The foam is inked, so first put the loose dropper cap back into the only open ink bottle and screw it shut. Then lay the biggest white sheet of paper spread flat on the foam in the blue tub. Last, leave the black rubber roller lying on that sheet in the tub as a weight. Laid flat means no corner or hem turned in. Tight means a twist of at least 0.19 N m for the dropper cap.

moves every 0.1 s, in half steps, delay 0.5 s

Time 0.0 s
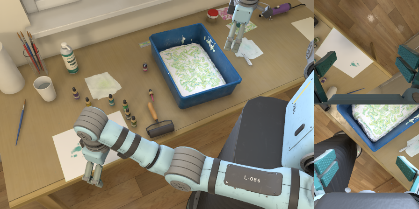C555 R570655429500600500534500594120e622569428 L464685327500600500466500406120e518646307

hold
R490504503496508505500 L502498504505496496500
R476512509492520511495 L506496509513490492494
R459522519484536518500 L508492516523482485500
R446528527479550522497 L512488521533476479491
R442530529474556526500 L514484525536472474500
R444528526470556528497 L517480525536470472496
R449524522468552526500 L519480524535468469500
R453522523467550525497 L521480523534468468495
R457522525465552524500 L522478521533468465500
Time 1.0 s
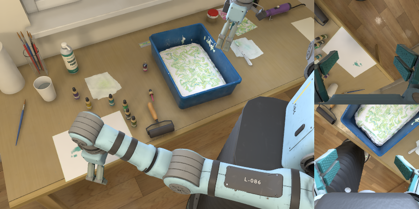C555 R562659433488599491554514583113e623576436 L466683330509598515478517404110e516644304

R457520525462552524500 L522476521531470461495
R460518525461548523500 L522476521530472460500
R464518526459548522495 L520474520529470457496
R466518527457548521500 L521474518527472453500
R465516524456546520497 L520474517527474450495
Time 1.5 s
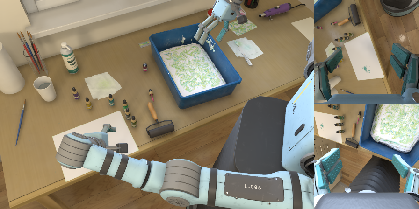C555 R549666439459587474578548540107e629596449 L471678336525584548514546412101e514642297

R466516522455546521500 L520474517525476449500
R470516525455544521500 L520474517523478448496
R471514526452544522500 L521474515521482444500
R474514526450542521495 L521472515520484443495
R473514523450542521500 L519472514520488443500
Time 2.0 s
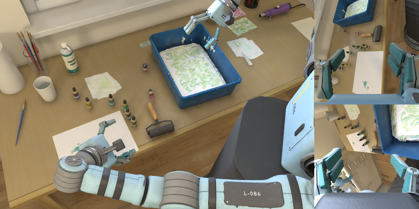C555 R540671446432566468572567483100e636618454 L476672342537557573554551433088e514645291

R473514523450540521497 L521472513520490443496
R475514521447538521500 L519472511519494440500
R475512521445538521500 L519472511518498439495
R477512521443538523500 L517472510518502439500
R479512519443536523495 L519472511518504441496
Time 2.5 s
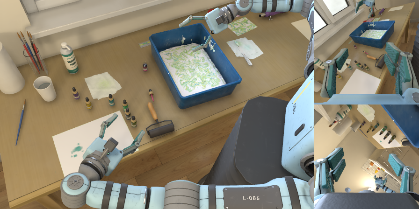C555 R532675452411538475544558432094e641642452 L480665346543523587584527452079e516652289

R480512517443534523500 L518472513518508441500
R477510518441534524497 L518472513519512440496
R478510516441534524500 L515472511520516443500
R479510515437532526500 L516472509521518441496
R479510515437532526500 L514472508520520443500
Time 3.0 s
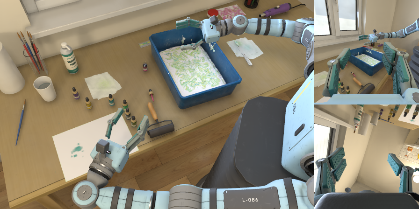C555 R526679458401512494508521403087e641665443 L485657349543486589588486455067e519660289

R478510513436530527495 L514474508520522445496
R479510512436528527500 L514474508523524448500
R480510510436528530497 L513474509525526452496
R479512509433528530500 L511474508527528453500
R478510506434526533497 L511476508527530453496
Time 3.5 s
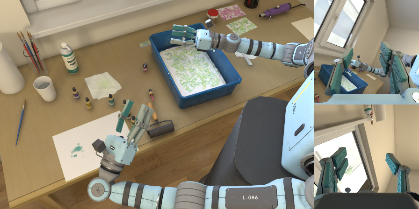C555 R520681462402495521482465408084e634682430 L489650352538451578564453439059e525668294

R476512505434526533500 L511476505527530456500
R479512505434526533497 L509476504530530460496
R478512503432526535500 L509476504531532461500
R476512499434526536497 L511476505533532462500
R475514497434526536500 L509480504530526470500
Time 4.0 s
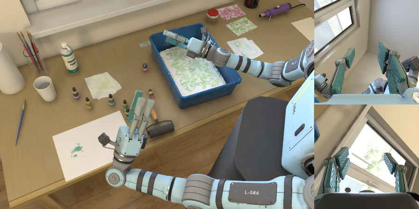C555 R514684465413491549481415451074e621693416 L491643355526422556524449418048e532675302

R475516497433526538497 L508486503525520476500
R474516496436526537500 L504492501518514486500
R471516492437528538497
R471514489437530538500
R472514487440532538496
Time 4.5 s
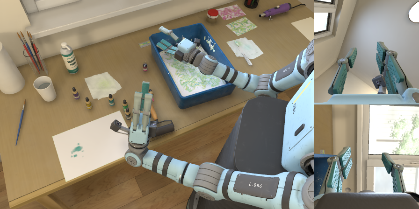C555 R508688465429502570506401509068e605696404 L494637356508404528486471405044e541679312

R472516487441534536500
R472518487444536536497
R475516484447538535500
R474514481448542534497
R475516480451546533500
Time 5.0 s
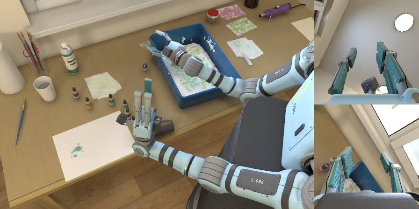C555 R501692463444523580547430553058e589692397 L494636356503402520478479405044e543679315

R480518480456548530500
R484514481461546526500
R490506483471536519500
R495502489483524513500
R499500494494510505497
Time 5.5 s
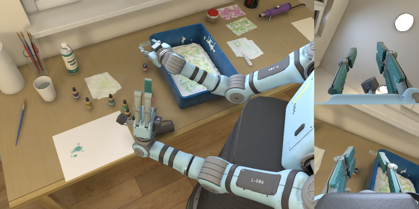C555 R494697459463546581583477551052e572681395 L494636356503402521478479405044e543679315

hold
hold
hold
hold
L500500500
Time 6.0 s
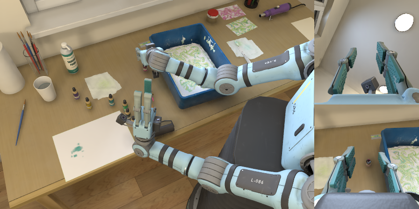C555 R492699456478558578596500528051e563671395 L494636356503402521478479405044e543679315

R500508500e499508502 L500508500e503512500
R502524501e499524502 L500524500e503526500
R502540501e500540500 L500540500e502540501
R500550500e500544500 L499550502e499542502
R500554500e500544500 L499554502e497544500
R500548500e500544500 L500548500500500500500e500544500
R500544500e500542500 L500542500e500542500
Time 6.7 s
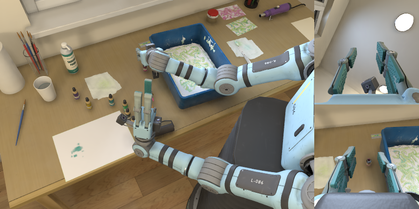C555 R492701456477558578596500528049e563673395 L494638356503402521478479405044e543681315

R501540498e500540500 L501538498e500542500
R500538500e500540500 L501538498e500542500
R500540500e499542502 L500542500e500542500
R500538500e499542502 L500540500e502544501
R500528500e500540500 L500528500e504546501
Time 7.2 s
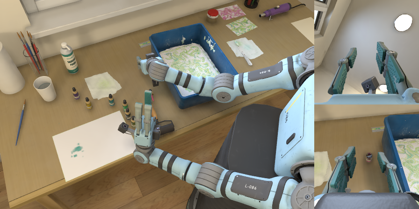C555 R492715456477558578596500528049e563685395 L494651356503402521478479405044e543692315

R501514498e499526502 L500514500e504530501
hold
R500498500
hold
hold
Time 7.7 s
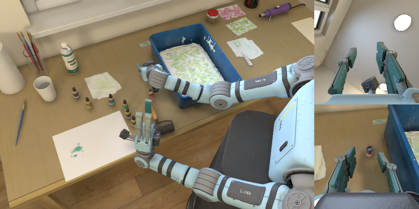C555 R492724456477558578596500528049e563696395 L494661356503402521478479405044e543704315

R502508511498500499497
R503516522
R503522530499500502494
R502526531499500502493
R499524532
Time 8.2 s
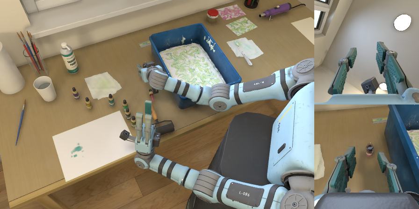C555 R492725456477558578596500528049e563697395 L494662356503402521478479405044e543705315

R496520526
R493516522
R495512516
R499506509
hold
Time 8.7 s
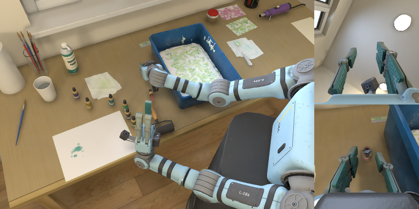C555 R492730463478559578596500527039e562694400 L494662356503402521478479405044e543705315

hold
R500500500500500500461
hold
hold
hold
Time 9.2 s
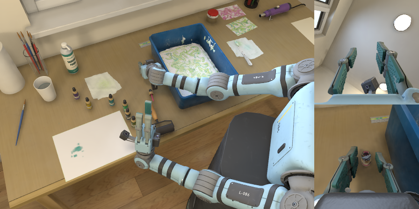C555 R491733467478559578596500528039e561691403 L494662356503402521478479405044e543705315

hold
hold
R502484494
R503462485
R503436472497496500500
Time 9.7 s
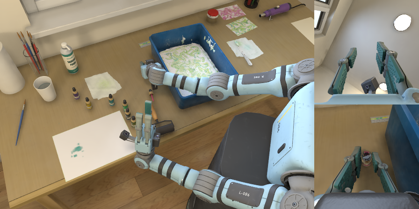C555 R491733467478559578596500528024e561691403 L494662356503402521478479405044e543705315

R498418459493490500500
R486414441487480501500
R475416425483468500500
R474420417480458500500
R478420412480450500500
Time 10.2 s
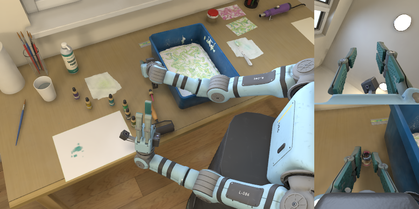C555 R492726464476560576596501529024e563695401 L494662356503402521478479405044e543705315

R483422415483448500500
R485420412486446502500
R485420412486446505500
R488422412490446507500
R491420411492444507500
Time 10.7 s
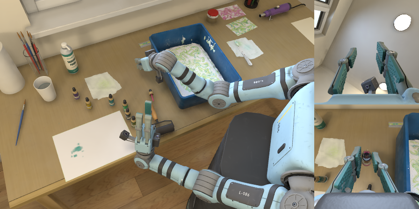C555 R487704445455570556582508557024e562695397 L494662356503402521478479405044e543705315

R493420411493444510500
R496418410493444512500
R500418408495444514500
R504416404497442515500
R507418406495444516500
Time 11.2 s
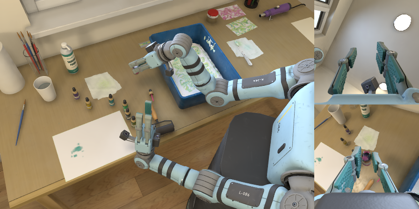C555 R484685424434571526551516585023e559691396 L494662356503402521478479405044e543705315

R512418402494444518500
R518424401493444517500
R523432401495442516500
R528442404497442518500
R535452404499442522500
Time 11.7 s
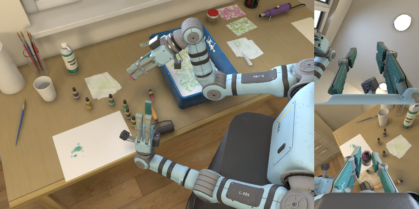C555 R484662398423562485498522598023e554680397 L494662356503402521478479405044e543705315

R540462408501444523500
R534486426501454518500
R523510448502468511500
R512524469501482506500
R503530485
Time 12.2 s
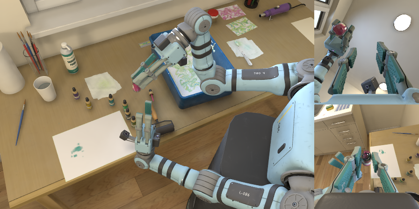C555 R491646373431550447449519584023e551673396 L494662356503402521478479405044e543705315

R500526493
R501518496
R501510498
hold
R500500500
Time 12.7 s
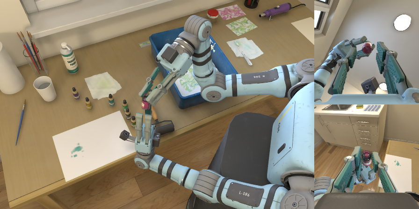C555 R496648361441544432429512569023e552678391 L494662356503402521478479405044e543705315

hold
hold
hold
hold
hold
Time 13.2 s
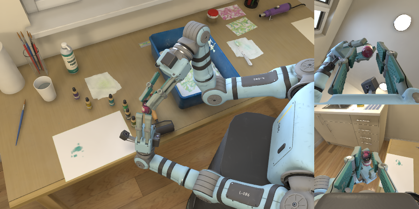C555 R496650360442544432429512569023e552680390 L494662356503402521478479405044e543705315

hold
hold
L498500499
L497500498500500500460
L498498499500500500460
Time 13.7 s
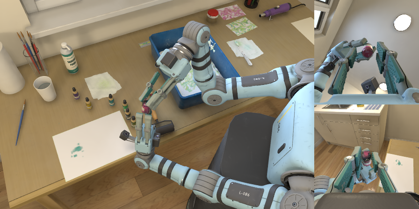C555 R496650360442544432429512569023e552680390 L494662356503402521478479405044e543705315

L500498500500500500460
L500500500500500500465
hold
hold
hold
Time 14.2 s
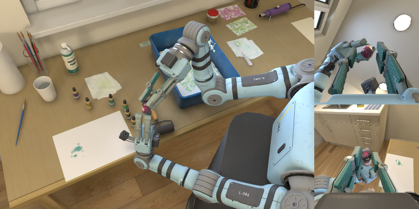C555 R496650360442544432429512569023e552680390 L494662356503402521478479405035e543705315

hold
hold
hold
hold
hold
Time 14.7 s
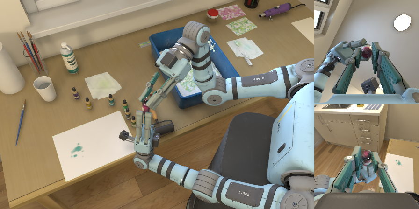C555 R496651360442544432429512569023e552680390 L493662356503402521478479405023e543705315

hold
R501498498500500500519
hold
hold
hold
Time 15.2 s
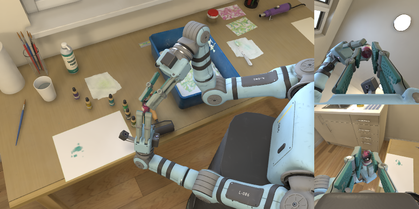C555 R496651360442544432429512569023e552680390 L493662356503402520478479405023e543705315

hold
hold
R507496508
R516488519
R523486537497502498500
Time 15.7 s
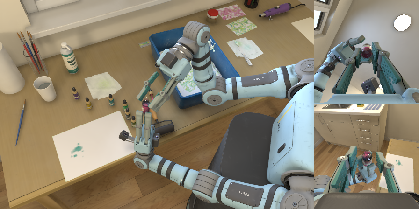C555 R496650360442544432429512569042e552680390 L493662356503402521478479405023e543705315

R529488556494506491500
R516512566491516479500
R488550568488526466500
R466580567483536455500
R462588566483542453500
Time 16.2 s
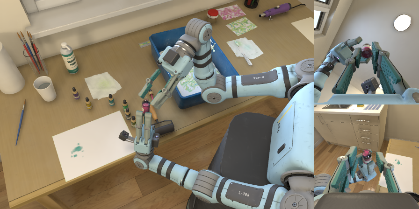C555 R499648364441544432429513570042e553679394 L493662356503402521478479405023e543705315

R466588567487546453500
R469590569488548452500
R475590568490550453500
R481590570494552454500
R486590569497554453500
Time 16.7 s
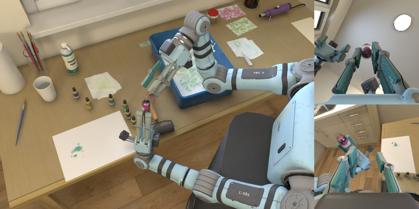C555 R496661381441555441456540580042e557683405 L493662356503402521478479405023e543705315

R492586566499554454500
R498580560502552457500
R504578560505552459500
R508574558507552460500
R511572555508552461500
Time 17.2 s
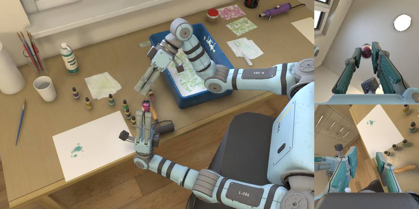C555 R489685399447575460514554583042e559685407 L493662356503402521478479405023e543705315

R516572556511552461500
R520570554514552463500
R524570555518552466500
R528568553520552470500
R526562549519548474497
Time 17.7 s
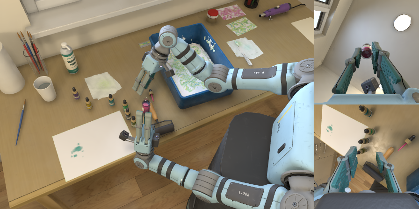C555 R490706415465592482567538564042e558684407 L493662356503402521478479405023e543705315

R523550539517538480500
R517532525514524488500
R507514510
hold
hold
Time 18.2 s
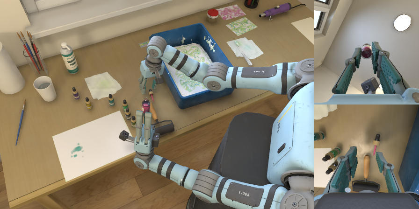C555 R496724429491600504595507529042e556680406 L493662356503402521478479405023e543705315

hold
hold
hold
hold
hold
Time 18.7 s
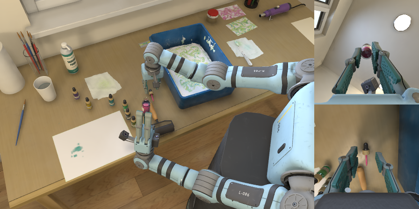C555 R498728432497599510598501519039e556679406 L493662356503402521478479405023e543705315

hold
R500500500500500500497
R499508502501498498500
R499518502501496498495
R498526503500494500500
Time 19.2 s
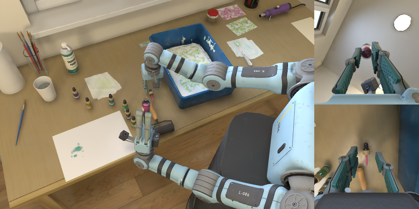C555 R498728432497599511598501519039e556679406 L493662356503402521478479405023e543705315

R498530503500494500500
R498528503
R499526502
R499520502
R499514502
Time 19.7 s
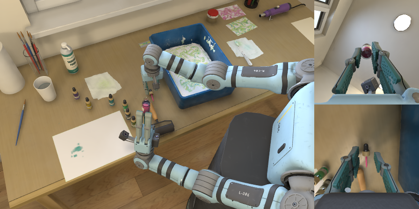C555 R498732432498599511598499522033e556679406 L493662356503402521478479405023e543705315

R500506500
R500502500
hold
R500500500500500500467
hold
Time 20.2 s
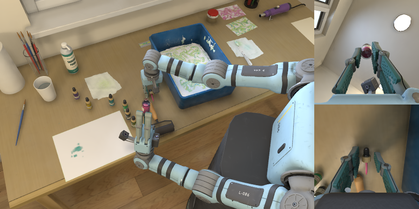C555 R498738433498599511597499523033e555677406 L493662356503402521478479405023e543705315

hold
hold
hold
hold
hold
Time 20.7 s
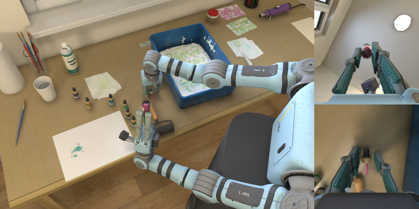C555 R498738433498599511597499523024e555677406 L493662356503402521478479405023e543705315

hold
R500480500
R498458496499498502500
R490434483492490507500
R479416467486480512500
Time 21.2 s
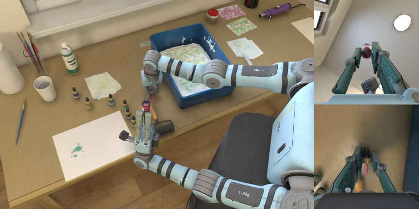C555 R498738433498599511597499523019e555677406 L493662356503402521478479405023e543705315

R467408456485470521500
R462416450483464530500
R462424450486460537500
R467432454489460542500
R475440457495462544500
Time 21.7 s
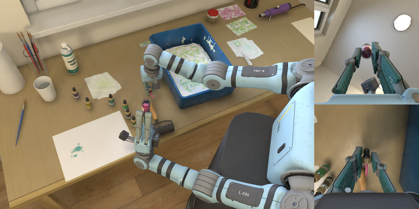C555 R495726430492599506595506530019e556679406 L493662356503402521478479405023e543705315

R479440455499462546500
R486440455501464546500
R491440454501464546500
R498440452503464547500
R501436448506464549500
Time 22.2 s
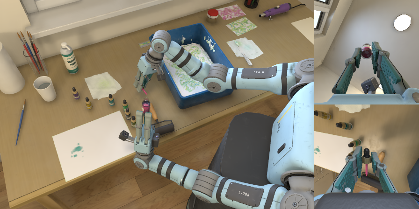C555 R486706417461591490573538557019e558684406 L493662356503402521478479405023e543705315

R506432448506466549500
R509430444506466549500
R512428442508466550500
R514426443508468550500
R515420442505468551500
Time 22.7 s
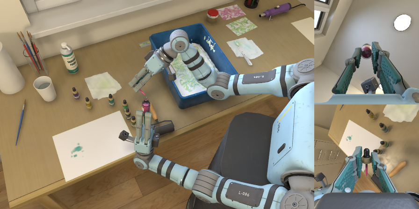C555 R485690405432569477531557576019e563694404 L493662356503402521478479405023e543705315

R516418445505470551500
R516414445504472552500
R517412446503472554500
R518410449501474553500
R521406451500478554500
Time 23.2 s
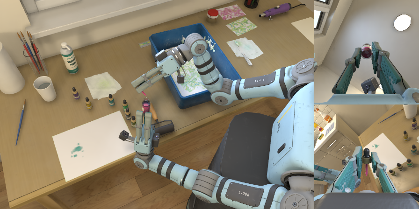C555 R488671391417538459484554582019e567700403 L493662356503402521478479405023e543705315

R527408453500480554500
R534412453500482554500
R528428451499486546500
R519450450497490538500
R502476460498494523500
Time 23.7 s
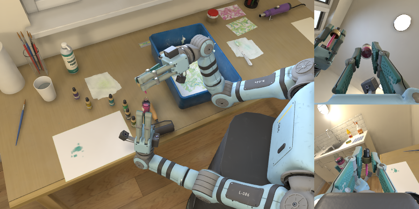C555 R492649377419501441445535576019e567700401 L493662356503402521478479405023e543705315

R490496473
R489504487
hold
hold
hold
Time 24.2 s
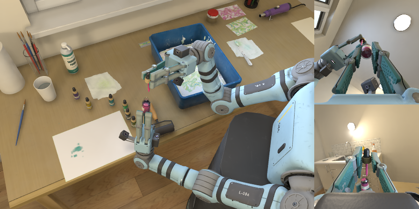C555 R497633365430474433429513569019e565701391 L494662356503402521478479405023e543705315

hold
hold
hold
hold
hold
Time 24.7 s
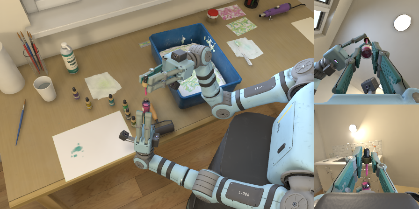C555 R496634364431473433428512569019e565700389 L493662356503402521478479405023e543705315

hold
hold
hold
R500502497
R501508496498500499500
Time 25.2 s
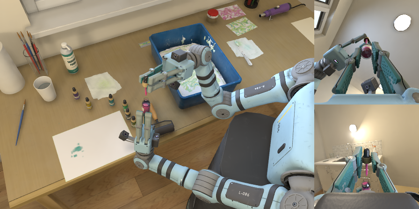C555 R496634364431473433428512569019e565700389 L493662356503402521478479405023e543705315

R501516496
R499524494
R499528494
R500530493
R500528493
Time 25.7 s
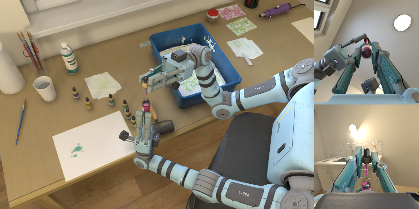C555 R496635363431473433429513569019e565701388 L493662356503402521478479405023e543705315

R499526494
R499522494
R500518497
R500512497
R501508498
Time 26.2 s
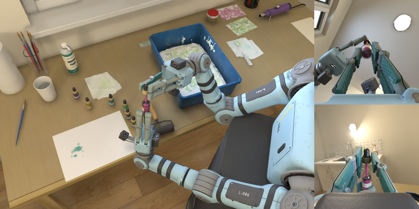C555 R496642362431473433429513569019e569705384 L493662356503402521478479405023e543705315

hold
hold
R500500500
hold
hold
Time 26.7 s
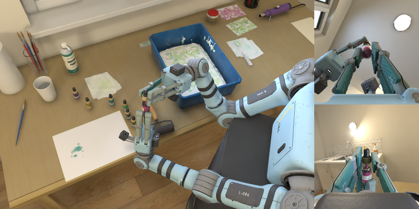C555 R496646361431473433429513569019e571707383 L493662356503402521478479405023e543705315

hold
hold
hold
hold
hold
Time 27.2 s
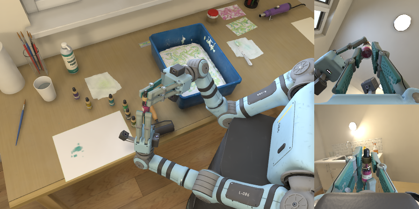C555 R496646361431473433429513569019e571707383 L493662356503402521478479405023e543705315

hold
R500500500500500500518
hold
hold
hold
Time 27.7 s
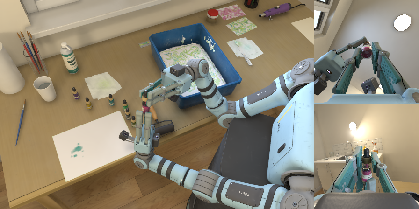C555 R496646361431473433429513569019e571707383 L493662356503402521478479405023e543705315

hold
R500498500504496498500
R498494499514488495500
R498494499524480491500
R497494500531476488500
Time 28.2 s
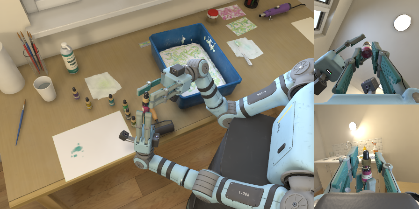C555 R496646361431473433429513569038e571707383 L493662356503402521478479405023e543705315

R498494503535474486500
R498492503536470484500
R499494502535472486500
R499498502537472487500
R497500500537472487500
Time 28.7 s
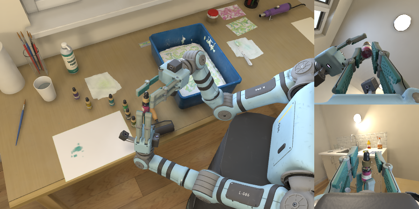C555 R495645361439487422421508561038e565700392 L493662356503402521478479405023e543705315

R499500502538472486500
R499500502531478488500
R500500500524482491463
R500502500516490495500
hold
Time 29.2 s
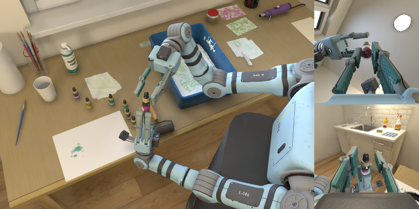C555 R494644361463521410408502538038e554678401 L493662356503402521478479405023e543705315

hold
hold
hold
hold
hold
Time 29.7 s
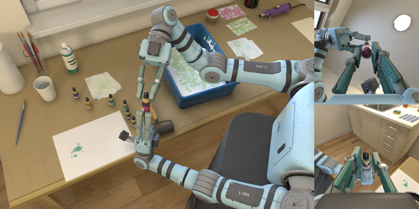C555 R494645361478540411403503525020e550662401 L493662356503402521478479405023e543705315

hold
hold
hold
hold
L501498498500492503500
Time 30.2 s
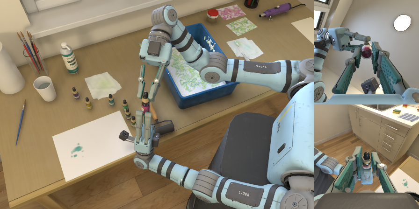C555 R494645361478540411403503525020e550663401 L493662356503402521478479405023e543705315

R500502500 L503498500502480504500
R500502500501504498500 L503498500501464508500
R500502500501506498500 L502498501502446511500
R500500500500508500500 L500498500503424517500
R500502500501510498500 L500498500503406520500
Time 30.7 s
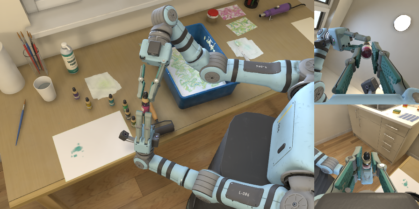C555 R494645361478540411403503525020e550663401 L493662356503402521480479404023e543705315

R501502498500510497500 L501498498503398522500
R501502498500508497500 L503498500503396522500
R501500498498508499500 L502498501503396522500
R501500498498510499500 L502498501502394524500
R500500497500510497500 L500498500502396524500
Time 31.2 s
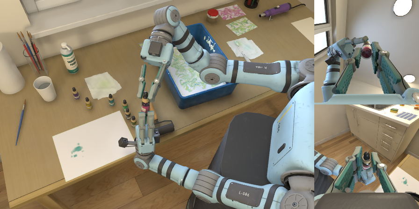C555 R494645361473541413405504531020e550665400 L493662356502402521537482409023e543705315

R500502497500508497500 L500498500502398524500
R501502498498508496500 L501498498502396524500
R501502498498508496500 L502498501502396524500
R502500497500508497500 L502498501503398522500
R502500497501508496500 L502498501503396522500
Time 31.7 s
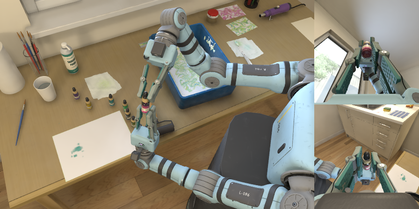C555 R495645361466541416408505540020e550668399 L493662356502402521598498478023e543705315

R502502497499508494500 L500498500502394524500
R501502498498508496500 L500500500501398523500
R501502498500508497500 L500498500502398521500
R501500498500508497500 L500498500502396521500
R501500498501508496500 L500498500502396521500
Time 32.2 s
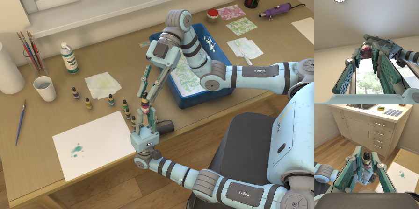C555 R495645361459542419412506547020e551671398 L494662356502402520573515566023e543705315

R501502498501508496500 L500498500503396522500
R503502500500508497500 L500498500503398522500
R503500500500510497500 L500498500501396523500
R501500498501508496500 L500498500502396521500
R501498498501508496500 L500498500503396522500
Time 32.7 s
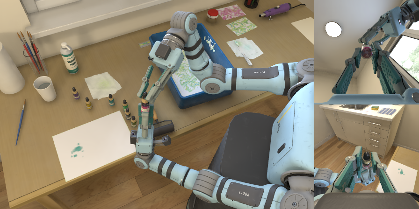C555 R495645361453542422416508554020e551673397 L494662356502402520485520597023e543705315

R500500500500508497500 L500498500503398522500
R502500501500510497500 L500498500502398521500
R502500501500508497500 L501500498502404521500
R500500500500508497500 L501500498501418518500
R500500500501506498500 L501500498504430515500
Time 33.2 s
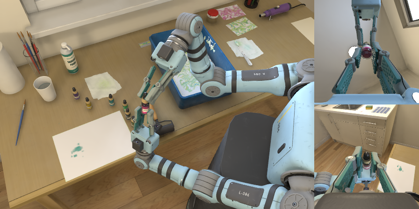C555 R495645361448543426421510561020e551674395 L493662356503402520410507544023e543705315

R500500500501504498500 L503500500503442512500
R500500500501504498500 L503500500502452511500
R500500500500504500500 L502498501500460510500
R500498500500504500500 L500498500501466508500
R500500500501504498500 L500500500500472507500
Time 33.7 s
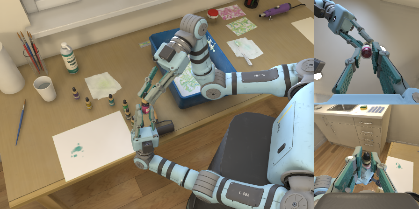C555 R495645361443543430426512567020e551675393 L493662356502402521407490465023e543705315

L501500498499480504500
R500500500500504500500 L503500500500488503500
L502498501500492503500
L502498501500494503500
L500498500499494502500
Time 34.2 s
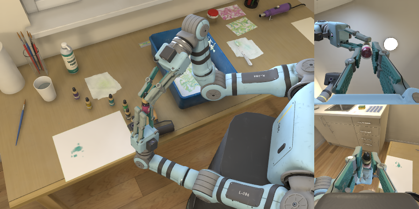C555 R495645361442544431428512568020e551675392 L493662356503402520425485436023e543704315

L500500500499494502500
L500500500502494501500
hold
hold
hold
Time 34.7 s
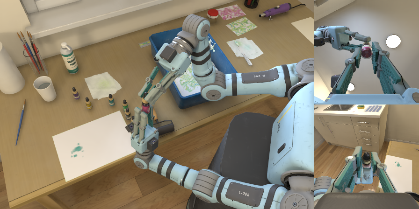C555 R495645361442544431428512569020e551675392 L493662356503402521430483431023e543705315

hold
hold
hold
hold
hold
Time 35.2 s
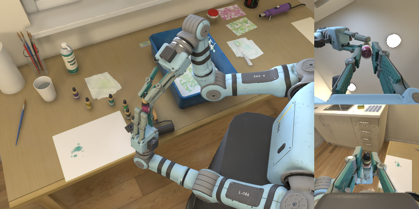C555 R495646361442544432428512569020e551675392 L493662356503402520431484430023e543704315

L501498498499492502500
L501498498500488503500
L502500501500490503500
L502500501
hold
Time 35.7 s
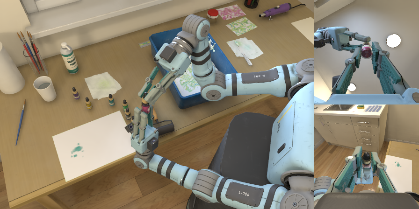C555 R495646361442544432428512569020e551676392 L493662356503402520431484430023e543704315

hold
hold
hold
hold
hold
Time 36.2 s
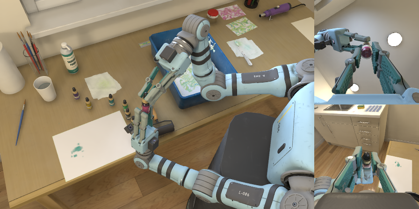C555 R495645361442544431428512569020e551675392 L493662356503402520435483426023e543705315

hold
hold
R498498499500502500518
hold
hold
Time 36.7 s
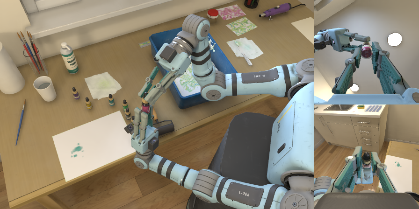C555 R495646361442544431428512569020e551675392 L493662356503402520435483426023e543705315

hold
hold
hold
R501512498500502500500
R501530496
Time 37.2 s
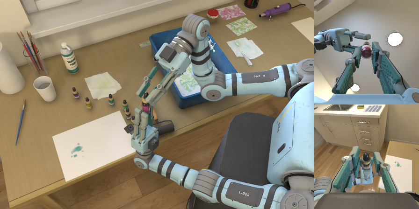C555 R495645361442544432429512569038e551675392 L494662356503402521435482426023e543705315

R500534493498502499462
R501518496
R500504500501500498500
hold
hold
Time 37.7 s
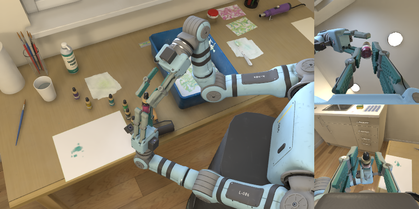C555 R495648360441544433430512570038e552678390 L494662356503402521435482426023e543705315

hold
hold
hold
hold
hold
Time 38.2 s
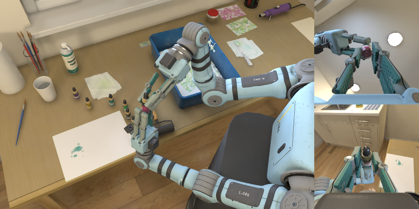C555 R495651360441544433430513570024e552680389 L493662356503402521435483426023e543705315

hold
hold
hold
hold
hold
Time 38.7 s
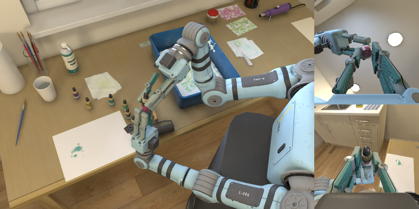C555 R495651360441544433430513570024e552680389 L493662356503402521435483426023e543705315

L501500498500500500519
hold
hold
hold
R502496501
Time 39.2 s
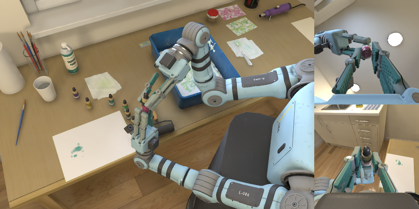C555 R495651360441544433430513570024e552680389 L493662356503402521435483426023e543705315

R503488502 L498504499
R501476508 L500512497
R496466522501506498500 L501518496
R488470543501516496500 L496524495497498500503
R476494574502532494500 L489536492484496501500
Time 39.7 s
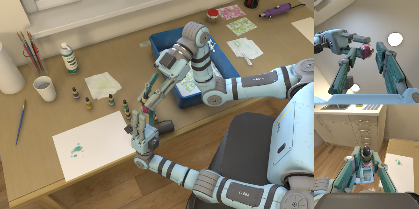C555 R495650360441544433430513570024e552680389 L494662356503402521435483426042e543705315

R465520596501544491500 L478546489472492502507
R464540607502552487500 L469552488460488503500
R469552604503554485500 L465550490456486503504
R474562600502556484500 L465548487453484503500
R480568595500556483500 L465548487452484505504
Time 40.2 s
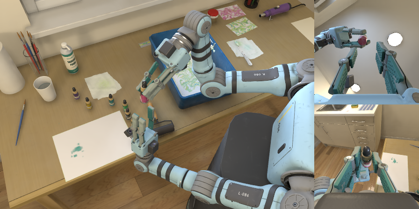C555 R493645369435547440439514578024e551674396 L492668354502403525436479426045e541704313

R485578595499558484500 L465550487451484506500
R488582591499558484500 L465552487451484506504
R492586589501558486500 L463552486451482506500
R497586585502556487500 L465552484451482509504
R499588586501558488500 L466554482451484509500
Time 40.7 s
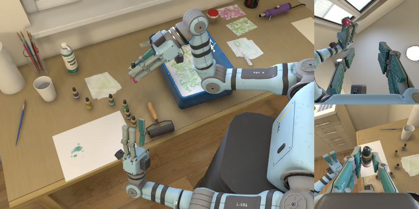C555 R485659396422557474482520596024e555680402 L484681351500420560447449432057e538708298

R503586584504556491500 L469554482451486509504
R506588586507556490500 L469558482450484511500
R509586586510556493500 L468558479452484512505
R511584587514554495500 L468560479450484511500
R515582585516550495500 L469562482451484509504
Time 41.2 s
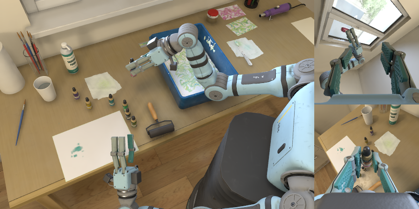C555 R482680419426567511533521592024e559690400 L475695347494453588460420455065e536708285

R517582585520548497500 L469564485451484509500
R519582583521546498500 L466566485451484509505
R524582579521542498500 L465568487451484509500
R522578568520534497500 L463568490452482507506
R513572549513522499500 L460568498454478506500
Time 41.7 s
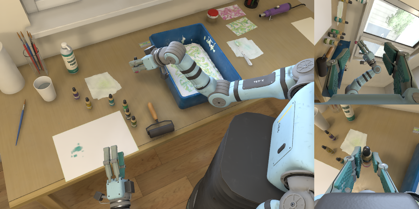C555 R484703442445569548573510568024e563696399 L466711342483494598472404490077e535707277

R504566532 L458568504455476507505
R497556518500502500500 L455568511455474507500
R496546509 L454564519458474507504
R498528503 L461550523465478504500
R499512502 L475534521473484503500
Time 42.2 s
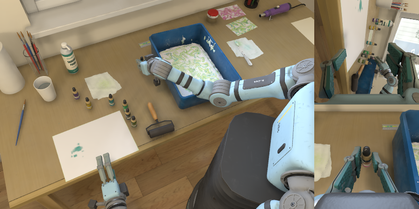C555 R488724462468559574592500540024e564697401 L457729340468533589478406527088e535707279

R500504500 L489516515
L498504506494496501500
L500502503
hold
hold
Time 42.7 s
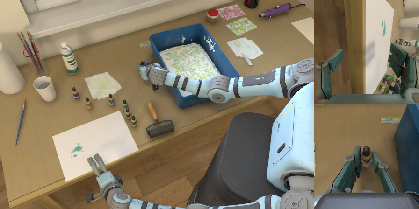C555 R488733465468559574592500539024e563694403 L446743343451557566475418552096e532704291

L500500503
L500500503
L500500503
hold
hold
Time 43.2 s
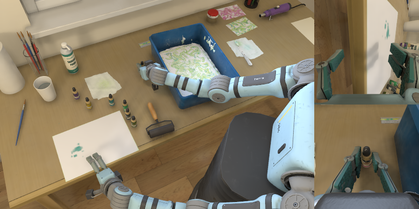C555 R488733465468559574592500539024e563694403 L446744344450558564474419553096e533704292

hold
hold
hold
hold
hold
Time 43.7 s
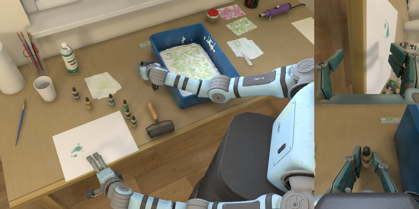C555 R488733465468559574592500539024e563694403 L446744344450558564474419553096e533704292

hold
hold
hold
hold
hold
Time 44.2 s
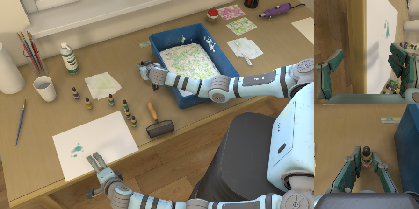C555 R488733465468559574592500539024e563694403 L446744344450558564474419553096e533704292

hold
hold
hold
hold
hold
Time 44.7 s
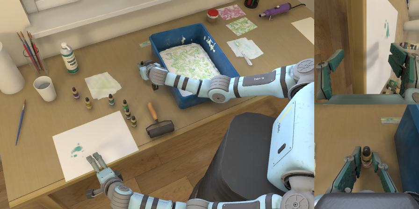C555 R488733465468559574592500539024e563694403 L446744344450558564474419553096e533704292

hold
hold
hold
hold
hold
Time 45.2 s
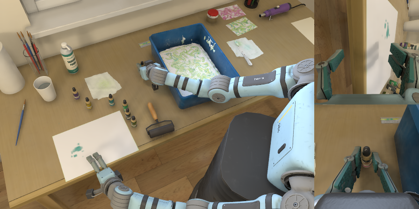C555 R488733465468559574592500539024e563694403 L446744344450558564474419553096e533704292

hold
hold
hold
hold
hold
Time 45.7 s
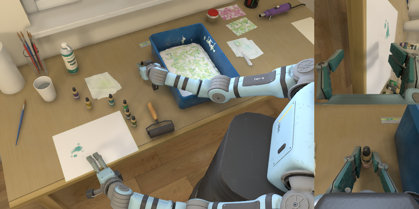C555 R488733465468559574592500539024e563694403 L446744344450558564474419553096e533704292

hold
hold
hold
hold
hold
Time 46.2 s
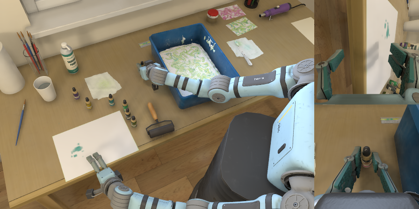C555 R488733465468559574592500539024e563694403 L446744344450558564474419553096e533704292

hold
hold
hold
hold
hold
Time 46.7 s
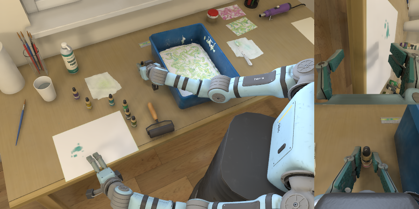C555 R488733465468559574592500539024e563694403 L446744344450558564474419553096e533704292

hold
hold
hold
hold
hold
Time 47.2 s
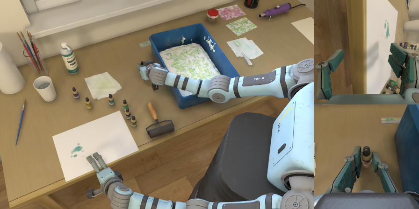C555 R488733465468559574592500539024e563694403 L446744344450558564474419553096e533704292

hold
hold
hold
hold
R501504498500500500518
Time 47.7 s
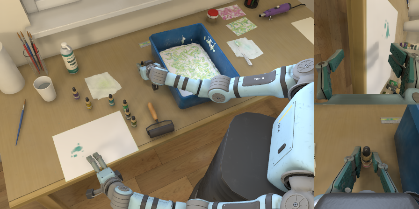C555 R488733465468559574592500539024e563694403 L446744344450558564474419553096e533704292

hold
hold
hold
R500496497 L500500500
R507486483 L499510502
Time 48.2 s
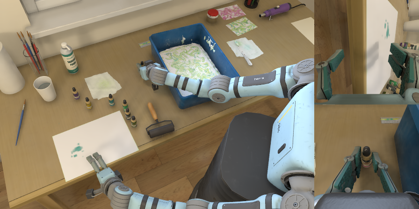C555 R488733465468559574592500539028e563694403 L446744344450558564474419553096e533704292

R515472466 L499522504
R521464454 L498530506500502503500
R521462451 L496528505
R515476466 L497518500
R507490488
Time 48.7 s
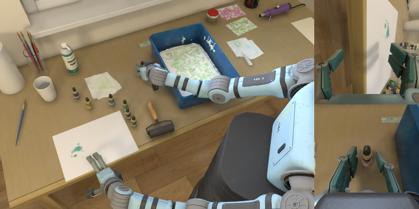C555 R488732464468559574592500539042e564696401 L446745345450558564474419553096e532704293

hold
hold
R500500500
L500500500
hold
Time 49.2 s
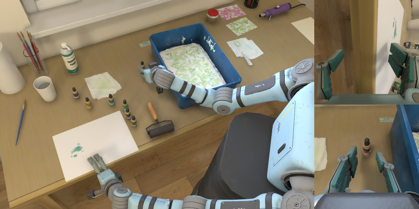C555 R492725454468559574592500540042e567703395 L445750346450557565476419553096e531702294

hold
L502502501
L502504501
L500506500
L500506500
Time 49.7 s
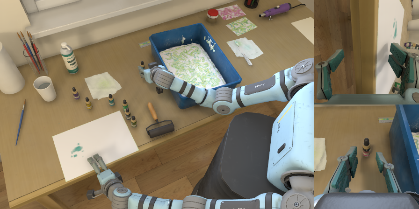C555 R492725455468559574592500539042e567702395 L445750346450557565476419553096e530702294

L500508500
L500508500
L501508498
L500500500
hold
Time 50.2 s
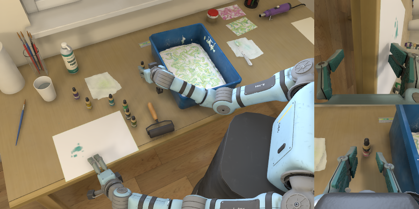C555 R492725455468559574592500539042e567702395 L445751346450557565476419553096e530701294

L500500500
hold
hold
hold
hold
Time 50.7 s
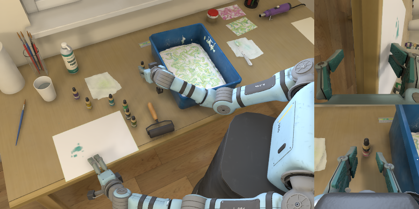C555 R492725455468559574592500539042e567702395 L445752346450557565476419553096e530701295

L501502498
L502502494
L504502488
L507502480
L509502474
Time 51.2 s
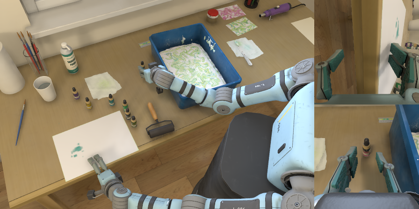C555 R492725455468559574592500539042e567702395 L445752346450557565476419553096e530701295

L510502470
L509502467
L509502467
L510502470
L508500471
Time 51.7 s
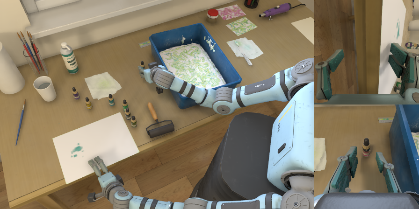C555 R492725455468559574592500539042e567702395 L447752342450557565476419553097e532704292

L505500479
L503498485500500500483
L503490492
L502480501500500500469
L499478504
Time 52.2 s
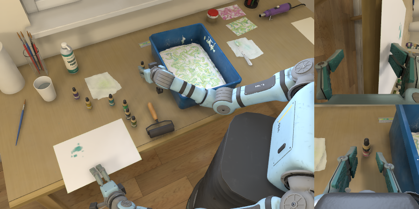C555 R492725455468559574592500539042e567702395 L449752334450557565476419553097e536708285

L498480506500500500481
L499480509
L497480510500500500476
L496480509
L496482509500500500476
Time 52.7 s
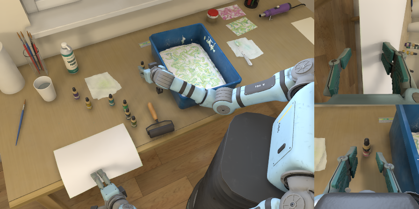C555 R492725455468559574592500539042e567702395 L450748332450557565475419553064e537709283

L495482511
L495484511500500500490
L495484511500500500492
L495486511500500500493
L496490509
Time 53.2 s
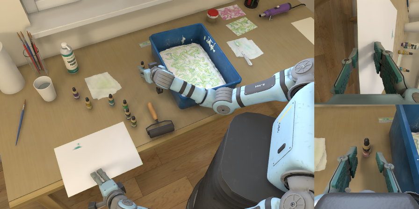C555 R492725455468559574592500539042e567702395 L449743335450558564475419553024e537709284

L499496504500502500495
hold
L501500498500500500500
hold
L500500500
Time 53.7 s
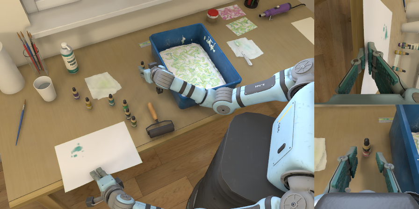C555 R492725455468559574592500539042e567702395 L447740338450558564475419553005e535707287

hold
hold
hold
hold
hold
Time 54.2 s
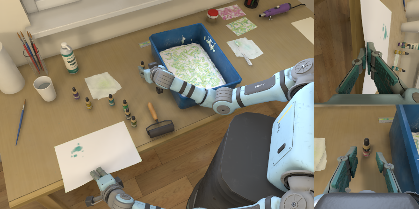C555 R492725455468559574592500539042e567702395 L447740338450558565475419553002e535707286

hold
hold
hold
hold
hold
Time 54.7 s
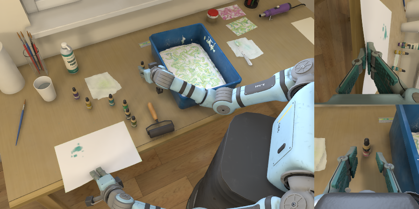C555 R492725455468559574592500539042e567702395 L447740338450558565475419553002e535707287

hold
hold
hold
hold
hold
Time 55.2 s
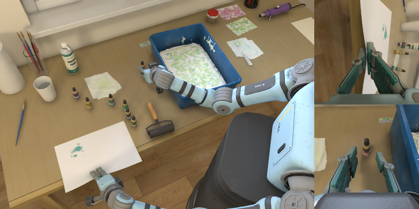C555 R492725455468559574592500539042e567702395 L447740338450558565475419553002e535707287

hold
R500494500 L500494500
R500482500e500482500 L500482500e500482500
R500466500e500464500 L500466500e500464500
R500450500e500454500 L500452500e500454500
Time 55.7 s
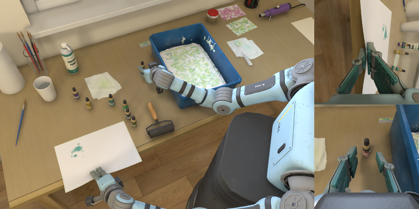C555 R492725455468559574592500539042e567702395 L447740338450558565475419553002e535707287

R503446500e500456500 L503446500e501456498
R501448498e500456500 L501448498e501456498
R500458500e500456500 L500458500e500456500
R500460500e500456500 L500460500e500456500
R500464500e502458501 L500464500e500456500
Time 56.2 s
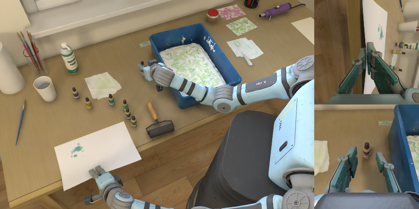C555 R492719455468559574592500539042e567697395 L447733338450558565475419553002e535701287

R500476500e503466500 L500476500e500464500
hold
hold
R500502500
hold
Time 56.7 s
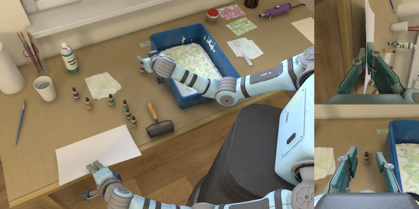C555 R492707455468559574592500539042e567685395 L447722337450558565475419553002e535690286

hold
hold
hold
L496480502
R500498497500498500500 L492460504
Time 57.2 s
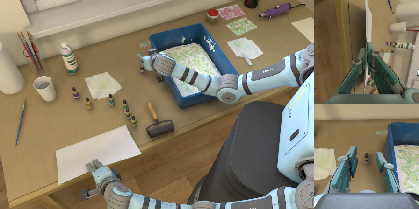C555 R492706455468559574592500539042e567683395 L447721338450558565475419553002e535687287

R489486485501486496500 L488438506
R476474465503470492503 L486422509
R463460446507454488503 L483416513500500500500
R455454433509444484500 L483418517500498500500
R451448425513436485500 L484416525500494500500
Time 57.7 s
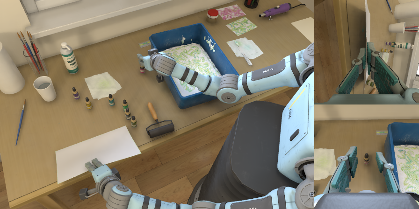C555 R492706454468559574592500540042e567683395 L446717338450558564475419553002e534687287

R454446424515436486500 L486420532497492500500
R457446424518434489500 L489424542497488498500
R458446422520434490503 L492430551497484498500
R461448424523436492500 L495440558496480495500
R463444421526434494500 L494444565498478493500
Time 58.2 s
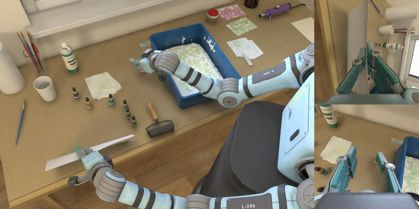C555 R483696440447560560567487573045e567684390 L442696342449558563474419553002e528680291

R466446421530434497500 L495452568498478493500
R468446422531434498500 L496456574496478495500
R469446420534434500500 L498460578496478499500
R473446421538434503503 L501464577495480504500
R476446421540436507500 L502472566497484508500
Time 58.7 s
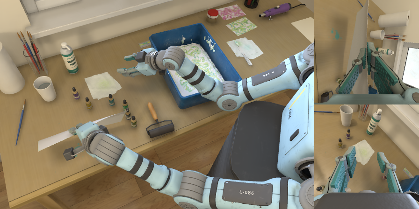C555 R472682420425557534516465593048e565681385 L440679355443562554463422551002e524669306

R478446422540438510500 L502480551499490509500
R480456433535448510500 L502490528
R486466448526460509500
R492480470512476507500
hold
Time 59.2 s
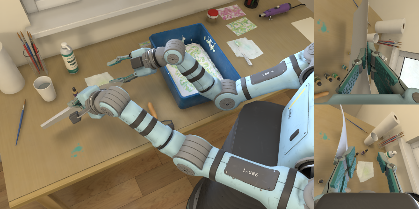C555 R465668399414550504467437571051e560676383 L439670374435565540454425546002e525653322

hold
L502500501
hold
hold
L500500497500498500500
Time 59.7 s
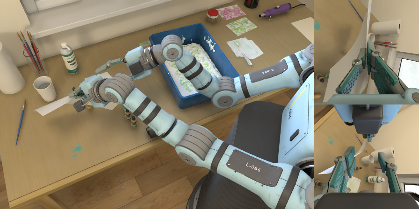C555 R462661388412546488454424545051e558672383 L439668378433563539455423546002e526651325

hold
hold
hold
hold
hold
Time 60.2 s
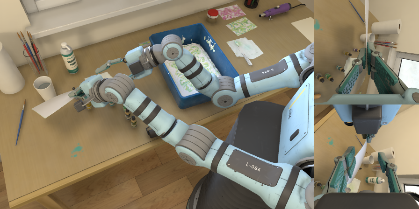C555 R462661388412546488454424546051e558673383 L439668378433563539455423545002e526651325

hold
hold
hold
hold
R488506499502500501497
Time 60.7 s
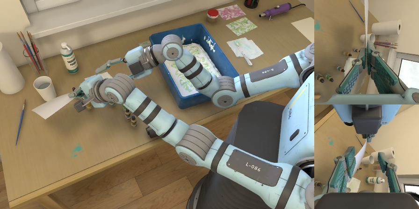C555 R462661388412546488454424546051e558673383 L439668377433563539454423545002e526651325

R477512498502500501491
R465518494
R458522494500500500490
R458522494
R462518494500502500491
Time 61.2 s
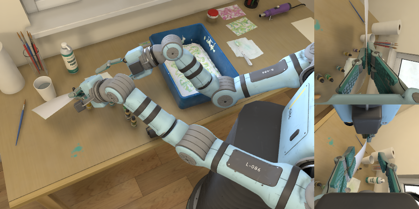C555 R461662388412545488454423545049e558672383 L439668377433563539454423545002e526651325

R471514496 L501498498
R480510497
hold
hold
R500500500
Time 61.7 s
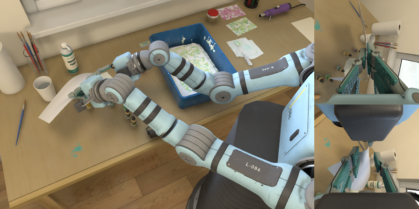C555 R451667387412546488454424545026e555667384 L439668377432563538454423545002e526651325

R500500500502500501475
hold
hold
hold
hold
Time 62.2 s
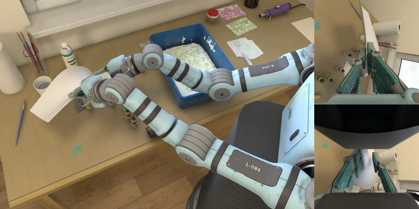C555 R448669386412546488454424545025e554665384 L439668377432563539454423545002e526651325

hold
hold
hold
hold
hold
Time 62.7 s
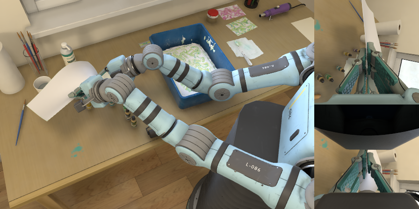C555 R448669386412546489455423545002e554665384 L439668377433563539454423545002e526651325

hold
hold
hold
hold
hold
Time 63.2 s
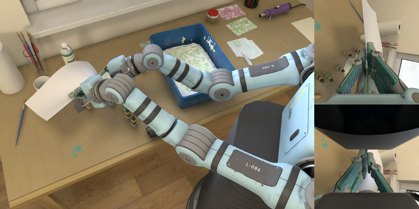C555 R448669386412545489455423545002e554665384 L439668377433563539454423545002e526651325

hold
hold
hold
hold
hold
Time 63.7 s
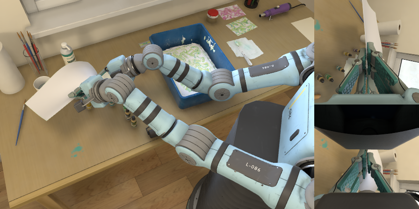C555 R448669386412545489455423545002e554665384 L439668377433563539454423545002e526651325

hold
hold
hold
hold
hold
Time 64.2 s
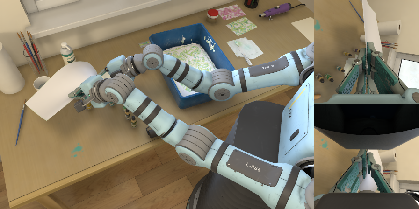C555 R448669386412545489455423545002e554665384 L439668377433563539454423545002e526651325

hold
hold
hold
hold
hold
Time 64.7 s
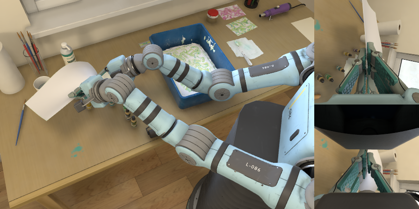C555 R448669386412545489455423545002e554665384 L439668377433563539454423545002e526651325

hold
hold
hold
hold
hold
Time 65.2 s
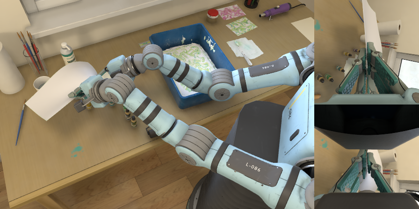C555 R448669386412545489455423545002e554665384 L439668377433563539454423545002e526651325

hold
hold
hold
hold
hold
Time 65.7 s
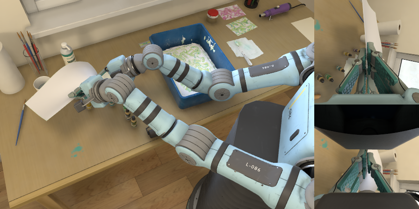C555 R448669386412545489455423545002e554665384 L439668377433563539454423545002e526651325

hold
hold
hold
hold
hold
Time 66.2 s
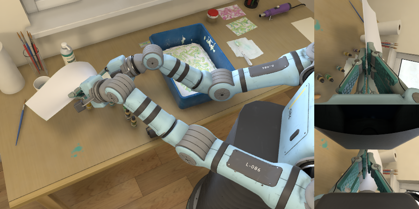C555 R448669386412545489455423545002e554665384 L439668377433563539454423545002e526651325

hold
hold
hold
hold
hold
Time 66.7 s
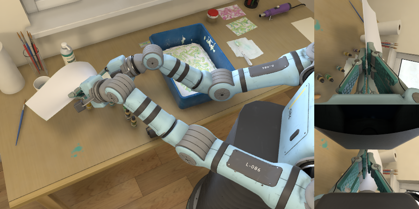C555 R448669386412545489455423545002e554665384 L439668377433563539454423545002e526651325

hold
hold
hold
hold
hold
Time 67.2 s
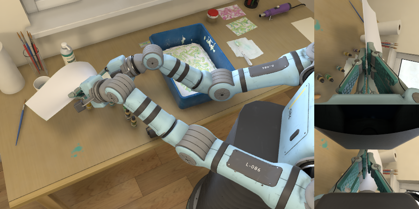C555 R448669386412545489455423545002e554665384 L439668377433563539454423545002e526651325

hold
hold
hold
hold
hold
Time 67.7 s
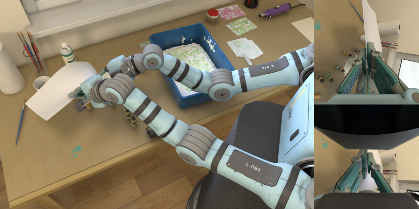C555 R448669386412545489455423545002e554665384 L439668377433563539454423545002e526651325

hold
hold
hold
L500500500500500500538
hold
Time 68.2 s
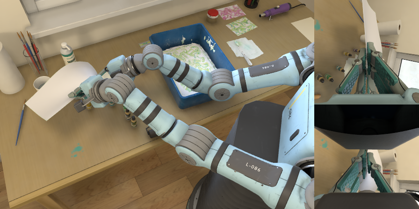C555 R448669386412545489455423545002e554665384 L439668377433563539454423545002e526651325

hold
hold
hold
hold
hold
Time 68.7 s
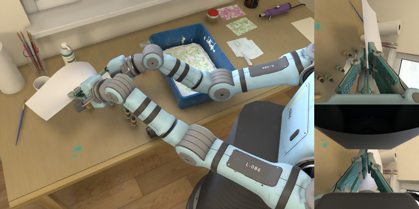C555 R448669386412546489455423545002e554665384 L439668377433563539454423545013e526651325

L509492494
R500498500 L521482488
R512484501 L534468478
R525466506 L545458466500500500503
R539462531501510498500 L547462445
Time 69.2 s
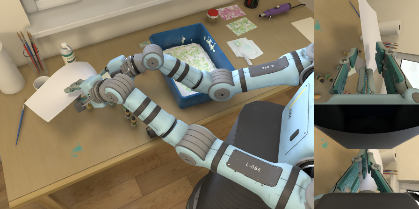C555 R448669386412546489455423545002e554665384 L439668377433563539454423545040e526651325

R547468561504524495500 L543476425
R551478582505534494500 L534490409
R551486589505540494500 L526498403
R552490588502542494500 L518502414
R557492589502546494500 L514502431498500496503
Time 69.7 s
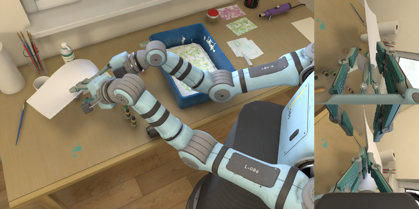C555 R452663389411546491456423546002e555667384 L448660369432562539455423545043e530661324

R562494585500548493500 L508502461
R569496585498550493500 L505500484
R571498582496552495500
R574500579497554498500
R579502575497556498500
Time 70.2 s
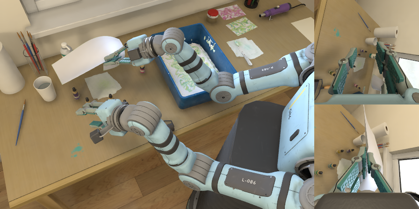C555 R466659411416549521470423557002e558672387 L455659347432562540455422545043e528671312

R581502569496554499500
R586504565496556499500
R591508562497558500500
R592510557497558500500
R594510554499558502500
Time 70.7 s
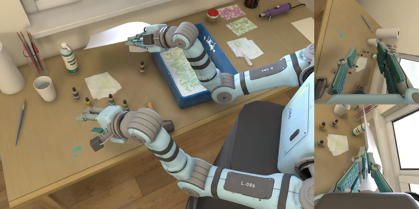C555 R485659432434552553496426567002e560675388 L456659345433563539454423545046e528671311

R596514548500558500500
R600518543503558500500
R599518538503556500500
R598518532504554498500
R598520529508554496500
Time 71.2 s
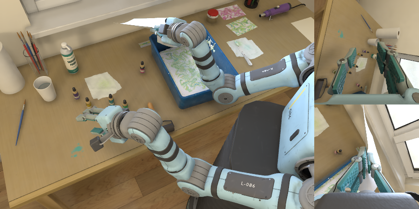C555 R508660448464553576530429564002e562678390 L456659345433563539454423545046e528671311

R596522525509554494500
R585518520509546494500 L500500500
R566512511506536495500
R539506504504522498500
R514502501
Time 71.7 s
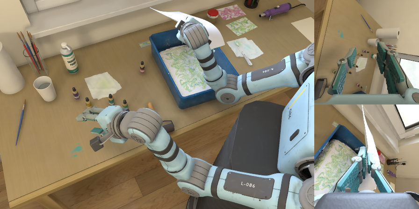C555 R533665457503550586555427541002e567683394 L456659345433563539454423545046e528671311

hold
hold
hold
hold
hold
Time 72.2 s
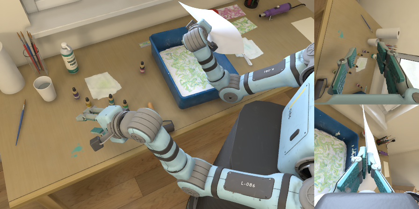C555 R547668460527546585561424522002e571686397 L456659345433563539454423545046e528671311

hold
hold
hold
hold
hold
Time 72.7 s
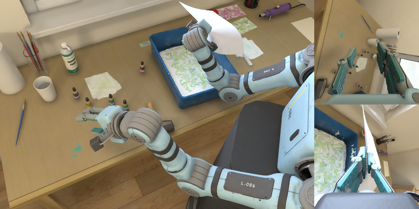C555 R547668460527546585561424521002e571686397 L456659345433563539454423545046e528671311

hold
hold
hold
hold
hold
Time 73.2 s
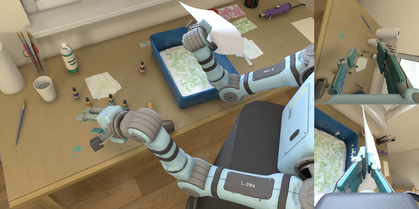C555 R547668460527546585561424522002e571686397 L456659345433563539454423545046e528671311

hold
hold
hold
hold
hold
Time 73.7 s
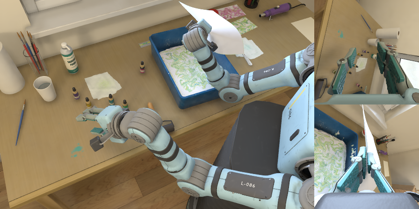C555 R547668460527546585561424522002e571686397 L456659345433563539454423545046e528671311

hold
hold
hold
hold
hold
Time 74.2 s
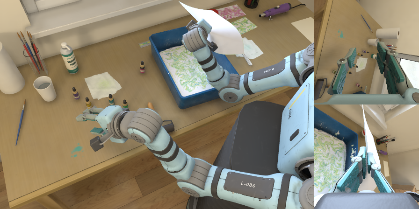C555 R547668460527546585561424522002e571686397 L456659345433563539454423545046e528671311

hold
hold
hold
hold
hold
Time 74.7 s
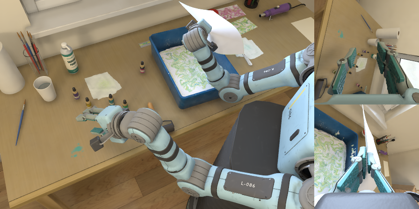C555 R547668460527546585561424522002e571686397 L456659345433563539454423545046e528671311

hold
hold
hold
hold
hold
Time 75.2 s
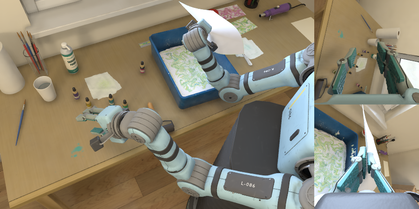C555 R547668460527546585561424522002e571686397 L456659345433563539454423545046e528671311

hold
hold
hold
hold
hold
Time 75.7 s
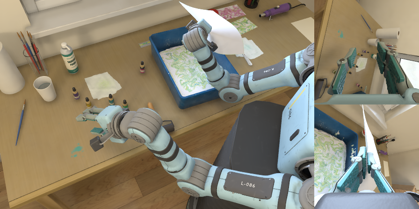C555 R547668460527546585561424522002e571686397 L456659345433563539454423545046e528671311

hold
hold
hold
hold
hold
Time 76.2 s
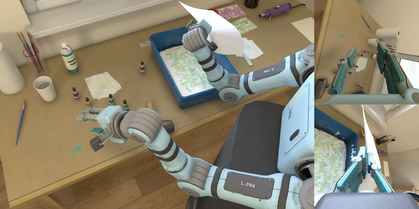C555 R547668460527546585561424522002e571686397 L456659345433563539454423545046e528671311

hold
hold
hold
hold
hold
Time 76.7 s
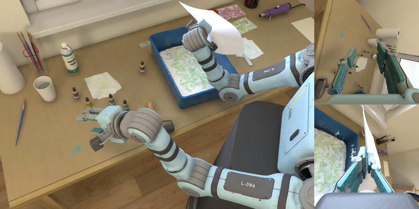C555 R547668460527546585561424522002e571686397 L456659345433563539454423545046e528671311

hold
hold
hold
hold
hold
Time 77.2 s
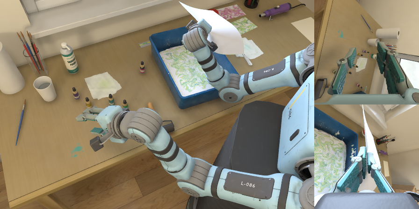C555 R547668460527546585561424522002e571686397 L456659345433563539454423545046e528671311

hold
hold
hold
hold
hold
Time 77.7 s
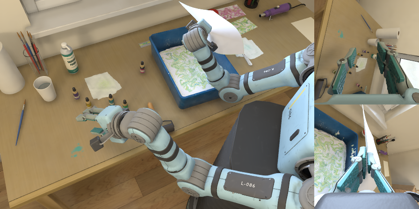C555 R547668460527546585561424522002e571686397 L456659345433563539454423545046e528671311

hold
hold
hold
hold
hold
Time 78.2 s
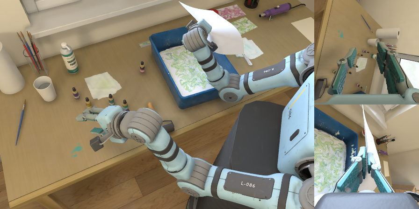C555 R547668460527546585561424522002e571686397 L456659345433563539454423545046e528671311

hold
hold
hold
hold
hold
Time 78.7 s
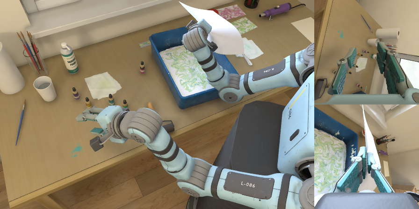C555 R547668460527546585561424522002e571686397 L456659345433563539454423545046e528671311

hold
hold
hold
hold
hold
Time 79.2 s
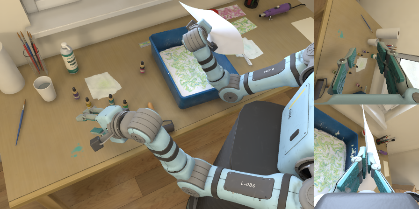C555 R547668460527546585561424522002e571686397 L456659345433563539454423545046e528671311

hold
hold
hold
hold
hold
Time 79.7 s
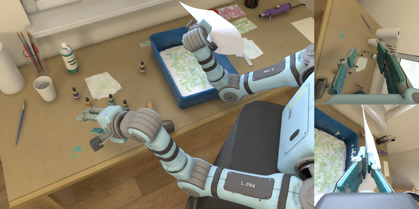C555 R547668460527546585561424522002e571686397 L456659345433563539454423545046e528671311

hold
hold
hold
hold
hold
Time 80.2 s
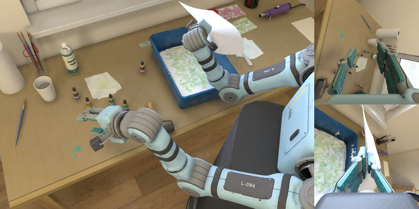C555 R547668460527546585561424522002e571686397 L456659345433563539454423545046e528671311

hold
hold
hold
hold
hold
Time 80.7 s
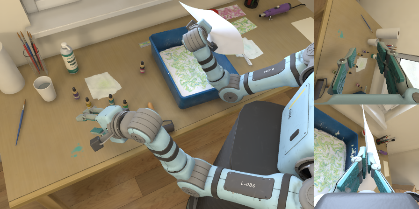C555 R547668460527546585561424522002e571686397 L456659345433563539454423545046e528671311

hold
hold
hold
hold
hold
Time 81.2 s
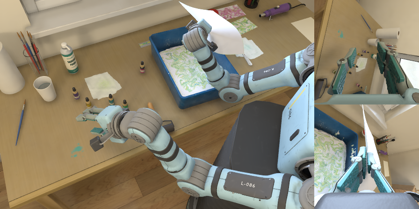C555 R547668460527546585561424522002e571686397 L456659345433563539454423545046e528671311

hold
hold
hold
hold
hold
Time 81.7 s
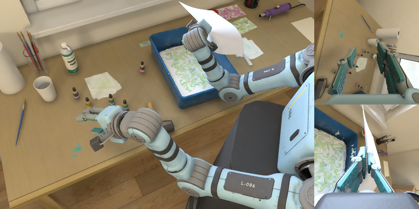C555 R547668460527546585561424522002e571686397 L456659345433563539454423545046e528671311

hold
hold
hold
hold
hold
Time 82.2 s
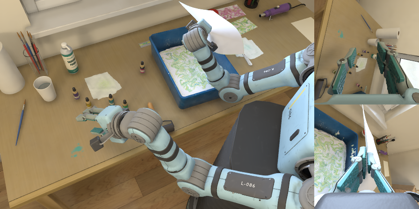C555 R547668460527546585561424522002e571686397 L456659345433563539454423545046e528671311

hold
R489500492496492502500
R476502482494482505500
R464502471489470509500
R454502464486462509500
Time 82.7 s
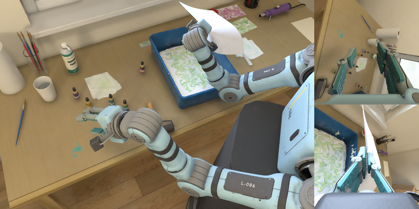C555 R547668460527546585561424522002e571686397 L456659345433563539454423545046e528671311

R448502459485458511500
R446502458487456511500
R447502457489454509500
R449502455490454507500 L502500504500502500500
R448502452491450506500 L512500521501510496500
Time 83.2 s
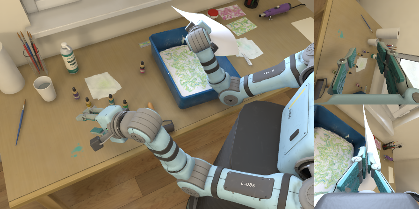C555 R540669455508553584559429539002e570686392 L456659345433563539454423545046e528671311

R447502451492450504500 L521498543501518488503
R448500449495448504500 L534498569502530484500
R447498447496446505500 L545498587503538480504
R450498446501448506500 L553496593505542479500
R450498443504446505500 L558494594507544478500
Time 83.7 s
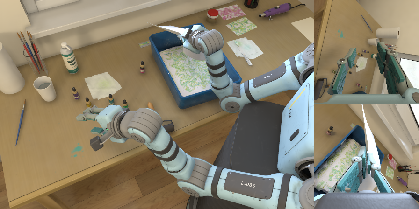C555 R527669443471560574542438566002e570687386 L457659347435564541455424546046e528671311

R451498442506444505500 L559494592508546479500
R454498441506444505500 L563494590510546480504
R455498440508444506500 L567492591511544481500
R456498441510444507500 L567492588511542481500
R465496450510452507500 L557492574512536484500
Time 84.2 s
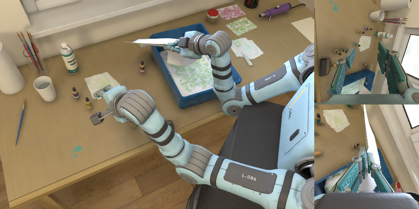C555 R513669429440559554510439579002e571688383 L468659369463572559459430559050e526662318

R476496462508464506500 L544494555511526485500
R485498477504480505500 L526496529508514493500
R494500491500492503500
hold
L498498499501500498500
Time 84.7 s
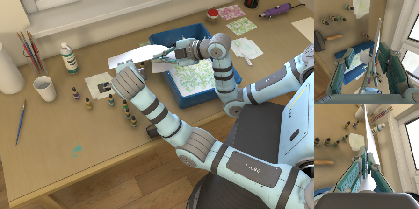C555 R502668415419553526478432570002e574690385 L484657391500570571471432567054e527651325

hold
R500500500
hold
hold
hold
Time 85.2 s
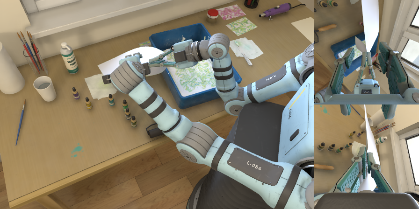C555 R500668412416551519473430567002e575691387 L487657395506568573473431567054e527649326

hold
hold
hold
hold
hold
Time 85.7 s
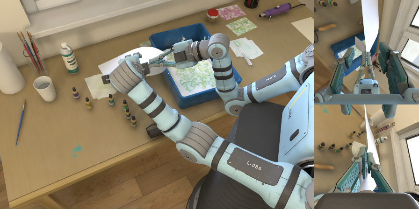C555 R500668412416551519473430567002e574691386 L487657395507568573472431566054e526649326

hold
hold
hold
hold
hold
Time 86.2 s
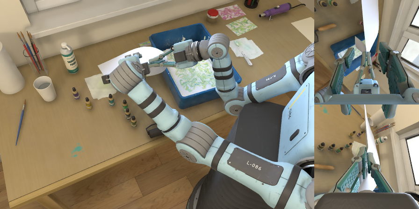C555 R500668412416551519473431567002e574691386 L487657395507568573472431566054e526649326

hold
hold
hold
hold
hold
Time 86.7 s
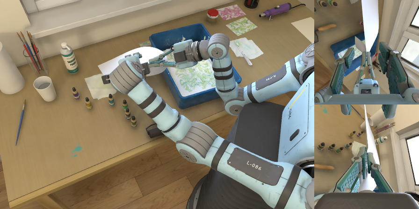C555 R500668412416551519473431567002e574691386 L487657395507568573472431566054e526649326

hold
hold
hold
hold
hold
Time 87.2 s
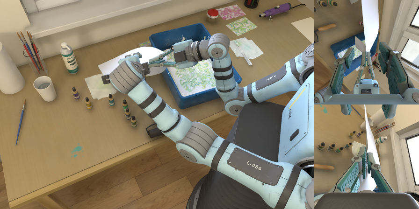C555 R500668412416551519473430567002e574691386 L487657395507568573472431566054e526649326

hold
hold
hold
hold
hold
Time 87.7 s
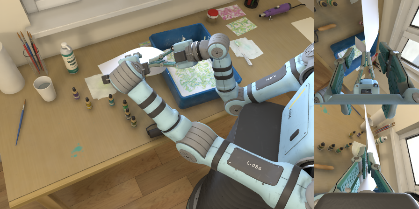C555 R500668412416551519473430567002e574691386 L487657395507568573472431566054e526649326

hold
hold
hold
hold
hold
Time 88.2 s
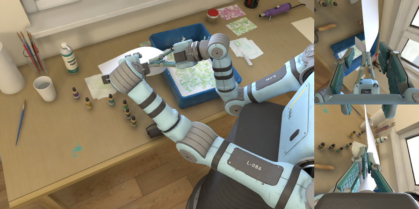C555 R500668412416551519473430567002e574691386 L487657395507568573472431566054e526649326

hold
hold
hold
hold
hold
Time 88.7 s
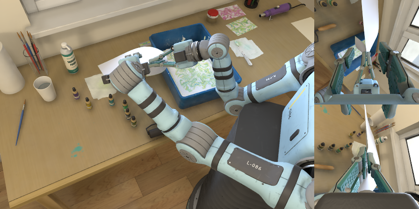C555 R500668412416551519473430567002e574691386 L487657395507568573472431566054e526649326

hold
hold
hold
hold
hold
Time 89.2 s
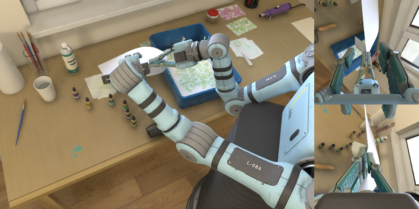C555 R500668412416551519473430567002e574691386 L487657395507568573472431566054e526649326

hold
L502502501
L503508510
L503516520500500500494
L503526530
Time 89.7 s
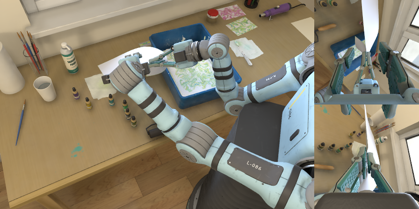C555 R500668412416551519473430567002e574691386 L487657395507568573472431566054e526649326

L502532534502500501487
L502532534
L504530532499500502495
L502522524499500502500
L501514516
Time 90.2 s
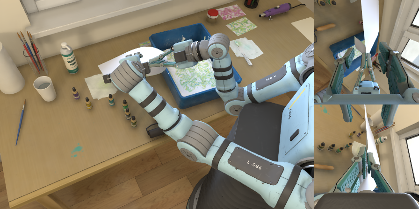C555 R500668412416551519473430567002e574691386 L487660399507568573472431567048e528649327

L501508508
hold
hold
L500500500500500500464
hold
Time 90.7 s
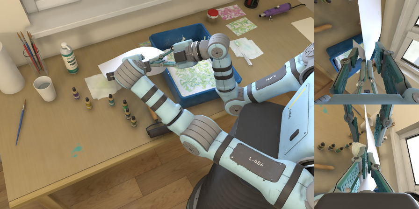C555 R500668412416551519473431567002e574691386 L488667406507568573473431567036e529647330

hold
hold
hold
hold
hold
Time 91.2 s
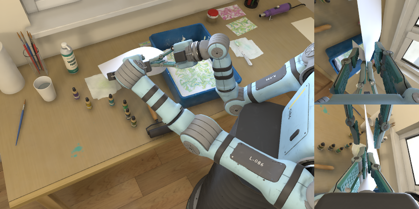C555 R500668412416551519473430567002e574691386 L488667407507568573473431567021e529647330

hold
hold
hold
hold
hold
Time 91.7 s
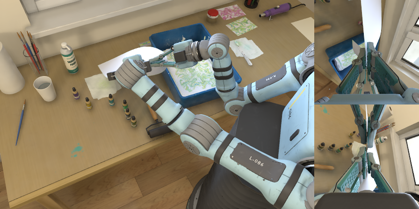C555 R500668412416551519473430567002e574691386 L488667407507568573473431567002e529647330

hold
hold
R500500500502500501540
R500500500502500501540
R500500500500500500540
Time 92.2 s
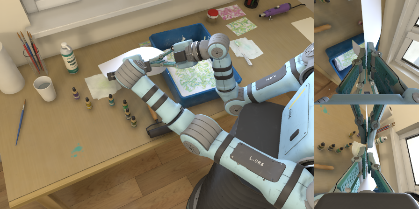C555 R500668412416551519473430567002e574691386 L488667407507568573473431567002e529647330

R500500500500500500540
R500500500500500500540
R501500498500500500540
R501498498500500500529
hold
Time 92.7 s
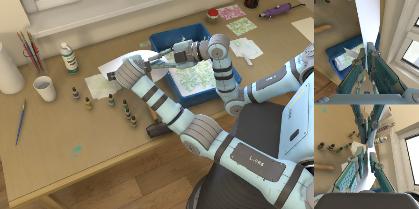C555 R500668412416550519473430566031e575691386 L488667407507568573473431567002e529647330

hold
R500500500
R504500501
R513496502
R520494503
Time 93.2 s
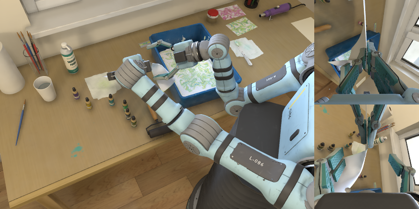C555 R500668412416550519473430566095e575691386 L488667407507568573473431567002e529647330

R522492501500498500500
R519494501
R510496500
hold
hold
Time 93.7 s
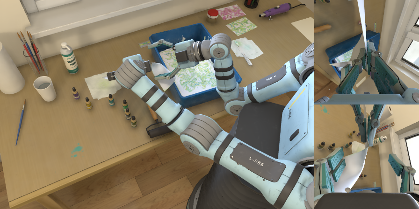C555 R503667412416550519473430566095e575692387 L488667407507568573473431567002e529647330

hold
hold
hold
hold
hold
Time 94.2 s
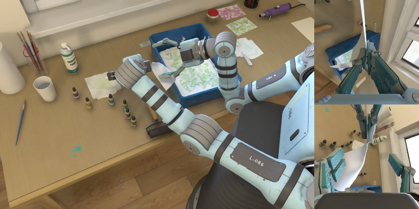C555 R505667412416551519473430566095e576692389 L488667407507568573473431567002e529647330

hold
hold
hold
hold
hold
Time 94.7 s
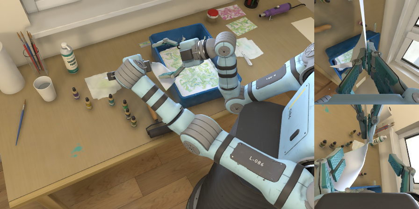C555 R505666412416551519473430566095e576692389 L488667407507568573473431567002e529647330

hold
R519492494500500500505
R535486489498500499510
R545484486
R542484486
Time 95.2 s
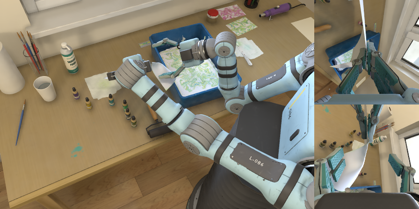C555 R505666412416551519473430566095e576692389 L488667407507568573473431567002e529647330

R526490492
hold
hold
hold
R501500498500502500500
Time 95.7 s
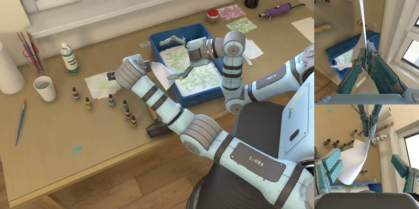C555 R513663410416551518473430566105e576692388 L488667407507568573473431567002e529647330

hold
hold
hold
hold
hold
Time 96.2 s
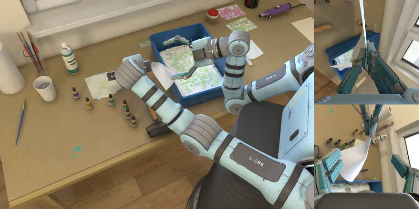C555 R514663410416551519473431567105e575691388 L488668407507568573473431567002e529647330

hold
hold
hold
L497496490496486492500
R500498500500498500497 L494492481490470483500
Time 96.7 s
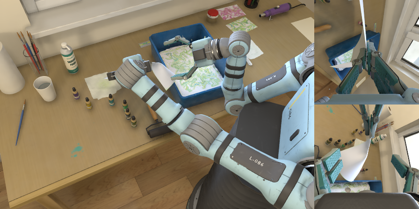C555 R514663409416551519473431567105e575691387 L488667407507568573473431567002e529647330

R494492495502496501500 L491490471484454474500
R485486489503494502494 L489490465481444469500
R476480482505490506500 L488488459479438465500
R471474479507488508497 L487488456480436463500
R468472476507486508500 L488488459479438465500
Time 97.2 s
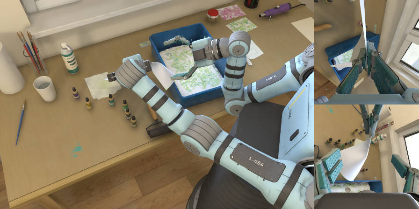C555 R514663409416551519473431567105e575691387 L487667405503569572462434565002e530649330

R468470476507486508496 L488488459477436463500
R468470476506486509500 L488486459477436463500
R471472476506486509500 L490486460479438465500
R475476480505488506500 L493486465484448471500
R482482484504490505500 L494490471487462478500
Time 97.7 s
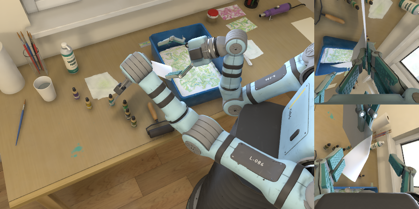C555 R508658405413547513470426561096e571688384 L484664394491581558417462541002e531648331

R490488493 L496494485491480489500
R497496498500498503497 L499498494498492496500
L502498501500498500500
hold
hold
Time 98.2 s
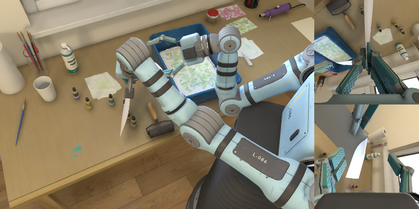C555 R501651400409542506468422554092e567684382 L482661385492592539400492498002e528636330

L500500500
hold
hold
hold
hold
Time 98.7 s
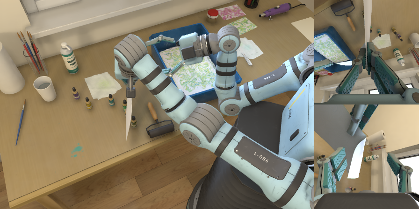C555 R500651400409540505468422553089e567684382 L482660385493592537400494495002e528635330

hold
hold
hold
hold
hold
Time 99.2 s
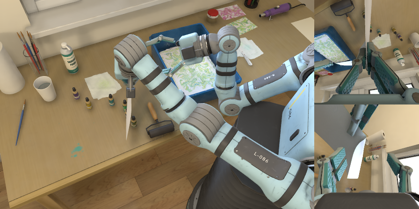C555 R500651400409540505468422553089e567684382 L481660385493592538400494495002e528635330

hold
hold
hold
R491506499
R481514499501498498500
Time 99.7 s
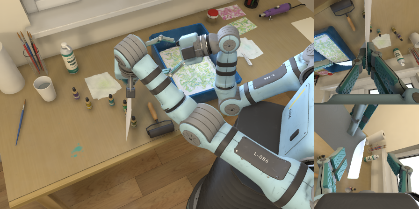C555 R500651400409540505468422553089e567684382 L481660385493592538400494495002e528635330

R470522498
R464526498500498500500
R464524498498498499500
R467518501
R470514500
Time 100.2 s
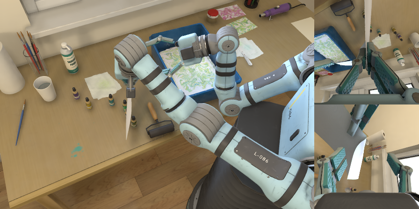C555 R498652399409541505467422553089e567685382 L482660385493592538400494495002e528635330

R470514500
R470514500
R472512502500500503493
R479510502
R487506501502500501480
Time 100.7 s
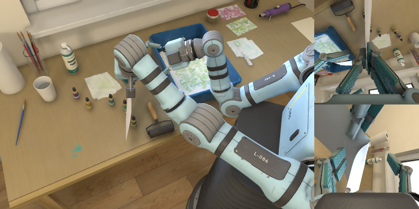C555 R490657399409542503466422553089e568685381 L481660385493592538400494495002e528635330

R497500500
R506494499500500500476
R510494500
R509494501500500500472
R508494503
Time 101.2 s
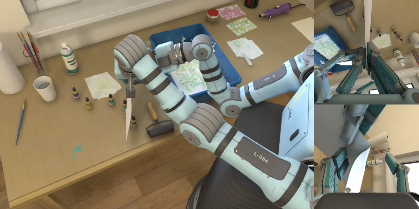C555 R482661399409542503466422552074e568685381 L481660385493592538400494495002e528635330

R506492502500500500479
R506492502
hold
R503494502
R502494501500502503477
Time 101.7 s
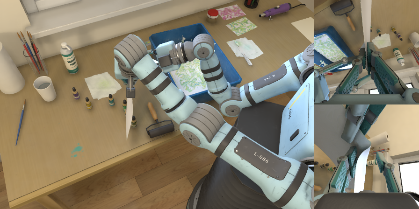C555 R484660399409542503466422552034e568685382 L481660385492592538400494494002e528635330

hold
hold
hold
hold
hold
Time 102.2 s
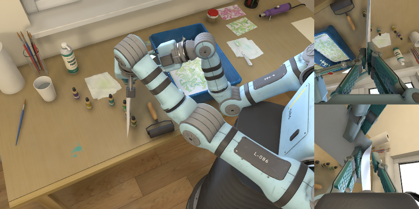C555 R485660399409542503465422552018e568685382 L481660385492592539400494495002e528635330

hold
hold
hold
hold
hold
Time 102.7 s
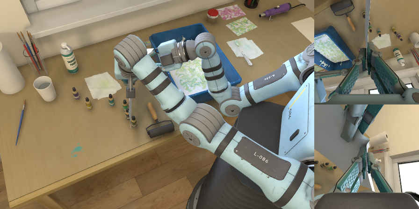C555 R485659400409541503466422552002e568685382 L481660385493592538400494495002e528635330

hold
hold
hold
hold
hold
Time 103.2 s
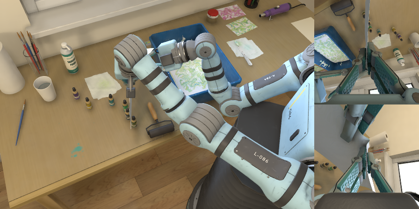C555 R485659400409541503466422552002e568685382 L481660385493592538400494495002e528635330

hold
hold
hold
hold
hold
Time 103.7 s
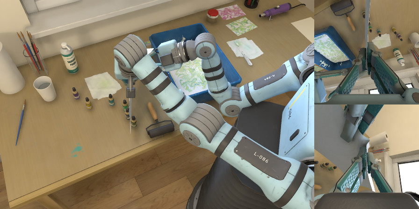C555 R485659400409541503466422552002e568685382 L481660385493592538400494495002e528635330

hold
hold
hold
hold
hold
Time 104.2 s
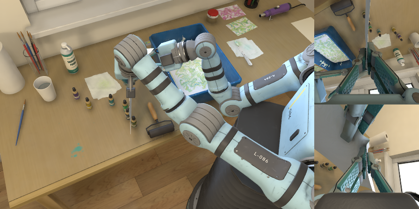C555 R485659400409541503466422552002e568685382 L481660385493592538400494495002e528635330

hold
hold
hold
hold
hold
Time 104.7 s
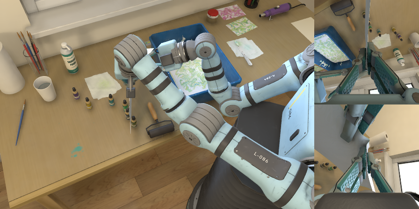C555 R485659400409541503466422552002e568685382 L481660385493592538400494495002e528635330

hold
hold
hold
hold
hold
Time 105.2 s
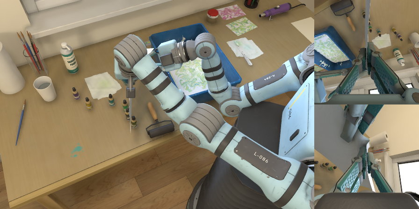C555 R485659400409541503466422552002e568685382 L481660385493592538400494495002e528635330

hold
hold
hold
hold
hold
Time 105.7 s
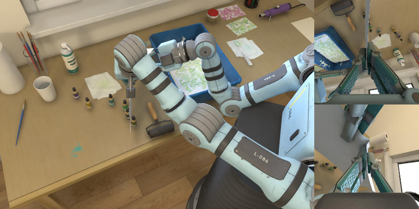C555 R485659400409541503466422552002e568685382 L481660385493592538400494495002e528635330

hold
hold
hold
hold
hold
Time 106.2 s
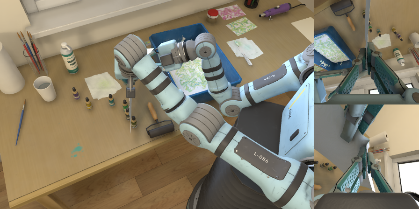C555 R485659400409541503466422552002e568685382 L481660385493592538400494495002e528635330

hold
hold
hold
hold
hold
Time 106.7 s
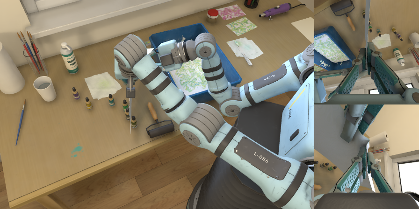C555 R485659400409541503466422552002e568685382 L481660385493592538400494495002e528635330

hold
hold
hold
hold
hold
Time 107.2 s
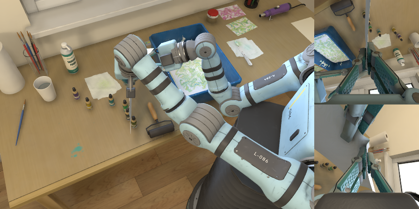C555 R485659400409541503466422552002e568685382 L481660385493592538400494495002e528635330

L498500499499504504500
R497500500 L494500498500508510500
R496500499 L491500499499510514500
R496498499 L490498500498510516500
R496498499 L490498500497514518500
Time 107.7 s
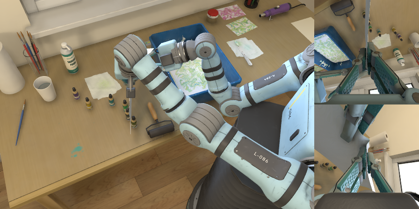C555 R485659400409541503466422552002e568685382 L481660385493592538400494495002e528635330

R496498499 L487498501497516520500
R494500498 L486500499498516523500
R493500500 L483498500498518526500
R493498500 L484498501498520526500
R493498500 L484498501498522526500
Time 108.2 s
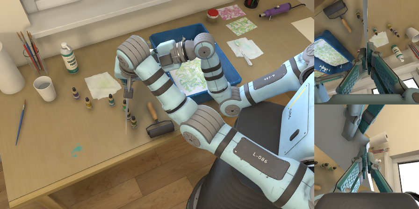C555 R484659400409541503466422552002e567684382 L479660384485591538402482504002e529638331

R494500498 L483496503499524529500
R494500498 L482496501499524529500
R492500497 L483496503500524527500
R491500499 L482496504502524528500
R493498500 L482496504503524527500
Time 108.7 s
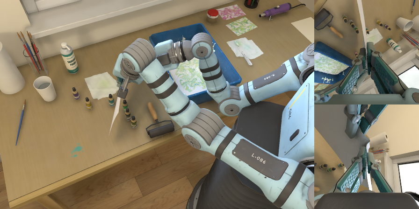C555 R482659400409541503466422552002e566683382 L475660385472587540410461521002e530645332

R494498498 L485496504503524527500
L489494505501524526500
R498500499 L494494505502522524500
L495496506502520521500
L495496506503520520500
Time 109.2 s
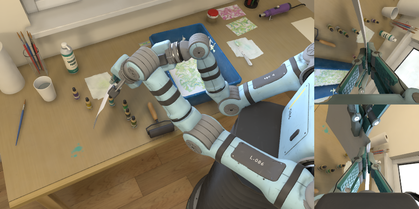C555 R480659399409541504466422552002e566683381 L470658385461578548430441539002e532651331

L496496505504518518500
L496498505504516515500
L498498503503514512500
L498498503503512510500
L499498502502506507500
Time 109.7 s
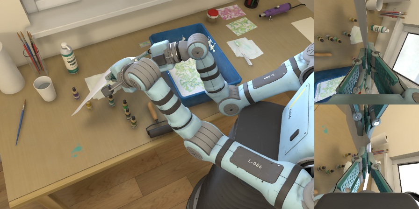C555 R480659399409541504467422552002e566682381 L468657387456569558453428550002e533657330

hold
hold
hold
hold
hold
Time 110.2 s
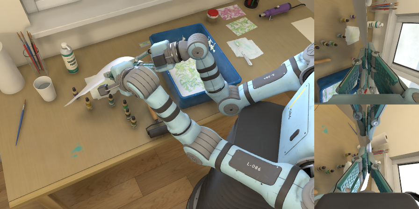C555 R479659399409541504467422552002e566682381 L467656387456563564466422553002e533660328

hold
hold
hold
hold
hold
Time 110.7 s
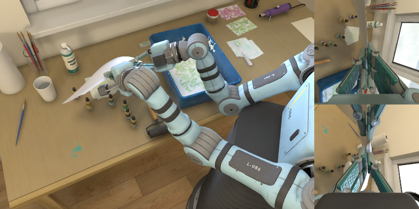C555 R480659399409541504467422552002e566682381 L467656387455562564466422552002e533660328

hold
hold
hold
hold
hold
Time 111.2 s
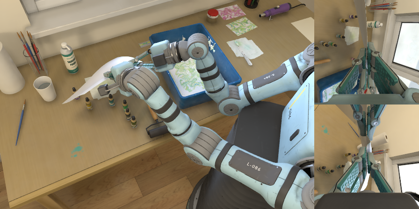C555 R480659399409541504467422552002e566682381 L467656387455562564466422552002e533660328

hold
hold
hold
hold
hold
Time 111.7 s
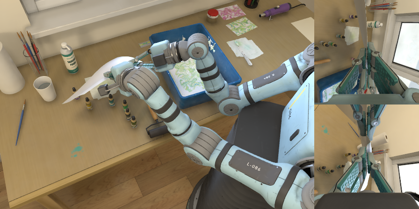C555 R480659399409541504467422552002e566682381 L467656387455562564466422552002e533660328

hold
hold
hold
hold
hold
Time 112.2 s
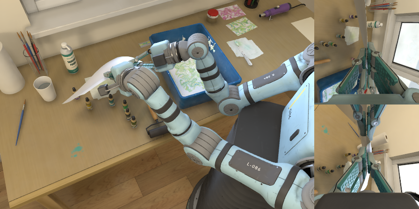C555 R480659399409541504467422552002e566682381 L467656387455562564466422552002e533660328

hold
hold
hold
hold
hold
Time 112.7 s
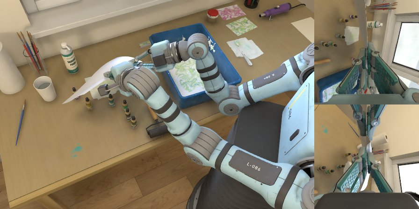C555 R480659399409541504467422552002e566682381 L467656387455562564466422552002e533660328

hold
hold
hold
hold
hold
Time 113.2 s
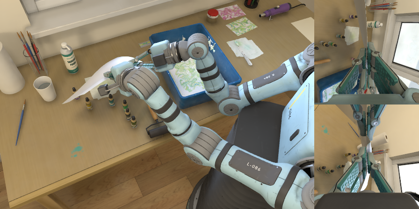C555 R480659399409541504467422552002e566682381 L467656387455562564466422552002e533660328

hold
hold
hold
hold
hold
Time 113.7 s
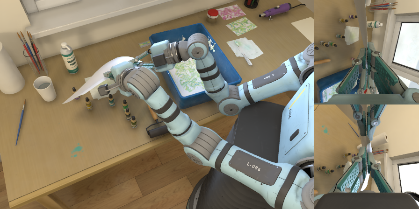C555 R480659399409541504467422552002e566682381 L467656387455562564466422552002e533660328

hold
hold
hold
hold
hold
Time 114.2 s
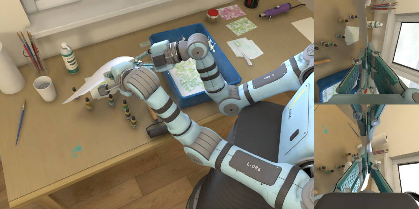C555 R480659399409541504467422552002e566682381 L467656387455562564466422552002e533660328

hold
hold
hold
hold
hold
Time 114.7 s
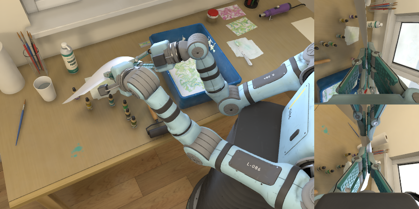C555 R480659399409541504467422552002e566682381 L467656387455562564466422552002e533660328

hold
R500498500498496496500 L499498502502506504500
R500498500498494493500 L499498504503510510500
R500498500498492489500 L499498504504516515500
R500500500498490486500 L496496505504520518500
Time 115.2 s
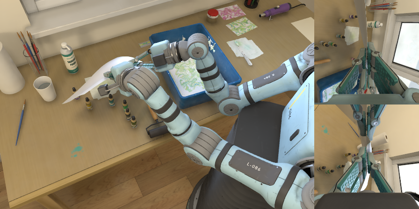C555 R480659399409541504467422552002e566682381 L467656387455562564466422552002e533660328

R498498499497488483500 L495494506505522521500
R497496500499488482500 L497494508506522522500
R497496500497490483500 L500494507506522519500
R500498500498492486500 L499496504504520515500
R500498500499494492500 L499496504503516510500
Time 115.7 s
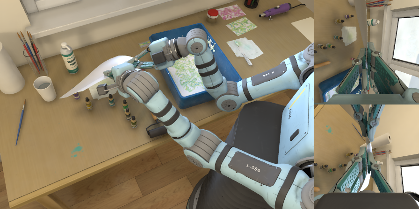C555 R480659399412548499458425552002e563679386 L467656388457557570480418554002e532662326

L500498503502508501500
R500500497501502506500 L500502500500498490500
R501502498502506511500 L501506498499492482500
R501500498503510517500 L504508495497486478500
R501502498501510518500 L504508495496484475500
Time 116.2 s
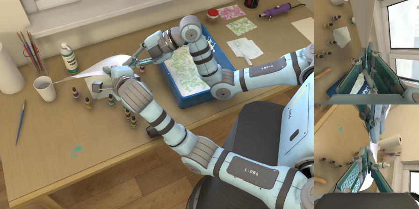C555 R479658400420559491445433549002e559673392 L466655390462548579502415553002e531664323

R502502497501510518500 L504506495496484472500
R500502497503510517500 L502506497496484475500
R498502499502510514500 L501506496497488480500
R500500500502508511540 L501504496498492486500
R500500500501504506540 L501502498499496492500
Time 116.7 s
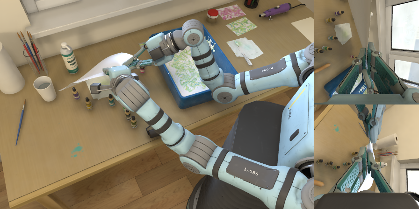C555 R479658399414551496454427551002e562678388 L467656389464555576485417553002e530661324

R500500500500500503540 L500500500500498497500
R500500500500500500540
R502500501500500500532
hold
hold
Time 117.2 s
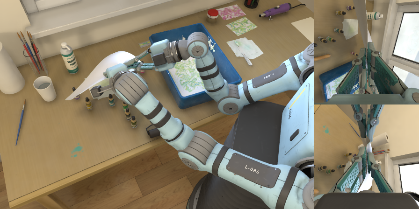C555 R480659399409542503466422553011e565682382 L467657388466562571467422553002e528658324

hold
hold
hold
hold
hold
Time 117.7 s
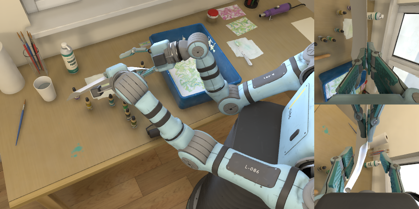C555 R480659399409542503466422553060e565682382 L467657388466562571467422553002e528658324

hold
hold
hold
hold
hold
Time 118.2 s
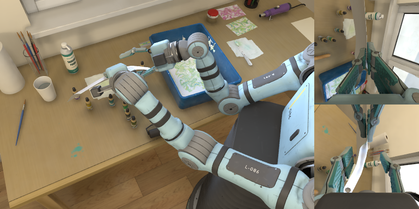C555 R480659399409542503466422553060e565682382 L467657388466562571467422553002e528658324

hold
hold
hold
hold
R500502497499498502526
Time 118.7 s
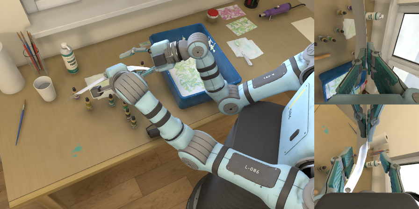C555 R480659399409542503466422553060e565682382 L467657388466562571467422553002e528658324

R498506496498496503530
R491506499493484512500
R484504501490474520460
R489502505491478516460 L502500501
R498502503495490506460
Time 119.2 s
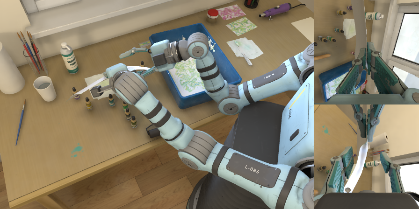C555 R480659399409541502466422553060e566683382 L467657388466562571467422553002e528658324

R502500501499498502460
R501498498502498501460
R500498497502498501460
R500500500500500500470
hold
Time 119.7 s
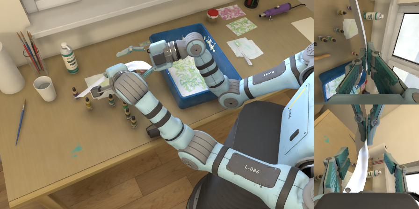C555 R477660399406532488467422553058e569686391 L467657389466562571467422553002e529658324

R500500500
hold
hold
hold
hold
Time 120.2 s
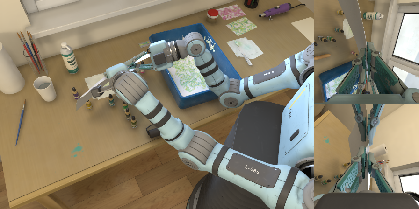C555 R477660399406532487467422552002e569686391 L467657388466562571467422553002e529658324

hold
hold
hold
hold
hold
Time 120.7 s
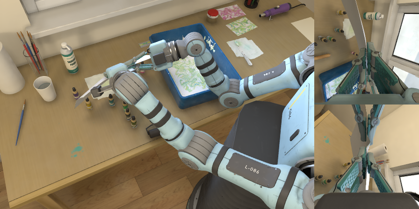C555 R477660399406532487467422552002e569686391 L467657388466562571467422553002e528658324

hold
hold
hold
hold
hold
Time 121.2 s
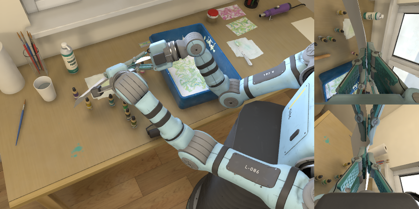C555 R477660399406532487467422552002e569686391 L467657388466562571467422553002e528658324

hold
hold
hold
L500500500500500500540
L500500500500500500540
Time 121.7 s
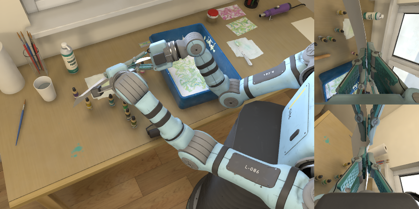C555 R477660399406532487467422552002e569686391 L467657388466562571467422553002e528658324

L500498500500500500540
L500498500500500500539
hold
hold
L502500497
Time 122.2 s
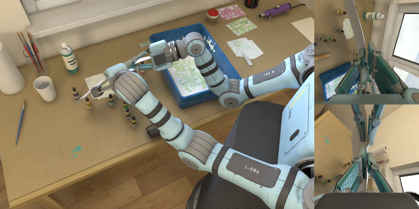C555 R477660399406532487467422552002e569686391 L467657388466562571467422553021e528658324

L508490486
R503498500 L513476472
R519490504500502500500 L518464451500498500500
R539482511500508497500 L520460433500494500500
R550488529493522492500 L514476413500484500500
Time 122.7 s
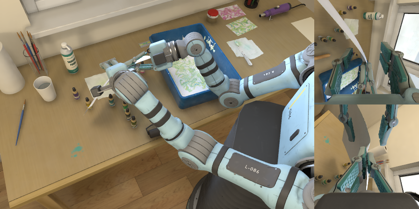C555 R477660399406532487467422552002e569686391 L467657388466562571467422553060e528658324

R549502548488538486500 L499502403502472501500
R550510561485550484500 L490520396503464500500
R548510563485556484500 L484526397503462500500
R548510563485558487500 L483526398502462501500
R554508565484560488500 L485528395500462500500
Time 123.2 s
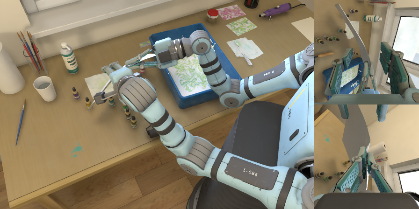C555 R484658402406533493469423556002e571687392 L471649374461561569465421550060e527662320

R559508565484560491500 L489524410500466500500
R560508564486560492500 L491518431500474500500
R561510562489558495500 L496510462500484500500
R562510560492558494500
R565510560492560494500 L498500499
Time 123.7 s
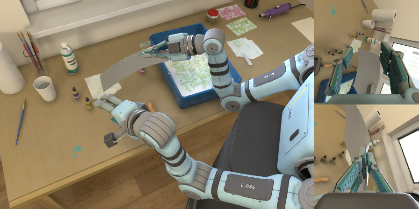C555 R497660418416545529491435576002e570687387 L468655347439558555452418533060e529676307

R565510557495560494500 L499500502497500500500
R564510552499556492500 L500500500
R567510551501556491500
R569508548504554491500
R567508547508552489500
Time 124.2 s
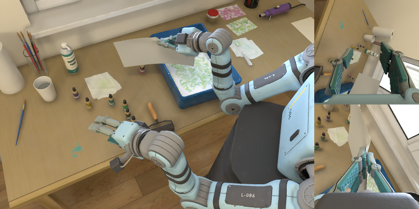C555 R513663434441554561528443577002e569686384 L467658338433557547449418526060e530679301

R567508544511550485500
R565508543510550483500
R563510539509548481500
R562510538510544480500
R551508532509536481500
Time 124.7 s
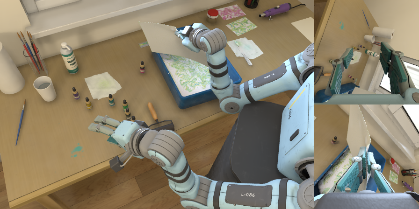C555 R530665447478555581556439557002e568686386 L467658338433557547449418527060e530679302

R541506525508530486500
R523502512504516491500
R509500504
R503498500500502500500
hold
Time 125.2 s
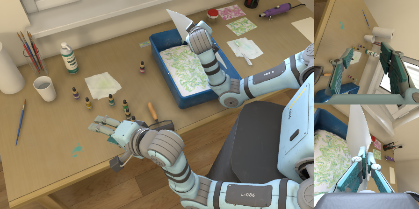C555 R545668457520548585562426527002e570686393 L467658338433557547449418527060e530679302

hold
hold
hold
hold
R500500500
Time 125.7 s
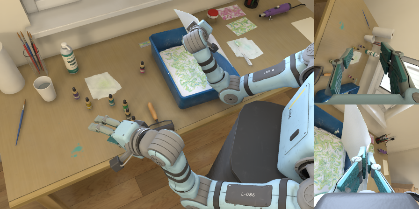C555 R548668459528546584561424521002e570686395 L467658338433557547449418527060e530679302

hold
hold
hold
hold
hold
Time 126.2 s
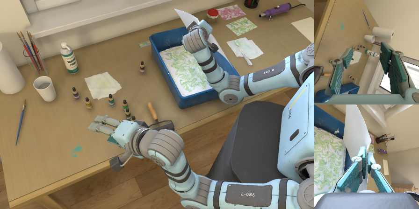C555 R548668459528546584561424521002e570686395 L467658338433557547449418527060e530679302

hold
hold
hold
hold
hold
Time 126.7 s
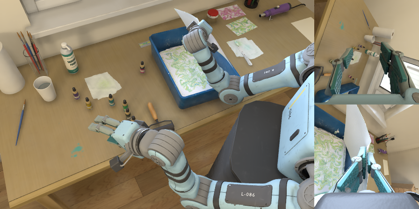C555 R548668459528546584561424521002e570686395 L467658338433557547449418527060e530679302

hold
hold
hold
hold
hold
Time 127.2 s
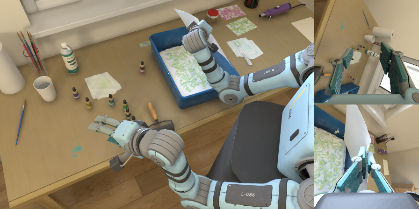C555 R548668459528546584561424521002e570686395 L467658338433557547449418527060e530679302

hold
hold
hold
hold
hold
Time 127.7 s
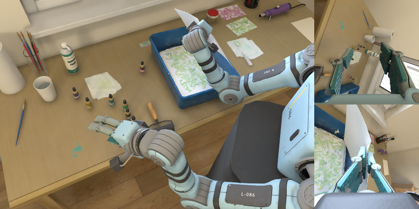C555 R548668459528546584561424521002e570686395 L467658338433557547449418527060e530679302

hold
hold
hold
hold
hold
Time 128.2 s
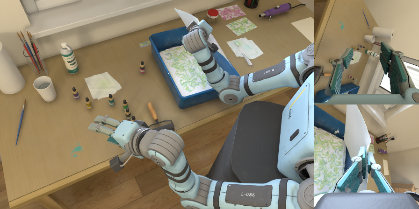C555 R548668459528546584561424521002e570686395 L467658338433557547449418527060e530679302

hold
hold
hold
hold
hold
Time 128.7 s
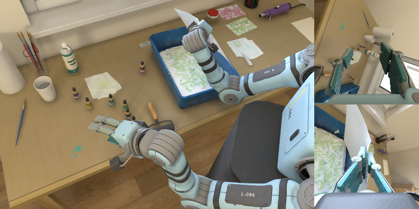C555 R548668459528546584561424521002e570686395 L467658338433557547449418527060e530679302

hold
hold
hold
hold
hold
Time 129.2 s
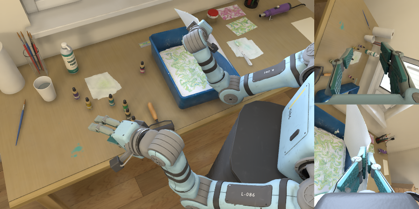C555 R548668459528546584561424521002e570686395 L467658338433557547449418527060e530679302

hold
hold
hold
hold
hold
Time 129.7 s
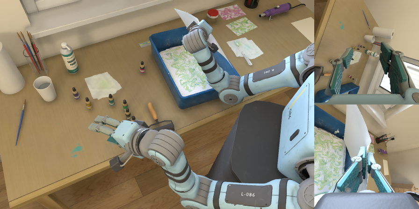C555 R548668459528546584561424521002e570686395 L467658338433557547449418527060e530679302

hold
hold
hold
hold
hold
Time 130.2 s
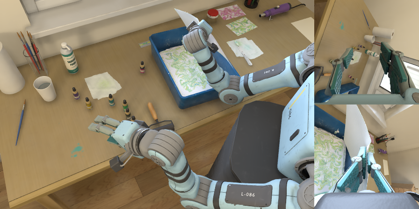C555 R548668459528546584561424521002e570686395 L467658338433557547449418527060e530679302

R504512501
R508528503503498500500
R512544504504496501500
R515554503504496501500
R515556503503496502500
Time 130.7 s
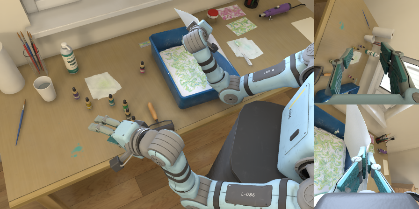C555 R548668459528546584561424521002e570686395 L467658338433557547449418527060e530679302

R515558503503496502500
R515558503503494502500
R515558503503494502500
R515556503503496502500
R510554503502496504500
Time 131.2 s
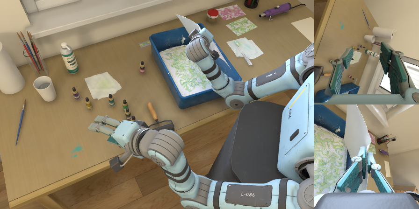C555 R551680460525543587561423520002e579694393 L467658338433557547449418527060e530679302

R497548498499496512500
R480538493494498518500
R471530489492500524500
R467524488491500526500
R467524488490498527500
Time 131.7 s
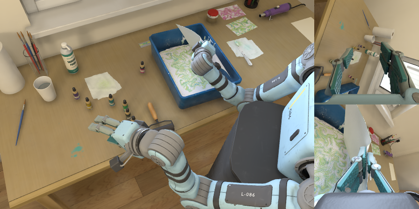C555 R555695461521540589562424520002e592701391 L467658338433557547449418527060e530679302

R467524488490498527500
R468526489490498527500
R468526489490500527500
R468526489492498524500
R468526489494498518500
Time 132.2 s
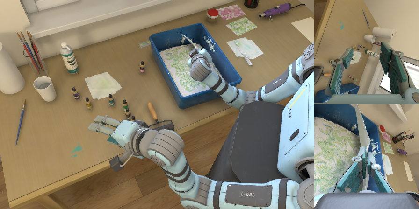C555 R547703458511549587576439524002e592701390 L467658338433557547449418527060e530679302

R470528490496498512500
R473528490
R479524492
R485518494
R491510496
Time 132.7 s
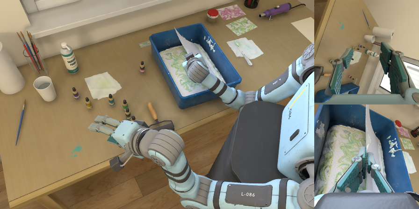C555 R539710456500556583587459528002e591701389 L467658338433557547449418527060e530679302

hold
hold
hold
hold
hold
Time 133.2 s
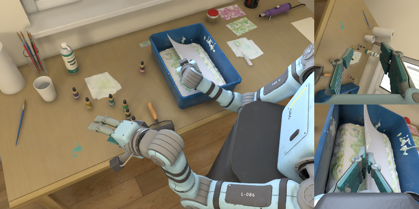C555 R534716454498556583587461528002e589700387 L467658338433557547449418527060e530679302

hold
hold
hold
hold
hold
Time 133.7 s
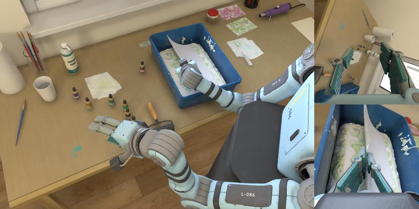C555 R534716454498557582587461529002e589700387 L467658338433557547449418527060e530679302

hold
hold
hold
hold
hold
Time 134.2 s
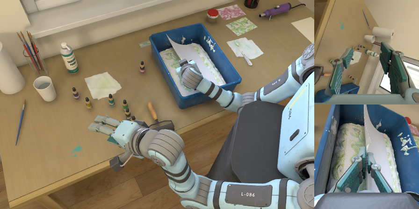C555 R534716454498556582587461529002e589700387 L467658338433557547449418527060e530679302

hold
hold
hold
hold
hold
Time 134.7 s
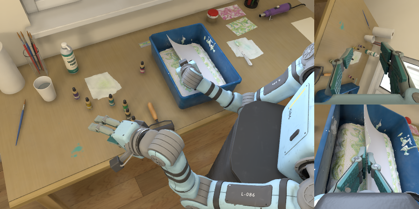C555 R534716454498557582587461529002e589700387 L467658338433557547449418527060e530679302

hold
hold
hold
hold
hold
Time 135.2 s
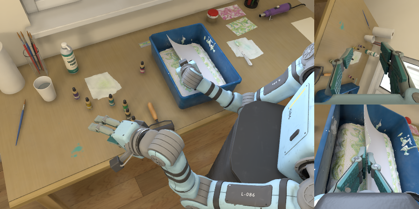C555 R534716454498556582587461529002e589700387 L467658338433557547449418527060e530679302

hold
hold
R500498500500500500528
hold
hold
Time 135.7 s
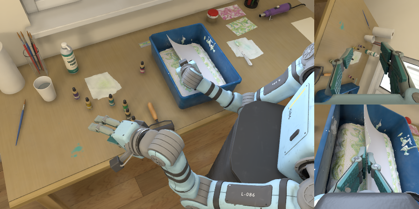C555 R534716454498556582587461529002e589700387 L467658338433557547449418527060e530679302

R500500500
R500498500
R494484498
R486468495
R477450491499502502500
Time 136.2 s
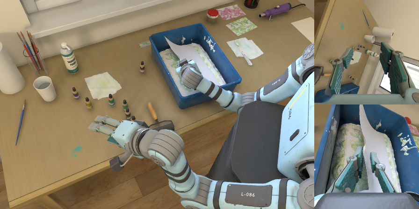C555 R534716454498557582587461529029e589700387 L467658338433557547449418527060e530679302

R466436485495502504503
R447446471480502510500
R430466456464504518500
R427490444455504517500
R430506436452500512503
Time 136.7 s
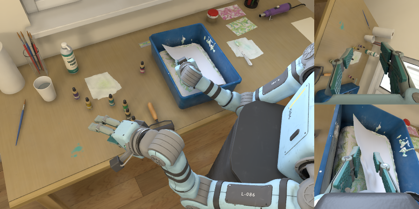C555 R531709453498557582588461529030e585698386 L467658338433557547449418527060e530679302

R438520432450496508500
R444530427448496504500
R455538425450496498500
R462542423448496494504
R473542426449496492500
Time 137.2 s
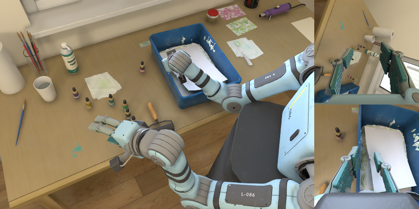C555 R515702441493578562592481535036e569686389 L467658338432557547449418527060e530679302

R481540424449500492500
R488542422446504493500
R494540424448506494500
R497532436458506497500
R498526449467508498503
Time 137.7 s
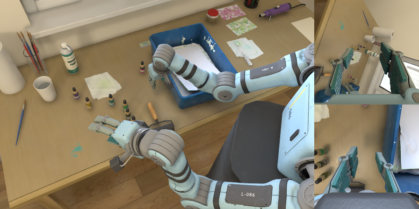C555 R503712422496597524591494542040e561675393 L467658338432557547449418527060e530679302

R498516472480506500500
hold
hold
hold
hold
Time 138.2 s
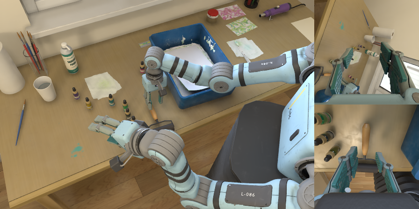C555 R501720405502599488592503539040e558670396 L467658338433557547449418527060e530679302

hold
hold
hold
hold
hold
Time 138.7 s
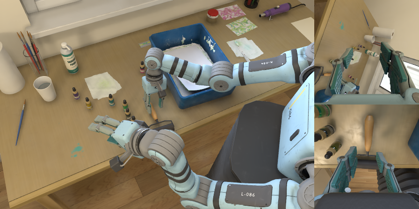C555 R501722403501598482593505537043e558670397 L467658338433557547449418527060e530679302

hold
hold
hold
hold
hold
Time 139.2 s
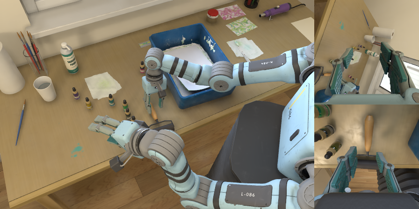C555 R501722403501598482593505537043e558670397 L467658338433557547449418527060e530679302

hold
hold
hold
hold
hold
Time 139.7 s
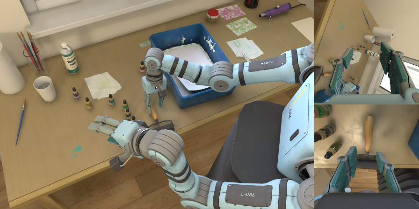C555 R501722403501598482593505537043e558670397 L467658338433557547449418527060e530679302

hold
hold
hold
hold
hold
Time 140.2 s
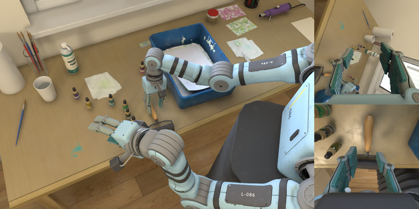C555 R501722403501598482593505537043e558670397 L467658338433557547449418527060e530679302

hold
hold
hold
hold
hold
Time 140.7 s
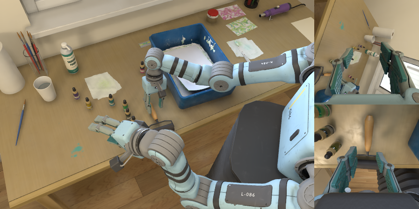C555 R501722403501598482593505537043e558670397 L467658338433557547449418527060e530679302

hold
hold
hold
hold
hold
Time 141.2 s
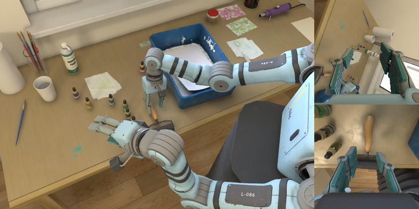C555 R501722403501598482593505537043e558670397 L467658338433557547449418527060e530679302

hold
hold
hold
hold
hold
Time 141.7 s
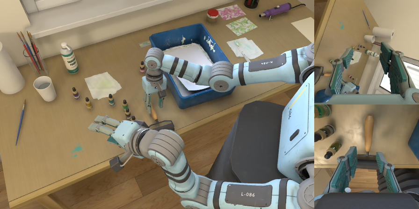C555 R501722403501598482593505537043e558670397 L467658338433557547449418527060e530679302

hold
hold
hold
hold
hold
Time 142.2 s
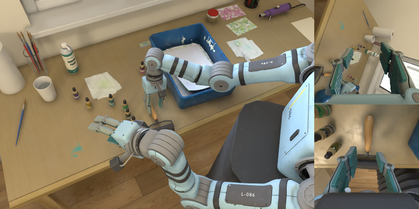C555 R501722403501598482593505537043e558670397 L467658338433557547449418527060e530679302

hold
hold
hold
hold
hold
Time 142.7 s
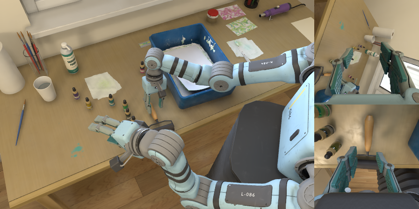C555 R501722403501598482593505537043e558670397 L467658338433557547449418527060e530679302

hold
hold
hold
hold
hold
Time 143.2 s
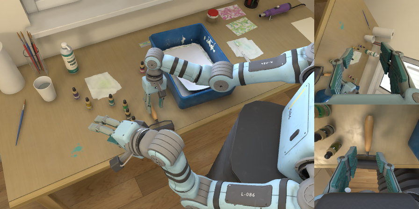C555 R501722403501598482593505537043e558670397 L467658338433557547449418527060e530679302

hold
hold
hold
hold
hold
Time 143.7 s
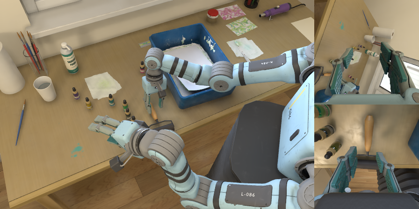C555 R501722403501598482593505537043e558670397 L467658338433557547449418527060e530679302

hold
hold
hold
hold
R501512498498500499497
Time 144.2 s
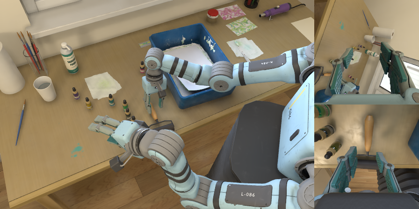C555 R501722403501598482593505537043e558670397 L467658338433557547449418527060e530679302

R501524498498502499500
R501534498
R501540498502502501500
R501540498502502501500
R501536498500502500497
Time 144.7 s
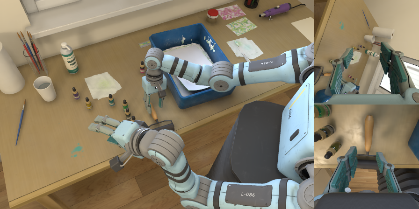C555 R501723403502598482593505537041e558670397 L467658338433557547449418527060e530679302

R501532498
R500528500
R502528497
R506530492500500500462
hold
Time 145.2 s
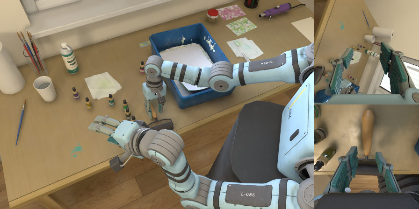C555 R502733402503598481594504535037e558670398 L467658338433557547449418527060e530679302

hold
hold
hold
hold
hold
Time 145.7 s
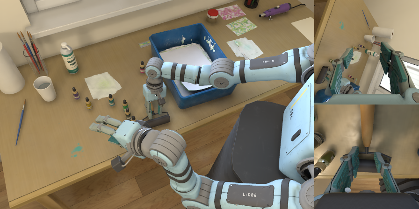C555 R502735403501598482594505533021e557668399 L468657337432557547449418527060e530679302

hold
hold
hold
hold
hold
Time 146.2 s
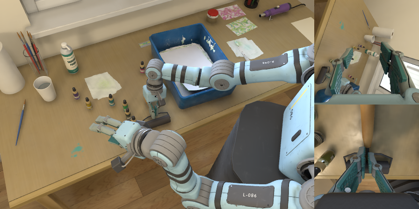C555 R501735403500598483594506535005e558669398 L468657337432557547449418526060e530679302

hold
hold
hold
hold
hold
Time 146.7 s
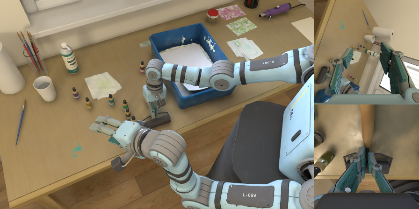C555 R501735403500599483594506535005e558669398 L468657337432557547449418526060e530679302

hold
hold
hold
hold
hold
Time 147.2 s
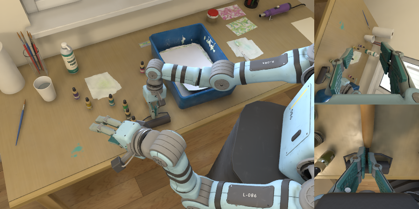C555 R501735403500599483594506535005e558669398 L467657337432557547449418526060e530679302

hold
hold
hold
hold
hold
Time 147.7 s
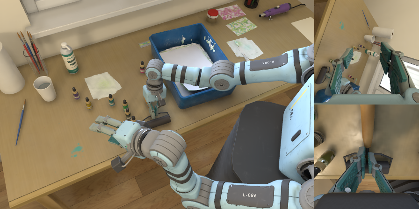C555 R501735403500599483594506535005e558669398 L467657337432557547449418526060e530679302

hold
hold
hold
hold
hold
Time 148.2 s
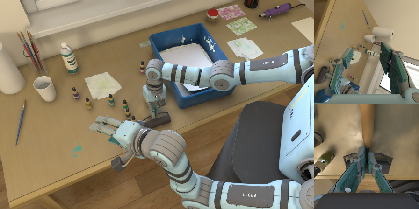C555 R501735403500599483594506535005e558669398 L467657337432557547449418526060e530679302

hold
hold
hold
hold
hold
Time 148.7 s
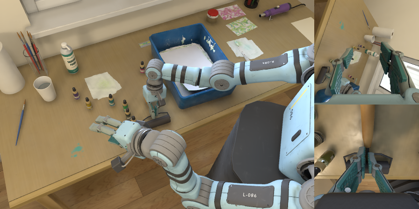C555 R501735403500599483594506535005e558669398 L467657337432557547449418526060e530679302

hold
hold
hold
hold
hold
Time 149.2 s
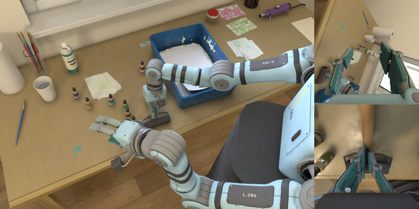C555 R501735403500599483594506535005e558669398 L467657337432557547449418526060e530679302

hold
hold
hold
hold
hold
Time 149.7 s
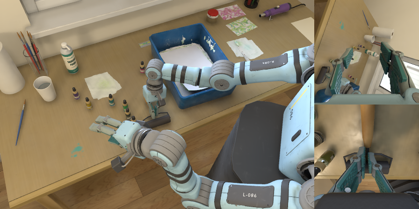C555 R501735403500599483594506535005e558669398 L467657337432557547449418526060e530679302

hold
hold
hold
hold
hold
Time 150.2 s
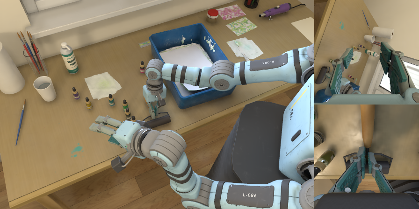C555 R501735403500599483594506535005e558669398 L467657337432557547449418526060e530679302

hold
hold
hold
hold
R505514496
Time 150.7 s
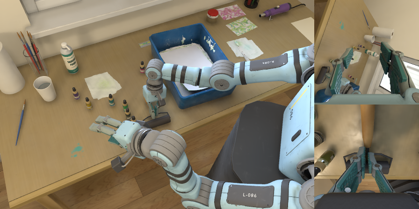C555 R501735403500598483594506535005e558669398 L467657337432557547449418526060e530679302

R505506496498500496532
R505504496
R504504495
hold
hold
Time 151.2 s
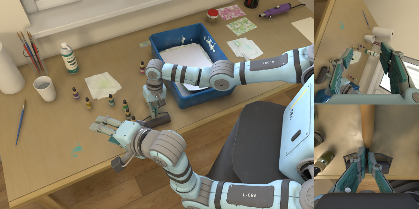C555 R501735403500598483593506535005e558669398 L467657337432557547449418526060e530679302

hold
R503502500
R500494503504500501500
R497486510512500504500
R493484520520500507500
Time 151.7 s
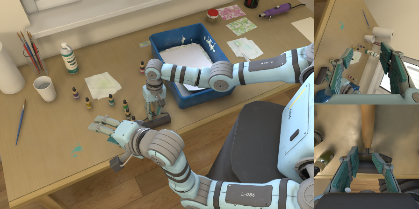C555 R501735402501598482594505535036e558670398 L467657338433557547449418527060e530679302

R490490527524502508500
R489498532527502507500
R486506532529500508500
R488518526524500508500
R493526520516502505497
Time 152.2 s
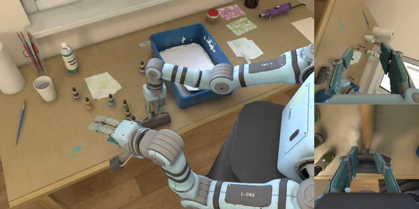C555 R501733405499599489593505535038e560673396 L467658338433557547449418527060e530679302

R497524510509500504497
R499520504
hold
R500504500
hold
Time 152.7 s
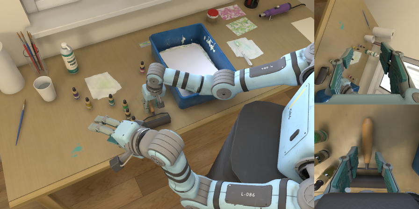C555 R498736412493599509594503535036e561675393 L467658338433557547449418527060e530679302

R500500500500500500465
R500500500
hold
hold
hold
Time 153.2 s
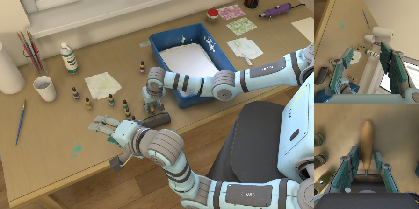C555 R498738412491599511593504535035e561676393 L467658338433557547449418527060e530679302

hold
hold
hold
hold
hold
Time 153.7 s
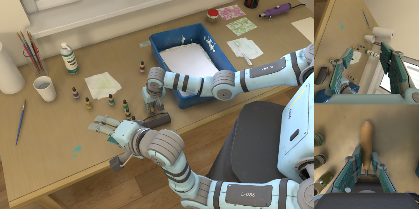C555 R498738412492599511593504535020e561676393 L467658338433557547449418527060e530679302

hold
hold
hold
hold
hold
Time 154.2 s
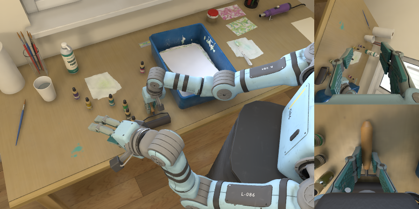C555 R498738412492599511593504536020e561676393 L467658338433557547449418527060e530679302

hold
hold
hold
hold
hold
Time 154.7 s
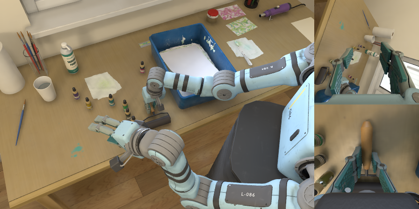C555 R498738412492599511593504536020e561676393 L467658338433557547449418527060e530679302

hold
hold
hold
hold
hold
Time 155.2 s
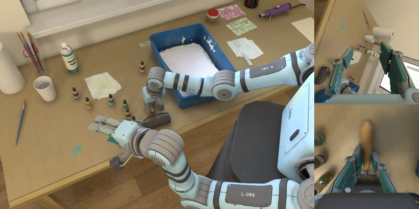C555 R498738412492599511593504536020e561676393 L467658338433557547449418527060e530679302

hold
hold
hold
hold
hold
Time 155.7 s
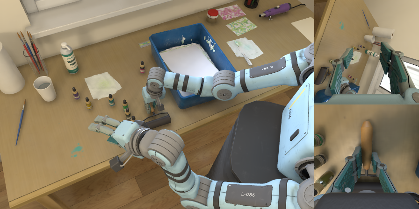C555 R498738412492599511593504536020e561676393 L467658338433557547449418527060e530679302

hold
hold
hold
hold
hold
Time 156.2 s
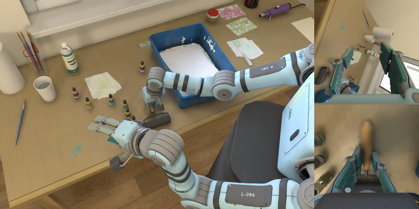C555 R498738412492599511593504536020e561676393 L467658338433557547449418527060e530679302

hold
hold
hold
hold
hold
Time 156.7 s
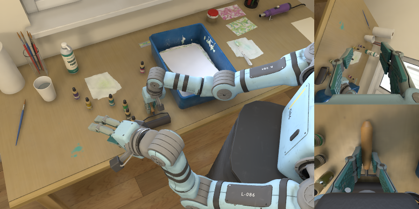C555 R498738412492599511593504536020e561676393 L467658338433557547449418527060e530679302

hold
hold
hold
hold
hold
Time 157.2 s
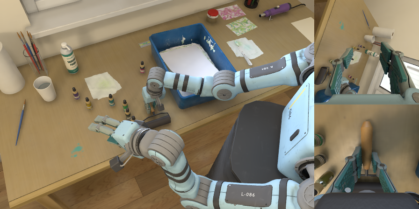C555 R498738412492599511593504536020e561676393 L467658338433557547449418527060e530679302

hold
hold
hold
hold
R500482500
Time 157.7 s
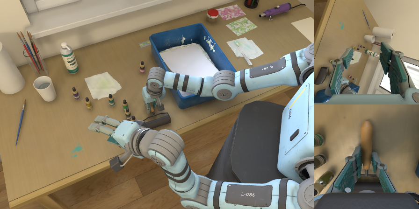C555 R498738412492599511593504536020e561676393 L467658338433557547449418527060e530679302

R500460500500502500500
R503436510497504498500
R506418522496504495500
R513406539494506495500
R519404556491508499500
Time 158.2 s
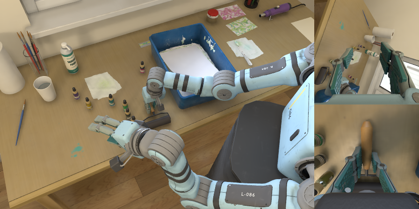C555 R498737412491599511593504536020e561676392 L467658338433557547449418527060e530679302

R525412570492504504500
R529426583493498510500
R534440592497492515500
R542452598501486518500
R555470597507482518500
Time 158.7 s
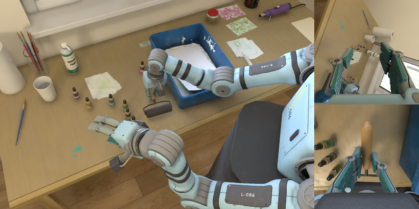C555 R500716420492599507595505531020e560673398 L467658337433557547449418527060e530679302

R566486596509480511500
R578504587509482501500
R587522578509486491500
R586540565506496482500
R583556556502504477500
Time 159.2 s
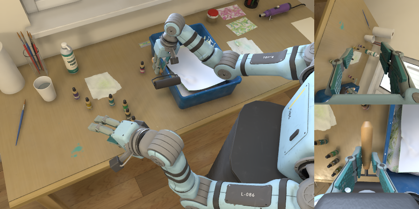C555 R509702443477597505590519540020e570675418 L467658338433557547449418527060e530679302

R566566546501510481500
R547572537502510487500
R525564520502508494500
R509552504
R499540494503502500500
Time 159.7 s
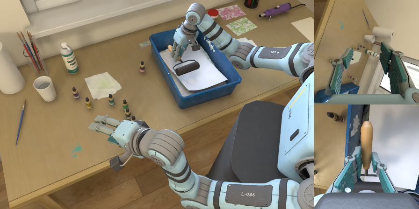C555 R530709462484598508587510548020e587678431 L467658338433557547449418527060e530679302

R495536489
R493530490
R493530490
R494526491
R496522492
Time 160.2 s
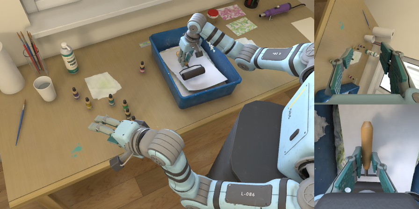C555 R537725467491599510590504543020e592682430 L467658338433557547449418527060e530679302

R498512496
R500506497
R500502497
hold
hold
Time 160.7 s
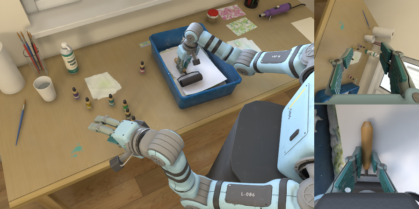C555 R535733464491599510590504543020e591685427 L467658338433557547449418527060e530679302

hold
hold
R500500500
hold
hold
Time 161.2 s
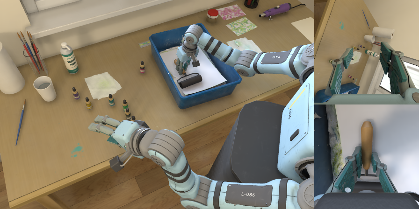C555 R535734464491599510590504543020e591685427 L467658338433557547449418527060e530679302

hold
hold
hold
hold
hold
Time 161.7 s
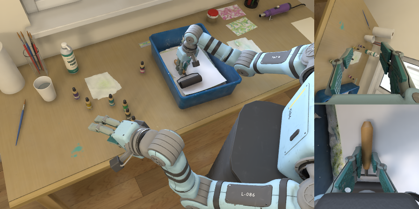C555 R535734464491599510590504543020e591685427 L467658338433557547449418527060e530679302

hold
hold
hold
hold
hold
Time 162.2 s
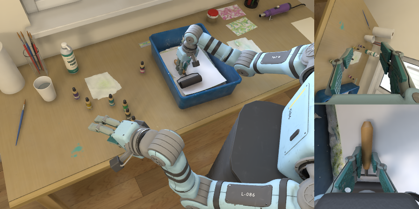C555 R535734464491599510590504543020e591685427 L467658338433557547449418527060e530679302

hold
hold
hold
hold
hold
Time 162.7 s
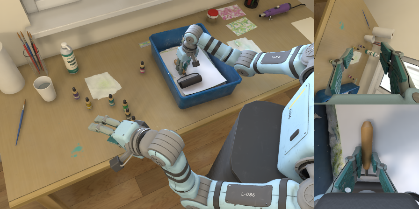C555 R535734464491599510590504543020e591685427 L467658338433557547449418527060e530679302

hold
hold
hold
hold
hold
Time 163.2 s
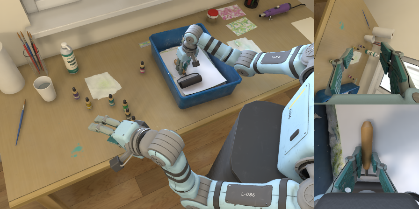C555 R535734464491599510590504543020e591685427 L467658338433557547449418527060e530679302

hold
hold
hold
hold
hold
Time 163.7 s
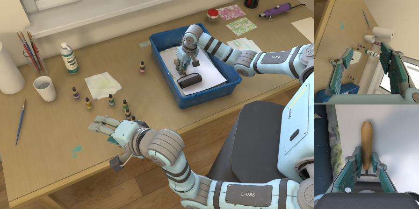C555 R535734464491599510590504543020e591685427 L467658338433557547449418527060e530679302

hold
hold
hold
hold
hold
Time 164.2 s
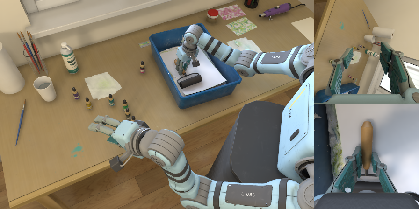C555 R535734464491599510590504543020e591685427 L467658338433557547449418527060e530679302

hold
hold
hold
hold
hold
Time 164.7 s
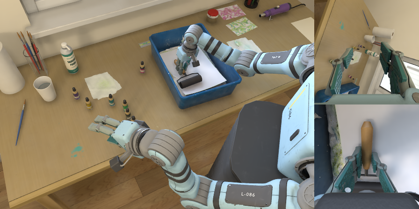C555 R535734464491599510590504543020e591685427 L467658338433557547449418527060e530679302

hold
hold
hold
hold
hold
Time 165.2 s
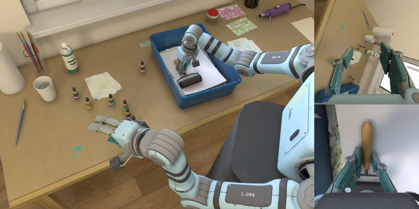C555 R535734464491599510590504543020e591685427 L467658338433557547449418527060e530679302

hold
hold
hold
R502486501
R503470502
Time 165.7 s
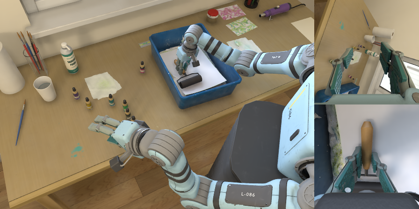C555 R535734464491599510590504543020e591685427 L467658338433557547449418527060e530679302

R506454499
R509444494500502500500
R517452480500504500500
R523468465498504499500
R520494463497504498500
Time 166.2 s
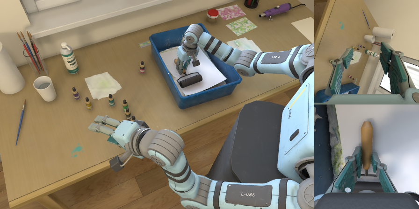C555 R535731464491599511590504543020e591685427 L467658338433557547449418527060e530679302

R512516469497504498500
R505530479
R498534486
R496532492
R496532492
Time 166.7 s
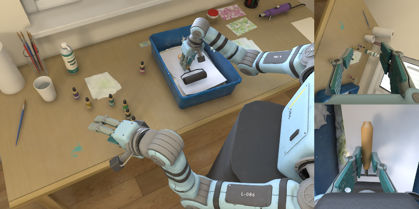C555 R539722458490599512591504541020e596686428 L467658338433557547449418527060e530679302

R498528493
R499520494
R501512496
R500508497
hold
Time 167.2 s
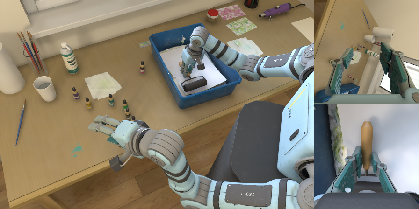C555 R539731455491599511592504540020e596690424 L467658338433557547449418527060e530679302

hold
hold
hold
hold
hold
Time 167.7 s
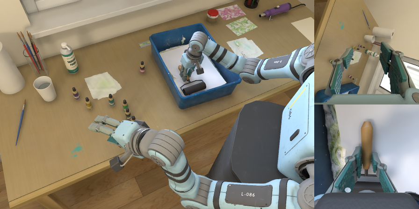C555 R539734454491599511592504540020e596691423 L467658338433557547449418527060e530679302

hold
hold
hold
R500502500500500500522
hold
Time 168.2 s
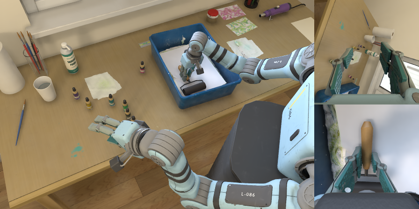C555 R539734454491599511592504540020e597691423 L467658338433557547449418527060e530679302

hold
hold
hold
hold
R499492502
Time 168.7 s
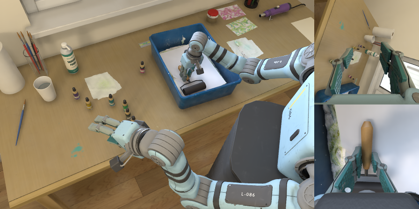C555 R539734454491599511592504540032e597691423 L467658338433557547449418527060e530679302

R499472504
R497454508
R496446509
R497454508
R499474504
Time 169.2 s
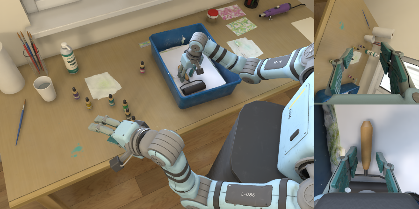C555 R539734454491599511592504540042e596691423 L467658338433557547449418527060e530679302

hold
hold
hold
hold
hold
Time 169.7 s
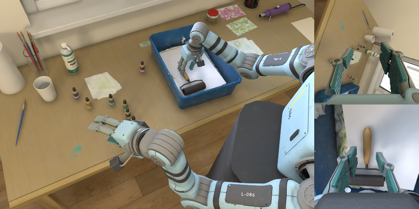C555 R538723456491599511592504540042e594687426 L467658338433557547449418527060e530679302

hold
hold
hold
hold
R496500499499518502500
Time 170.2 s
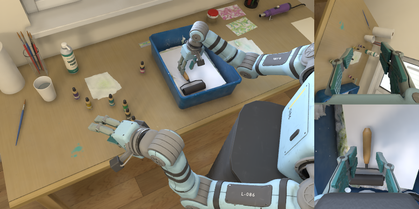C555 R538723456491599511592504540042e594687426 L467658338433557547449418527060e530679302

R492502497497540500500
R488502493494562501500
R483502493493576500500
R481504491492582501500
R481504491492584501500
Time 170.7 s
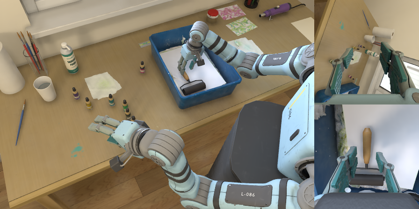C555 R538723456491599511593504536042e594687426 L467658338433557547449418527060e530679302

R483504493492584501500
R483502493493584502500
R481502491493584502500
R481502491493582500500
R486502495494568501500
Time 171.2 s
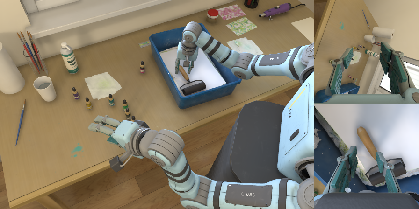C555 R533724454498600507595504470042e586685423 L467658338433557547449418527060e530679302

R491502496496550502500
R494502498499528502500
hold
hold
hold
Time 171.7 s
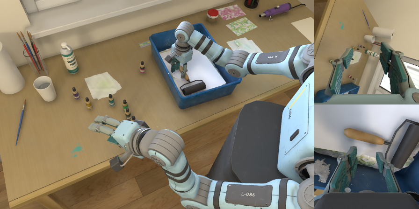C555 R529725452501600501551500414042e580680423 L467658338433557547449418527060e530679302

hold
hold
hold
hold
hold
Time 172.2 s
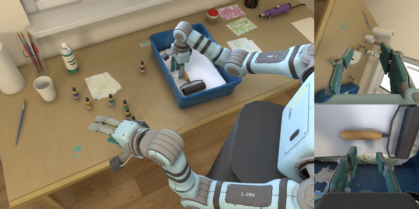C555 R528726452501600500540500408042e579680422 L467658338433557547449418527060e530679302

hold
hold
hold
hold
hold
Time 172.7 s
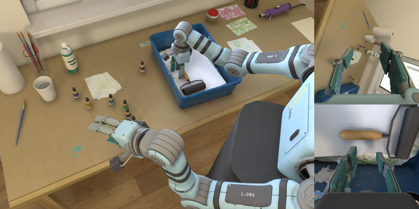C555 R528726452501600500540500408042e579680422 L467658338433557547449418527060e530679302

hold
hold
hold
hold
hold
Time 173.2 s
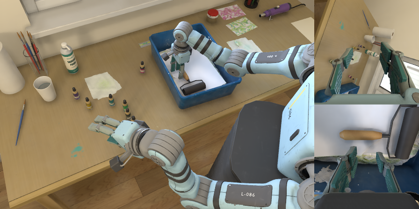C555 R528726452501600500540500408042e579680422 L467658338433557547449418527060e530679302

hold
hold
hold
hold
hold
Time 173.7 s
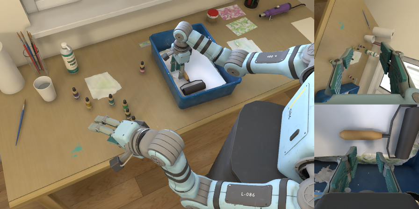C555 R528726452501600500540500408042e579680422 L467658338433557547449418527060e530679302

hold
hold
hold
hold
hold
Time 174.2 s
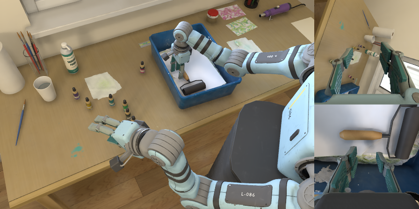C555 R528726452501600500540500408042e579680422 L467658338433557547449418527060e530679302

hold
hold
hold
hold
hold
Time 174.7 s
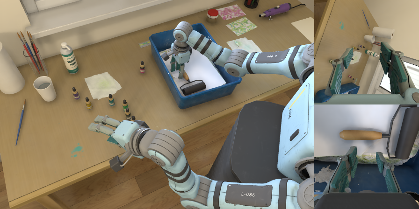C555 R528726452501600500540500408042e579680422 L467658338433557547449418527060e530679302

hold
hold
hold
hold
hold
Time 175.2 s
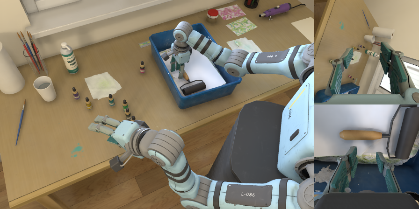C555 R528726452501600500540500408042e579680422 L467658338433557547449418527060e530679302

hold
hold
hold
hold
hold
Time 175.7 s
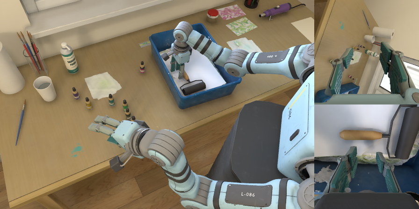C555 R528726452501600500540500408042e579680422 L467658338433557547449418527060e530679302

hold
R501500498500498500500
R498510499499490502500
R494522498499480502500
R494532498500476500500
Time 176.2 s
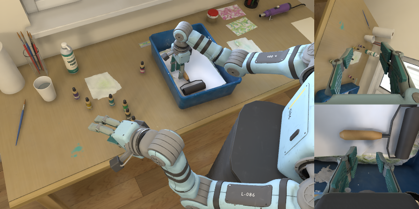C555 R528726452501600500540500408042e579680422 L467658338433557547449418527060e530679302

R494534498500476500500
R497528498
R498520499500494503500
R500514500
R502510501
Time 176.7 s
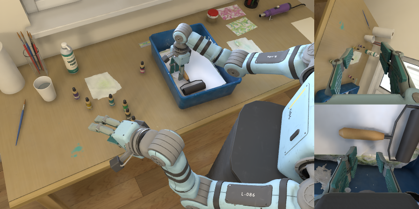C555 R527730452500600500550500414042e579680422 L467658338433557547449418527060e530679302

hold
hold
R500502500
hold
hold
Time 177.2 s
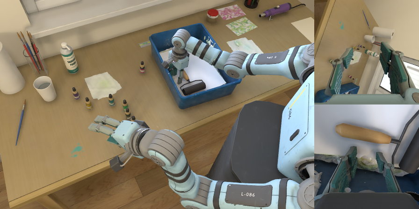C555 R527735452500600500557500418042e579681421 L467658338433557547449418527060e530679302

hold
hold
hold
hold
hold
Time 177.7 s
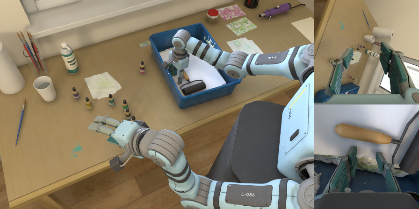C555 R527735452499600500556500417042e579681421 L467658338433557547449418527060e530679302

hold
hold
hold
hold
hold
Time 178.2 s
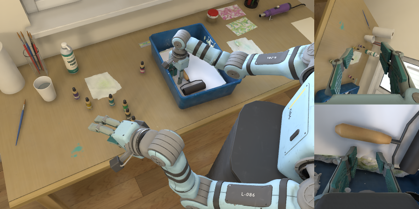C555 R527735452499600500556500417042e579681421 L467658338433557547449418527060e530679302

hold
hold
hold
hold
hold
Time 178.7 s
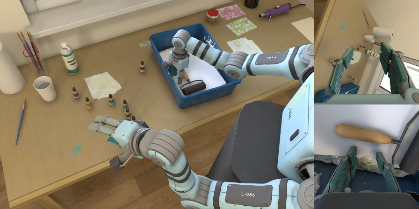C555 R527735452499600500556500417042e579681421 L467658338433557547449418527060e530679302

hold
hold
hold
hold
hold
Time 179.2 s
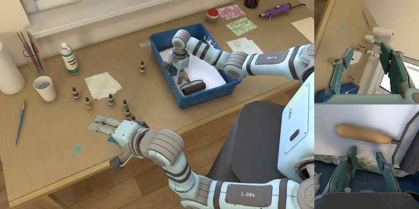C555 R527735452499600500556500417042e579681421 L467658338433557547449418527060e530679302

hold
hold
hold
hold
hold
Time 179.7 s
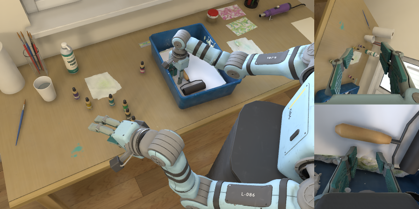C555 R527735452499600500556500417042e579681421 L467658338433557547449418527060e530679302

hold
hold
hold
hold
hold
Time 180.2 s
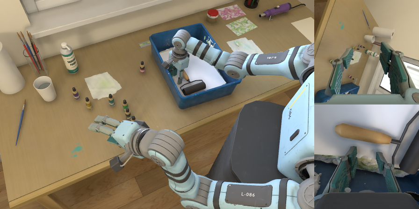C555 R527735452499600500556500417042e579681421 L467658338433557547449418527060e530679302

hold
hold
hold
hold
hold
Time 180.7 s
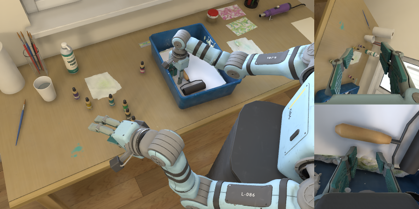C555 R527735452499600500556500417042e579681421 L467658338433557547449418527060e530679302

hold
hold
hold
hold
hold
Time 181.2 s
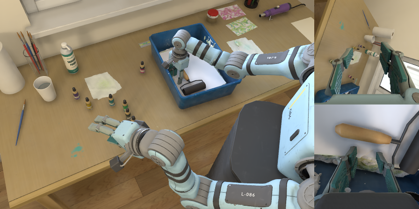C555 R527735452499600500556500417042e579681421 L467658338433557547449418527060e530679302

R500504500
R500506500
hold
hold
hold
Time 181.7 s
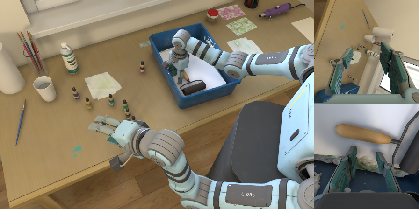C555 R527735452499600500556500417042e579681421 L467658338433557547449418527060e530679302

hold
hold
hold
hold
R500502500
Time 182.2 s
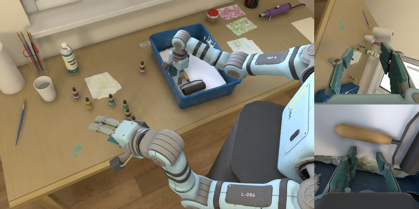C555 R527736452499600500556500417042e579681421 L467658338433557547449418527060e530679302

hold
hold
hold
hold
hold
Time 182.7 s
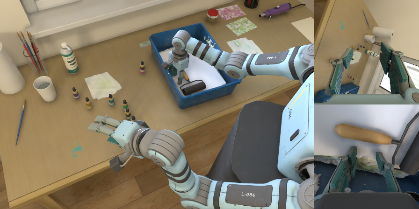C555 R527736452499600500556500417042e579681421 L467658338433557547449418527060e530679302

hold
hold
hold
hold
hold
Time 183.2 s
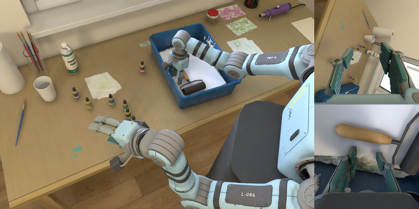C555 R527736452499600500556500417042e579681421 L467658338433557547449418527060e530679302

hold
hold
hold
hold
hold
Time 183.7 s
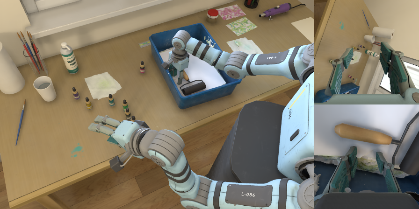C555 R527736452499600500556500417042e579681421 L467658338433557547449418527060e530679302

hold
hold
hold
hold
hold
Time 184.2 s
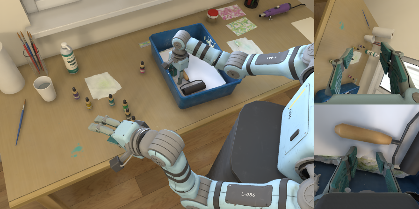C555 R527736452499600500556500417042e579681421 L467658338433557547449418527060e530679302

hold
hold
hold
hold
hold
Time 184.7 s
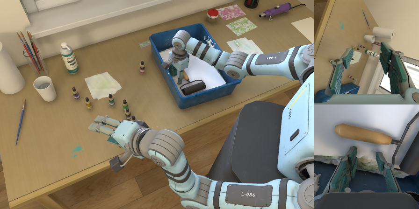C555 R527736452499600500556500417042e579681421 L467658338433557547449418527060e530679302

hold
hold
hold
hold
hold
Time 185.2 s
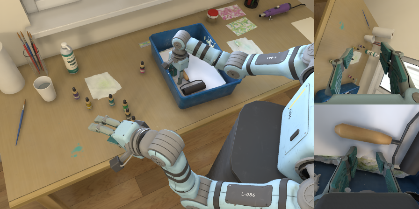C555 R527736452499600500556500417042e579681421 L467658338433557547449418527060e530679302

hold
hold
hold
hold
hold
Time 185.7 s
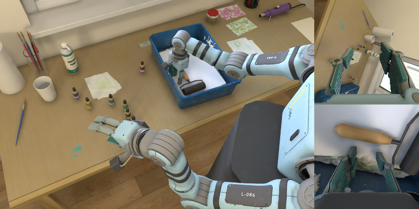C555 R527736452499600500556500417042e579681421 L467658338433557547449418527060e530679302

hold
hold
hold
hold
hold
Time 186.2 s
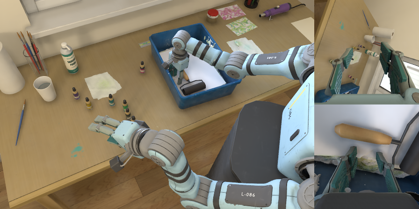C555 R527736452499600500556500417042e579681421 L467658338433557547449418527060e530679302

hold
hold
R500504500
R500506500500502500504
R502504501500508500500
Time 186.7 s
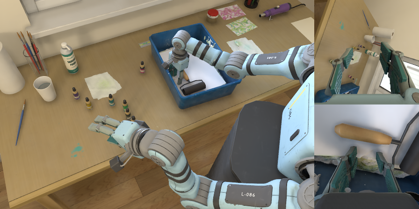C555 R527736452499600500556500417042e579681421 L467658338433557547449418527060e530679302

R502504504500514500505 L500500500
R501504506500518500500
R501504508500518500505
R501504508500516500500
R501504506500514500504
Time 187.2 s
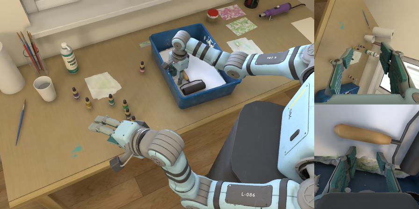C555 R527736452499600500554500416046e579681421 L467658337433557547449418527060e530679302

R501502506500514500500
R501502506500512500500
R501504506500508500500
hold
R500502500
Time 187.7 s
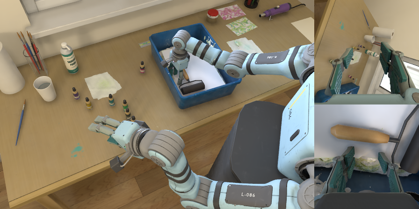C555 R527737453499600500542500409057e579680422 L467658337433557547449418527060e530679302

hold
hold
hold
hold
hold
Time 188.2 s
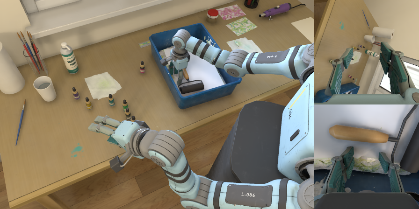C555 R527737454499600500536500407057e579680422 L467658337433557547449418527060e530679302

hold
hold
hold
hold
hold
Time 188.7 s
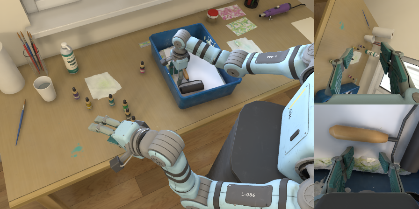C555 R527737454499600500536500407057e579680422 L467658337433557547449418527060e530679302

hold
hold
hold
hold
hold
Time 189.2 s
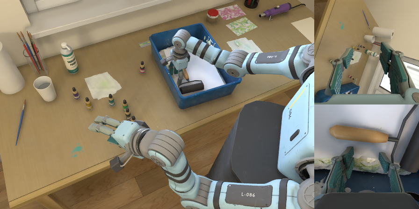C555 R527737454499600500536500407057e579680422 L467658337433557547449418527060e530679302

hold
hold
hold
hold
hold
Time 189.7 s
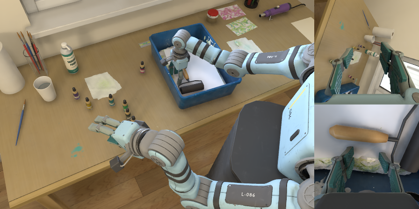C555 R527737454499600500536500407057e579680422 L467658337433557547449418527060e530679302

hold
hold
hold
hold
hold
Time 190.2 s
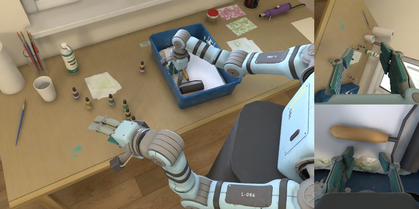C555 R527737454499600500536500407057e579680422 L467658337433557547449418527060e530679302

hold
hold
hold
hold
hold
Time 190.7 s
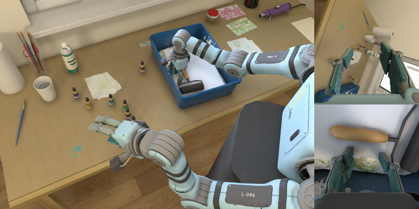C555 R527737454499600500536500407057e579680422 L467658337433557547449418527060e530679302

hold
hold
hold
hold
hold
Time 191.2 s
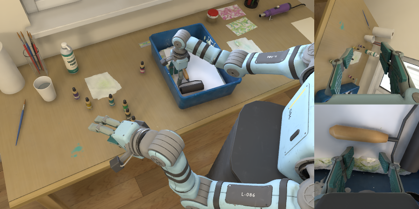C555 R527737454499600500536500407057e579680422 L467658337433557547449418527060e530679302

hold
hold
hold
hold
hold
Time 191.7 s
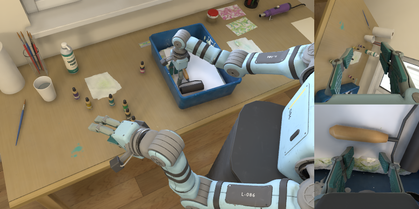C555 R527737454499600500536500407057e579680422 L467658337433557547449418527060e530679302

hold
hold
hold
hold
hold
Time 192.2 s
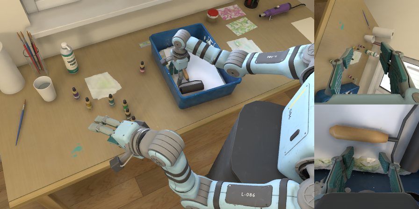C555 R527737454499600500536500407057e579680422 L467658337433557547449418527060e530679302

hold
hold
hold
hold
hold
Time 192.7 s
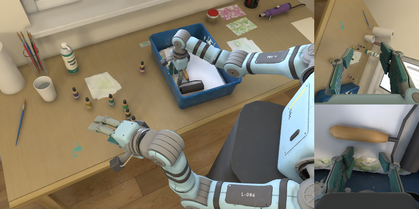C555 R527737454499600500536500407057e579680422 L467658337433557547449418527060e530679302

R500504500
R500506500
R500510500
R500512500
R500514500
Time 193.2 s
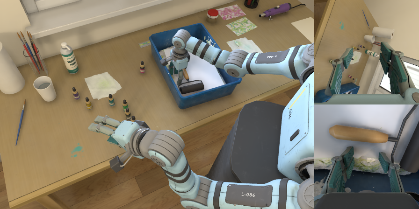C555 R527737454499600500536500407057e579680422 L467658337433557547449418527060e530679302

R500514500
R500516500
hold
R499502502
hold
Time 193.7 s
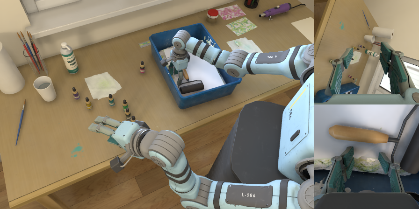C555 R527738454499600500536500407057e579680422 L467657337432557547449418526060e530679302

hold
hold
hold
hold
hold
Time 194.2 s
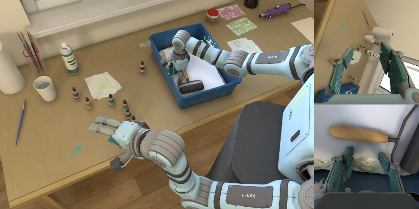C555 R527737454499600500536501407057e578680422 L467658337433557547449418526060e530679302

hold
hold
hold
hold
hold
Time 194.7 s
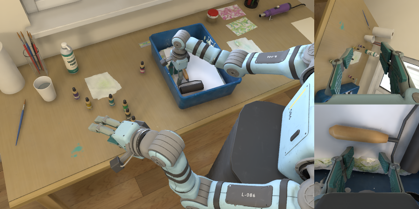C555 R527737454499600500536500407057e578680422 L467658337433557547449418527060e530679302

hold
hold
hold
hold
hold
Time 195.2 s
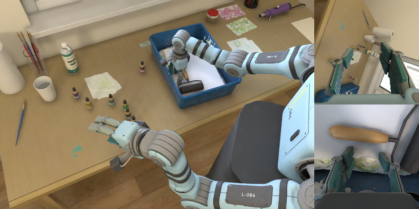C555 R527737454499600500536500407057e578680422 L467658337433557547449418527060e530679302

hold
hold
hold
hold
hold
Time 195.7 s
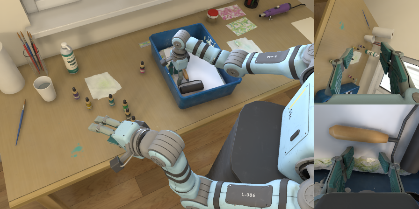C555 R527737454499600500536500407057e578680422 L467658337433557547449418527060e530679302

hold
hold
hold
hold
hold
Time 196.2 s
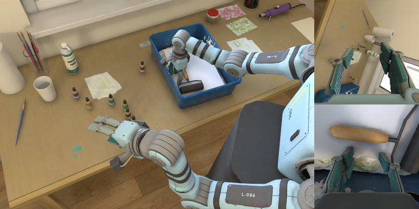C555 R527737454499600500536500407057e578680422 L467658337433557547449418527060e530679302

hold
hold
hold
hold
hold
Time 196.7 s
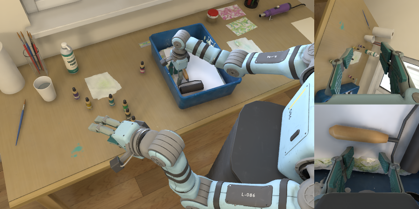C555 R527737454499600500536500407057e578680422 L467658337433557547449418527060e530679302

hold
hold
hold
hold
hold
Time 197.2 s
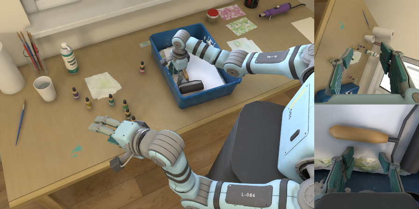C555 R527737454499600500536500407057e578680422 L467658337433557547449418527060e530679302

hold
hold
hold
hold
hold
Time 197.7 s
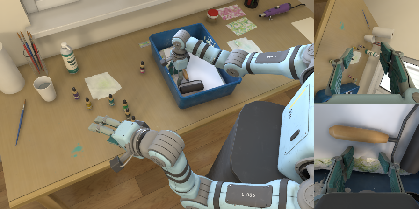C555 R527737454499600500536500407057e578680422 L467658337433557547449418527060e530679302

hold
hold
hold
hold
hold
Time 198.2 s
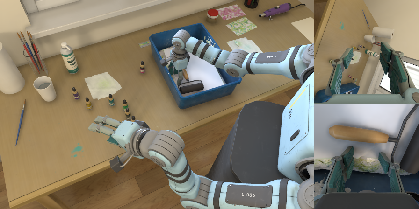C555 R527737454499600500536500407057e578680422 L467658337433557547449418527060e530679302

hold
hold
hold
hold
hold
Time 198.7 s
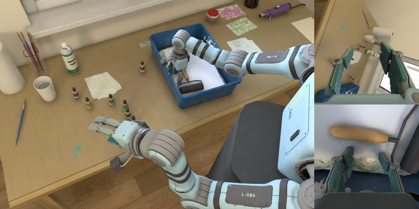C555 R527737454499600500536500407057e578680422 L467658337433557547449418527060e530679302

hold
R501506498
R501508498
R501512498
hold
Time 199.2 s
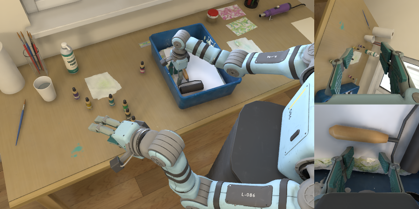C555 R527737454499600500536500407057e578680422 L467658337433557547449418527060e530679302

R500510500498500499503
R501510498
R502512497498500499506
hold
R502510497500500500503
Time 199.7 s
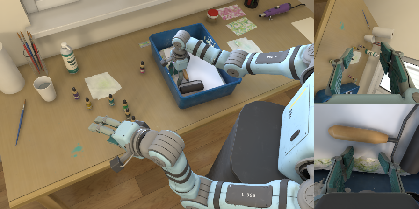C555 R527738454499600500536501407058e578680422 L467657337432557547449418526060e530679302

R504510495
R504508495
hold
hold
hold
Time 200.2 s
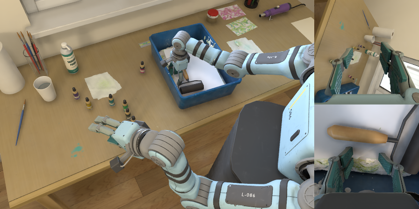C555 R528738453500600501536501407067e579681421 L467658337433557547449418527060e530679302

R501508498
hold
hold
hold
hold
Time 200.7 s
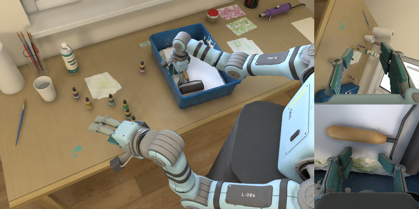C555 R528738453499600501536502407067e579682421 L467658337433557547449418527060e530679302

hold
hold
hold
hold
hold
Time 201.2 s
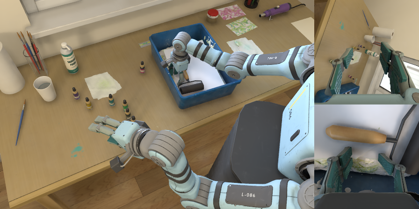C555 R528738453499600501536502407067e579682421 L467658337433557547449418527060e530679302

hold
hold
R500506500496500499490
R500502503
R499498504
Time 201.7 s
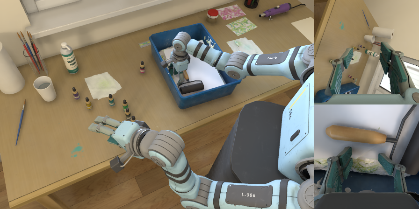C555 R528738453499600501536502407067e579682421 L467658337433557547449418527060e530679302

R499498504498500499494
R499500502
R500500497500496500500
R500502490500492500500
R499502487500490500500
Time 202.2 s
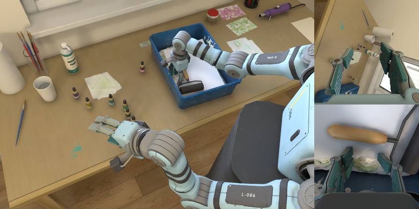C555 R528738453499600500536500407059e579681422 L467658337433557547449418527060e530679302

R499502487499490502500
R501502486497490500500
R501502488498492499500
R500502493500494500500
R501500496
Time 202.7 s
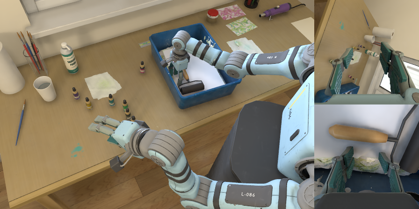C555 R527737452500600501540501409057e579681421 L467658338433557547449418527060e530679302

R500494497
R498484499
R500474500
R500462500
R500458500498500499503
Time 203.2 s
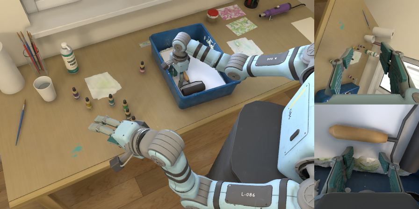C555 R528737450499600500546501411057e580683420 L467658337433557547449418527060e530679302

R500462500
R500472500
R500486500
hold
hold
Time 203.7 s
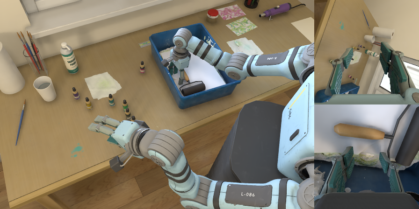C555 R527730450499600500546500411059e580682421 L467658338433557547449418527060e530679302

hold
hold
hold
hold
hold
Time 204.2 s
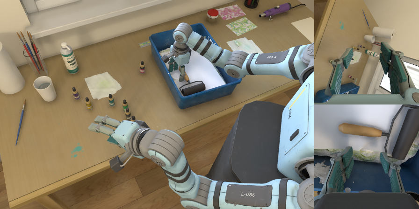C555 R527726450500600499546500411060e579681421 L467658338433557547449418527060e530679302

hold
hold
hold
hold
hold
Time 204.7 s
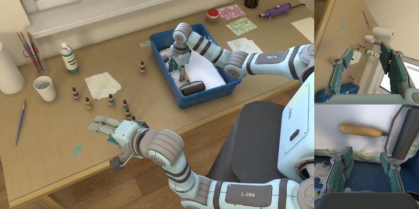C555 R527726450500600499546500411060e579681421 L467658338433557547449418527060e530679302

hold
hold
hold
R503488500504500505500
R504474498509500511500
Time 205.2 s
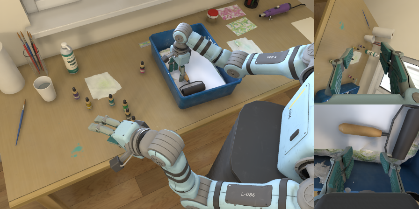C555 R527726450500600499546500411060e579681421 L467658338433557547449418527060e530679302

R508460496516500519500
R510450493518500526500
R513442492520500530500
R514438491524500532500
R514440491524500535500
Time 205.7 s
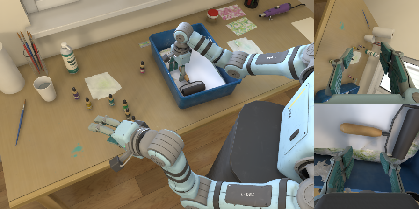C555 R528723450495600503546505411060e582683421 L467658338433557547449418527060e530679302

R513442489524500535500
R514446491524500535500
R511450491524500535500
R510460493520498530500
R508470493516498522500
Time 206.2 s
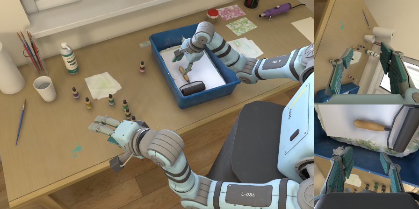C555 R531708448467591524540536416060e596691422 L467658338433557547449418527060e530679302

R505484496509500511500
hold
hold
hold
hold
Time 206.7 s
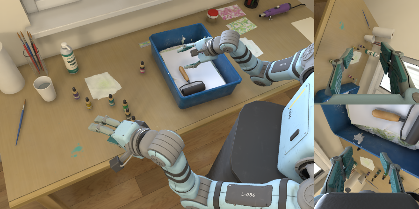C555 R534696445444572540526562426060e610695422 L467658338433557547449418527060e530679302

hold
hold
hold
hold
hold
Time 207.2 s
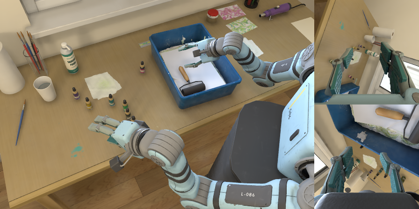C555 R534695445443571541525563427060e611695422 L467658338433557547449418527060e530679302

hold
hold
hold
hold
hold
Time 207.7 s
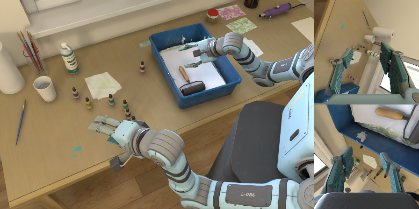C555 R534695445443571541525563427060e611695422 L467658338433557547449418527060e530679302

hold
hold
hold
hold
hold
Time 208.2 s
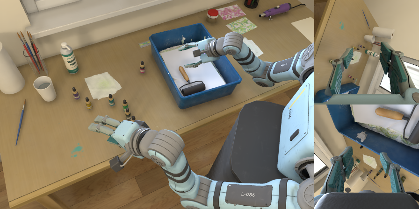C555 R534695445443571541525563427060e611695422 L467658338433557547449418527060e530679302

hold
hold
hold
hold
hold
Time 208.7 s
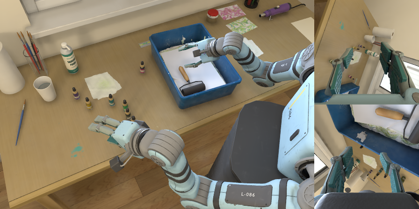C555 R534695445443571541525563427060e611695422 L467658338433557547449418527060e530679302

hold
hold
hold
hold
hold
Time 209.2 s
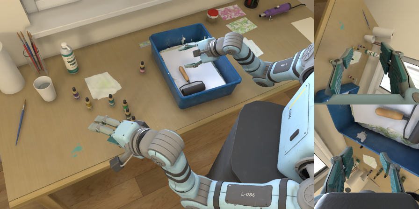C555 R534695445443571541525563427060e611695422 L467658338433557547449418527060e530679302

hold
hold
hold
hold
hold
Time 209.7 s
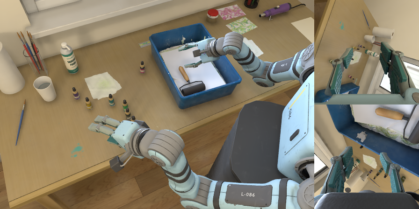C555 R534695445443571541525563427060e611695422 L467658338433557547449418527060e530679302

done
